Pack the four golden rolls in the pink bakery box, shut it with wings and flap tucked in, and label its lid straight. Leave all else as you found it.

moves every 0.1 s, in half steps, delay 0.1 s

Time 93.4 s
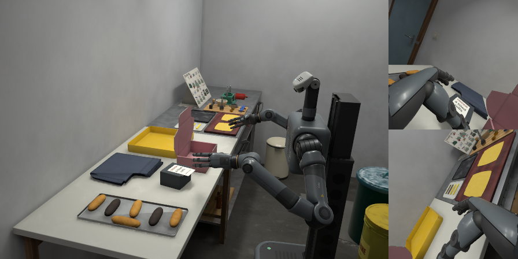C519 R569678798411521460469536588096t517487622i529606624m506607625r482607621e697693770 L517667636447537576585522549096t517513622i529394624m506393625r482393621e631699572

hold
R500496500 L500496500
R500488500e500488500 L500488500e500488500
R500478500e500476498 L500478500e502476500
R500468500e500466498 L500468500e502464500
R500458500e500460500 L500458500e498460500
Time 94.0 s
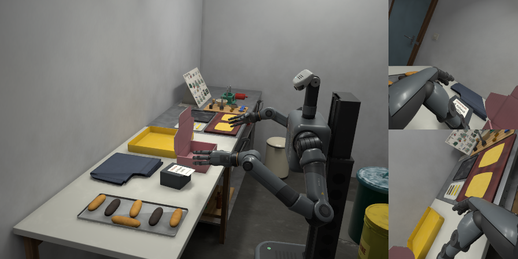C519 R568674798411521460469536588096t517487622i529606624m506607625r482607621e697691770 L517664636447537576585522549096t517513622i529394624m506393625r482393621e631696572

R500448500e498454504 L500448500e494456498
R500446500e498454506 L500446500e494454498
R500454500e500456502 L500454500e498456498
R500458500e500458500 L500458500e500458500
R500460500e500458500 L500460500e500458500
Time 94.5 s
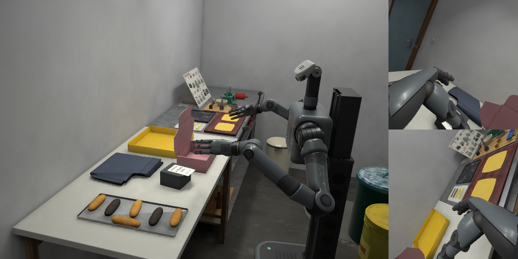C519 R568661798411521460469536588096t517487622i529606624m506607625r482607621e696679771 L517651636447537576585522549096t517513622i529394624m506393625r482393621e630684571

R500458500e500458500 L500458500e500458500
R500460500e500458498 L500460500e502458500
R500458500e500458498 L500458500e502458502
R500454500e500456500 L500454500e500456500
R500454500e500456500 L500454500e500456500
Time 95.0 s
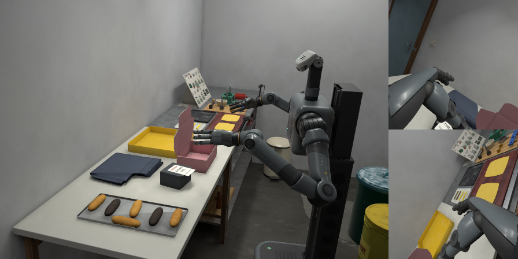C519 R568650798411521460469536588096t517487622i529606624m506607625r482607621e696668771 L517639636447537576585522549096t517513622i529394624m506393625r482393621e630673571

R500458500e502456500 L500458500e502456500
R500458500e502456500 L500458500e502458500
R502456500e500458500 L500456500e500458500
R500458500e500458500 L500458500e500458500
R500460500e500458498 L500460500e502458500
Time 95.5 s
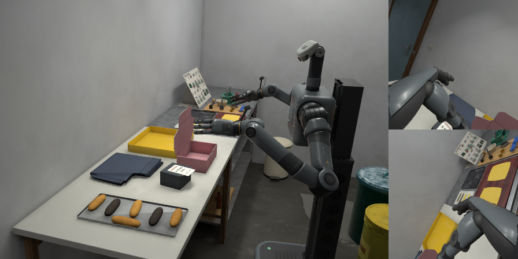C519 R569637798411521460469536588096t517487622i529606624m506607625r482607621e697654771 L517626636447537576585522549096t517513622i529394624m506393625r482393621e630659571

R500460500e500458498 L500460500e502458500
R500464500e502460496 L500464500e504460502
R500472500e502464494 L502472500e508464502
R500484500e502476496 L500484500e506478502
L500494500
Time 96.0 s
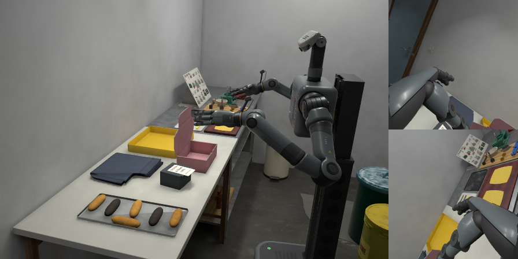C519 R568629798411521460469536588096t517487622i529606624m506607625r482607621e697645771 L517619636447537576585522549096t517513622i529394624m506393625r482393621e631650572

hold
hold
hold
hold
B502500501
B510500503
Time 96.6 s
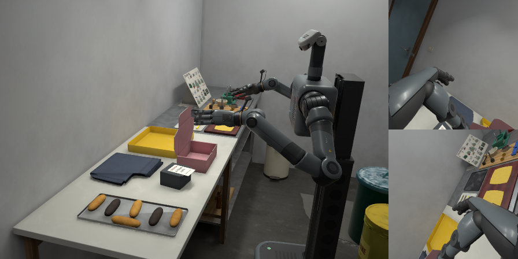C519 R568628798411521460469536588096t517487622i529606624m506607625r482607621e697644770 L517618636447537576585522549096t517513622i529394624m506393625r482393621e631650572

B522500507
B534500511
B545501515
B554501518
B561501519
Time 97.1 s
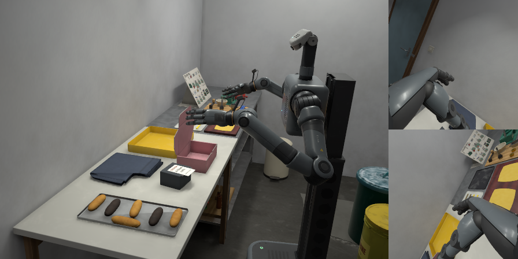C519 R552628797412521457466536587096t517487622i529606624m506607625r482607621e681644773 L506618634444537574583522551096t517513622i529394624m506393625r482393621e621650573

B564501519
B564501520
B561501519
B557501517
B549501515
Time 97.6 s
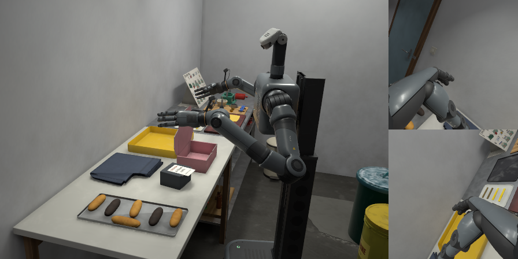C519 R506629792416521450460536584096t517487622i529606624m506607625r482607621e634644779 L473619626439537570579521558096t517513622i529394624m506393625r482393621e591649575

B538501512
B526500507
B514500503
hold
hold
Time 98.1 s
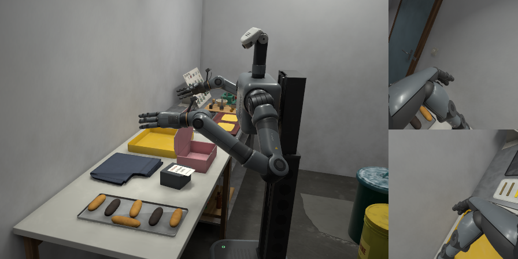C519 R487629789418522448457536583096t517487622i529606624m506607625r482607621e619644780 L459619622437537568577521560096t517513622i529394623m506393625r482393621e581649575

hold
hold
hold
hold
hold
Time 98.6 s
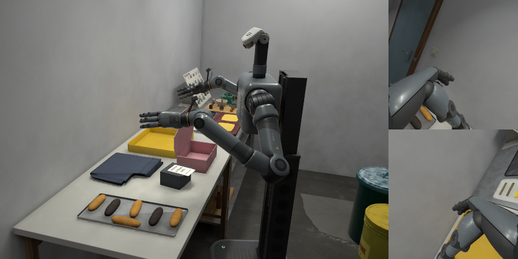C519 R488628789417521448457536583096t517487622i529606624m506607625r482607621e619644780 L460618622437537568577522560096t517513622i529394623m506393625r482393621e582649575

hold
E495509
E483529
E471549
E468553
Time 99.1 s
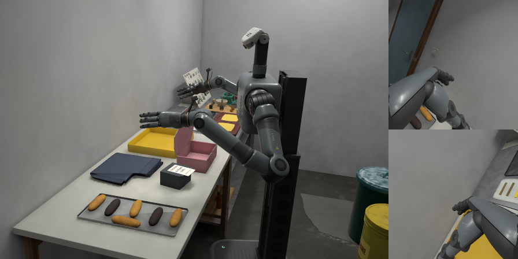C519 R488628789417521448457536583096t517487622i529606624m506607625r482607621e619644780 L460618622437537568577522560096t517513622i529394623m506393625r482393621e582649575

E477538
hold
hold
hold
hold
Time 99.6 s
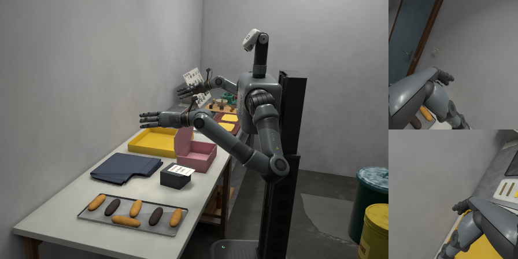C519 R488628789417521448457536583096t517487622i529606624m506607625r482607621e619644780 L460618622437537568577522560096t517513622i529394623m506393625r482393621e582649575

hold
hold
R498488504494502506500t500503501i500497501m500497500r500497500 L500488500508500504500t500497501i500503501m500503500r500503500
R496474508486506516500t500508502i499492501m500491500r501491500 L498474500520500510500t500492502i499508501m500509500r501509500
R494458514476510524500t500511502i499489501m500488500r501488500 L498458498532502515500t500489501i499511501m500512500r501512500
R494444516471514533500t500511501i499488500m500488500r501489500 L496446498540502519500t500489501i499512500m500512500r501512500
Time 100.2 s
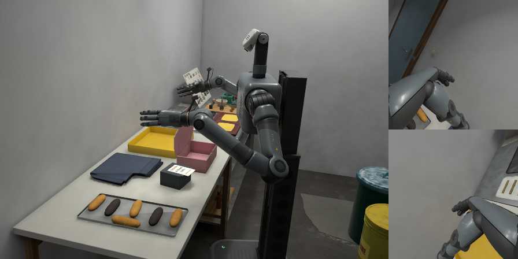C519 R487624791415511449457539581091t517492623i528600625m506601625r483601621e618646779 L460614622435527571576519562091t517508623i528400625m506399625r483399621e581651576

R494436520467514539500t500511500i499489500m500488500r501488500 L498438498548504521500t500489500i499511500m500512500r501512500
R494434520463512541500t500509499i499488500m500488500r501488500 L498436496552506523500t500489500i499512500m500512500r501512500
R496436520459510541500t500510500i499488500m500488500r501488500 L500438492554508521500t500489500i499512500m500512500r501512500
R502436518459508541500t500511500i499489500m500488500r501488500 L502440492554510521500t500489500i500505500m500506500r500505500
R508438516459504541500t500511500i499488500m500488500r501488500 L506444490552512521500t500497500i500505500m500505500r500505500
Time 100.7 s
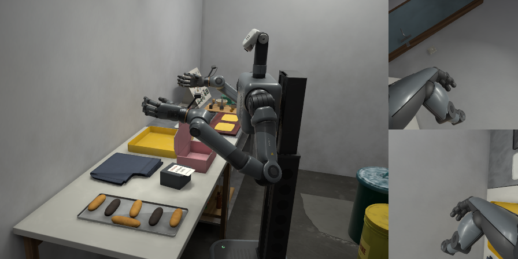C519 R486606796414465463450548572056t517509624i527581625m506582625r484582621e610657772 L459596621439480576577504563056t517490624i527419625m506418625r484418621e578659585

R510440516459502541500t500510500i500495500m500490500r501493500 L506448486552514519500t500497500m500504500r500503500
R514444516459498541500t500509500i499494500m500495500r500495500 L508450484552518519500t500502500i500501500m500501500e482510516
R516448514459496541500t500501500r500497500 L508454484552522517500t500492499i500504499m500502499e479516526
R518452514459492541500t501512498i499489498m500496499 L508460480552522517500t500499500i500501500m500501500
R520454514461490541500t500503500i500499500m500499500e464520477 L508466478550524515500t500496500i500503500m500502500
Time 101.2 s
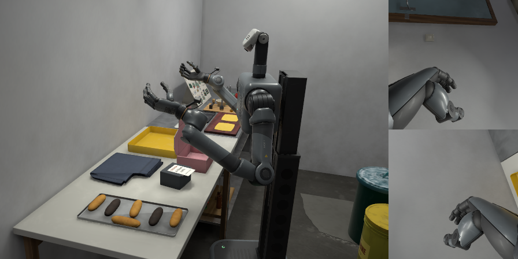C519 R490588801435426484430550552034t517520624i526570625m506571625r485571621e599666763 L462581617457437564587490548045t517484624i526423624m506422624r485421621e572664591

R522458518461488539500t500509498i500496499m500497499e476510490 L508470478550528515500t500501500i500499500m500500501
R524458522459488539500t499497501i500504501m500501501e486504500 L508472478550528515500i500499500e456524591
R528460523459486539500m500501500e476508494 L506474474550528515500e461512569
R530462525459486539500 L503476466548528513500e463506559
R529468527459486537500 L501478456550526513500e463502555
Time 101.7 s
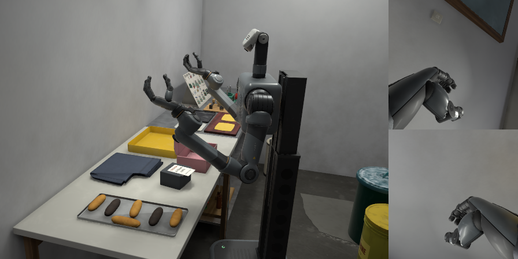C519 R498576808466406511410535525029t517524624i526569625m506570625r485570621e592669760 L464572610480409535597486519046t517484624i526423625m506422625r485422621e561672614

R527472533457486537500 L499478448552524511500e463498549
R529480539457486535500 L497482444554522509500
R527488545455486535500 L493486438554520507500
R525494548455488533500 L487494434554518507500
R519500548453488531500 L481502428556518505500
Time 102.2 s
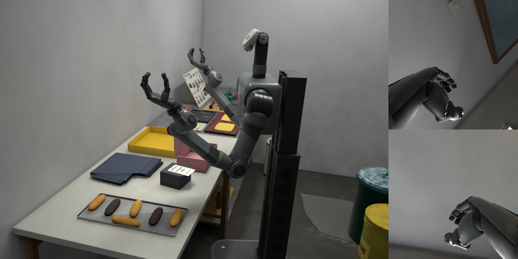C519 R506571819493412547400509503030t517523624i526569625m506570624r485570621e585671760 L463567593492401491599493492046t517484624i526423625m506422625r485422621e551671626

R515510548453486529500e511488532 L473514427556516503500
R511518550451486529500e500492522 L469522427556514501500
R505526550451488527500e490494516 L463532429558514499500
R499532546451488527500e486496512 L457542431558514497500
R495540542448488525500e482500508 L453552435558512495500
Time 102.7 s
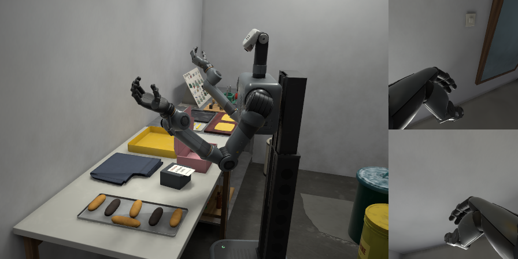C519 R510576834506441581402482493030t517523624i526569625m506570624r485570621e586668767 L455573572489418443597503477046t517484624i526423625m506422625r485422621e541667634

R491544540448486523500 L449560439558510493500e464480511
R485548534448486521500 L445568445558510491500e472484493
R479554530448486521500 L443574449558510491500e480490474
R472558523446484519500 L443582459558512489500e487496456
R466562517446484517500 L441588467556512489500e497500438
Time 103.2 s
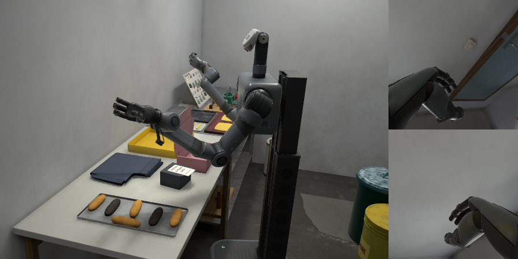C519 R506591845502487599409459496030t517523624i526569625m506570624r485570621e580668768 L440592556478459412595510471046t517484624i526423625m506422625r485422621e532662635

R462562509446484517500 L440592479556510487500e503500426
R458566503446484515500 L440594487556510485500e502496420
R454568493446484513500 L442596497556510485500e502492420
R452568485446482511500 L446598507554510483500e497486440
R448566475446480511500 L448600517554510483500e484484476
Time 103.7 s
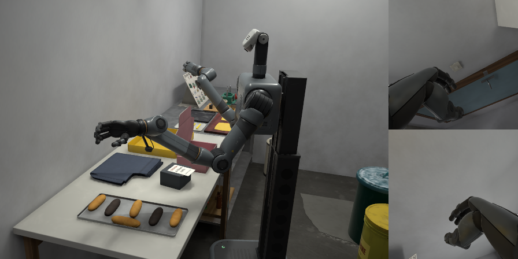C519 R494610845485535592416447507030t517523624i526569625m506570624r485570621e572669768 L424619551469510406595513470046t517484624i526422625m506422625r485422621e532661617

R445564469446480511500 L450598525554510483500e472482505
R443562459446480509500 L453598537554510481500e468480517
R443558451446480507500 L457596545552510481500e468478515
R445554441446480505500 L461592553554508481500e474478498
R445550431446478505500 L465590559554508479500e474476496
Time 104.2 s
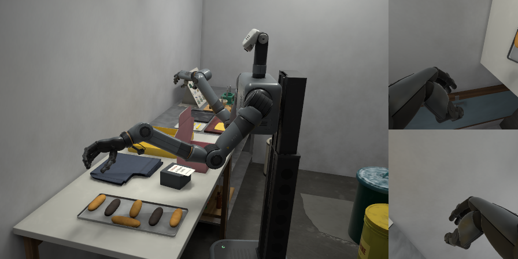C519 R478628833467572560418446519030t517523624i526569625m506570624r485570621e563669764 L412648561468558425594511469046t517484624i526422625m506422625r485422621e525656616

R447544423446478503500 L471582565554506479500
R448540419446478501500 L473578571556506479500
R450534413446476501500e478498492 L477568578556504479500e470472503
R454528407446476501500e486498498 L482560582556504479500e474472500
R460520401446476499500e484498494 L488550582556502481500
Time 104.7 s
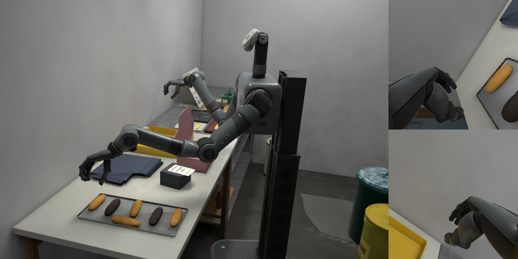C519 R464640810458590511414456526030t517523624i526569625m506570624r485570621e554669760 L405670581482592465595508470046t517484624i526422625m506422625r485422621e517649617

R466512397448474497500e492496502 L490546578552500481500
R470506393448474495500e494496504 L491558562540500485500
R476502394448474493500e494496504 L495568544528500489500
R482496398452476493500e494498502 L498564522
R486490408458478493500e490500492 L500548504504498498500
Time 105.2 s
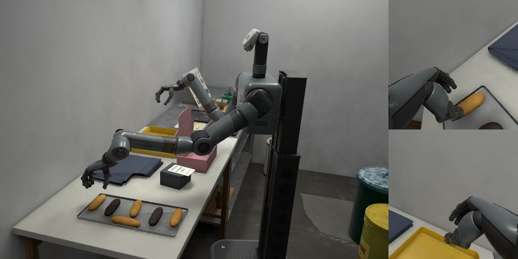C519 R456643780465584458407472523030t517523624i526569625m506570624r485570621e552668759 L404686599495600501596505472046t517484624i526422625m506422625r485422621e511642620

R493490432470484495500e494500496 L500526500
R495494454480490496500e504500508 L500508500500500502500
R500498480488494498500e508500512
R500500496
hold
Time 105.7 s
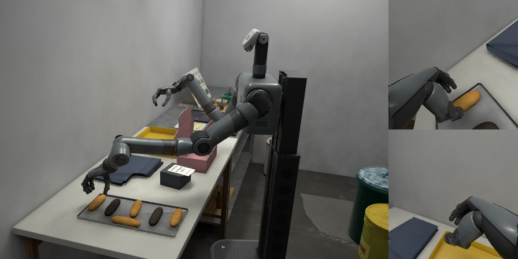C519 R455641765474574438403480517030t517523624i526569625m506570624r485570621e551668760 L404691599495600501596505473046t517484624i526422625m506422625r485422621e511642619

hold
L498516498500502500500
L496532498500506500500
L496538498
L498536498500502500500
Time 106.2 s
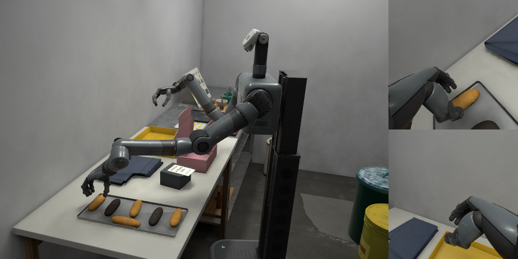C519 R454641766474574438403480517030t517523624i526569625m506570624r485570621e551668760 L403696599495600501595505470046t517484624i526422625m506422625r485422621e510641619

L504530498
L508522498
L512518498
L512514496
L512514496
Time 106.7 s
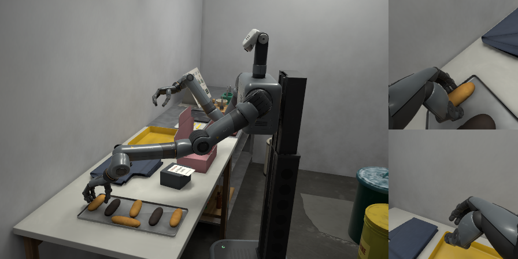C519 R454641766474574438403480517030t517523624i526569625m506570624r485570621e551668760 L405702598495600502595505470046t517484624i526422625m506422625r485422621e510641618

L508514498m500500499
L504512498
hold
hold
L502502500t500497500i500503500m500502500r500503500
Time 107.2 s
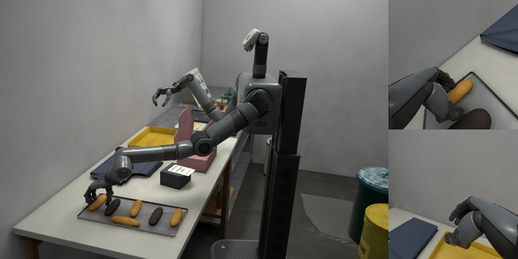C519 R454641766474574438403480517030t517523624i526569625m506570624r485570621e551668760 L406704597495600502595505470046t517484623i526422625m506422624r485422621e511642618

Lt500495500i500505500m500504500r500505500
hold
Lt500496500i500505500m500504500r500505500
Lt500496500i500504500m500504501r500504500
Lm500504501
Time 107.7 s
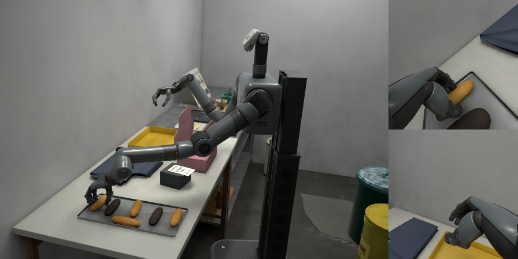C519 R454641766474574438403480517030t517523624i526569625m506570624r485570621e551668760 L406705598495600502595505470036t517479624i526427625m506426624r485427621e512643618

Lt500499500i500501500m500499500r500505500
Lt500499500i500501500m500499500r500505500
Lm500501500r500502500
Lr500503500
hold
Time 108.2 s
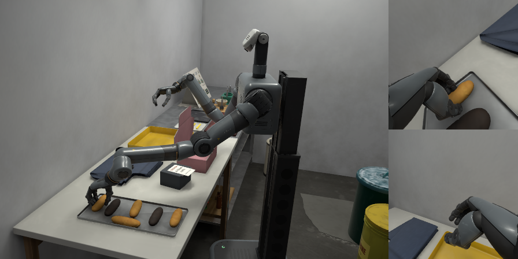C519 R454641766474574438403480517030t517523624i526569625m506570624r485570621e551668760 L406705598495600502595505470032t517477624i526429625m506428625r486432621e512643618

Lr500503500
Lm500501500
Li500501500
Lt500499500m500501500
R500498498 L500500500
R500490498e502492500 L500492500m500501500r500501500e498488500
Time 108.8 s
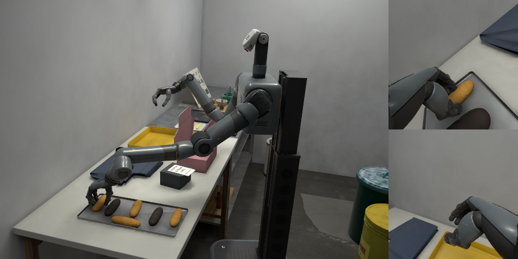C519 R454641766474574438403480517030t517523624i526569625m506570624r485570621e551668760 L406705597495600502595505470031t517477624i526430625m506430625r486435621e512643618

R500476500e502476500 L500478500i500501500e498474500
R502462500e500462500 L500460500e500462500
R502450500e496456502 L502448500m500501500r500501500e502460500
R502446500e496454502 L502446500i500499500m500499500r499494500e502458500
R500502500e506496498 L500502500m500499500e498490498
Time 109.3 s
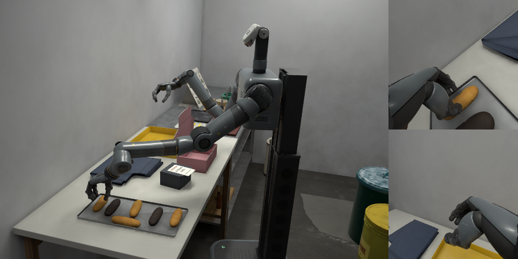C519 R454633765474574438403480517030t517523624i526569625m506570624r485570621e551661761 L406697597495600502595505470029t517476624i526431625m506431625r486436621e512636618

Re502522498 Le498520500
hold
hold
hold
L504498500500496500500t500501500i500499500m500499500r500499500
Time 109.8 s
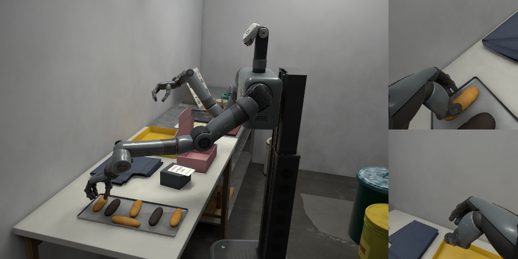C519 R454633765474574438403480517030t517523624i526569625m506570624r485570621e551661761 L406697597495600502595505470030t517476624i526430625m506430625r485430621e512636618

L504500500500490500500t500507500i501494500m500494500r499494500
L504504502500488500500t500508500i501493500m500492500r499492500
L502504502500490500500m500494500
L504502502500490500500
L504502500500490500500i500499500
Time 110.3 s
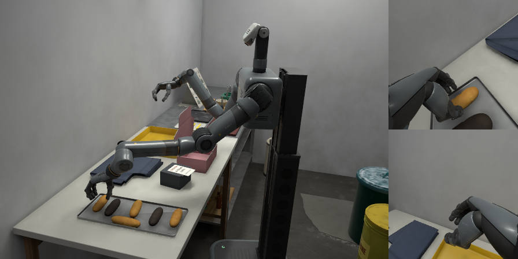C519 R454633765474574438403480517030t517523624i526569625m506570624r485570621e551661761 L407698598495600501597505477044t517483624i526423625m506423625r485423621e514639620

L502516502
L500526500
L500528500
L500524500
L500520500
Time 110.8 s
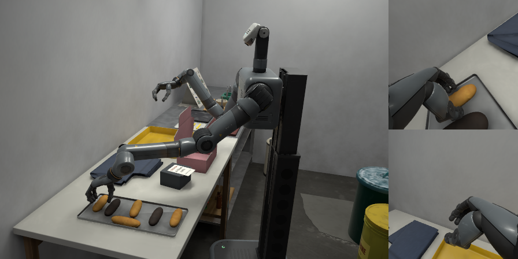C519 R454633765474574438403480517030t517523624i526569625m506570624r485570621e551661761 L407703598495600501598505481045t517484624i526423625m506422625r485422621e514639620

L500516500
hold
L500504500
Lt500497500i500503500m500503500r500503500
Lt500495500i500505500m500505500r500505500
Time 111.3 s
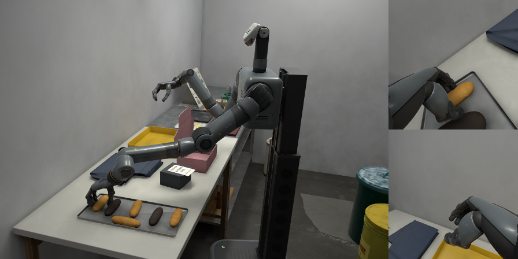C519 R454633765474574438403480517030t517523624i526569625m506570624r485570621e551661761 L407705598495600501598505481045t517484624i526423625m506422625r485422621e513638620

Lt500495500m500505500r500505500
Lt500495500i500505500m500505500r500505500
Lt500496500i500504500m500505500r500505500
Lt500496500
Lt500499500i500501500m500501500r500505500
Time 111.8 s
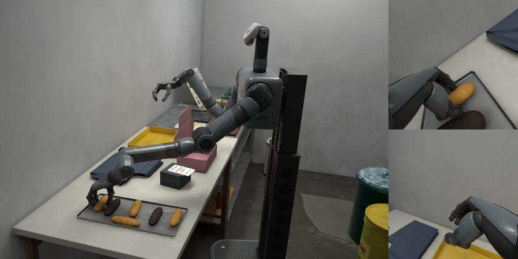C519 R454633765474574438403480517030t517523624i526569625m506570624r485570621e551661761 L407705598495600501598505481033t517480624i526430625m506430625r485429621e513638620

Lt500498500i500501500r501506500
Lm500501500
hold
Li500501500
Lt500497500i500502500r500502500
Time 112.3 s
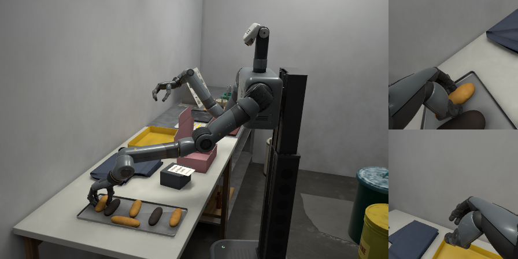C519 R454633765474574438403480517030t517523624i526569625m506570624r485570621e551661761 L407705598495600501598505481032t517479624i526430625m506431625r486435621e513638620

Lm500501500
hold
Lm500502500r500502499
Lt500497500i500502500
Lr500502500
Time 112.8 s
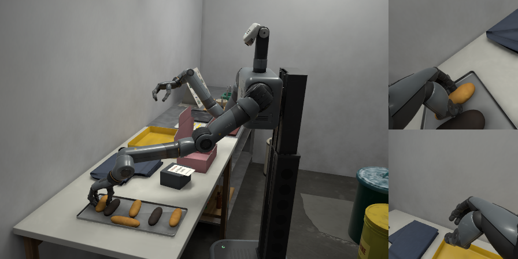C519 R454633765474574438403480517030t517523624i526569625m506570624r485570621e551661761 L407705598495600501598505481029t517477624i525432625m506433625r486437621e513638620

Lm500501500r500502500
Li500502500m500502500r500502500
Lt500497499r500502500
hold
Lt500497499r500502500
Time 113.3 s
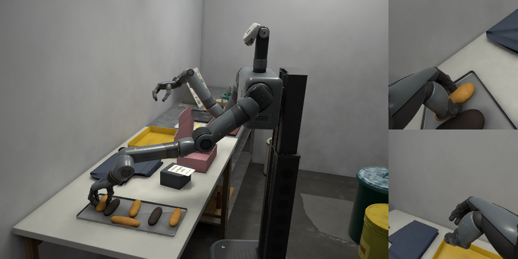C519 R454633765474574438403480517030t517523624i526569625m506570624r485570621e551661761 L407705598495600501598505481026t517476624i525434625m506434625r486439621e513638620

Li500502500
hold
hold
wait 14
R500498500 L500498500
R500486500e500486500 L500488500e502488500
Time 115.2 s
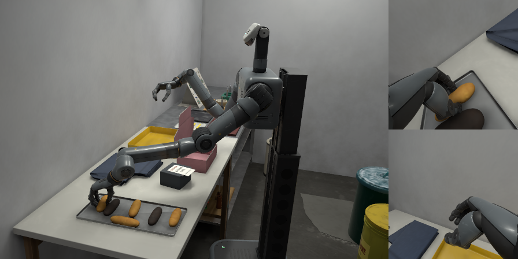C519 R454633765474574438403480517030t517523624i526569625m506570624r485570621e551661761 L407705598495600501598505481024t517475623i525435625m506435625r486440621e513639620

R500468500e500468500 L500470500e500470500
R502454500e500456502 L500452498e500458502
R502448500e496454504 L500444500e502460502
R502452500e496456502 L500448500e502462502
R500458500e500460500 L500458500e502460500
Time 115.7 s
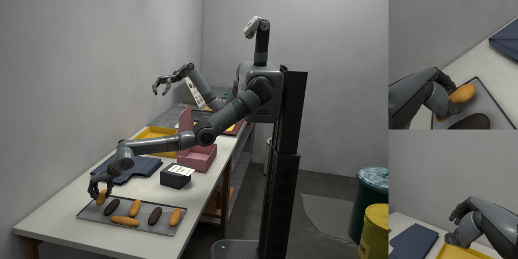C519 R454623765474574438403480517030t517523624i526569625m506570624r485570621e550653761 L407695598495600501598505481024t517475623i525435625m506435625r486440621e514631620

R500468500e504462498 L500468500e500458500
R500480500e508470496 L500480500e498462498
Le498480500
hold
hold
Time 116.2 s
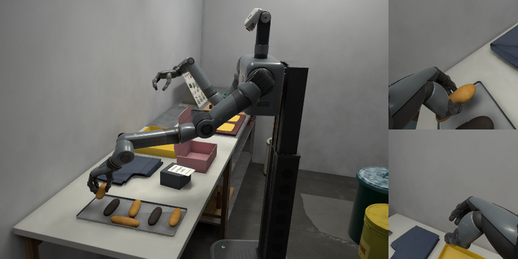C519 R455617765474574438403480517030t517523624i526569625m506570624r485570621e551645761 L407689598495600501598505481024t517475623i525435625m506435625r486440621e513622620

hold
L502498502500500502500
L516488512502506506500
L532476525502514510500
L553464537504522516500e576572511
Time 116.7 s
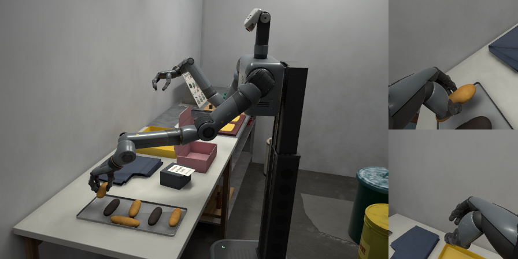C519 R454617765474574438403480517030t517523624i526569625m506570624r485570621e551645761 L409688600492600502597508478024t517475623i525435625m506435625r486440621e516625621

L565458549504528520500e596576490
L575462561506534520500e601566472
L579470568506536516500e599550458
L581484572508536512500e593534452
L583496576508536508500e579526468
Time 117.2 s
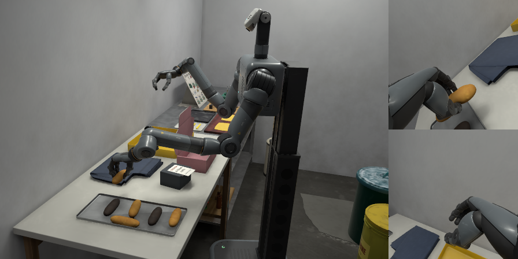C519 R454617765474574438403480517030t517523624i526569625m506570624r485570621e551645761 L427679615478597510585524453024t517475623i525435625m506435625r486440621e540643618

L581500574506536506500e572518475
R500500500 L581502574506536506500e567512471
L581502574506536506500
L583502572506536508500
L581502572508534508500
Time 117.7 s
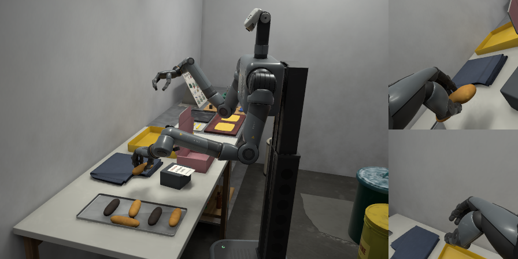C519 R454617765474574438403480517030t517523624i526569625m506570624r485570621e551645761 L449679636477595523564532430024t517475623i525435625m506435625r486440621e560648611

L581502572508534506500
L583502572506536506500
L587502566504536506500
L593502554502536504500
L599502546502536502500e550496493
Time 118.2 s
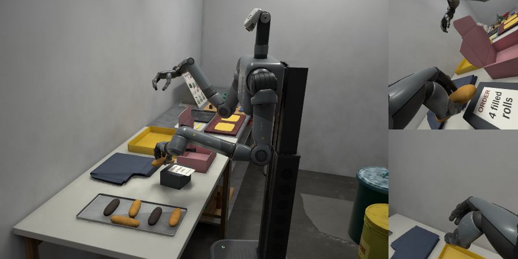C519 R454617765474574438403480517030t517523624i526569625m506570624r485570621e551645761 L472679654480592535537540416024t517475623i525435625m506435625r486440621e574649611

L601504540502536502500e550494493
L599504538500534500500e548490491
L587504554500532500500
L571506575500530500500
L552508593500524500500
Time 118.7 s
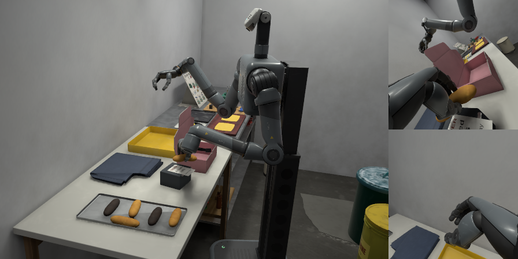C519 R455617765474574438403480517030t517523624i526569625m506570624r485570621e551645761 L497679668489591540509541409024t517475623i525435625m506435625r486440621e587647609

L534506603500518500500
L524504608500516500500e479512536
L522504608502516500500e473512537
L524504610502516500500e460510517
L524504608500516502500e452508511
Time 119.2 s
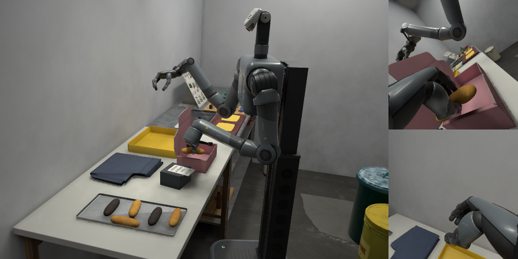C519 R454617765474574438403480517030t517523624i526569625m506570624r485570621e551645761 L506681696496591541493541409024t517475623i525435625m506435625r486440621e584649616

L524506608500516502500e444504509
L524504608502516502500e434502511
L524504606502516502500e422498505
L524502600502514500500e414494506
L517502576502510500500e426490505
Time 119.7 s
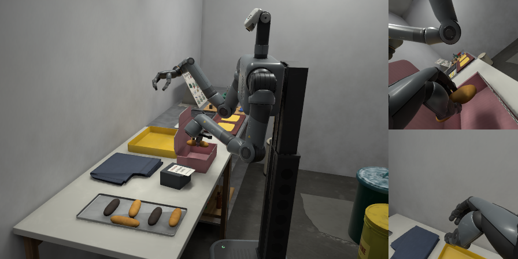C519 R454617765474574438403480517030t517523624i526569625m506570624r485570621e551645761 L513682724501591541479540411024t517475623i525435625m506435625r486440621e567650619

L511502552502506500500e446490507
L507500526500504500500e470494503
hold
hold
hold
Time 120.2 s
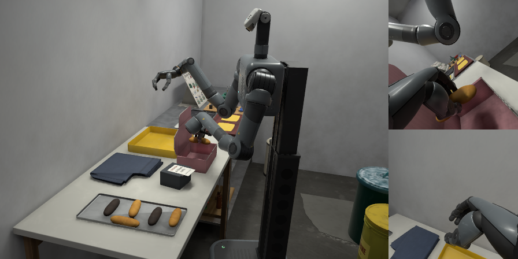C519 R454617765474574438403480517030t517523624i526569625m506570624r485570621e551645761 L515683733503591541475540412024t517475623i525435625m506435625r486440621e554649620

L500522496502500500500
L502544494
L502560492
L502562494
L500558498500502500500
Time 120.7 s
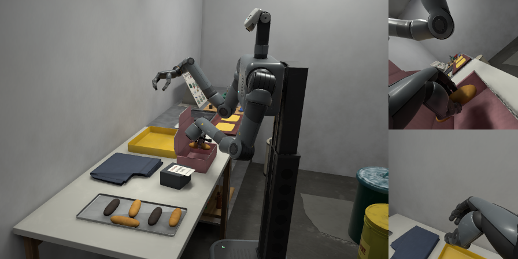C519 R454617765474574438403480517030t517523624i526569625m506570624r485570621e551645761 L516694732503591542475541413024t517475623i525435625m506435625r486440621e555649620

L500548500e488496504
L500538500e484494498
L500530500e484496496
L500514500t499501500i500497500m500498500r500496500e490498498
Lt499506500i501492500m500492500r499488500
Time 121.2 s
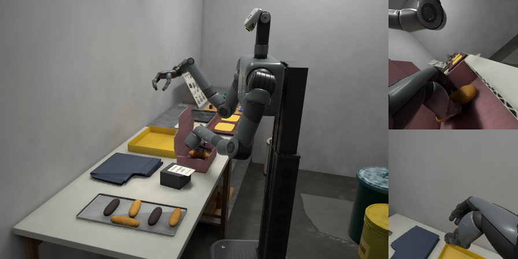C519 R454617765474574438403480517030t517523624i526569625m506570624r485570621e551645761 L516704732503591542474541413024t517475623i525435625m506435625r486440621e552648620

Lt499509500i501488499m500488499
L500500500t500508500r499486500
hold
L500500500i500498500m500498500
hold
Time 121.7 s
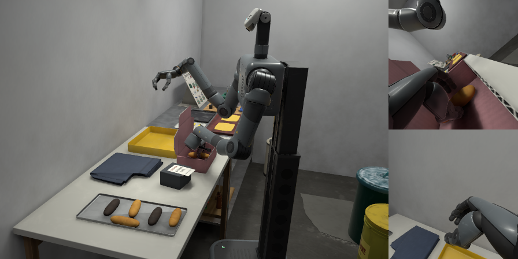C519 R454617765474574438403480517030t517523624i526569625m506570624r485570621e551645761 L516704732503591542474541413045t517484623i526423624m506423624r485423621e552648620

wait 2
L500478498
L500452498
L500430496
L500420490
L491428468500494500500
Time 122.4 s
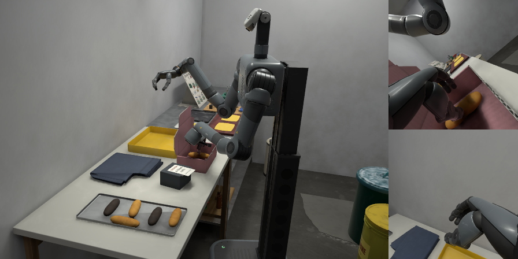C519 R454617765474574438403480517030t517523624i526569625m506570624r485570621e551645761 L516695732503591542474541413046t517485623i526422624m506422624r485422621e552648618

L483446440500488500500
L476468414500482498500
L472486401500478498500
L470496397500478498500e551484433
L470498397500478498500
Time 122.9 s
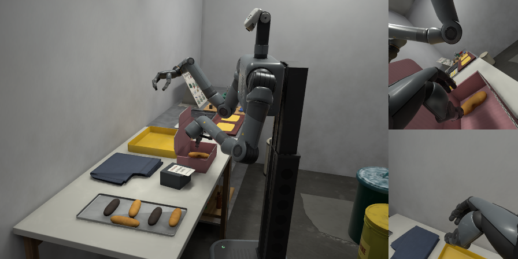C519 R454617765474574438403480517030t517523624i526569625m506570624r485570621e551645761 L510682712498591542487541410046t517485623i526422624m506422624r485422621e561644599

L470496397500478498500
L470496397500476498500
L470496397500476498500
L470496397500478498500
L468496397500478498500
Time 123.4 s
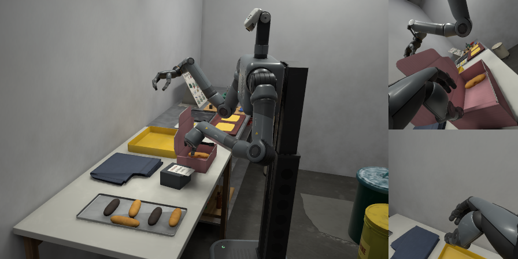C519 R454617765474574438403480517030t517523624i526569625m506570624r485570621e551645761 L503681687491591541506542409046t517485623i526422624m506422624r485422621e571638586

L468496399498476498500e537468465
L464496401498474498500e537472473
L460498403498472496500
L454500407498468496500
L448500411496464496500
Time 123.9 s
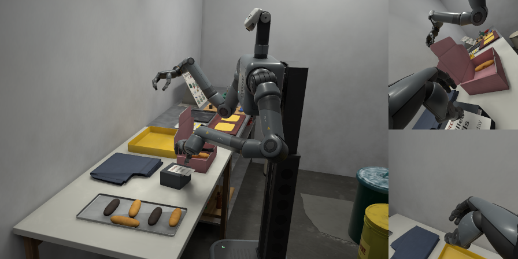C519 R454617765474574438403480517030t517523624i526569625m506570624r485570621e551645761 L493680660484591538528541413046t517485623i526422624m506422624r485422621e580629577

L446500417496464494500
L446500421496464494500
L446500421496462494500
L446500421494462494500
L446500421496462494500
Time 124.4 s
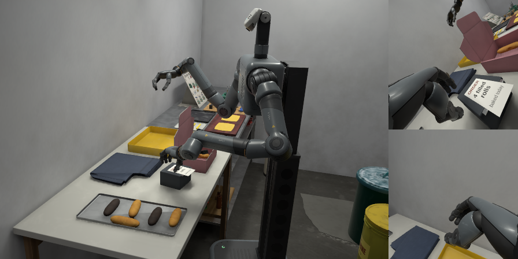C519 R454617765474574438403480517030t517523624i526569625m506570624r485570621e551645761 L478680637478593528557536426046t517485623i526422624m506422624r485422621e583627575

L445500423496462494500
L444500421496462494500
L447502423494464494500e485528526
L449506425494464492500
L449510429496464490500
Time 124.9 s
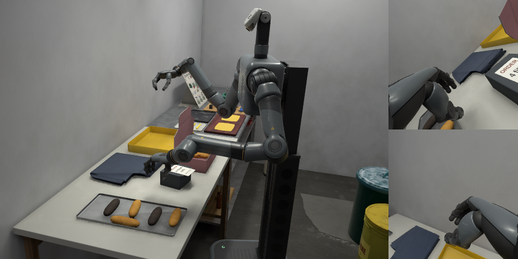C519 R454617765474574438403480517030t517523624i526569625m506570624r485570621e551645761 L464680615476596516581529449046t517485623i526422624m506422624r485422621e581631579

L451520433496466488500
L453528437494466484500
L455536443494468480500
L459540447496470480500
L467536459496476482500
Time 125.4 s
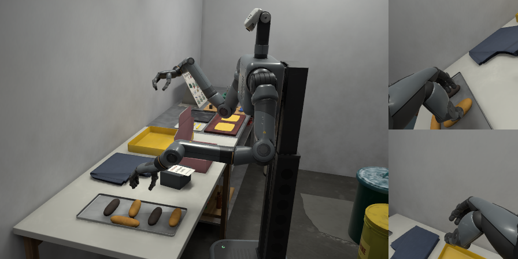C519 R454617765474574438403480517030t517523624i526569625m506570624r485570621e551645761 L451686597486599505596515477046t517485623i526422624m506422624r485422621e570637586

L475526470496482486500
L488514486
hold
hold
hold
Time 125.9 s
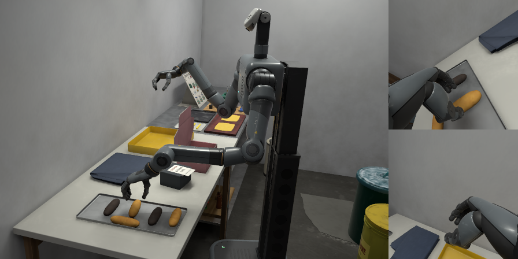C519 R454617765474574438403480517030t517523624i526569625m506570624r485570621e551645761 L446692590495600501599505490046t517485623i526422624m506422624r485422621e561638589

L496518500
L492536502
L492542502498502500500
L496540500
L500534500
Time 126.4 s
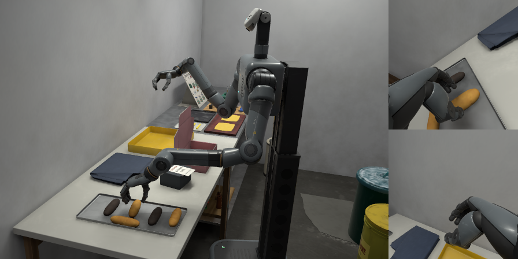C519 R454617765474574438403480517030t517523624i526569625m506570624r485570621e551645761 L445698590495600501599505489046t517485623i526422624m506422624r485422621e559639590

L500528502
L500524500
L500520500
L500512500
hold
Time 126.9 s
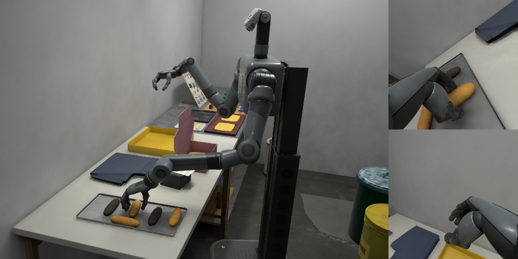C519 R454617765474574438403480517030t517523624i526569625m506570624r485570621e551645761 L445705590495600500599505489046t517485623i526422624m506422624r485422621e558640592

hold
L502498500t500496500i500502500m500502500r500503500
Lt500494500i500504500m500504500r500505500
Li500504500m500504500r501506500
Lt500496500i500504500m500504500r500505500
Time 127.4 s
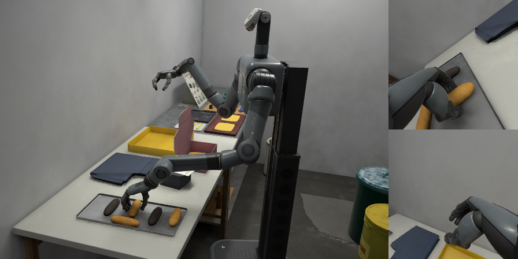C519 R454617765474574438403480517030t517523624i526569625m506570624r485570621e551645761 L445706590495600500599505489039t517481623i526425624m506425624r485425621e558640592

Lt500497500i500504500m500504500
Lt500500499i500500501m500499500r500503500
Lt500499500m500499500r500503500
Li500500499r500503500
Li500501499m500501500
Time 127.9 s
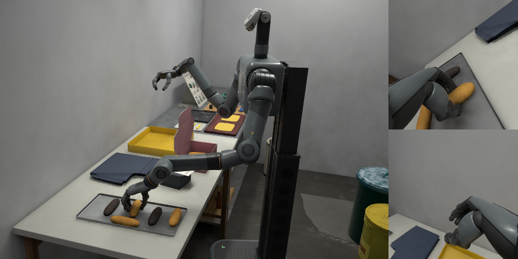C519 R454617765474574438403480517030t517523624i526569625m506570624r485570621e551645761 L445706590495600500599505489036t517479623i526426625m506426624r485431621e558640592

hold
hold
L500490500
L500476500
L500462500
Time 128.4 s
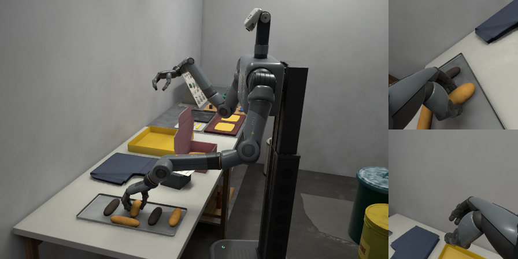C519 R454617765474574438403480517030t517523624i526569625m506570624r485570621e551645761 L445704590495600500599505489034t517478624i526427624m506427624r486432621e558640592

L502452502
L508442510502506504500
L518438520502514510500
L531442531502522516500
L541448541504528520500
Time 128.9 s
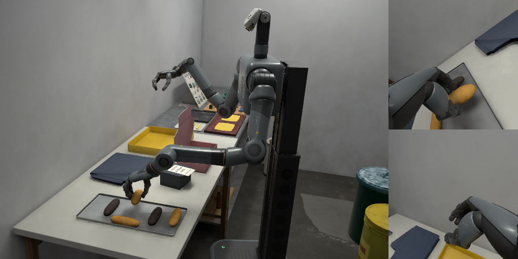C519 R454617765474574438403480517030t517523624i526569625m506570624r485570621e551645761 L447690593490599502598510482034t517478624i526427624m506427624r486432621e563638588

L545454547504532520500
L547462551504532518500
L549472557506534516500
L543484549506530510500t500499500i500503500m500503500r500498500
L522494526502516504500i500499500m500499500
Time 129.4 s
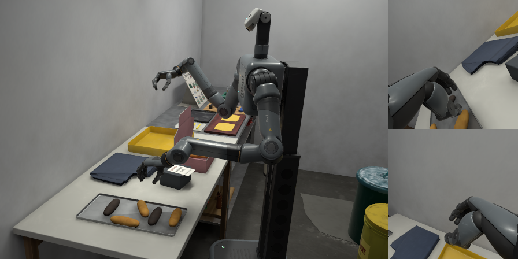C519 R454617765474574438403480517030t517523624i526569625m506570624r485570621e551645761 L460680608475596512585528454033t517478624i526428624m506428624r486432621e579631579

Lt500499500i500499500m500499500
Li500501500m500501500
L500500500t500499500i500501500m500501500
L498502496500494498500t500501500i500499500m500500501r500498500
L496506488500484496500t500504500i500496500m500496500r500495500
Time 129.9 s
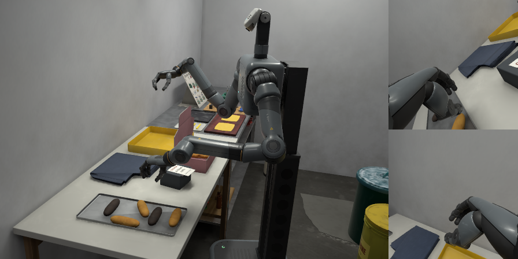C519 R454617765474574438403480517030t517523624i526569625m506570624r485570621e551645761 L461680609475596513584528453032t517477624i526429624m506429624r485430621e580631578

L492514478500472492500t500507500i500495500m500494500r499493500
L487518470500462488500t500506500i500496501r499494499
L483522468500456486500
L483522464500452486500r500498500
L483522464500452486500t500501500
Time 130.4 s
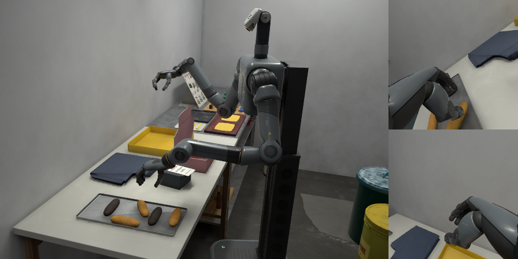C519 R454617765474574438403480517030t517523624i526569625m506570624r485570621e551645761 L458684602482598506596519482044t517483624i526423625m506423624r485422621e579639588

L483522464500452486500
L483524464498454486500
L483522466498456488500
L488518474498464490500
L492512480500474492500
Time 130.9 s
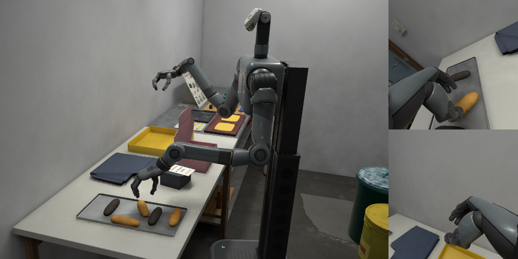C519 R454617765474574438403480517030t517523624i526569625m506570624r485570621e551645761 L454690592492600500597508523045t517484624i526423625m506422624r485422621e571646602

L496506488500486496500
L498502496498494498500
hold
L500500500500500500500
L500500500
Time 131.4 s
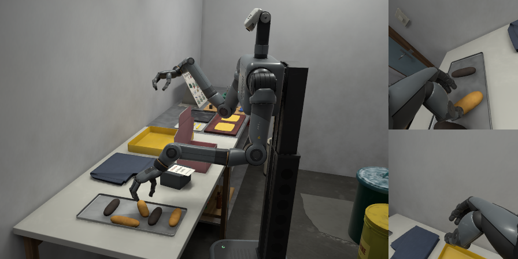C519 R454617765474574438403480517030t517523624i526569625m506570624r485570621e551645761 L453691590495600498595505532045t517484624i526423625m506422624r485422621e567647606

hold
L500514500500502500500
L498532502500504500500
L498544502
L498546502500502500500
L500540500
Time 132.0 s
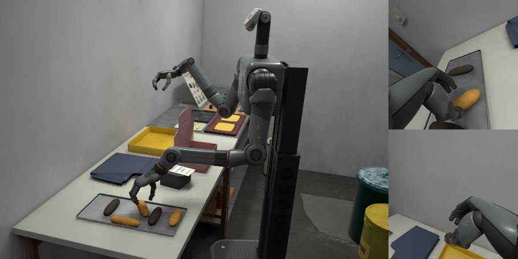C519 R454617765474574438403480517030t517523624i526569625m506570624r485570621e551645761 L452696590495600498595505530045t517484624i526423625m506422624r485422621e567647606

L500532500
L500524500
L500520500
L500514500
L500506500
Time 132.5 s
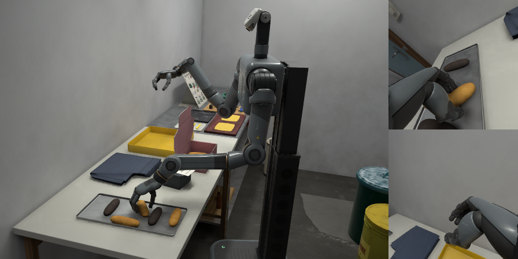C519 R454617765474574438403480517030t517523624i526569625m506570624r485570621e551645761 L452705590495600498595505530045t517484624i526423625m506422624r485422621e566648608

hold
Lt500499500i500503499m500501500r500501500
Lt500495500i499506499m500505500r500505500
hold
Lt500495500i500504500m500505500r500505500
Lt500499500i500500501m500501500r501506500
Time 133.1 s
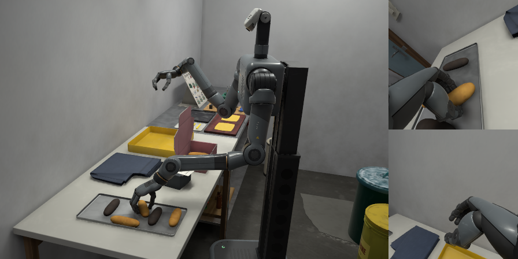C519 R454617765474574438403480517030t517523624i526569625m506570624r485570621e551645761 L452706590495600498595505530038t517481624i526428624m506426624r485425621e566648608

Lt500498500i500501500r501506500
Lt500498500m500501500r500505500
Lt500497500i500502500r500504500
hold
Li500502500m500501500
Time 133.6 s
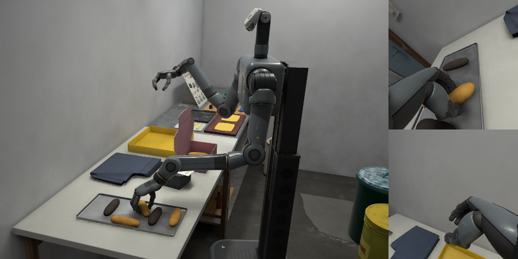C519 R454617765474574438403480517030t517523624i526569625m506570624r485570621e551645761 L452706590495600498595505530033t517479624i526429625m506428625r486433621e566648608

Lt500497500i500502500m500502500r500502500
hold
Li500502500r500502500
Lm500502500r500503499
L500492500i500502500
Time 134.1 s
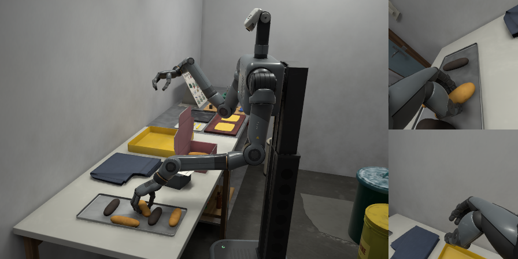C519 R454617765474574438403480517030t517523624i526569625m506570624r485570621e551645761 L452706590495600498595505530029t517476624i526431625m506430625r486435622e566648608

L500480500
L500466500m500501500r500502500
L502454500t500498500i500502500m500501500
L508444508500508504500
L516440518498516510500m500501500
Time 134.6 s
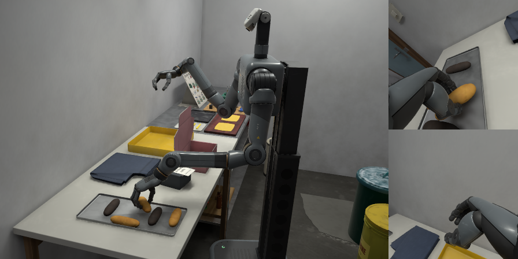C519 R454617765474574438403480517030t517523624i526569625m506570624r485570621e551645761 L452699591495600498595505530028t517476624i525432625m506432625r486437621e567648607

L525444530498524514500t500497499i500502499m500502500r500502500
L531450537496530518500
L533458543496532518500
L535464543498534518500i500501500
L537470545500536516500
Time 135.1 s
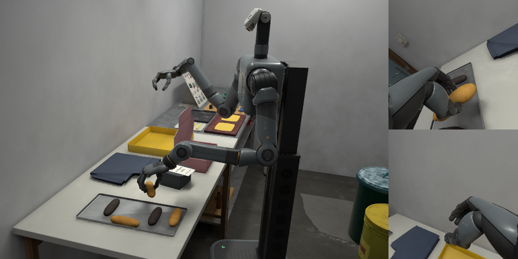C519 R454617765474574438403480517030t517523624i526569625m506570624r485570621e551645761 L458685599482598499598518508025t517475624i525434624m506433625r486439621e580646602

L539476549500536514500
L539482553500536512500
L541488557502538510500
L543494559502540508500
L543498559502540506500
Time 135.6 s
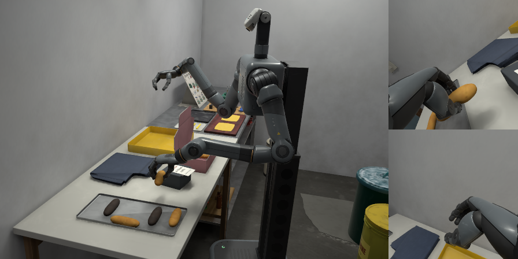C519 R454617765474574438403480517030t517523624i526569625m506570624r485570621e551645761 L469679613470595507592530475024t517475623i525434625m506434625r486439621e593638590

L541500559502538504500
L543502561502538504500
L543500561504540504500
L543500561504540506500
L541500561502538506500
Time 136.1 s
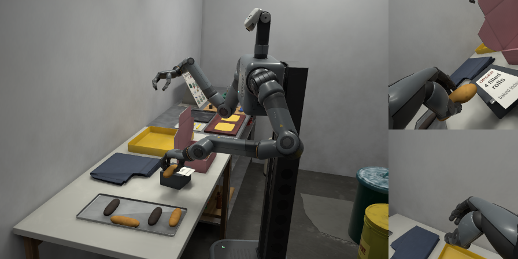C519 R454617765474574438403480517030t517523624i526569625m506570624r485570621e551645761 L481679629471594520576535445024t517475623i525434625m506434625r486439621e593623574

L541502561502538504500
L541500565502540504500
L541502569502540504500
L539502577502538504500e426472483
L536504587502536504500
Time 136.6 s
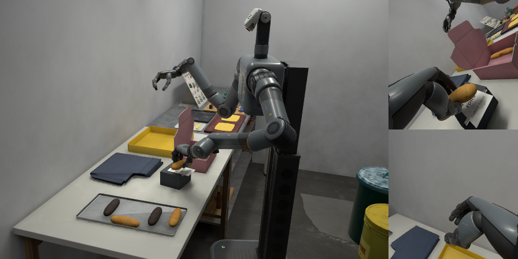C519 R454617765474574438403480517030t517523624i526569625m506570624r485570621e551645761 L492679647475592531549540423024t517475623i525434625m506434625r486439621e578607562

L532504597502536502500
L528504603500536502500
L524504608500534502500
L524504610500534502500
L524504608500534500500
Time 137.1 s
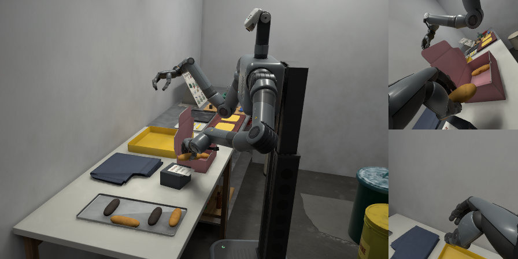C519 R454617765474574438403480517030t517523624i526569625m506570624r485570621e551645761 L501681673484591539521542411024t517475623i525434625m506434625r486439621e564616567

L526502608502532500500
L526504606502532502500
L526504606500532502500
L524504606500532502500
L524504602502530502500e444530581
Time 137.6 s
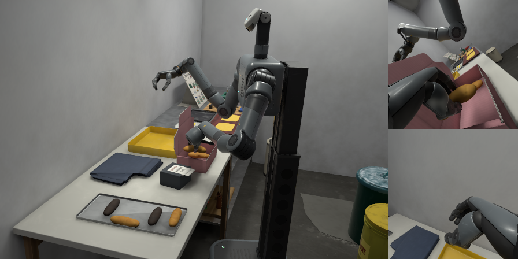C519 R454617765474574438403480517030t517523624i526569625m506570624r485570621e551645761 L508682702496591542492542410024t517474623i525434625m506434625r486439621e547630583

L520502582502524502500e457522571
L515500560500518500500
L509500532500510500500
L502500512
L500500500
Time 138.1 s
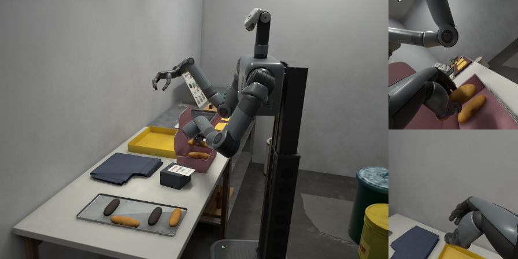C519 R454617766474574438403480517030t517523624i526569625m506570624r485570621e551645761 L513683721504590543474542413024t517474623i525434625m506434625r486439621e536635600

hold
hold
hold
L498520498
L494542498
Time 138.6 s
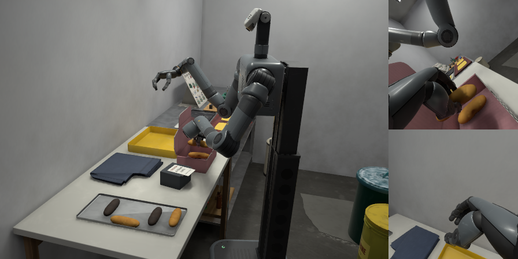C519 R454617765474574438403480517030t517523624i526569625m506570624r485570621e551645761 L513684721504590543474542413024t517474623i525434625m506434625r486439621e536635600

L494558500
L496562500
L498558500
L500550502
L502538506
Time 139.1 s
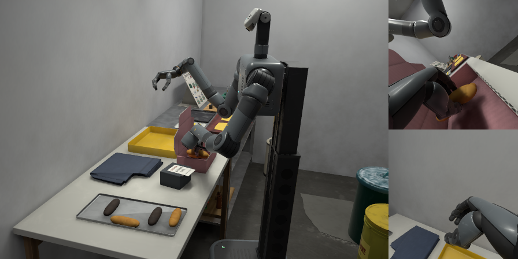C519 R454617765474574438403480517030t517523624i526569625m506570624r485570621e551645761 L512699721504590543474543413024t517474623i525434625m506434625r486439621e537637604

L504526512
L504514518
L506504520
L504500512t499501500i500498500m500497500r500496500
Lt499506500i501492500m500492500r499490500
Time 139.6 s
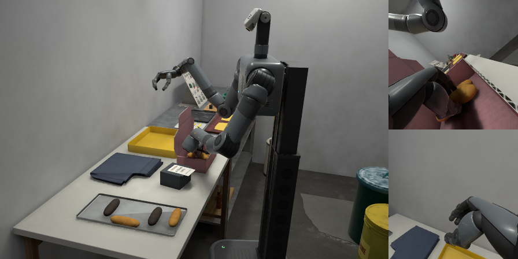C519 R454617766474574438403480517030t517523624i526569625m506570624r485570621e551645761 L513704725504590543474542413025t517475623i525434625m506433625r486438621e537639609

Lt500509500i501489500m500489500r499489500
Lt500508500i501491500r499490500
Lr499491500
hold
hold
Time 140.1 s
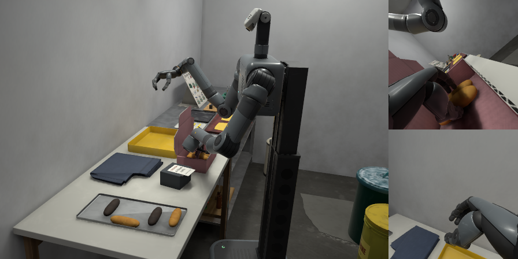C519 R454617765474574438403480517030t517523624i526569625m506570624r485570621e551645761 L513704725504590543474542413045t517484624i526423625m506422625r485424621e537640609

hold
hold
L500476498
L500452498
L500430496
L498420490500498500500
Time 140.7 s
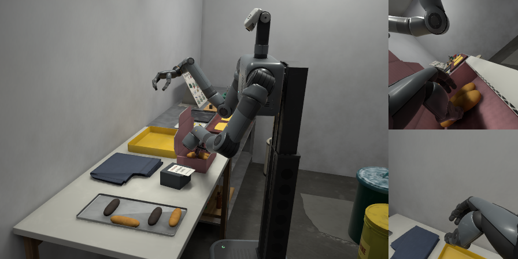C519 R454617765474574438403480517030t517523624i526569625m506570624r485570621e551645761 L513699725504590543474542413045t517484624i526423625m506422625r485422621e537638607

L491428464500490500500
L485448436500480498500
L480472410500472498500
L476488396500466498500
L476496392500464498500
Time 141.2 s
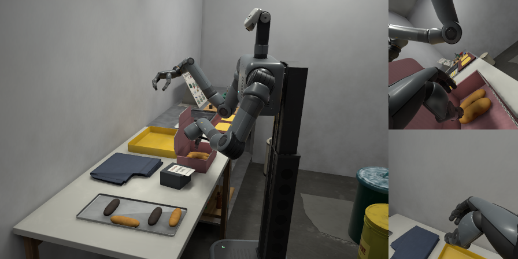C519 R454617766474574438403480517030t517523624i526569625m506570624r485570621e551645761 L510683713498590543486542410045t517484623i526423625m506422625r485422621e542634592

L476496392500464498500
L476496394500464498500
L476496394498466498500
L474498394498466498500
L474496394500464500500
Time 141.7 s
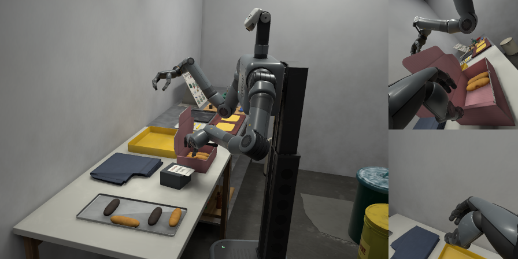C519 R454617765474574438403480517030t517523624i526569625m506570624r485570621e551645761 L503681684486591540517542411045t517484623i526423625m506422625r485422621e562625573

L474496394500464500500
L474496396498464498500
L472498403498464498500
L470498413500464498500
L469500423500462496500
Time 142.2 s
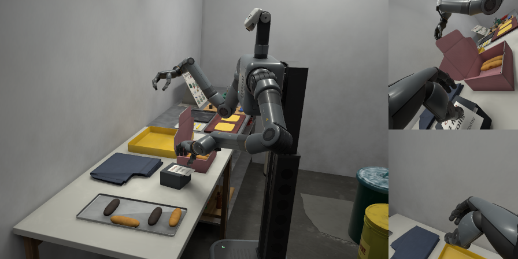C519 R454617765474574438403480517030t517523624i526569625m506570624r485570621e551645761 L496680656475591533545541421045t517484623i526423625m506422625r485422621e580615566

L467500431500460496500
L467502439500460496500
L467502443500460496500
L465502447500460496500
L465502447500460496500
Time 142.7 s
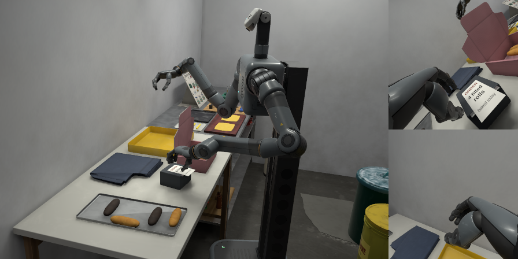C519 R455617765474574438403480517030t517523624i526569625m506570624r485570621e551645761 L487679638469592524571539442045t517484623i526423625m506422625r485422621e597624576

L465502447500460494500
L467502449500462494500
L467502451500462494500
L467504451500460494500
L465502451500460496500
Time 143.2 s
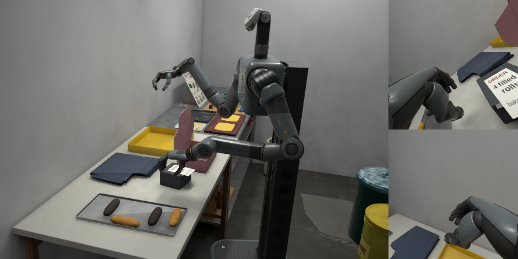C519 R454617765474574438403480517030t517523624i526569625m506570624r485570621e551645761 L478679624467593512589536471045t517484623i526423625m506422625r485422621e602637596

L463502451500460496500
L465502453500462494500
L465502455500462494500e459526547
L463502453500462496500e456518521
L463500451502462496500e454514505
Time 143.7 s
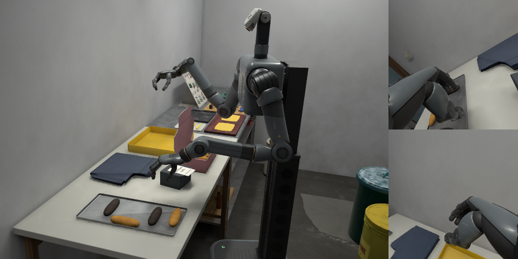C519 R454617766474574438403480517030t517523624i526569625m506570624r485570621e551645761 L468680610469595501595531505045t517484623i526423625m506422625r485422621e595646614

L463500453502462494500e450510497
L463500453500462494500e448508493
L463500453500462496500e446506495
L463500451500462496500e444504493
L463500451500462496500e438504499
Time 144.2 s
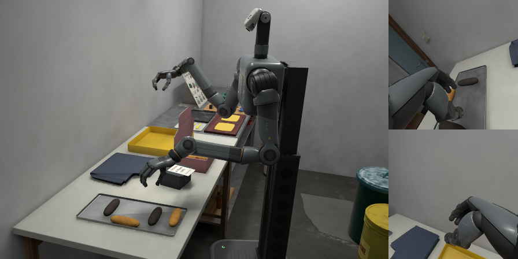C519 R454617765474574438403480517030t517523624i526569625m506570624r485570621e551645761 L459680597474596491588527538045t517484623i526423625m506422625r485422621e582649613

L465502451502462494500e434502507
L465506453504462494500e432498503
L465510453504462494500e434492491
L467514453504464494500e432490491
L467518455508464494500e430488501
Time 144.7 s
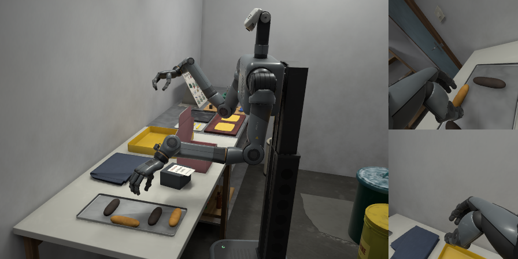C519 R454617765474574438403480517030t517523624i526569625m506570624r485570621e551645761 L449681583484598485570522568045t517484623i526423625m506422625r485422621e564649612

L469522457510464494500
L469524459510464492500
L471528459512464492500
L471528461512466494500
L477524468510472496500
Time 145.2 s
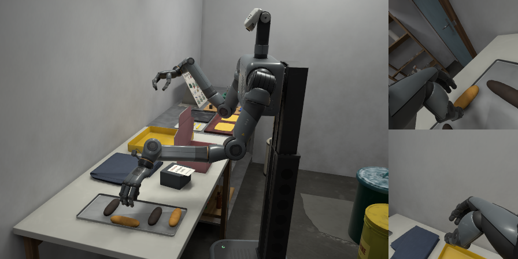C519 R454617765474574438403480517030t517523624i526569625m506570624r485570621e551645761 L441687571494599490545511589045t517484623i526423625m506422625r485422621e544644613

L484518476508480498500
L492510488504490498500
hold
hold
hold
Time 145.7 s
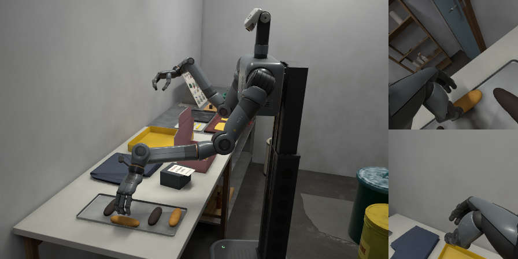C519 R454617765474574438403480517030t517523624i526569625m506570624r485570621e551645761 L437691566498600495530505595045t517484623i526423625m506422625r485422621e534639613

L500518500
L498538500
L496544500
L498538500
L502532504
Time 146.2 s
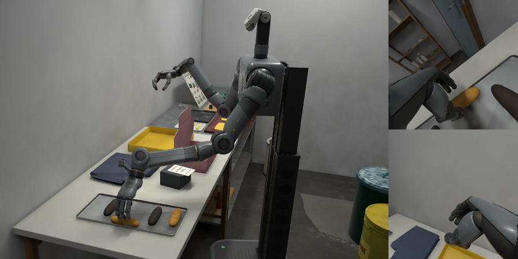C519 R454617765474574438403480517030t517523624i526569625m506570624r485570621e551645761 L437697566498600495531505595045t517484623i526423625m506422625r485422621e533638613

L504524510
L504514516
L506510518
L506510514
L504512510
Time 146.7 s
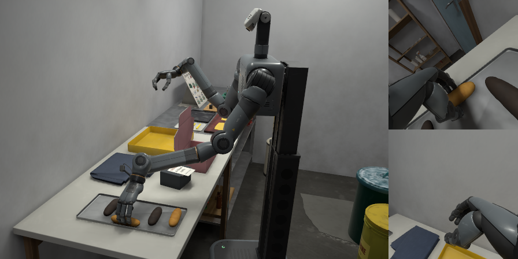C519 R454617765474574438403480517030t517523624i526569625m506570624r485570621e551645761 L438703569498600495531505595046t517484623i526422625m506422625r485422621e533638614

L502510506
hold
hold
Lt500496500i500503500m500503500r500503500
Lt500494500i500505500m500505500r500505500
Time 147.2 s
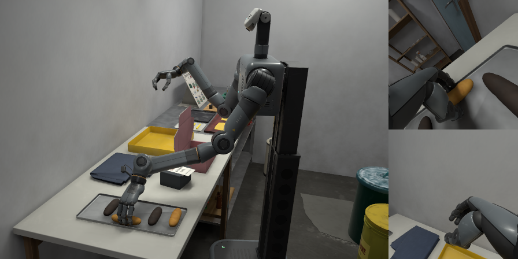C519 R454617765474574438403480517030t517523624i526569625m506570624r485570621e551645761 L439704570498600495531505595046t517484623i526422625m506422625r485422621e534639615

Lm500505500r500505500
Lt500496500i500505500m500505500r500505500
Li500501500m500501500r501506500
Lt500499500i500502500m500502500r500502500
Lt500498500r500504500
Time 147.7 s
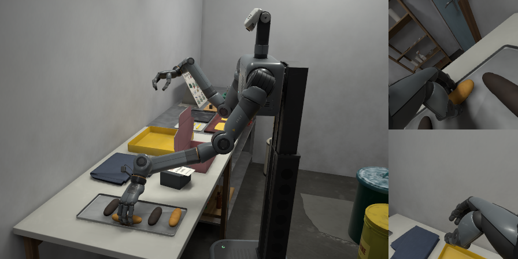C519 R454617765474574438403480517030t517523624i526569625m506570624r485570621e551645761 L439704570498600495531505595034t517478624i526428625m506428625r485429621e534639615

Li500502500r500504500
Li500502500m500501500
Lt500498500i500502500m500501500r500503500
Lm500502500
Lr500502500
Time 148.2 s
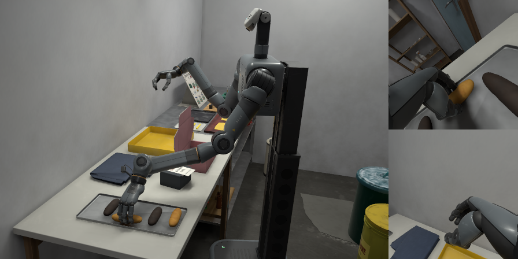C519 R454617765474574438403480517030t517523624i526569625m506570624r485570621e551645761 L439704570498600495531505595031t517477624i526430625m506430625r486434621e534639615

Li500502500
Lm500501500r500502500
hold
L500498500m500501500
L500490500r500501499
L500478500
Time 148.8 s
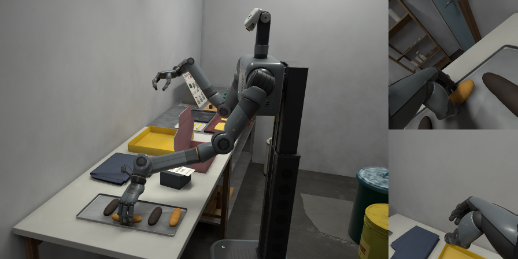C519 R454617765474574438403480517030t517523624i526569625m506570624r485570621e551645761 L439704570498600495531505595029t517476624i526431625m506431625r486436621e534639615

L500462500m500501500r500501500
L502450500498502500500t500498500
L508444510494512502500i500501500r500501500
L516444520492520504500
L523452530490528506500m500501500r500501500
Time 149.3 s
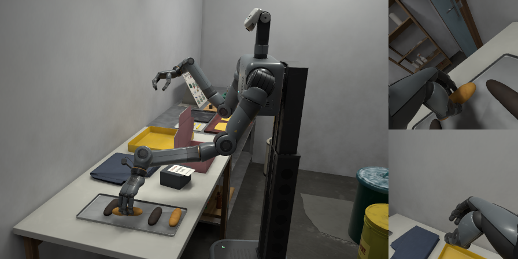C519 R454617765474574438403480517030t517523624i526569625m506570624r485570621e551645761 L439694571497600493534507594028t517476624i525431625m506432625r486437621e538641615

L527462533488534506500i500501500r500501500
L529468537486536506500
L527472537488536506500t500498500i500502500m500501500r500501500e572518487
L529476539490536508500
L529478539492536508500m500501500r500501500
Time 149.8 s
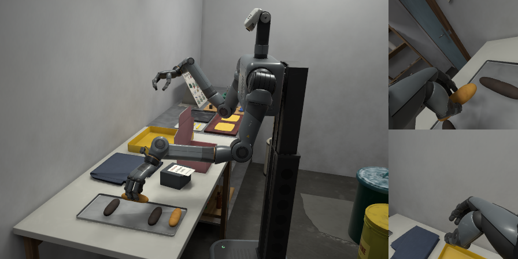C519 R454617765474574438403480517030t517523624i526569625m506570624r485570621e551645761 L446683581487598485562520576026t517475624i525433625m506433625r486438621e560648613

L531482541492536506500t500498500m500502500r500502500
L533486541494538506500i500501500
L533492543496538506500i500502500
L533496543498538504500t500497499r500501500
L533498545500538504500m500501499r500501500
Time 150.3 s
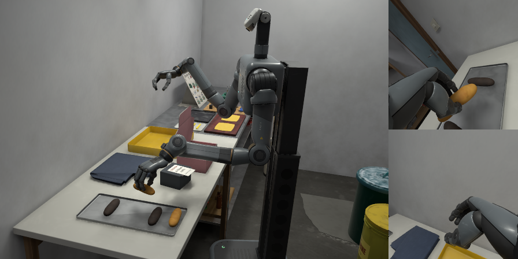C519 R454617765474574438403480517030t517523624i526569625m506570624r485570621e551645761 L454680591477596485581527552024t517475624i525433625m506434625r486440621e574649610

L533498545500538504500
L535500545500538504500m500501500e553476457
L535500545500538504500
L533500543500538504500
L533500545500538504500
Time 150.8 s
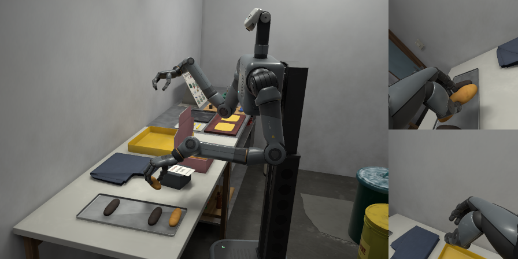C519 R454617765474574438403480517030t517523624i526569625m506570624r485570621e551645761 L463680604470595494593530520022t517473624i525434625m506435625r486440621e589644601

L533500545500540504500
L533500545500540504500
L533500545500538504500
L533498545500538504500
L533500547500538504500
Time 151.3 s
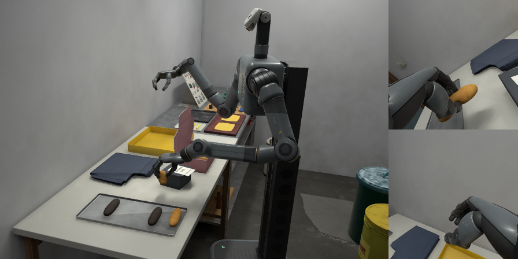C519 R454617765474574438403480517030t517523624i526569625m506570624r485570621e551645761 L472680617467594505593534486022t517473624i525434625m506435625r486440621e596634587

L531500547500538504500
L531500545500538504500
L531498545502540504500
L531498547502540504500
L531500547500538504500
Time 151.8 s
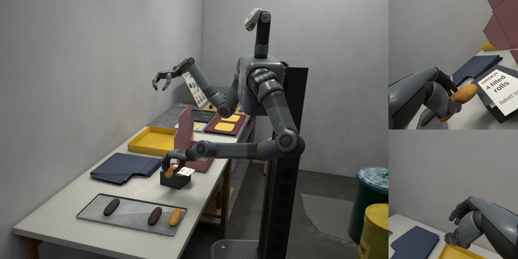C519 R454617765474574438403480517030t517523624i526569625m506570624r485570621e551645761 L481680629467593517581537455022t517473624i525434625m506435625r486440621e593621572

L531502547500538504500
L531500547500540504500
L531500549500540504500
L531500553500538502500
L531500561500538502500
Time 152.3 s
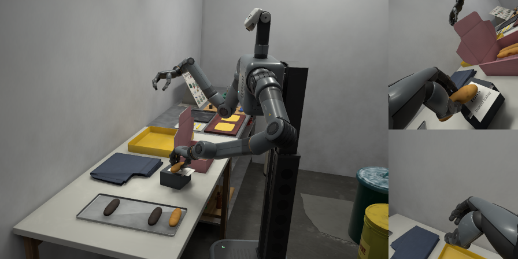C519 R454617765474574438403480517030t517523624i526569625m506570624r485570621e551645761 L489680642472592528558540429022t517473624i525434625m506435625r486440621e579607562

L531500569500538502500
L530504581500538502500
L526504592502538502500
L524504602502538502500
L524504608502538502500
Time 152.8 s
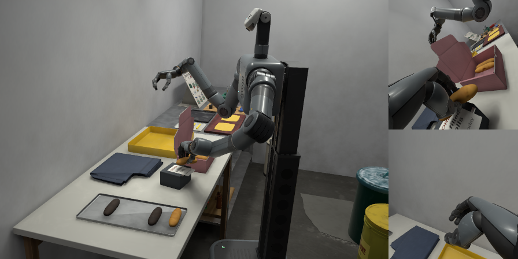C519 R455617765474574438403480517030t517523624i526569625m506570624r485570621e551645761 L498681662481591536530541414022t517473624i525434625m506435625r486440621e557603562

L526506610500538500500
L526506610500538500500
L526506608500536502500
L526506608500536502500
L526504604500534500500
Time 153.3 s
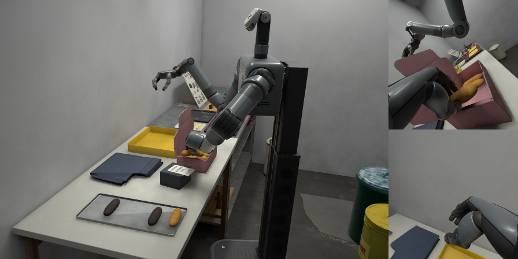C519 R454617765474574438403480517030t517523624i526569625m506570624r485570621e551645761 L504683691493591542499542409022t517473624i525434625m506435625r486440621e529605576

L524502598502532500500
L519504576502526500500
L513502552500518500500
L507500526500510502500
hold
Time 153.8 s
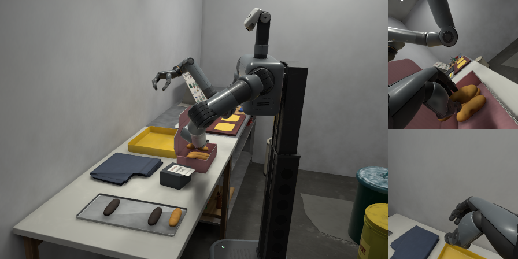C519 R454617766474574438403480517030t517523624i526569625m506570624r485570621e551645761 L510684713504591542475542413022t517473624i525434625m506435625r486440621e509604598

hold
hold
L498520500500498498500
L496544500
L496558500502498498500
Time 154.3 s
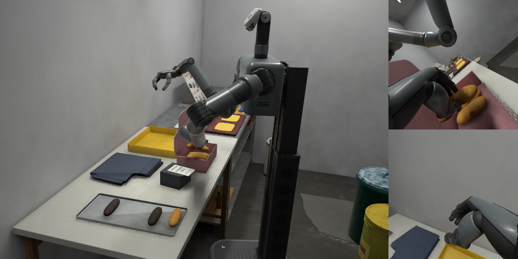C519 R454617765474574438403480517030t517523624i526569625m506570624r485570621e551645761 L510686714504590542474542413022t517473624i525434625m506435625r486440621e509605600

L498562500
L500556500
L500546502
L502534508
L504522516
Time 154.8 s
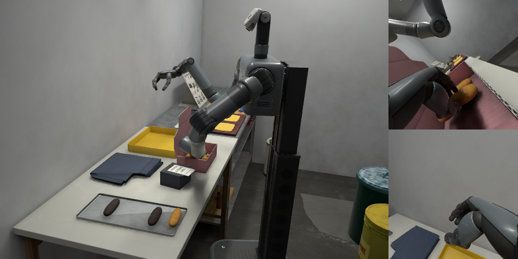C519 R454617765474574438403480517030t517523624i526569625m506570624r485570621e551645761 L509701714504590543475543413022t517473624i525434625m506435625r486440621e512614605

L506510520r500501500
L506502520
L504500512t499501500i500497500m500497500r500496500
Lt499507500i501492500m500491500r499491500
Lt500510500i501488500m500488500r499486500
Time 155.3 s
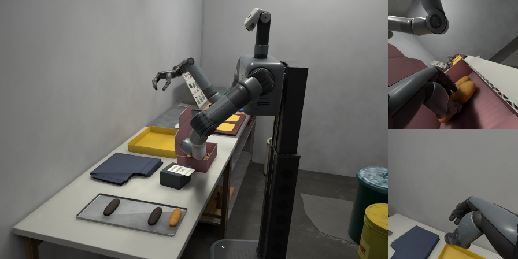C519 R454617765474574438403480517030t517523624i526569625m506570624r485570621e551645761 L511703718504590543475543413022t517473624i525434625m506435625r486440621e513617608

Lt500510500i501490500m500490500
Lr499490500
Lt500502500
hold
hold
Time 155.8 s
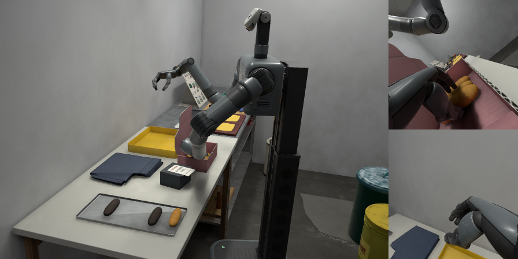C519 R454617765474574438403480517030t517523624i526569625m506570624r485570621e551645761 L511704718504590543475543413046t517485624i526422625m506422625r485424621e513617608

hold
L500478500
L500452498
L500428496
L500418490
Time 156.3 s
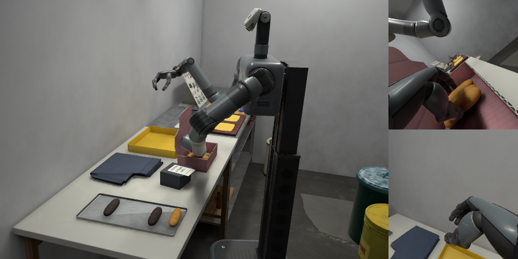C519 R454617765474574438403480517030t517523624i526569625m506570624r485570621e551645761 L511697718504590543475543413046t517484624i526422625m506422625r485423621e512615606

L495426464500498500500
L489446436498496500500
L486468410498496498500
L484482396498494498500
L482488392498492498500
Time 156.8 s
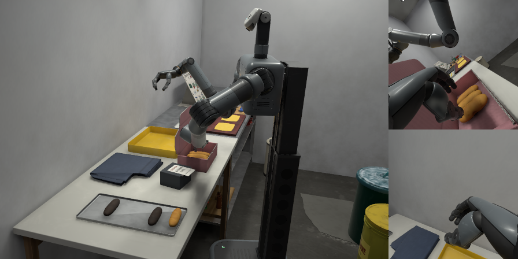C519 R454617765474574438403480517030t517523624i526569625m506570624r485570621e551645761 L508682703503591542478542412046t517484624i526422625m506422625r485422621e511601592

L484492392498488498500
L484494392500482498500
L484498392500474498500
L484500396498468498500
L486500400500464498500
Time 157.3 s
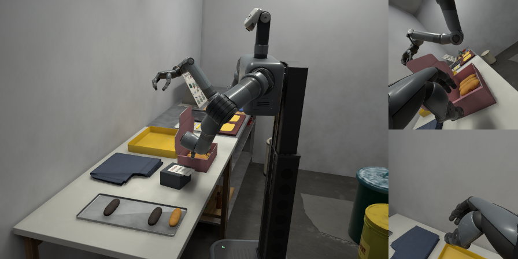C519 R454617765474574438403480517030t517523624i526569625m506570624r485570621e551645761 L503680674497591541495541409046t517484624i526422625m506422625r485422621e526590572

L486500404500462498500
L486502404500462498500e589480458
L484502404498462498500e583480468
L484502406498460498500e580476474
L486502406498460498500e566472483
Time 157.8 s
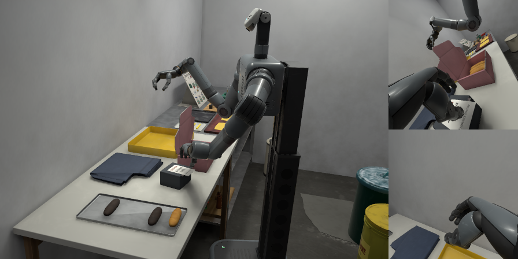C519 R454617765474574438403480517030t517523624i526569625m506570624r485570621e551645761 L500680647485591538527541413046t517484624i526422625m506422625r485422621e550586559

L486502406498462498500e554470489
Re500502500 L484500408496462496500
L484502408494462494500
L486502410494462492500
L484498408494462492500
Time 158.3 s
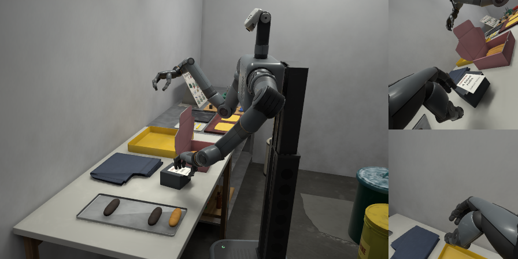C519 R455617765474574438403480517030t517523624i526569625m506570624r485570621e551645761 L496680622476593528558536427046t517484624i526422625m506422625r485422621e565578556

L484502408494462492500
L484502410494462492500
L484506412494464490500
L484512414492464488500
L486520418492464484500
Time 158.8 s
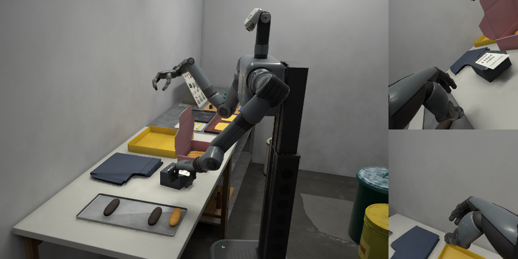C519 R454617765474574438403480517030t517523624i526569625m506570624r485570621e551645761 L492681598477596515582527449046t517484624i526422625m506422625r485422621e567568557

L487524422492466482500
L489530432494468480500
L489532440494472480500
L491526456496478482500
L493520468498484486500
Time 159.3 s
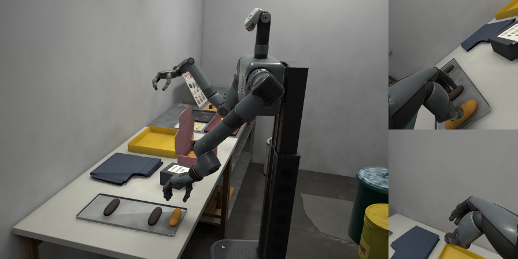C519 R454617765474574438403480517030t517523624i526569625m506570624r485570621e551645761 L489688579490599503596511474046t517484624i526422625m506422625r485422621e563568557

L496514476496488490500
L500508486
L502502494498498498500
L504502498
hold
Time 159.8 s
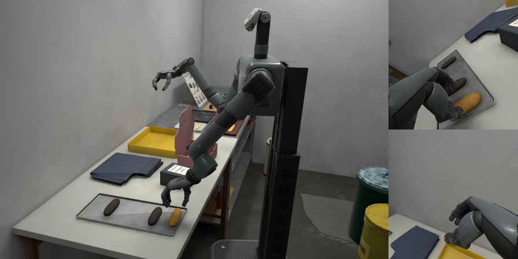C519 R454617765474574438403480517030t517523624i526569625m506570624r485570621e551645761 L488690575495600501598505481046t517484624i526422625m506422625r485422621e555566559

hold
L496518500
L496534502e482526500
L496542502502500502500e476530502
L496542500e478532502
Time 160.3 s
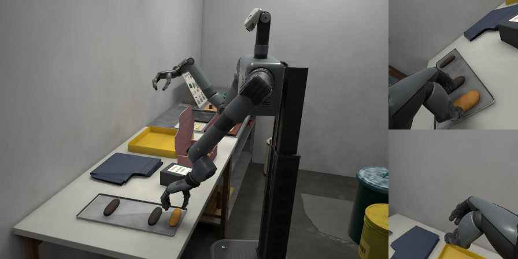C519 R454617765474574438403480517030t517523624i526569625m506570624r485570621e551645761 L488695575496600501598505481046t517484624i526422625m506422625r485422621e553569559

L496536502e482532502
L496528502e486526502
L492520502e488520502
L488514500
L490516502
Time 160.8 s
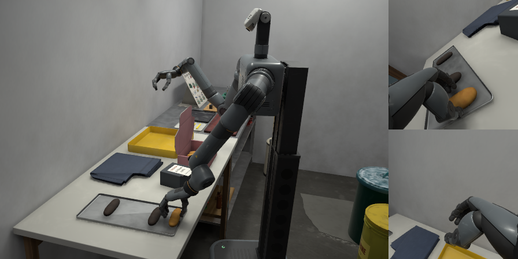C519 R454617765474574438403480517030t517523624i526569625m506570624r485570621e551645761 L486703575495600502598505481046t517484624i526422625m506422625r485422621e549576559

L492516502
L496510502
hold
hold
Lt500496500i500503500m500503500r500503500
Lt500494500i499505500m500505500r501506500
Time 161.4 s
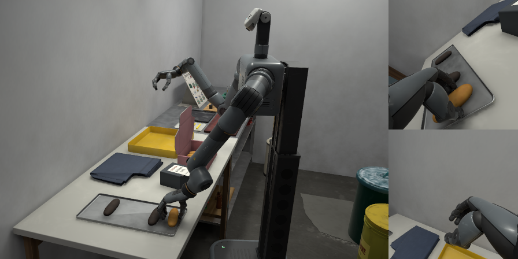C519 R455617765474574438403480517030t517523624i526569625m506570624r485570621e551645761 L485705576495600501598505480046t517484624i526422625m506422625r485422621e547579560

Li499506500m500506500
Lt500495500i500505500m500505500r500504500
Lt500498500i500502500m500501500r500505500
Lt500497500i500502500m500501500r500505500
Lt501496499r500505500
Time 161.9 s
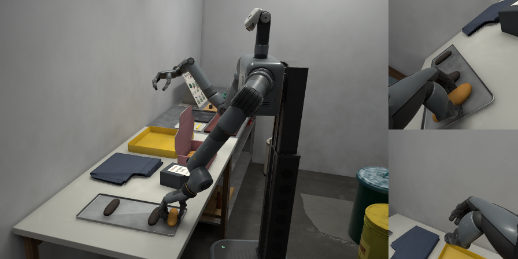C519 R455617765474574438403480517030t517523624i526569625m506570624r485570621e551645761 L485705576495600502598505481035t516480624i526428625m506429625r485429621e547579560

Li500502499
Li500502499m500501499r500502500
Lt500498500
Lm500501500
hold
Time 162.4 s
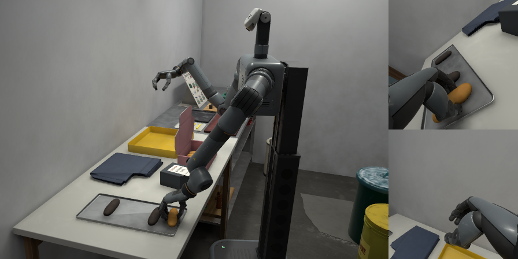C519 R454617765474574438403480517030t517523624i526569625m506570624r485570621e551645761 L485706576495600501598505480031t517478623i526430624m506429624r486434621e547579560

hold
L500490498t500498500i500501500
L500476498
L500462500m500501500r500501499
L502452504500502500500
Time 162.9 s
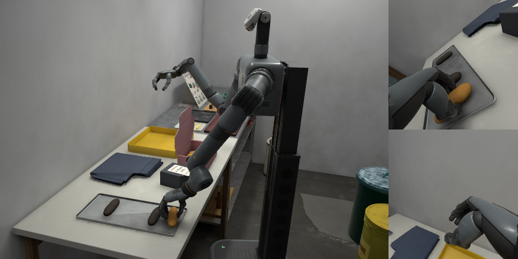C519 R454617765474574438403480517030t517523624i526569625m506570624r485570621e551645761 L484703575495600501598505481030t517477623i526430624m506430625r486435621e547577560

L504442514500508506500r500501500
L507440526502516512500
L509446540506522516500r500501500
L511454548508528520500t500499500
L513460556508532522500
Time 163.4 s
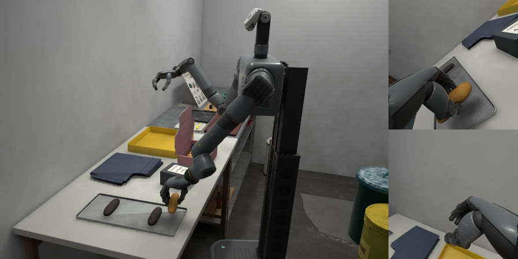C519 R454617765474574438403480517030t517523624i526569625m506570624r485570621e551645761 L486689581488599504595513471030t517477623i526431624m506430625r486436621e556568558

L513464562508532522500
L511470570508534518500
L513478574506536516500
L513488578506538512500
L516496582506538508500t500499500
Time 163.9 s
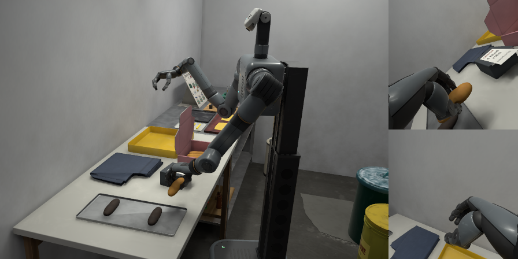C519 R454617765474574438403480517030t517523624i526569625m506570624r485570621e551645761 L488680598474595516578530445030t517477624i526431624m506430625r486436621e562567557

L516498582506538508500
L516498584506538508500
L514500584504538506500
L514500586504540506500
L514500586504540506500
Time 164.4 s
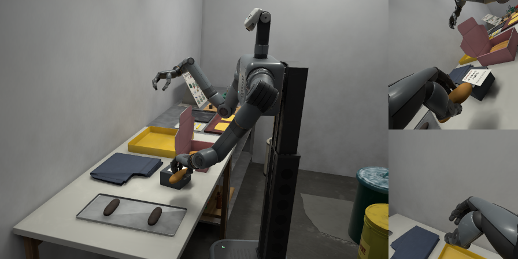C519 R454617765474574438403480517030t517523624i526569625m506570624r485570621e551645761 L492680620476593530553538424030t517477624i526431624m506430625r486436621e558574557

L514500586502538504500e450524511
L514498586502538502500
L514498586502538502500
L514500586500540502500
L514498586500540502500
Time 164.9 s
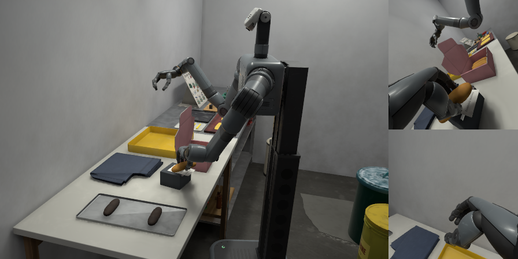C519 R454617765474574438403480517030t517523624i526569625m506570624r485570621e551644761 L496680644486591539521541411030t517477624i526431624m506430625r486436621e545580561

L514498588500538502500
L516500592498536502500
L516502598492534502500
L518502606486532502500
L520506610478524504500
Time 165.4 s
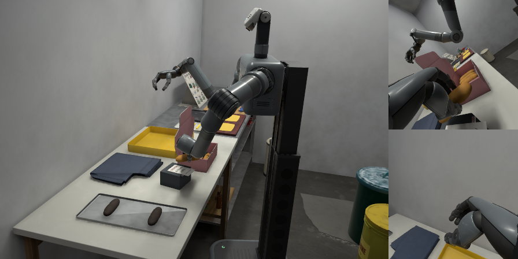C519 R454617765474574438403480517030t517523624i526569625m506570624r485570621e551644761 L500680668498592539489539408029t517477624i526431624m506431625r486436621e525585572

L522508612472516509500
L524508610470510511500
L522508602470506511500
L518508578474504509500
L511506554482502504500
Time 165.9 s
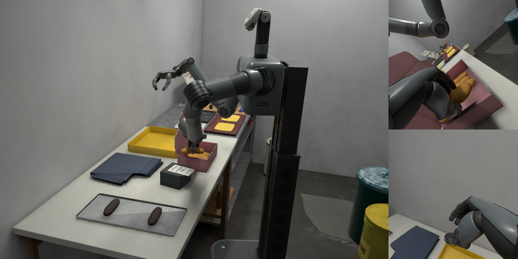C519 R454617765474574438403480517030t517523624i526569625m506570624r485570621e551644761 L505683696495599516473514405029t517476624i526431624m506431625r486436621e503583598

L507502528492502502500
hold
hold
hold
hold
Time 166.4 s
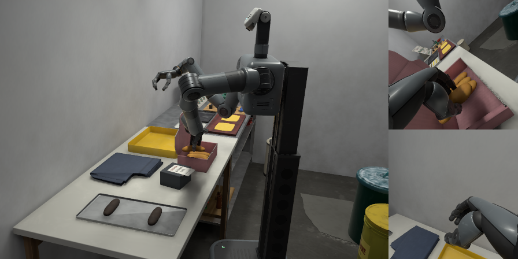C519 R454617765474574438403480517030t517523624i526569625m506570624r485570621e551644761 L506684703493599508471505404029t517476624i526431624m506431625r486436621e498579610

L502516506
L502534508
L504548508
L502554508500498500500
L502556506
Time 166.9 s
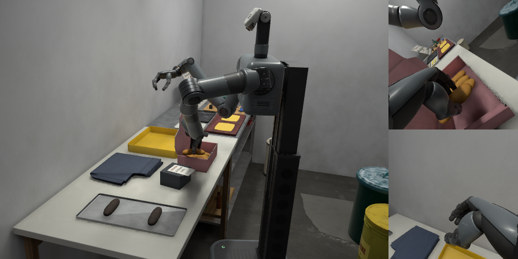C519 R454617765474574438403480517030t517523624i526569625m506570624r485570621e551644761 L506690704493599508471505404029t517476624i526431624m506431625r486436621e499586611

L500552502
L500544500
L500536500
L500528500
L500522500t500500499
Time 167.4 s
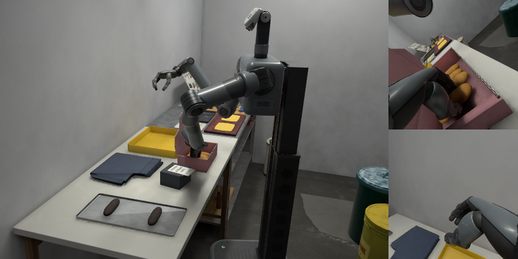C519 R454617765474574438403480517030t517523624i526569625m506570624r485570621e551644761 L507703705493599507472505404029t517476624i526431624m506431625r486436621e501597613

L500512500t500502500i500499501m500498500r500497500
Lt500505500i500495500m500495500r499491500
Lt500507500i501492500m500492500r499489500
Lt500506500i501492500m500493500r499489500
Li501494500m500494500
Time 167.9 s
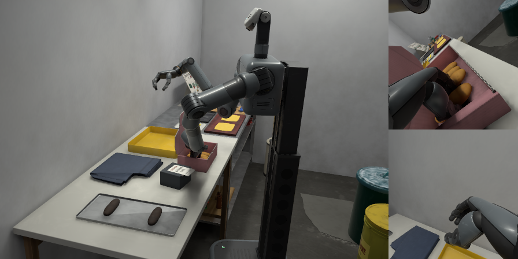C519 R454617765474574438403480517030t517523624i526569625m506570624r485570621e551644761 L506706705493599508472505404040t517482623i526425624m506425624r485427621e502600614

Li500496500m500496500r500495500
Li500497500m500497500r500497500
hold
Lr500498500
hold
Li500500501
Lm500500501
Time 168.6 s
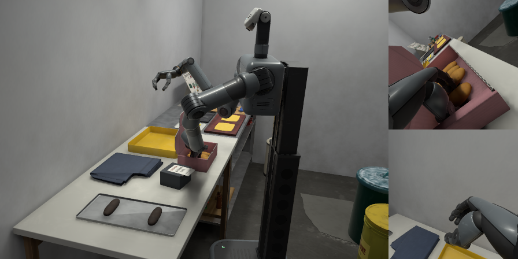C519 R454617765474574438403480517030t517523624i526569625m506570624r485570621e551644761 L506706705493599508472505404047t517484623i526421625m506420624r485421621e502600614

L502498502i500501500r500500501
L502482500m500501500
L500458500m500501500
L498432500r500501500
L500414498i500501500m500501500
L502404498
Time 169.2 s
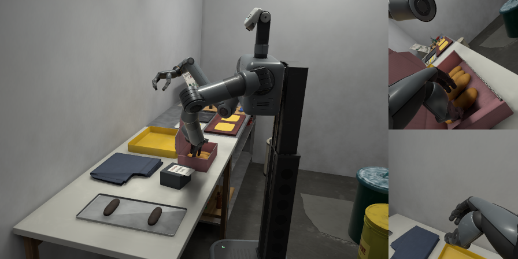C519 R454617765474574438403480517030t517523624i526569625m506570624r485570621e551644761 L506695705493599508472505404047t517485623i526422625m506422625r485421622e500593612

L502402498
L500406498
L500410498
L502426500
L502446500500502498500
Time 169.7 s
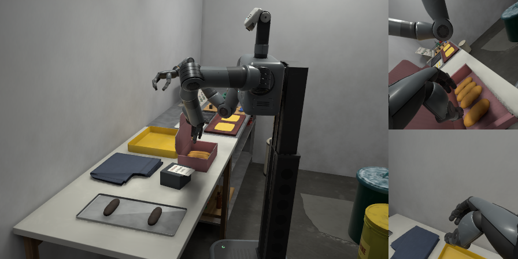C519 R454617765474574438403480517030t517523624i526569625m506570624r485570621e551644761 L506670705493599508473506404046t517485623i526422625m506422625r485421621e498569610

L500472500
hold
hold
hold
L502500500
B497500498
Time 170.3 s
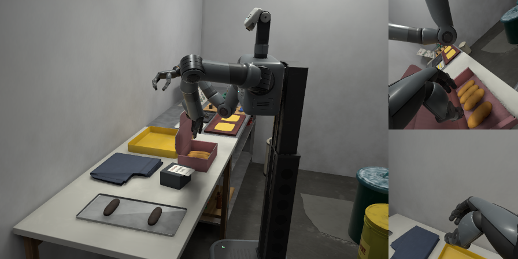C519 R454617765474574438403480517030t517523624i526569625m506570624r485570621e551644761 L506664705494599508472506404046t517485623i526422625m506422625r485421621e499561611

B488500490
B474501478
R510496502 B460501466
B449502458
R516492505 B442503453
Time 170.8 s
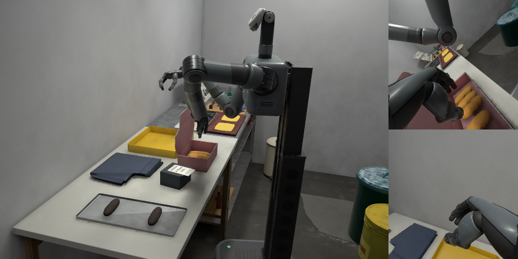C519 R467618772471574439404481522030t517523624i526569625m506570624r485570621e565644762 L516665709495600508467506406046t517485623i526422625m506422625r485421621e505561616

B440503450
R500500498 L500500500 B441503454
L496502499500500500500 B446502460
B455502466
R495500497 L495500497 B467501475
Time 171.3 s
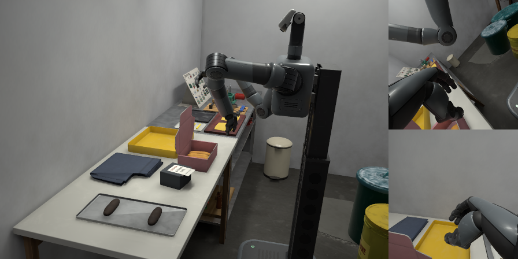C519 R518617790460574445410480539030t517523624i526569625m506570624r485570621e610644763 L555664719495599509451506413046t517485623i526422625m506422625r485421621e525561629

B481501486
R489504499
hold
hold
hold
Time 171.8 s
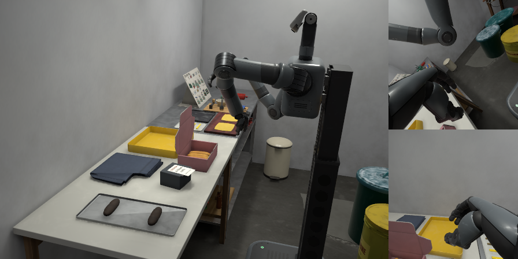C519 R532617793458574447412480543030t517523624i526569625m506570624r485570621e623644761 L565664720496599509447506416046t517485623i526422625m506422625r485421621e532561632

hold
hold
hold
hold
hold
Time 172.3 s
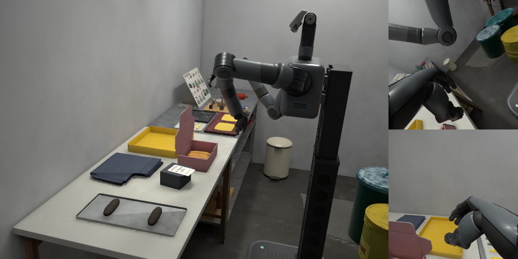C519 R532617793458574447412480543030t517523624i526569625m506570624r485570621e623644761 L565664720496599509447506416046t517485623i526422625m506422625r485421621e532561632

hold
R504502499 L502502499 B500500500
R502514499e500516500 L502516499e500516500
R500532500e500534500 L500534500e500534500
R498546501e500544500 L498546501e500546500
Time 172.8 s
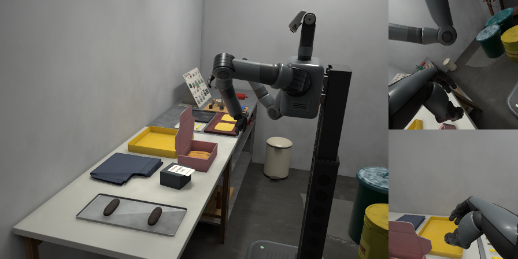C519 R532618793458574448412480543030t517523624i526569625m506570624r485570621e624645761 L565666720496599509446506416046t517485623i526422625m506422625r485421621e532563632

R498550501e503546497 L498548501e500550500
R500548500e501544498 L500546500e500546500
R502536499e499540502 L502536499e500536500
R502518499e495528506 L502518499e502520499
L500504500
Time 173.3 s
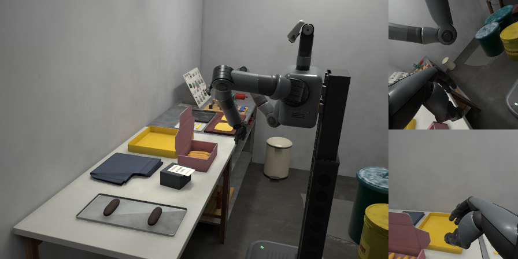C519 R532631793458574447412480543030t517523624i526569625m506570624r485570621e624657761 L565678720496599509446506416046t517485623i526422625m506422625r485421621e532575632

hold
hold
hold
hold
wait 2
L500500500e498512488
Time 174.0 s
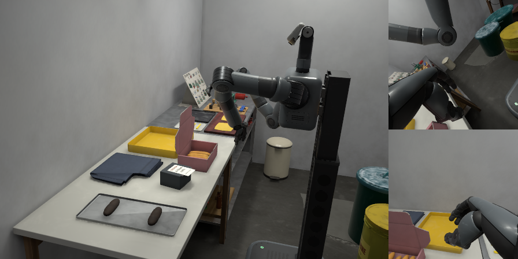C519 R532631793458574447412480543030t517523624i526569625m506570624r485570621e623659761 L565678720496599509447506416046t517485623i526422625m506422625r485421621e532575632

Le497516482
L501500498500500500500e497524478
Le497528478
L498500501e498538471
L498498501501500502500e498550461
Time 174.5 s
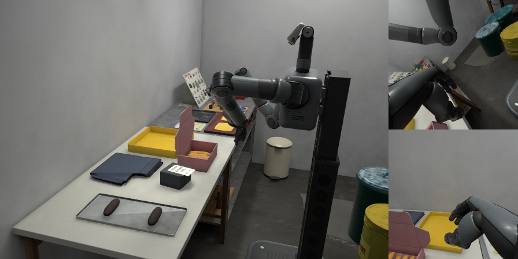C519 R532631793458574447412480543030t517523624i526569625m506570624r485570621e623658761 L565679720496600509447506416046t517485623i526422625m506422625r485421621e531580628

L500500500e504568457
L498498501e507574456
Le513582454
Le519586461
L498500501e526590463
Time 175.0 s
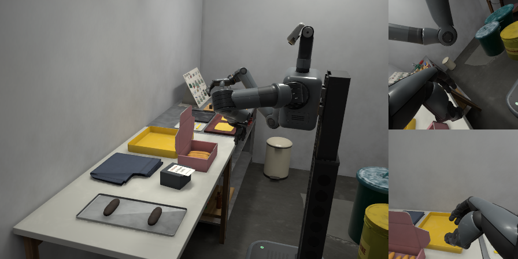C519 R532631793458574447412480543030t517523624i526569625m506570624r485570621e623659761 L565678720496600509446505416046t517485623i526422625m506422625r485421621e533597617

L498500501e534594467
L498500499502498501500e541594471
Le547592477
L498500501e546582488
L498500501e528546496
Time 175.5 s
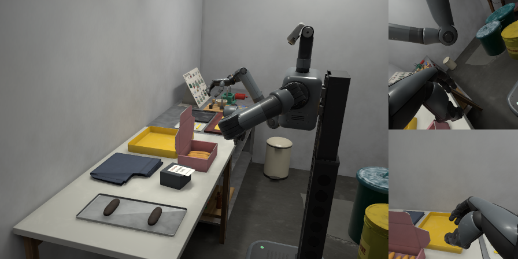C519 R532631793458574447412480543030t517523624i526569625m506570624r485570621e623658761 L565679720496599510447506416046t517485623i526422625m506422625r485421621e545626608

Le508514500
hold
hold
Rt500502500i500499500r500499500 L499498498i500501500m500501500r500501499
R497502497m500498501r500495500 L486494490501492496500t500494500i499506500m500506500r501507499
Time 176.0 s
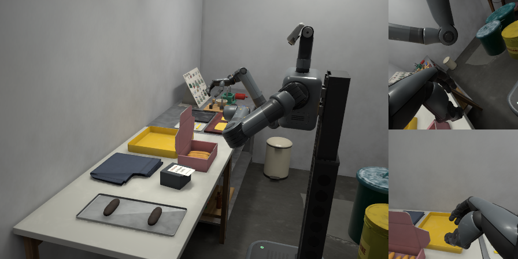C519 R532631793458574447412480543030t517523624i526569625m506570624r485570621e623659761 L565679720496599510447506416046t517485623i526422625m506422625r485421621e546628608

R492506494t501510498i500495499m500498500 L469488480503482491500t500489500i499512500m500512500r501512500
R488510489498498499500t500503500i500497500r500498500 L448482468508470485500t500489500i499508500
R485512486t500504499i500498499m500498499r500499500 L430476457511460480500t500497500i499506500m500506500r500505500
R482514482498498499500t501510497i500494498m500496499 L420472449511454476500t500497500m500502500r500502500
R481516481t500501500i500499500m500499500 L417470448513454473500t500499500i500502500m500501500r500501500
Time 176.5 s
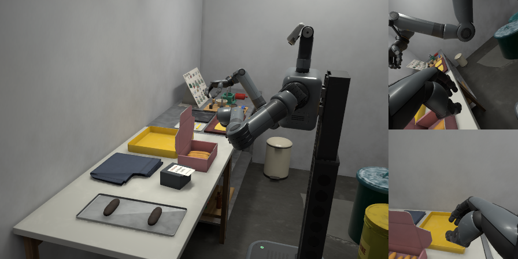C519 R529634790459573446411481542020t517530623i525565624m506568624r486566621e623659760 L553674713505599516471517406025t517475623i525433625m506434625r486433621e550625597

R479518479498498499500t500506499i500496500m500499500 L417470446513452475500t501491498i500506498m500503499
R475520479497498497500t499493502i500503502m500500501e504500501 L417470446511452476500t500500499i500501500m500501500
R471522475497498497500i500502501e512498511 L417470446511452474500t500500501i500499500
R471526473497498497500e507500504 L417470446513452473500t499502501m500499500
R471526473496496499500 L419470447513452475500
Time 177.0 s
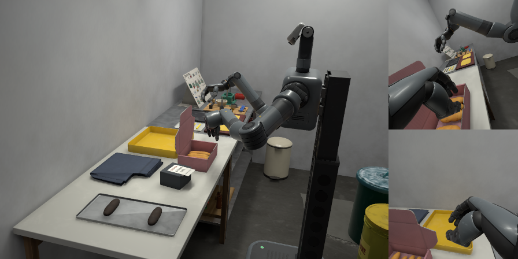C519 R522639784462573443410484541019t517529624i525565625m506566625r486566621e623659760 L531665699518593533520529406021t517472623i525435625m506435625r486434621e559617580

R471524473496496499500 L419472447511450476500
R471522473496498499500 L418472446511452474500
R471524473497498497500 L418470446513452475500
R471522475497498497500e497498503 L419470447513452475500
R475520479498498499500e507496515 L422472449513452473500
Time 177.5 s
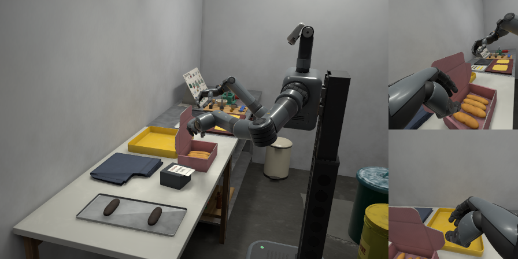C519 R514645777465571439409488538021t517528624i525565625m506566625r486566621e621659758 L509657685519583552565529430021t517472623i525435625m506435624r486434621e566610571

R480518481498498499500e505496511 L421474453511452474500
R483516484498498499500 L422476463511452476500
R485514486 L425482479512454478500
R486512488498500499500 L431492494512458478500
R489508491 L446498508507468483500
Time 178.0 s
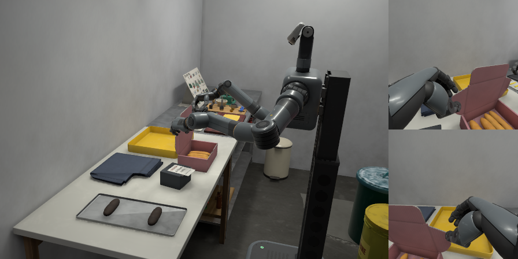C519 R509650772467571437408490537021t517528624i525565625m506566625r486566621e621659759 L488651676511573567593516468021t516472623i525435625m506435624r486434621e568613571

R493504496 L464502513505478490500
R498502499 L483500512503488495500
hold
R501500498500498500500
hold
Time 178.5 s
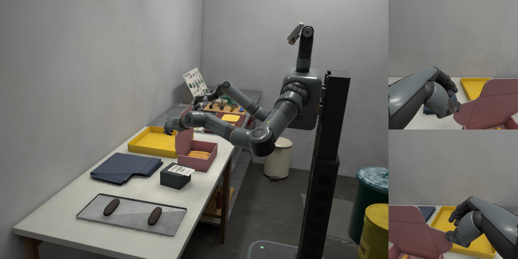C519 R508651771467570437408490537021t517528624i525565625m506566625r486566621e620659758 L481651679506570571598510482021t516472623i525435625m506435624r486434621e567622576

hold
R495512491 L502516512
R489524478 L504530526
R484532469e509506495 L504540534
R484534467498498501500e514502506 L502544535
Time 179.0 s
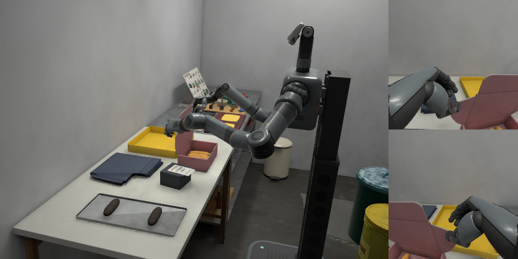C519 R506654768468570437407490537021t517528624i525565625m506566625r486566621e620659757 L482655682506570571598510482021t516472623i525435625m506435624r486434621e567625578

R487534471e511502503 L504540532
R490526476 L504530526502502499500
R493514485 L502518514
L499506504500500500500
hold
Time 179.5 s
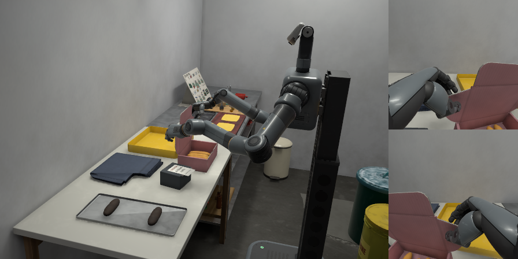C519 R504661762468570436407490536021t517528624i525565625m506566625r486566621e622660757 L482663689507570571598510481021t516472623i525435625m506435624r486434621e566633584

Rt500504500i500496500m500497500r500497500 Lt500497500i500502500m500502500r500503500
Rt500506500i499494500m500495500r500494500 Lt500495500i500505500m500505500r500505500
Rt500506500i499494500m500494500 Lr500505500
Rt500505500i499493500m500494500r501494500 Lt500496500i500505500m500505500r500506500
Rt500505500i499493500m500494500r501494500 Lt500496500i500505500m500505500r500506500
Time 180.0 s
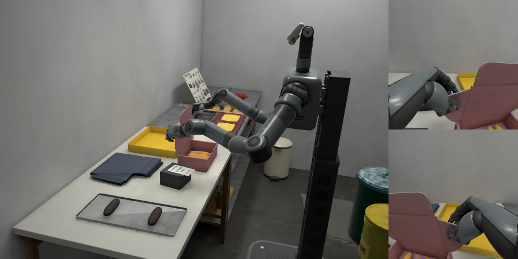C519 R504661762468570436407490536010t517534624i525559625m506561625r486560621e622660757 L482663689507570571598509481012t517467623i525439625m506439624r486439621e566633585

Rt500505500i499493500m500494500r501494500 Lt500496500i500505500m500505500r501506500
Rt500505500i500495499m500494500r501494500 Lt500496500i500505500m500505500r501506500
Rt500502499m500499499r501494500 Lt500496500i499505500m500505500r500505500
Rt501507497i500494497m500499498r500497499 Lt500496500i500505500m500505500r500501499
Rt502514495i499492497m500498498r500497499 Lt501497499i500502499m500500499r500502499
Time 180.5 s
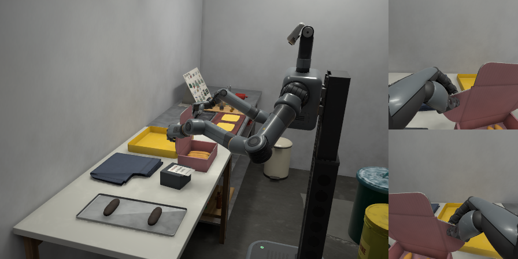C519 R504660762468570436407490536001t516536624i524553625m506554625r487552622e622660757 L482663689507570571598509481001t517463624i524446625m506446625r487447622e566633585

Rt502518493i499490496m500497498r500497499 Lt501490496i500504497m500501498r500502499
Rt502517494 Lt502485494i500507497m500502498
Rm500497499 Li499507497m500504498
Rr500496498 Lt502486495i499508497r500503499
hold
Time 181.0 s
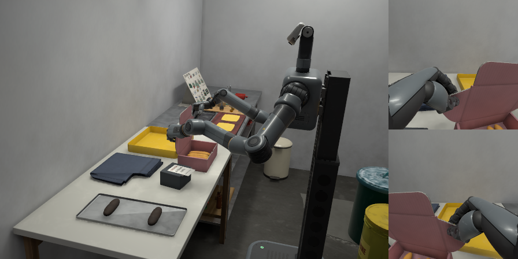C519 R504661761468570436407490536000t517538623i524553625m506553624r487552622e622660757 L482663689507570571598509481000t517461623i524446624m506446624r487447621e566633585

hold
R504500501499510498500 L504500499500490500500
R508502498499520498500e522508489 L508500498499480498500
R511504496499532496500e536510493 L511502496501470496500
R515504493499540496500e541510490 L513504496501462496500
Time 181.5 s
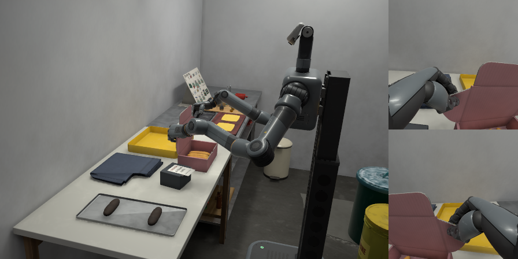C519 R504661761463570439411491545000t517538623i524552625m506553624r487552622e624661755 L483663689501570571599509490000t517461623i524447624m506446624r487447621e569637586

R515506493498544494500e538510482 L516504497500456494500
R514506491496546493500e528510477 L514506498500452492500
R514506490491546492500e520508477 L515506500502452487500
R513506488489546491500t502516494i499493497e513506479 L517506501505454484500
R514506485486548490500e504504484 L518508503505454484500i500504498r501507497
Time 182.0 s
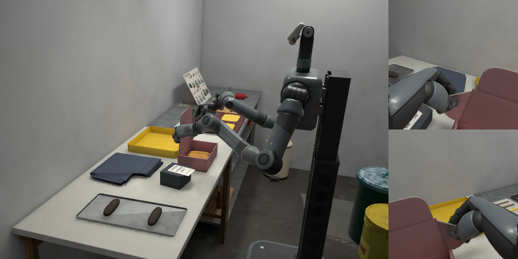C519 R508660759444570455435498576000t516538624i524551624m506553624r487554622e632663751 L487663689477570568595502530000t516462623i524449624m506446624r487444622e581653599

R513506481486548490500e497502490 L518508505507454483500
R510506478485546492500e489500493 L520508511510454484500
R507506475483546493500e484498496 L519508515510456484500i500502499
R504506472479544494500e477498499 L519510519514458483500m500503499r501507497
R502506472475542495500e471496502 L515510523518458482500r500506497e496506554
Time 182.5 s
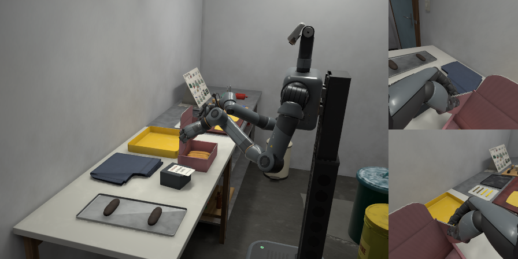C519 R511660755433569471472513595000t516537623i524552624m506553624r487554622e631663749 L492662691459569560575487565000t516463623i524449623m506446624r487444622e587661616

R498506473474538496500e468494506 L512510526521464481500e476498532
R494504475474532496500e467494508 L506508525521470481500t502483494r500504498e469492520
R494504479476524497500e472494504 L502508520518478484500r500503499e474492516
R493504483482516497500e481496500 L500508515513484488500r500502499e483494514
Re489498499 L501508510m500505498e492498509
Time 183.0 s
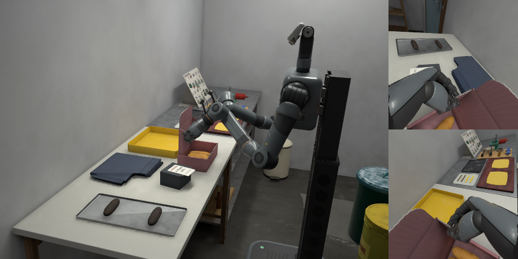C519 R510661750427565478501533594000t516537624i524552625m506554624r487553622e624662750 L494663695451565558551467580000t516464624i524449623m506445624r487445621e583661624

R495504489496500499500 Le497500503
L499508509503502497500
hold
Rt504517494i499493498m500495498
R498506492496498501500 L500508506502502499500
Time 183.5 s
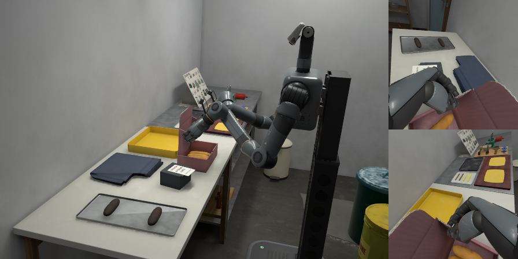C519 R510661750427565479504534594001t516536624i524553625m506555624r487553622e622662750 L495663695450565557548465581001t516463623i524448623m506444625r487445621e582660625

R509510489498500507500e524502509 L512510505506502506500
R522514483498502515500e545506511 L528512504509502514500
R533520477500504521500e564508503 L540516502510502518500
R536524474501502523500 L544518501510504520500
R537530476501498518500 L544522499509506516500t504484494i500504499m500508496
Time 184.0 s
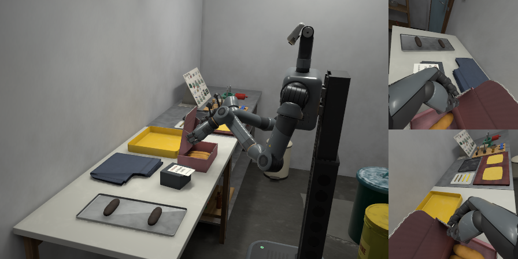C519 R516663747418554483502533595001t517536624i524553625m506555624r487553622e635663752 L501665694442555560552468579001t515463623i524447624m506443625r487445621e591662618

R536536481502494514500 L539528498506508513500
R535540483504490511500 L537532499504510511500e533496452
R533542486505488509500 L535534498502512512500
R530544489509486510500 L530538495498514515500
R527546492515484508500i499490496m500494497e549482531 L525540494496516516500e536492462
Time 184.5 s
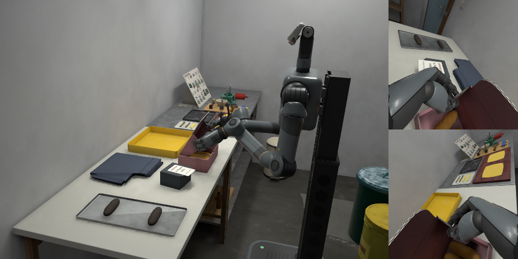C519 R525669744413546482494527596001t517537623i524554626m506555624r487552622e648662753 L509671692439547564559474576002t516462623i524445624m506443625r487446620e599662609

R524544495515484508500e540482529 L524540497496516514500i499507498m500509496r500501500e545494476
R516538497511486507500e536488510 L518534499495512512500e545498488
R509526495505490503500e522496497 L511522503e526498496
L504510505500506500500t504485495i499509497e510500497
hold
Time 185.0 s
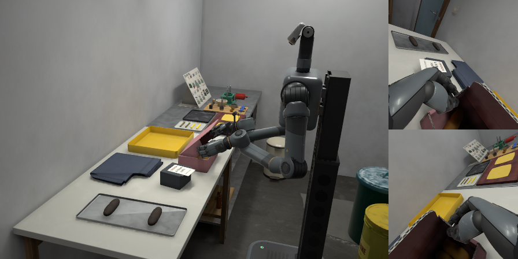C519 R530677743412542479484515598001t517537623i524555626m506555624r487551621e659659757 L514678690438542566567485573002t516462623i524444625m506443625r487446621e609661603

hold
Rt502514496i499490497r500498499 Lt503488496i499506498m500507497r500501500
Rt501511497i499492498m500495498 Lt501496499i500502499m500502499
Rt501509498i499493498m500496498r500499499 Lt500501500i500499500m500499500r500499500
Rt501508498 Lt500501500i500499500m500498500r500498500
Rt501508498i500494497m500497498 Lt500502500i500498500m500498500r500497500
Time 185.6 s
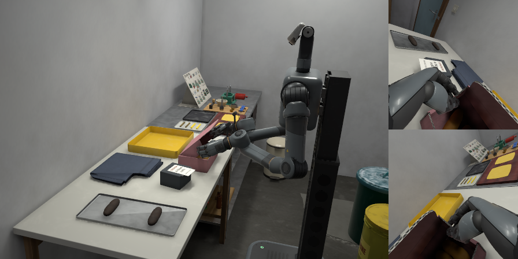C519 R530677743412542479484515597002t517536624i524555626m506554624r487551621e659659757 L514678690439542567568484572005t516464623i524443625m506443625r487446621e609661603

Rt501507498i500494498r500501500 Lt500502500i500498500m500497500r500497500
Rm500498499 Lt500506500i501494500m500494500r499492500
R498504499t501506498 Lt501510500i501488499m500490500r499491500
Rr500501500 Li501488498r499491500
Li501491498m500494499r499493500
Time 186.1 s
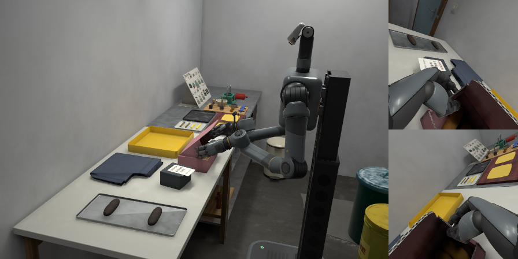C519 R530677743412542478484516597002t517536624i524555626m506555624r487552621e659659757 L514678690440543568569484571021t516471623i525433625m506434625r486437621e609661603

Ri500495498 Li500499500m500498499
Rt500506499m500499500 Li500503501m500500499
L502500499m500501500
L515498493500504500500
L531496486498506499500
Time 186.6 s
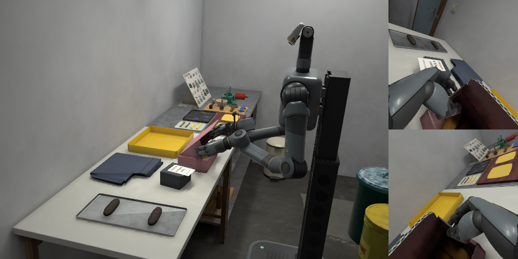C519 R530677743412542478483516597003t517536624i524555626m506555624r487553621e659659757 L515678691440543568569484571027t517475623i526431624m506431624r485431621e609661603

L544494480494508502500
L550492478491510505500e526478456
L549484477478512511500e517476453
L545476478465514517500e510476457
L543472483458514521500e505476461
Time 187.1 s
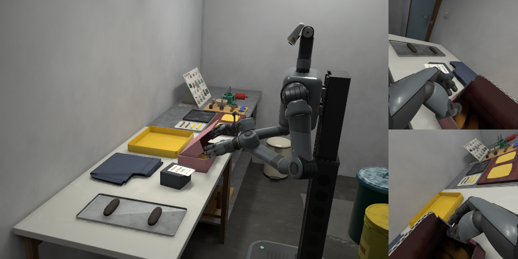C519 R530677743412542478483516597003t517536624i524555626m506555624r487553621e659659757 L527675685444548567576496565027t517475623i525431624m506431624r485431621e615656593

L542468487455516524500
L534466496453518525500
L527464506453518525500
L517462520453518525500
L509458529453518525500
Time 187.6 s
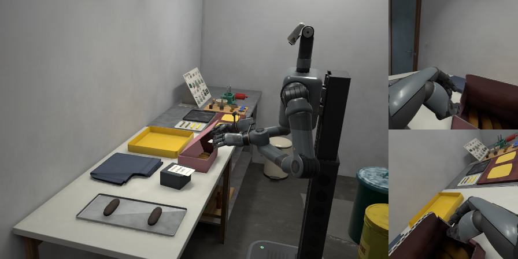C519 R530677743412542478483516597003t517536624i524555626m506555624r487553621e659659757 L536667683441561553580538545027t517475623i525431624m506431624r485431621e615651586

L502458539455518524500e460514519
L498458547455518524500e454518527
L494456550453518525500e452518534
L494456550453518525500e452516534
L497460545457516524500
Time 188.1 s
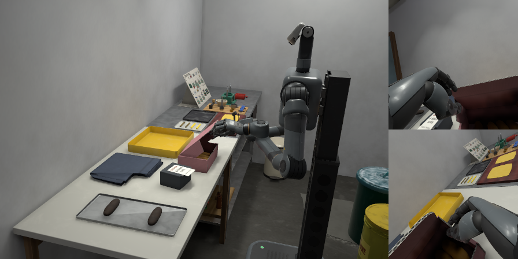C519 R530677743412542478483516597003t517536624i524555626m506555624r487553621e659659757 L536655694433566535573568509027t517475623i525431624m506431624r485431621e604655591

L496466541463514522500
L497474532471512515500
L498482521480508510500
L499492511489504505500
L499498502
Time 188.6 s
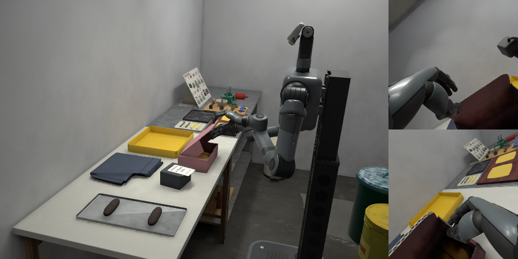C519 R530677743412542478483516597003t517536624i524555626m506555624r487553621e659659757 L535648702426563524561577482027t517475623i525431624m506431624r485431621e595657599

hold
hold
L489510499
L477522499
L468528499499500498500
L468528499
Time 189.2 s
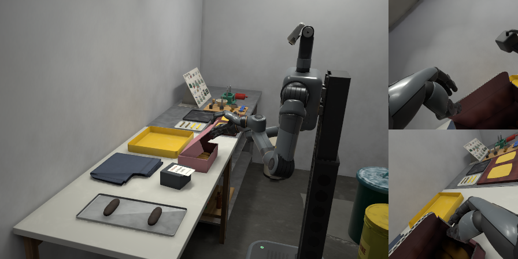C519 R530677743412542478483516597003t517536624i524555626m506555624r487553621e659659757 L533650702426564523561577481027t517475623i525431624m506431624r485431621e594657599

L473526500
L477522499502498499500
L485512500
hold
hold
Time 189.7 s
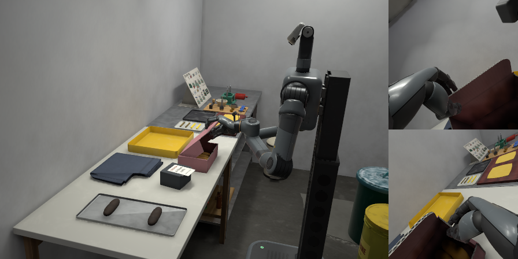C519 R530677743412542478483516597003t517536624i524555626m506555624r487553621e659659757 L526656702427564523561577482027t517475623i525431624m506431624r485431621e592657599

Lt500498500i500502500m500502500r500502500
Lt500496500i500504500m500504500r500504500
Lt500496500i500504500m500504500
Lt500496500i500504500m500504500r500504500
Lt500497500i500504500m500504500r500504500
Lt500497500i500504500m500504500r500504500
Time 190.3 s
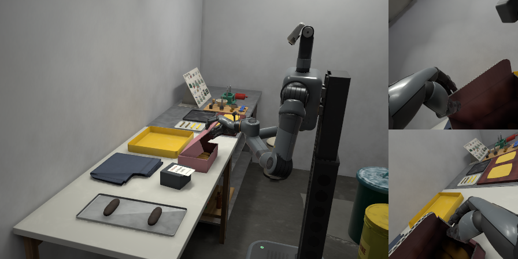C519 R530677743412542478483516597003t517536624i524555626m506555624r487553621e659659757 L526656702427564523562577482018t517470623i525436625m506436624r486436621e592657599

Lt500497500i500505500m500504500r500504500
Lt500496500i500505500m500505500r500504500
Lt500496500i500505500m500505500r500504500
Lt500496500i500505500m500505500r500504500
Lt500496500i500505500m500505500r500504500
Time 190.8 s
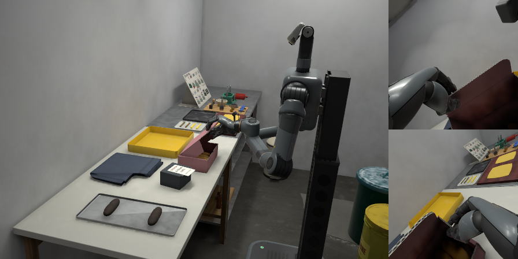C519 R530677743412542478483516597003t517536624i524555626m506555624r487553621e659659757 L526656702427564523562577482006t517465623i524443625m506443624r486442621e592657599

Lt500496500i500505500m500505500r500504500
Lt500496500m500499500r500504500
Lt501496499i500502499m500501499r501507500
Lt501489496i500505497m500503498r500503500
Lt502483493i499509496m500505498r500503499
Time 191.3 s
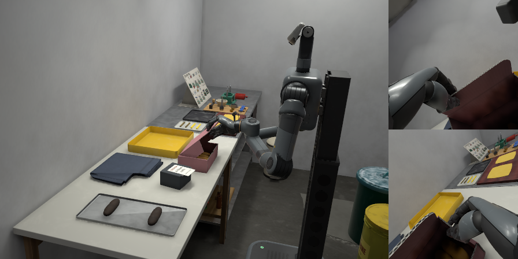C519 R530677743412542478483516597003t517536624i524555626m506555624r487553621e659659757 L527656702427564523561577482000t517463624i524447625m506446624r487447622e592657599

Lt502482493i499509496r500504498
Rt500504499i500496499 Li499510496m500505498
Rt500501500i500499500m500499500
Rt500499500i500501500m500501500r500501500
Rt500499500i500501500m500502500r500502500
Rt500498500i500502500m500503500r500503500
Rt500498500i500502500m500503500r500503500
Rt500495499i501509500m500506500r499507500
Rt500491499i501512499m500510500r499512500
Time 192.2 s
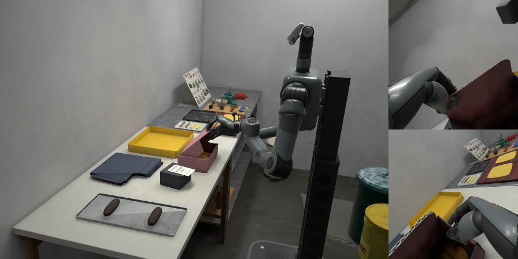C519 R530677743412543478483516597009t516532624i524558626m506558624r487556621e659659757 L526656702427564523561577482000t517462623i524448624m506447624r487447622e592657599

Rm500509500r499512500
Rt500495500m500506500
Ri500501499
hold
R502500499t500501500
R515500495502498499500
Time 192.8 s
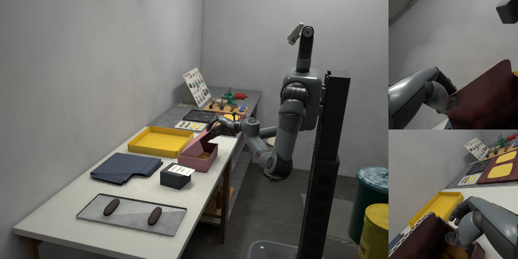C519 R530677743412543478483516597028t516524624i525568624m506568624r485569621e659659757 L526656702427564523561577482000t517462623i524448624m506447624r487447622e592657599

R531498493501494498500t500498500i500503501m500503501r500502500 Li499509497r500505498
R546496499501490498500t500492500i501508501m500509501r499508500
R550494512501486496500t500486500i501513500m500514500r499512500e560470517
R539490546498476488500t500483500i502516500m500516500r499517500e554456546
R520486578497466478500t500482500i502517500m500517500r499516501e527434601
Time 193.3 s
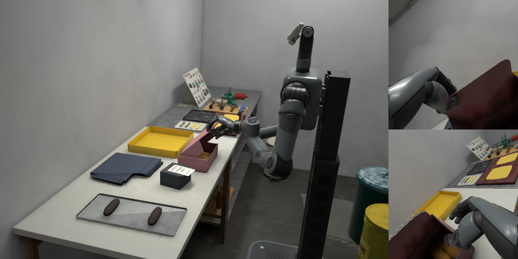C519 R538677743415545472477516596042t516518624i526576625m506576625r485576621e668655760 L526656702427564523561577482000t517462623i524448625m506447624r487447622e592657599

R485480582498458473500t500482500i501516500m500518500r498518500e476414646
R450478568499456471500t501485499i502516499m500516499e427400656
R416480547499456471500t501490499r499510499e383400636 L498500501499500498500
R395484532499458469500r499506500e358408604
R386484523499458469500i500501500e352434562
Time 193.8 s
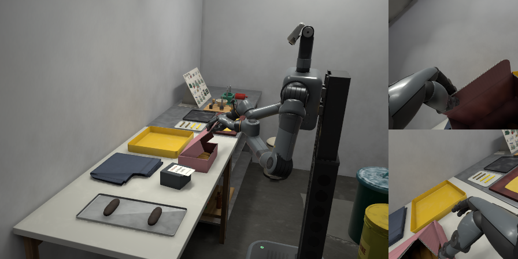C519 R532673759443561444448526581092t517493623i529601624m506601624r483599621e658633793 L527656702427564523562576481000t517462623i524448625m506447624r487447621e592657598

R386486510497456470500e350454529
R399492479497454470500 L499502498
R415498449499454469500
R433504418499454469500
R447510395499454469500
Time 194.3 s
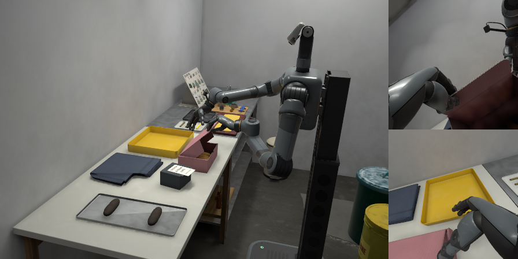C519 R506672757489569429429544555095t517491623i529603624m506603624r482603621e618621800 L527656702427565523562576481000t517462623i524448625m506447624r487448621e592657598

R454514384499454469500
R454514384499454471500
R456514390498458473500
R460514397499462475500
R475516420500470481500
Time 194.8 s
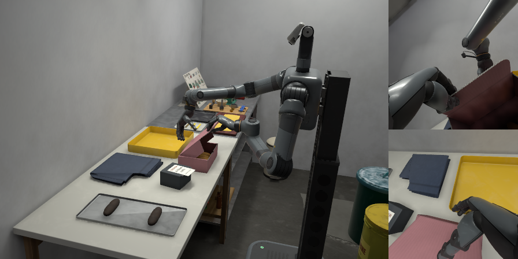C519 R495675729538564433427565522095t517491623i529603624m506603624r482603621e584619778 L527656702427565523562576481000t517462623i524448625m506447624r487448621e592657598

R488516441500480487500 Lt503483493i499508496m500504498r500505497
R501518462500490494500
R509518474
R514520483
R512518486
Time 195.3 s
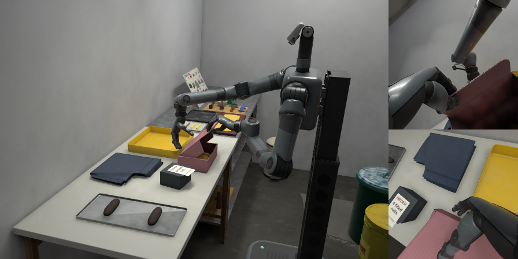C519 R493679714555559441432573510095t517491623i529603624m506603624r482603621e571617759 L526656702427565523562576481000t517462623i524448624m506447624r487448621e592657598

R508510491
hold
R500502500
hold
L500500500501500502500
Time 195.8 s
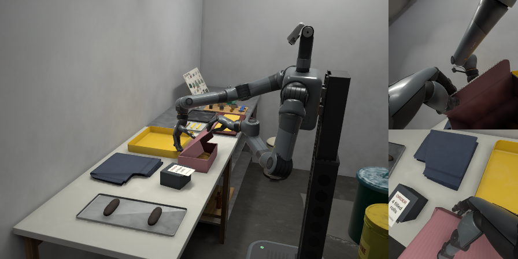C519 R495681712555559441432573510095t517491623i529603624m506603624r482603621e573619760 L526656702427565523562576481000t517462623i524448624m506447624r487448621e592656598

L502502499503500510500e493498496
L504504499505498517500e489496493
L504508499508498527500
L504510499511498536500
L504512499512498540500
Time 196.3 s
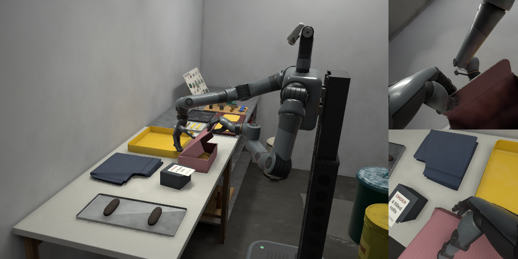C519 R495681712555559441432573510095t517491623i529603624m506603624r482603621e573619760 L527656702420554525552584484000t517462623i524448624m506447624r487447621e591656597

L504514499513498542500
L504516499513498542500
L504516499515498541500
L504518499515498541500
L504522499513498542500
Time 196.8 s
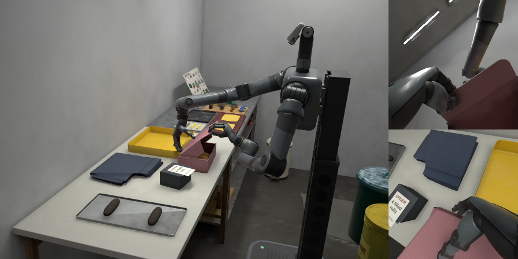C519 R495681712555559441432573510095t517491623i529603624m506603624r482603621e573619760 L528658701406517528516599495000t517461623i524447625m506446624r487446621e586655600

L504526499512498538500
L501528498510498533500
Rr500499500 L499532498506498521500t503485495i499511496
L498534501
Rr500496501 L494536502501500496500
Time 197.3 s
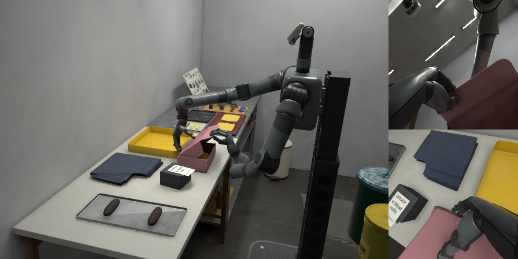C519 R495681712555560441432572510095t517491623i529603624m506603624r482606620e573619760 L530664701405484528485599504000t517461622i524446625m506446625r487445622e582657609

R503502497 L488536502498500486500
Rm500499501r501493502 L482532503496498480500
Rm500497501r501491503 L479526506494498481500
Rr501489503 L481516506496500487500
Rm500496501r501488503
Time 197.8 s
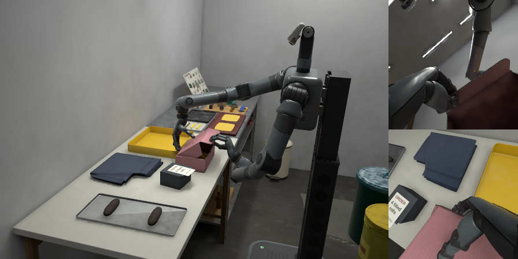C519 R494681712554561442431571511096t517491623i529603624m506606624r482609619e573619760 L530671701404493528494600502000t517461623i524446625m506446625r487446621e584659610

Rm500496501r501488503
Rr501487503
Rm500496501r501487503 L492504502t502487495i499507497m500505498r500504498
R508504493499500496500r501486503 L492508502499498490500t501495498i500503499m500502499r500502499
R508504493499500498500r501485503 L492512502497496484500t500501500i500499500m500499500r500499500
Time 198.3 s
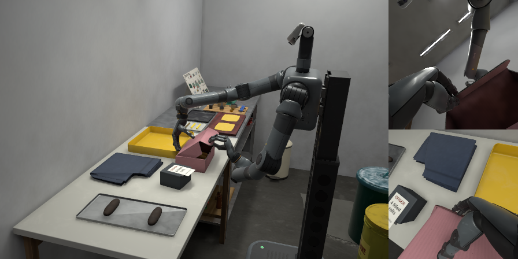C519 R494681712554561442431571511096t517491623i529603624m506604625r482607620e573619760 L529672701404496528496600501000t517462623i524447625m506446624r487447621e584659610

L495514504494496481500m500499500
R510502493498500501500r501485503 L495514504494498481500t500501500i500498500m500499500r500498500
R510502493 L494516502496500480500i500498500m500499500r500498500
R508502493498500501500r501485503 L494516502496500480500t501502499i500495499m500497499r500495500
R508502493r501485503 L496516501494500479500t501508499i501488499m500491499r499489500
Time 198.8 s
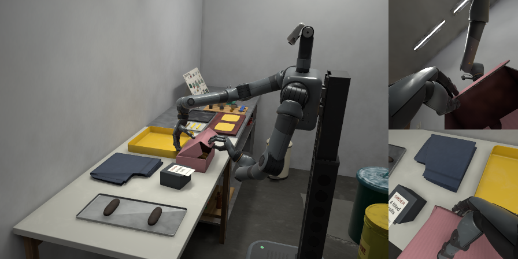C519 R494681712552563442429569511095t517491623i529603624m506602625r482605620e574620762 L529675701404509526509600498010t516468624i524442625m506440625r487443621e587659608

R508502493500500500500r501485503e505498511 L496514501494500479500t501514498i502482498m500489498r498482500
L498514501496500480500t500517499i502480498m500486499r499489499
Rm500501499 L498512501496500480500t500508500i501491500m500487500r499491499
Rm500502499 L498512501494500481500t500501501i500500501m500490501r500497500
Rr501490501 L498512499494500481500m500495501
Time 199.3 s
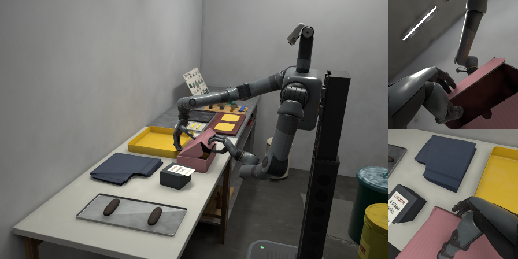C519 R495682712551564443427568511094t517491623i529603624m506601625r483600622e575619764 L529679702407526525525597494046t517484623i527421623m506422623r485427621e590659605

L496514499496500480500m500499501
Rm500501500r501491501 L496514501496500480500i499506500m500502501
L494512502494500481500i499507500m500503501
Rr501492501 L492508500494502481500i499507500m500504501
L490508501494502479500i499507500m500504501
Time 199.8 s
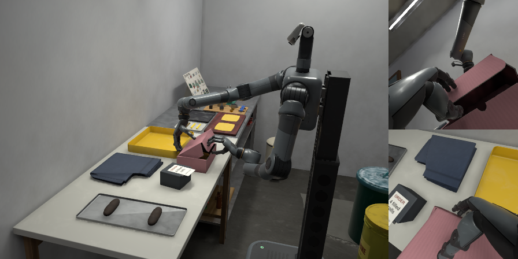C519 R495682712551564443428568511095t517491623i529603624m506603624r483601622e575619764 L530681701412541524539591491044t517482624i526422625m506420624r485425621e593659603

Rr501492501 L489508504494500479500m500504500
Rr501493501 L489506504494500479500m500504500
L490506501495500483500i500498500
L492504500496500489500i500497500
Rr501494501 Li500496500m500500501
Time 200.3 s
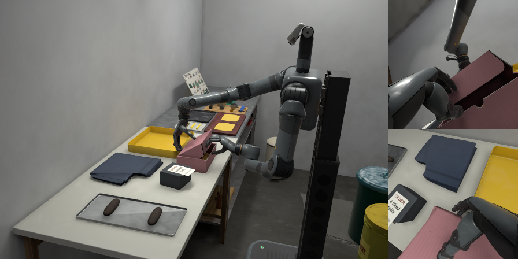C519 R495682712551564442428568511095t517491623i529603624m506603624r483601621e575619764 L529683702420556522554583486038t517482624i526428624m506426624r485425621e595659602

Li500496501
hold
Rr501495501 Li500496501
R503500497 Lm500499500
Li500497500
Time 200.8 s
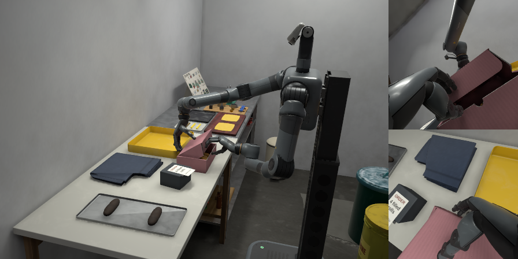C519 R495682712551564442428568511095t517491623i529603624m506603624r483601621e575619764 L528683702421557522555582486039t517481624i526426625m506426625r485425621e595659602

R504506493499500502500 L494504500499502498500
R505512490500498506500r500495501 L491504499499504498500
R508512491502496512500
R510510493501498516500r500497501 L494502500498502494500
R513508496501500516500 L498510499498500492500
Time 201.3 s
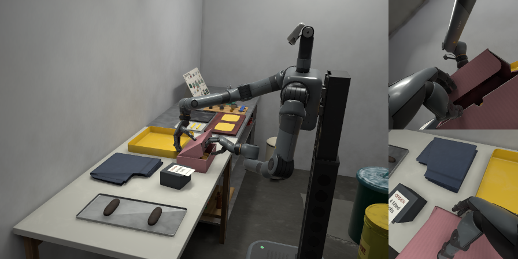C519 R496683711547568444423562510095t517491623i529603624m506603624r483601621e578622768 L528684702421557523555582485040t517481624i526425625m506425625r485425621e595658600

R515508495501500516500 L504516499498500492500
R515510495501500518500t498500500r500499500 L508520498498500492500m500499500
R513512496503500518500r500499500 L508522498498500492500
R513512496504500520500r500500499 L508522498498500492500i500497500
R514512498502500520500r500501500 L506522498497500490500m500498500
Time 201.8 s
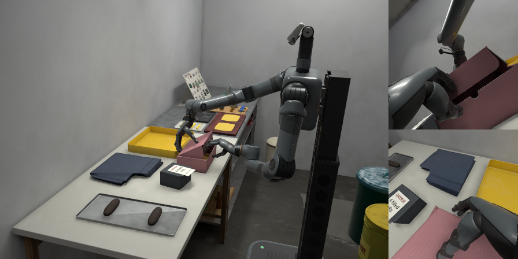C519 R497684710537575445414551511095t518491623i529603624m506603624r483600622e583625773 L530688701425562522559579483039t517481624i526425625m506426625r485425621e596658600

R514514498502500520500t497499499 L504522499497500490500
R512514498502500520500r500501500 L504520499498500492500
R510514499502500520500t496499499r500501500 L511512496i500501500m500495501
R508516500504500520500 L523500493i500502500m500494501
R508516500505500522500t495500500r500501500 L531492491499500498500m500494501
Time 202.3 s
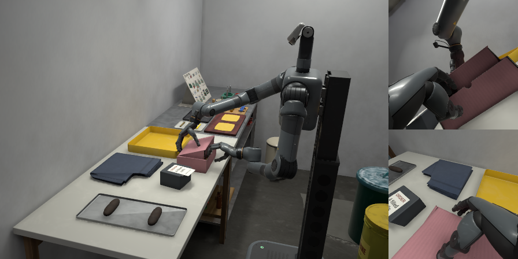C519 R499686710523581446407534512096t519491623i529603624m506603624r482602621e590628778 L533693700428566521564575482039t517481624i526424625m506428624r485425621e599659600

R505514503503500524500 L534492489e512494486
R503514503503500522500t496501500 L534494489m500501500
R503512503503498522500 L531494493m500502500
R501512504502498520500t497503500 L517498495
R501514502503500518500 L506500498
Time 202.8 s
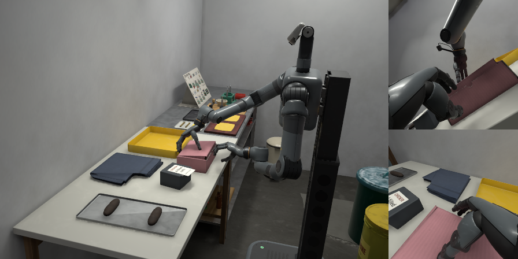C519 R500689710507585449402516513096t516488622i529603624m506603624r482603621e597633780 L541691698429567521564574482041t517481624i526425625m506424625r485425621e602657597

R501514502503500518500t498504501 Lm500501500
R502510501503500518500t498505501
R502510501502500514500
R502512501502500512500t499506501
Rt498507501
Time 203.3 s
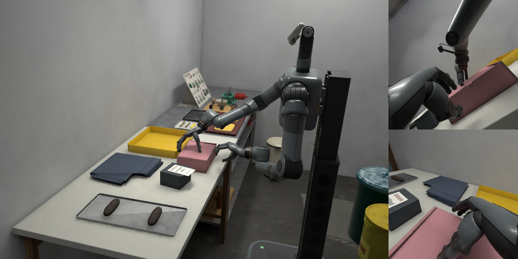C519 R500690710495587450401502513096t516488622i529603624m506603624r482603621e602638780 L542691697429567521564574482040t517481624i526425625m506425625r485425621e603657596

Rt498508501
hold
hold
Rt497507501
hold
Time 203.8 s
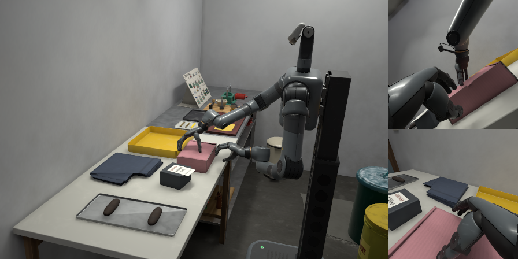C519 R500690710494586450401501512096t517489622i529603624m506603624r482603621e603638780 L542691698429567521564574481040t517481624i526425625m506425625r485425621e603657596

L496502499
L493502498
Rt496507501
hold
Rt496508501
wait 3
Rt497508502
hold
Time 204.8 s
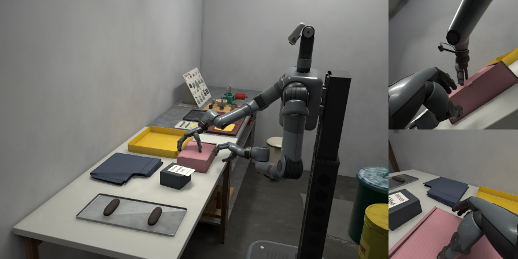C519 R500690710494586450401501512096t517488621i529603624m506603624r482603621e603638780 L542691697429567521564574482040t517481624i526425625m506425625r485425621e603657596

hold
R500512500m500499500 L498498499t500499500m500501500r500501500
R496496501t499515503i499493500m500494500r500495500e505502503 L498484492i500502500r500505500
R493478504502498508500t500519502i499487500m500488500r501489500e501490510 L497468482t500491499i500504500m500502500
R492462515504488513500i499488500m500488500r501489500 L496456472t499498500i500502500m500502500r500502500
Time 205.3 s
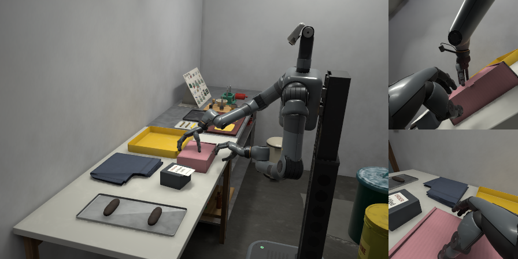C519 R499689710494587451401500512086t516496623i528598625m506599624r483600621e602638780 L542689696429567521564574481038t517481624i526426625m506426625r485428621e603657595

R499456525506478519500t501510500i499488500m500488500r501489500 L490452461500502500500t500496500i500502500r500501500
R507466536509466522500t500510499i499487500m500488500r501489500 L477462444500504500500t501486497i499509499m500506499
R510476541512458526500t500506500m500488500r501489500 L461472426500506500500t500498500i500501500m500501500
R509484543512456526500t500505500i500495500m500495500r500495500 L449478415499508498500t500503500i500499500m500501500
R510486541512458526500t500503500i500498500m500496500r500495500 L446480412499510498500e466414423
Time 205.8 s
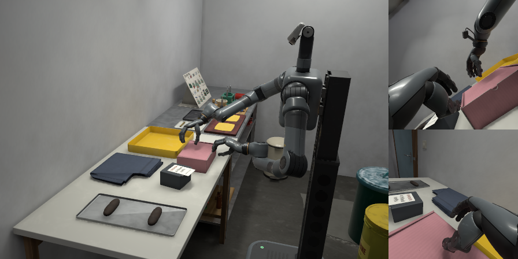C519 R500680719490589455403481484050t517513624i526579625m506580625r484582621e603627790 L535679681430568524564574479023t517470623i525432624m506430624r485429621e601647581

R509486535511466522500t500507500i500496500m500499500 L454486426499508498500e469420440
R508490527507472517500t500500499i500499500m500498500r500498500 L465492442498504499500e479436458
R506492519506476513500t500503500i500497500m500498500r500499500 L470496451498504501500
R505492524507476515500t500499500i500501500m500499500e446376489 L468500449500504500500
R506488532510472518500 L461510441499506498500
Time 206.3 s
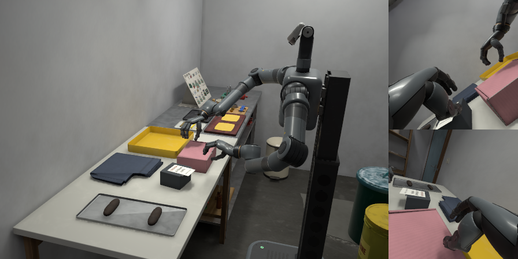C519 R503678727486590459417467456043t517517623i526576625m506577624r485579621e598603797 L524677664433569527564572474031t517477623i526429624m506430624r485429621e595628566

R507486538510468520500t500499500 L454520432499508498500
R511490536510466518500 L452528431499508498500
R515492535510464518500 L453534435498506499500
R511494528509470516500 L461530449498504499500
R506496519505480511500 L472522463499504498500
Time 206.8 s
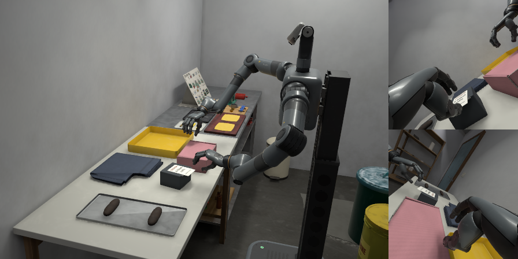C519 R505675737482591462441459431044t517516623i526577625m506577624r485578621e589583792 L512683646436570530563571469031t517477623i526429624m506430624r485429621e590614562

R503498510504488505500 L483512480
R503498503 L495506491
hold
hold
hold
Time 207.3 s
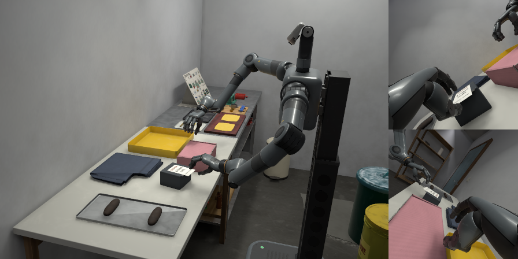C519 R506675739481591463447459426044t517516623i526577625m506577624r485578621e588581791 L509685643437571532563571469031t517477623i526429624m506430624r485429621e588613561

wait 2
L502500501
hold
L502498501
hold
L500500500
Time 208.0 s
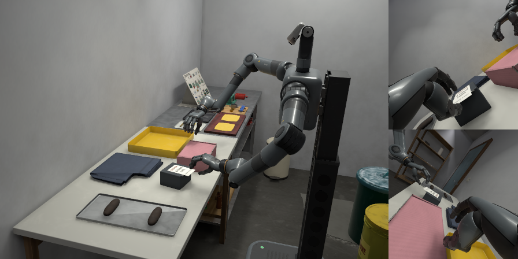C519 R506675739481591463447459426044t517516623i526577625m506577624r485578621e588581791 L510685643437571532563571469031t517477623i526429624m506430624r485429621e589613561

L498504501
L489514505
L480522508
L472524513
L471520513
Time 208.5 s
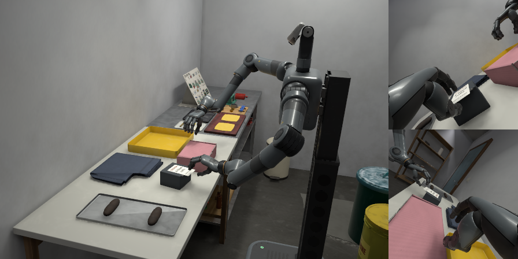C519 R506675739481591463447459426044t517516623i526577625m506577624r485578621e588581791 L507688644437571532563571469031t517477623i526429624m506430624r485429621e588616563

L471510513
L474502512
L477498513
L482498510t500497500i500503500m500504500r500504500
Lt500496500i500504500m500505500r500505500
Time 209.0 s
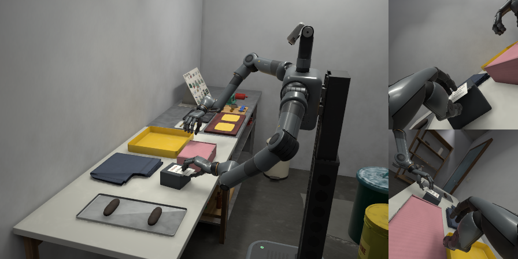C519 R506675739481591463447459426044t517516623i526577625m506577624r485578621e588581791 L500691648437571532563571469031t517477623i526429624m506430624r485430621e584622567

L502498499i500504500m500505500r500505500
Lt500497500i500504500m500505500r500505500
L505496496t500497500i500504500m500505500r500505500
Li500504500m500505500r500505500
L504498499t500497500i500504500m500505500r500505500
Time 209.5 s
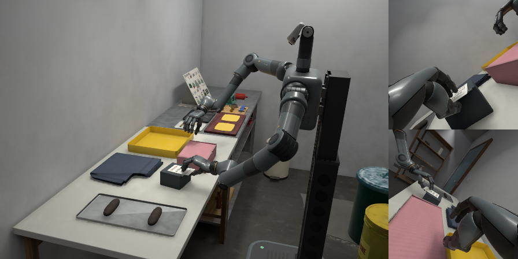C519 R506675739481591463447459426044t517516623i526577625m506577624r485578621e588581791 L500690648437571531563571468018t517471623i525436624m506438624r486438621e585621566

L506498498t500497500i500504500m500505500r500505500
L506498498t500497500i500504500m500505500r500505500
L504496499t499497500i500504500m500505500r500505500
R500500500 L503496497t499497500i500505500m500505500r500505500
L503498497t500496500i500505500m500504500r500504500
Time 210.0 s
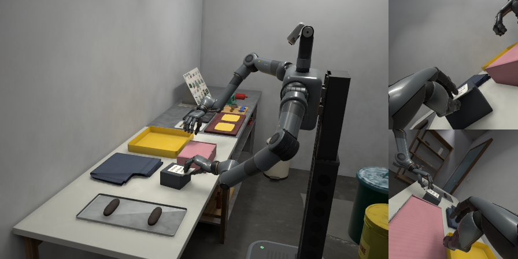C519 R506675739481591463447459426044t517516623i526577625m506577624r485578621e588581791 L501690647437571532563571469008t517468623i525441625m506445625r487444621e585621566

L503498497t500496500i500505500m500501500
Lt500495500i500505500
L502500499t500495500
Lt500498499i500501499m500503498r500501499
Lt501494498i500503498m500504498r500502499
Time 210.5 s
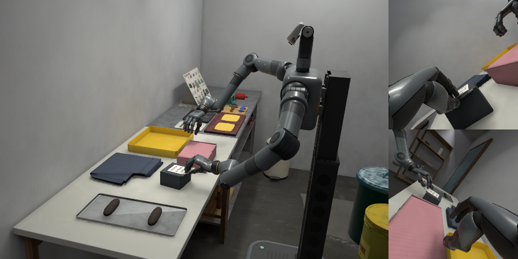C519 R505675739481591463447459426044t517516623i526577625m506577624r485578621e588581791 L501689647437571532563571469002t517464624i524447625m506446625r487448621e585620565

Lt501491496i500505497m500505498
Lt501490497i500505498
L502498499t501491497
L506484498r500502499
L508470498
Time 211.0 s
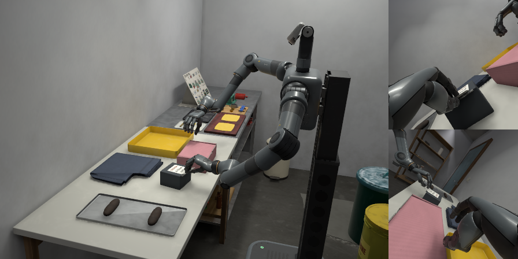C519 R505675739481591463447459426044t517516623i526577625m506577624r485578621e588582791 L501688647436571531563571468000t517462623i524447624m506447625r487448621e586619565

L513458496i500505498e500462485
L515448493500502500500
L518436490
L524432497501500502500
L528436523501498504500
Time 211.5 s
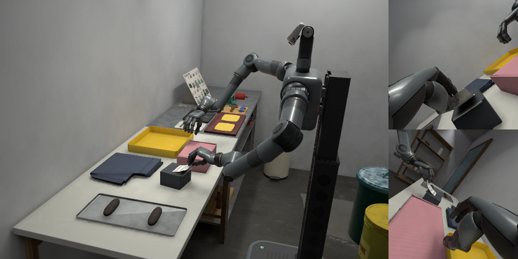C519 R505675739481591463447459426044t517516623i526577625m506577624r485578621e588582791 L504677645437571532563570468000t517461622i524448624m506448625r487450620e586608561

L526450551502496508500
L517474576505496509500
L512494595505494511500
L510502601506494513500e492620550
L512504601504494513500e487610560
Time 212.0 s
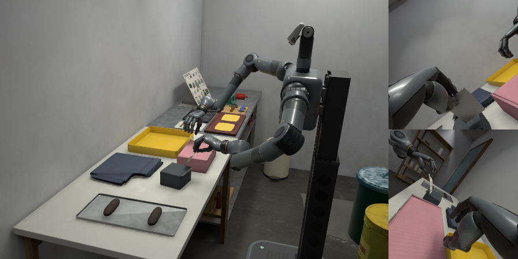C519 R505675739481591463447459426044t517516623i526577625m506577624r485578621e588582791 L510666663430565531559576473000t517461622i524448624m506448625r487450620e587624566

L512506599504494513500
L512506595505494511500
L512508593505494511500
L511512591506494513500
L509514591506494513500
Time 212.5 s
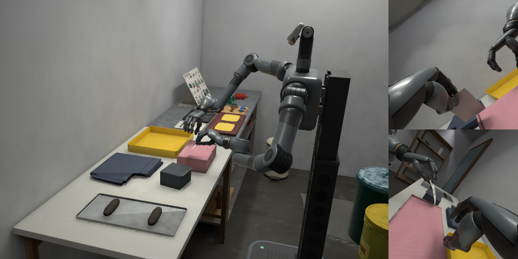C519 R505675739481591463447459426044t517516623i526577625m506577624r485578621e588582791 L513668687423556529552583479000t517461622i524448624m506448625r487450620e585644583

L509514591506494513500
L511514589504494511500e485540593
L510512581503494510500
L507508563504496507500
L505506542504498505500
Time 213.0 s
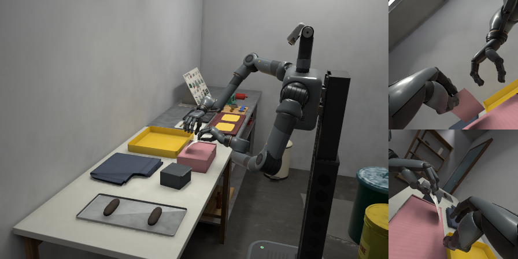C519 R505675739481591463447459426044t517516623i526577625m506577624r485578621e588582791 L515671710415545527543589486000t517461622i524448624m506448625r487450620e582657607

L504502520
hold
hold
hold
hold
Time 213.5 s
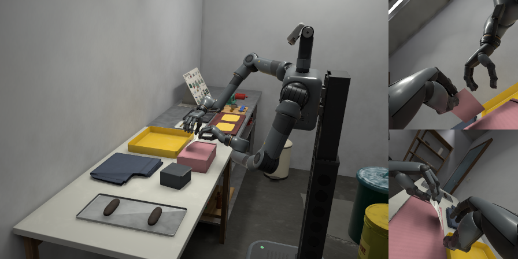C519 R505675739481591463447459426044t517516623i526577625m506577624r485578621e588582791 L516671716413542527540591488000t517461622i524448624m506448625r487450620e582659613

R495502483 L504514499
R490506461500498500500 L507526496
R485508444 L509534495
R483510438499498498500 L511534495
R483510438 L513534496
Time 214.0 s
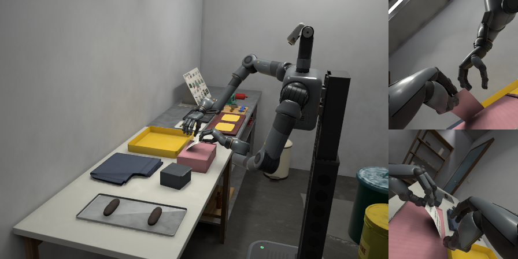C519 R504676732482591462448459425044t517516623i526577625m506577624r485578621e585584789 L517676716413542527541591488000t517461622i524448624m506448625r487450620e583659613

R484514442499498498500 L515534495
R487520452e475520474 L516530497500498500500
R492522461 L513528496
R496524472 L508516498
R496524480
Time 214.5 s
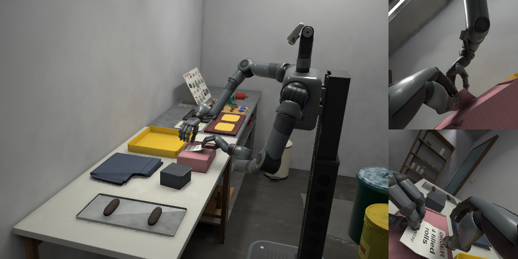C519 R500680717484591462449459425044t517516623i526577625m506577624r485578621e579589783 L521684714413542526541591488000t517461622i524448624m506448625r487450620e585660615

R498516488
hold
hold
hold
R496504501
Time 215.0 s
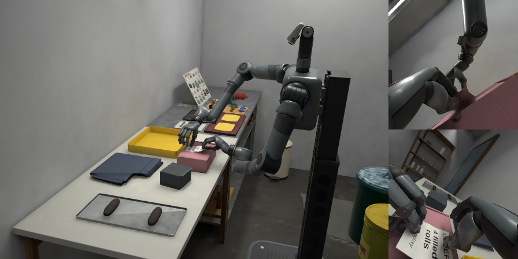C519 R500684715484591462448459425044t517516623i526577625m506577624r485578621e578592782 L521685714413542526541591488000t517461622i524448624m506448625r487450620e585660615

R490512501
R489516499
R496514499
R499508498
hold
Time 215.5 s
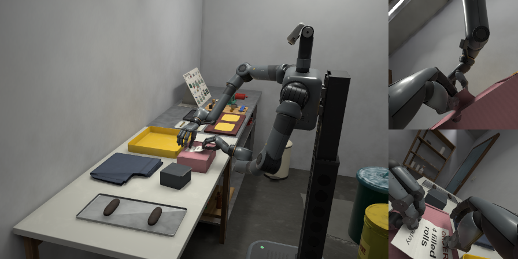C519 R498686715484591462448459425044t517517623i526577625m506577624r485578621e577594780 L521685714413542526541591488000t517461622i524448624m506448625r487450620e585660615

Rt500498500
hold
Rt500497501
L498500501498500492500t500497499i500503499m500502499
R500508500 L496496501494500479500t500499500i500500501m500501500
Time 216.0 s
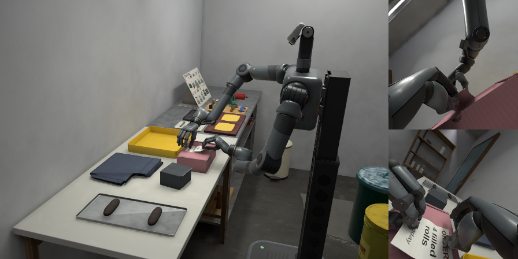C519 R498686715484591462448459425043t517517623i526577625m506577624r485578621e577594780 L521685714413542526540591488000t517461622i524448624m506448625r487450620e585660615

Rt499497500 L494492500491500469500t500501500i500499500m500499500r500499500
R502508499t499496500 L492492500492502467500t500502500i500498500m500498500r500498500
L490494501492502467500t500502500i500497500m500497500r500497500
Rt499495501 L490496503492500467500t500503500i500496500m500497500r500496500
L492496502492500467500t500506500i501494500m500492500r499491501
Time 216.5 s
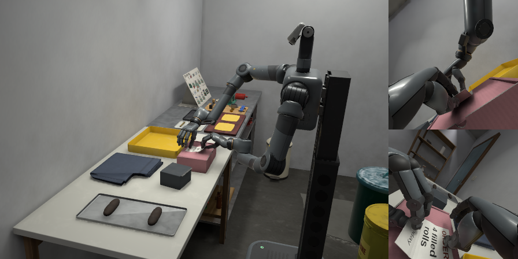C519 R498686715484591462448459425043t517518623i526577625m506577624r485578621e577594780 L520684715427565523562576481000t517463623i524446624m506446625r487448620e589661612

R500508500t499495501 L492498502492500467500t500508501i501494500
Rt500494500 L492500502490500467500t500508501m500495500r499494501
L492500502490500467500t500506501r500497500
L494502502489500466500e492502521
L494502502491500465500
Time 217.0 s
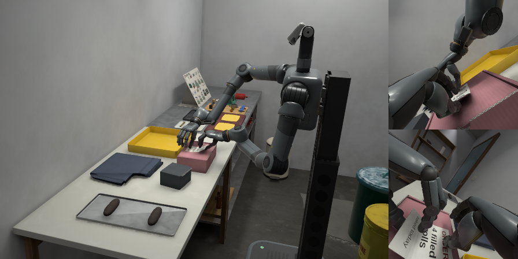C519 R498686714484591462448459425043t517517624i526577625m506577624r485578621e577594779 L519685715453587515584549476018t517473624i525439624m506438625r486439621e592662618

Rt499494500 L502502499494500473500
L511498496
L522498495t501500500
Rt498494501 L525498494t500501500
Rt497494501 L527494494
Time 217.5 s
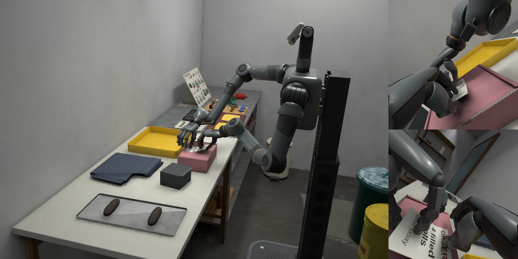C519 R498686714484591462448460425044t519516623i526577625m506577624r485578621e577594780 L522685714468594512590534474017t517471624i525439624m506438625r486438621e593663619

R499506502t497494501 L529492491t500497500
R499508502t497494500 L526488482t500504500i501492500m500493500r499493500
Rt496494500 L520480464t500510500i501487500m500487500r499490500
R499510502 L507472441t500516500i502483500m500486500r499485500
L491470415t500512500m500488500r499488500e511482428
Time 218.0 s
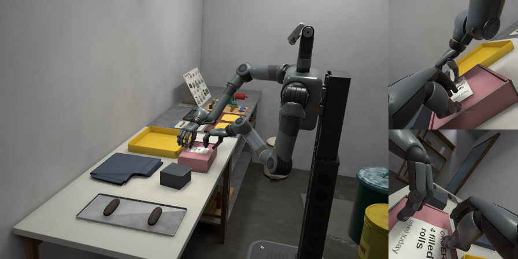C519 R498686714484591462448459425044t518516624i526577625m506577624r485578621e577594780 L529682710467594512590535474026t517475624i525432624m506432625r486433621e597663615

R499508502 L482466401r499491500
Rt496493500 L478464396
L480466400498500501500
L481466403e517456418
Rt496494500 L484470419
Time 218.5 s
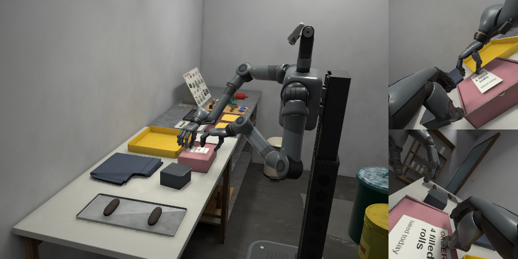C519 R498686714484591462448459425045t517516624i526577625m506577624r485578621e577594780 L525673684468594512590534474050t517487624i527421624m506420625r484420621e602656594

Rt496494500 L486478440
R497510505 L491488465500500500500
L496496487
hold
R497508505 L496502501
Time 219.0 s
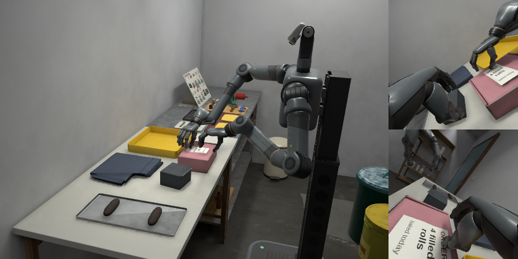C519 R498686714484591462448459425045t517516624i526577625m506577624r485578621e577594780 L523668670468594512590534474050t517487624i527421624m506420625r484420621e606648582

Rt495494500
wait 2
L496502501
hold
L496502501
Rt497494499
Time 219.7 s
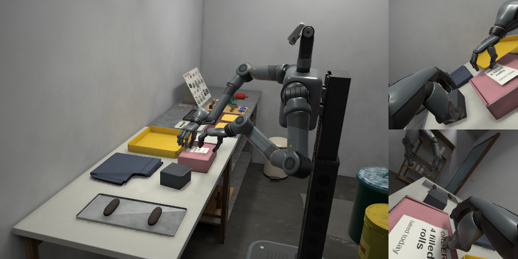C519 R498686714484591462448459425045t516516624i526577625m506577624r485578621e577594780 L522668670468594512590534474050t517487624i527421624m506420625r484420621e605648582

hold
R499510502
R511508501t497494500
R522508497
R532508494t499494501
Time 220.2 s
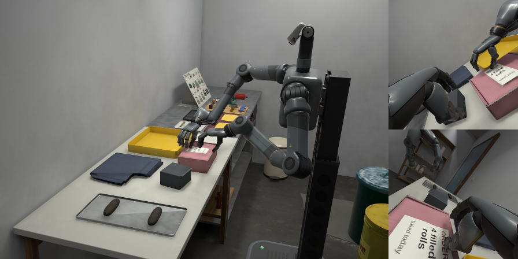C519 R499686714484591462448459425045t514516622i526577625m506577624r485578621e577594780 L522668670468594512590534474050t517487624i527421624m506420625r484420621e605648582

R538508493t501494501
R537508491t503494501
R537508491t504494501
R537508491
R537508491t505494501
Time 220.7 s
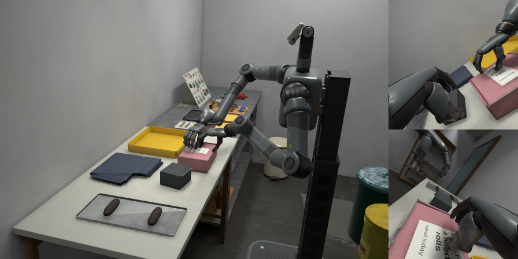C519 R508686712483591462449459425044t513516623i526577625m506577624r485578621e583596786 L522668670468594512590534474050t517487624i527421624m506420625r484420621e605648582

R537508491
R537506491t504495501
R537506491
R536506493
R533508492
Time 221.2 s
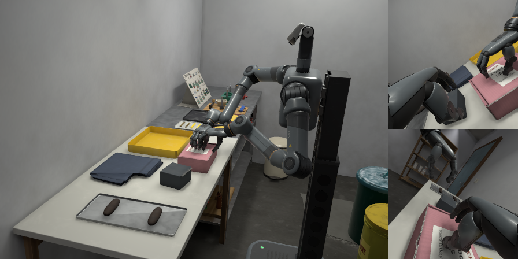C519 R517686709483591462449459425046t518515624i526577625m506577624r485578621e590599792 L522668670468594512590534474050t517487624i527421624m506420625r484420621e605648582

R529506493t501496501
R520506496499500498500t500496501
hold
Rt500496500
Rt500496500
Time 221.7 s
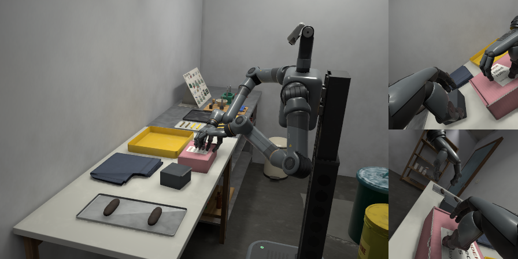C519 R521686708484591462448459425045t518515625i526577625m506577624r485578621e594602795 L522668670468594512590534474050t517487624i527421624m506420625r484420621e605648582

R502504499t500493499i500503500m500503500r500502500
R502488499t499487499i501509500m500509500r499508500
R502468501t499479498i501514500m500514500r499513500
R507452515t499484499i501513500m500514500r499513500
R516448531t500494500
R525454555t500501501
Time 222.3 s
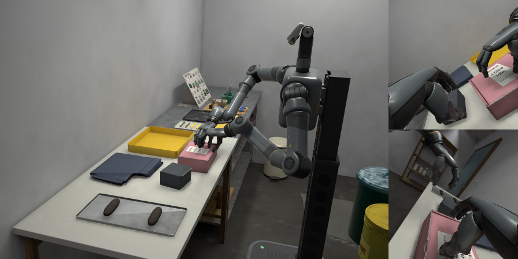C519 R522680709484591462448459425076t517498623i528590625m506590625r484590621e596597797 L522668670468594512590534474050t517487624i527421624m506420625r484420621e605648582

R536458575t500503501
R542462588i500501500 L500500500
R542462590
R540462590t500501500
R540462590e565462515
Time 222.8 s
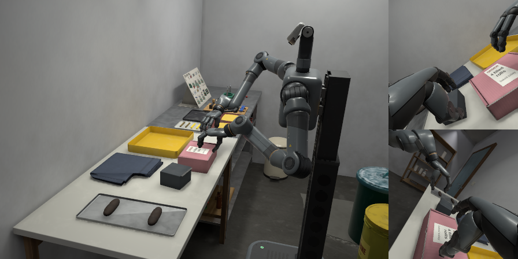C519 R531669729483591462448459425079t517499624i528594625m506594625r483594621e607578802 L522668670468594512590534474050t517487624i527421624m506420625r484420621e605648582

R538466584e577480518
R536472577e567490513
R528478558e550494508
R519484540e533500505
R508492520
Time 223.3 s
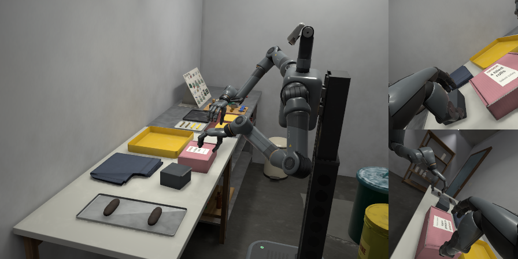C519 R540660750484591462448459425078t517500624i528594625m506594625r483594621e624572806 L522668670468594512590534474050t517487624i527421624m506420625r484420621e605648582

R502498506500500500500
hold
hold
hold
hold
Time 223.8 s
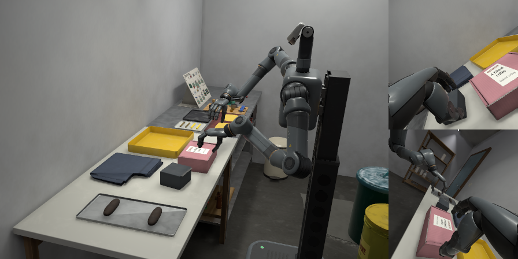C519 R541659752484591462448459425078t517500624i528594625m506594625r483594621e627572806 L522668670468594512590534474050t517487624i527421624m506420625r484420621e605648582

hold
hold
hold
hold
hold
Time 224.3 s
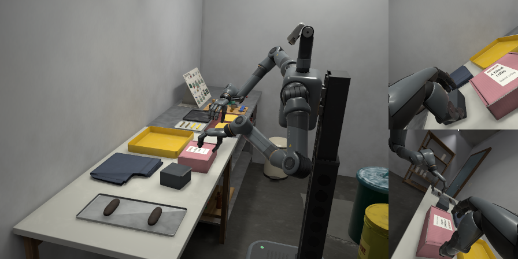C519 R541659752484591462448459425078t517500624i528594625m506594625r483594621e627572806 L522668670468594512590534474050t517487624i527421624m506420625r484420621e605648582

done
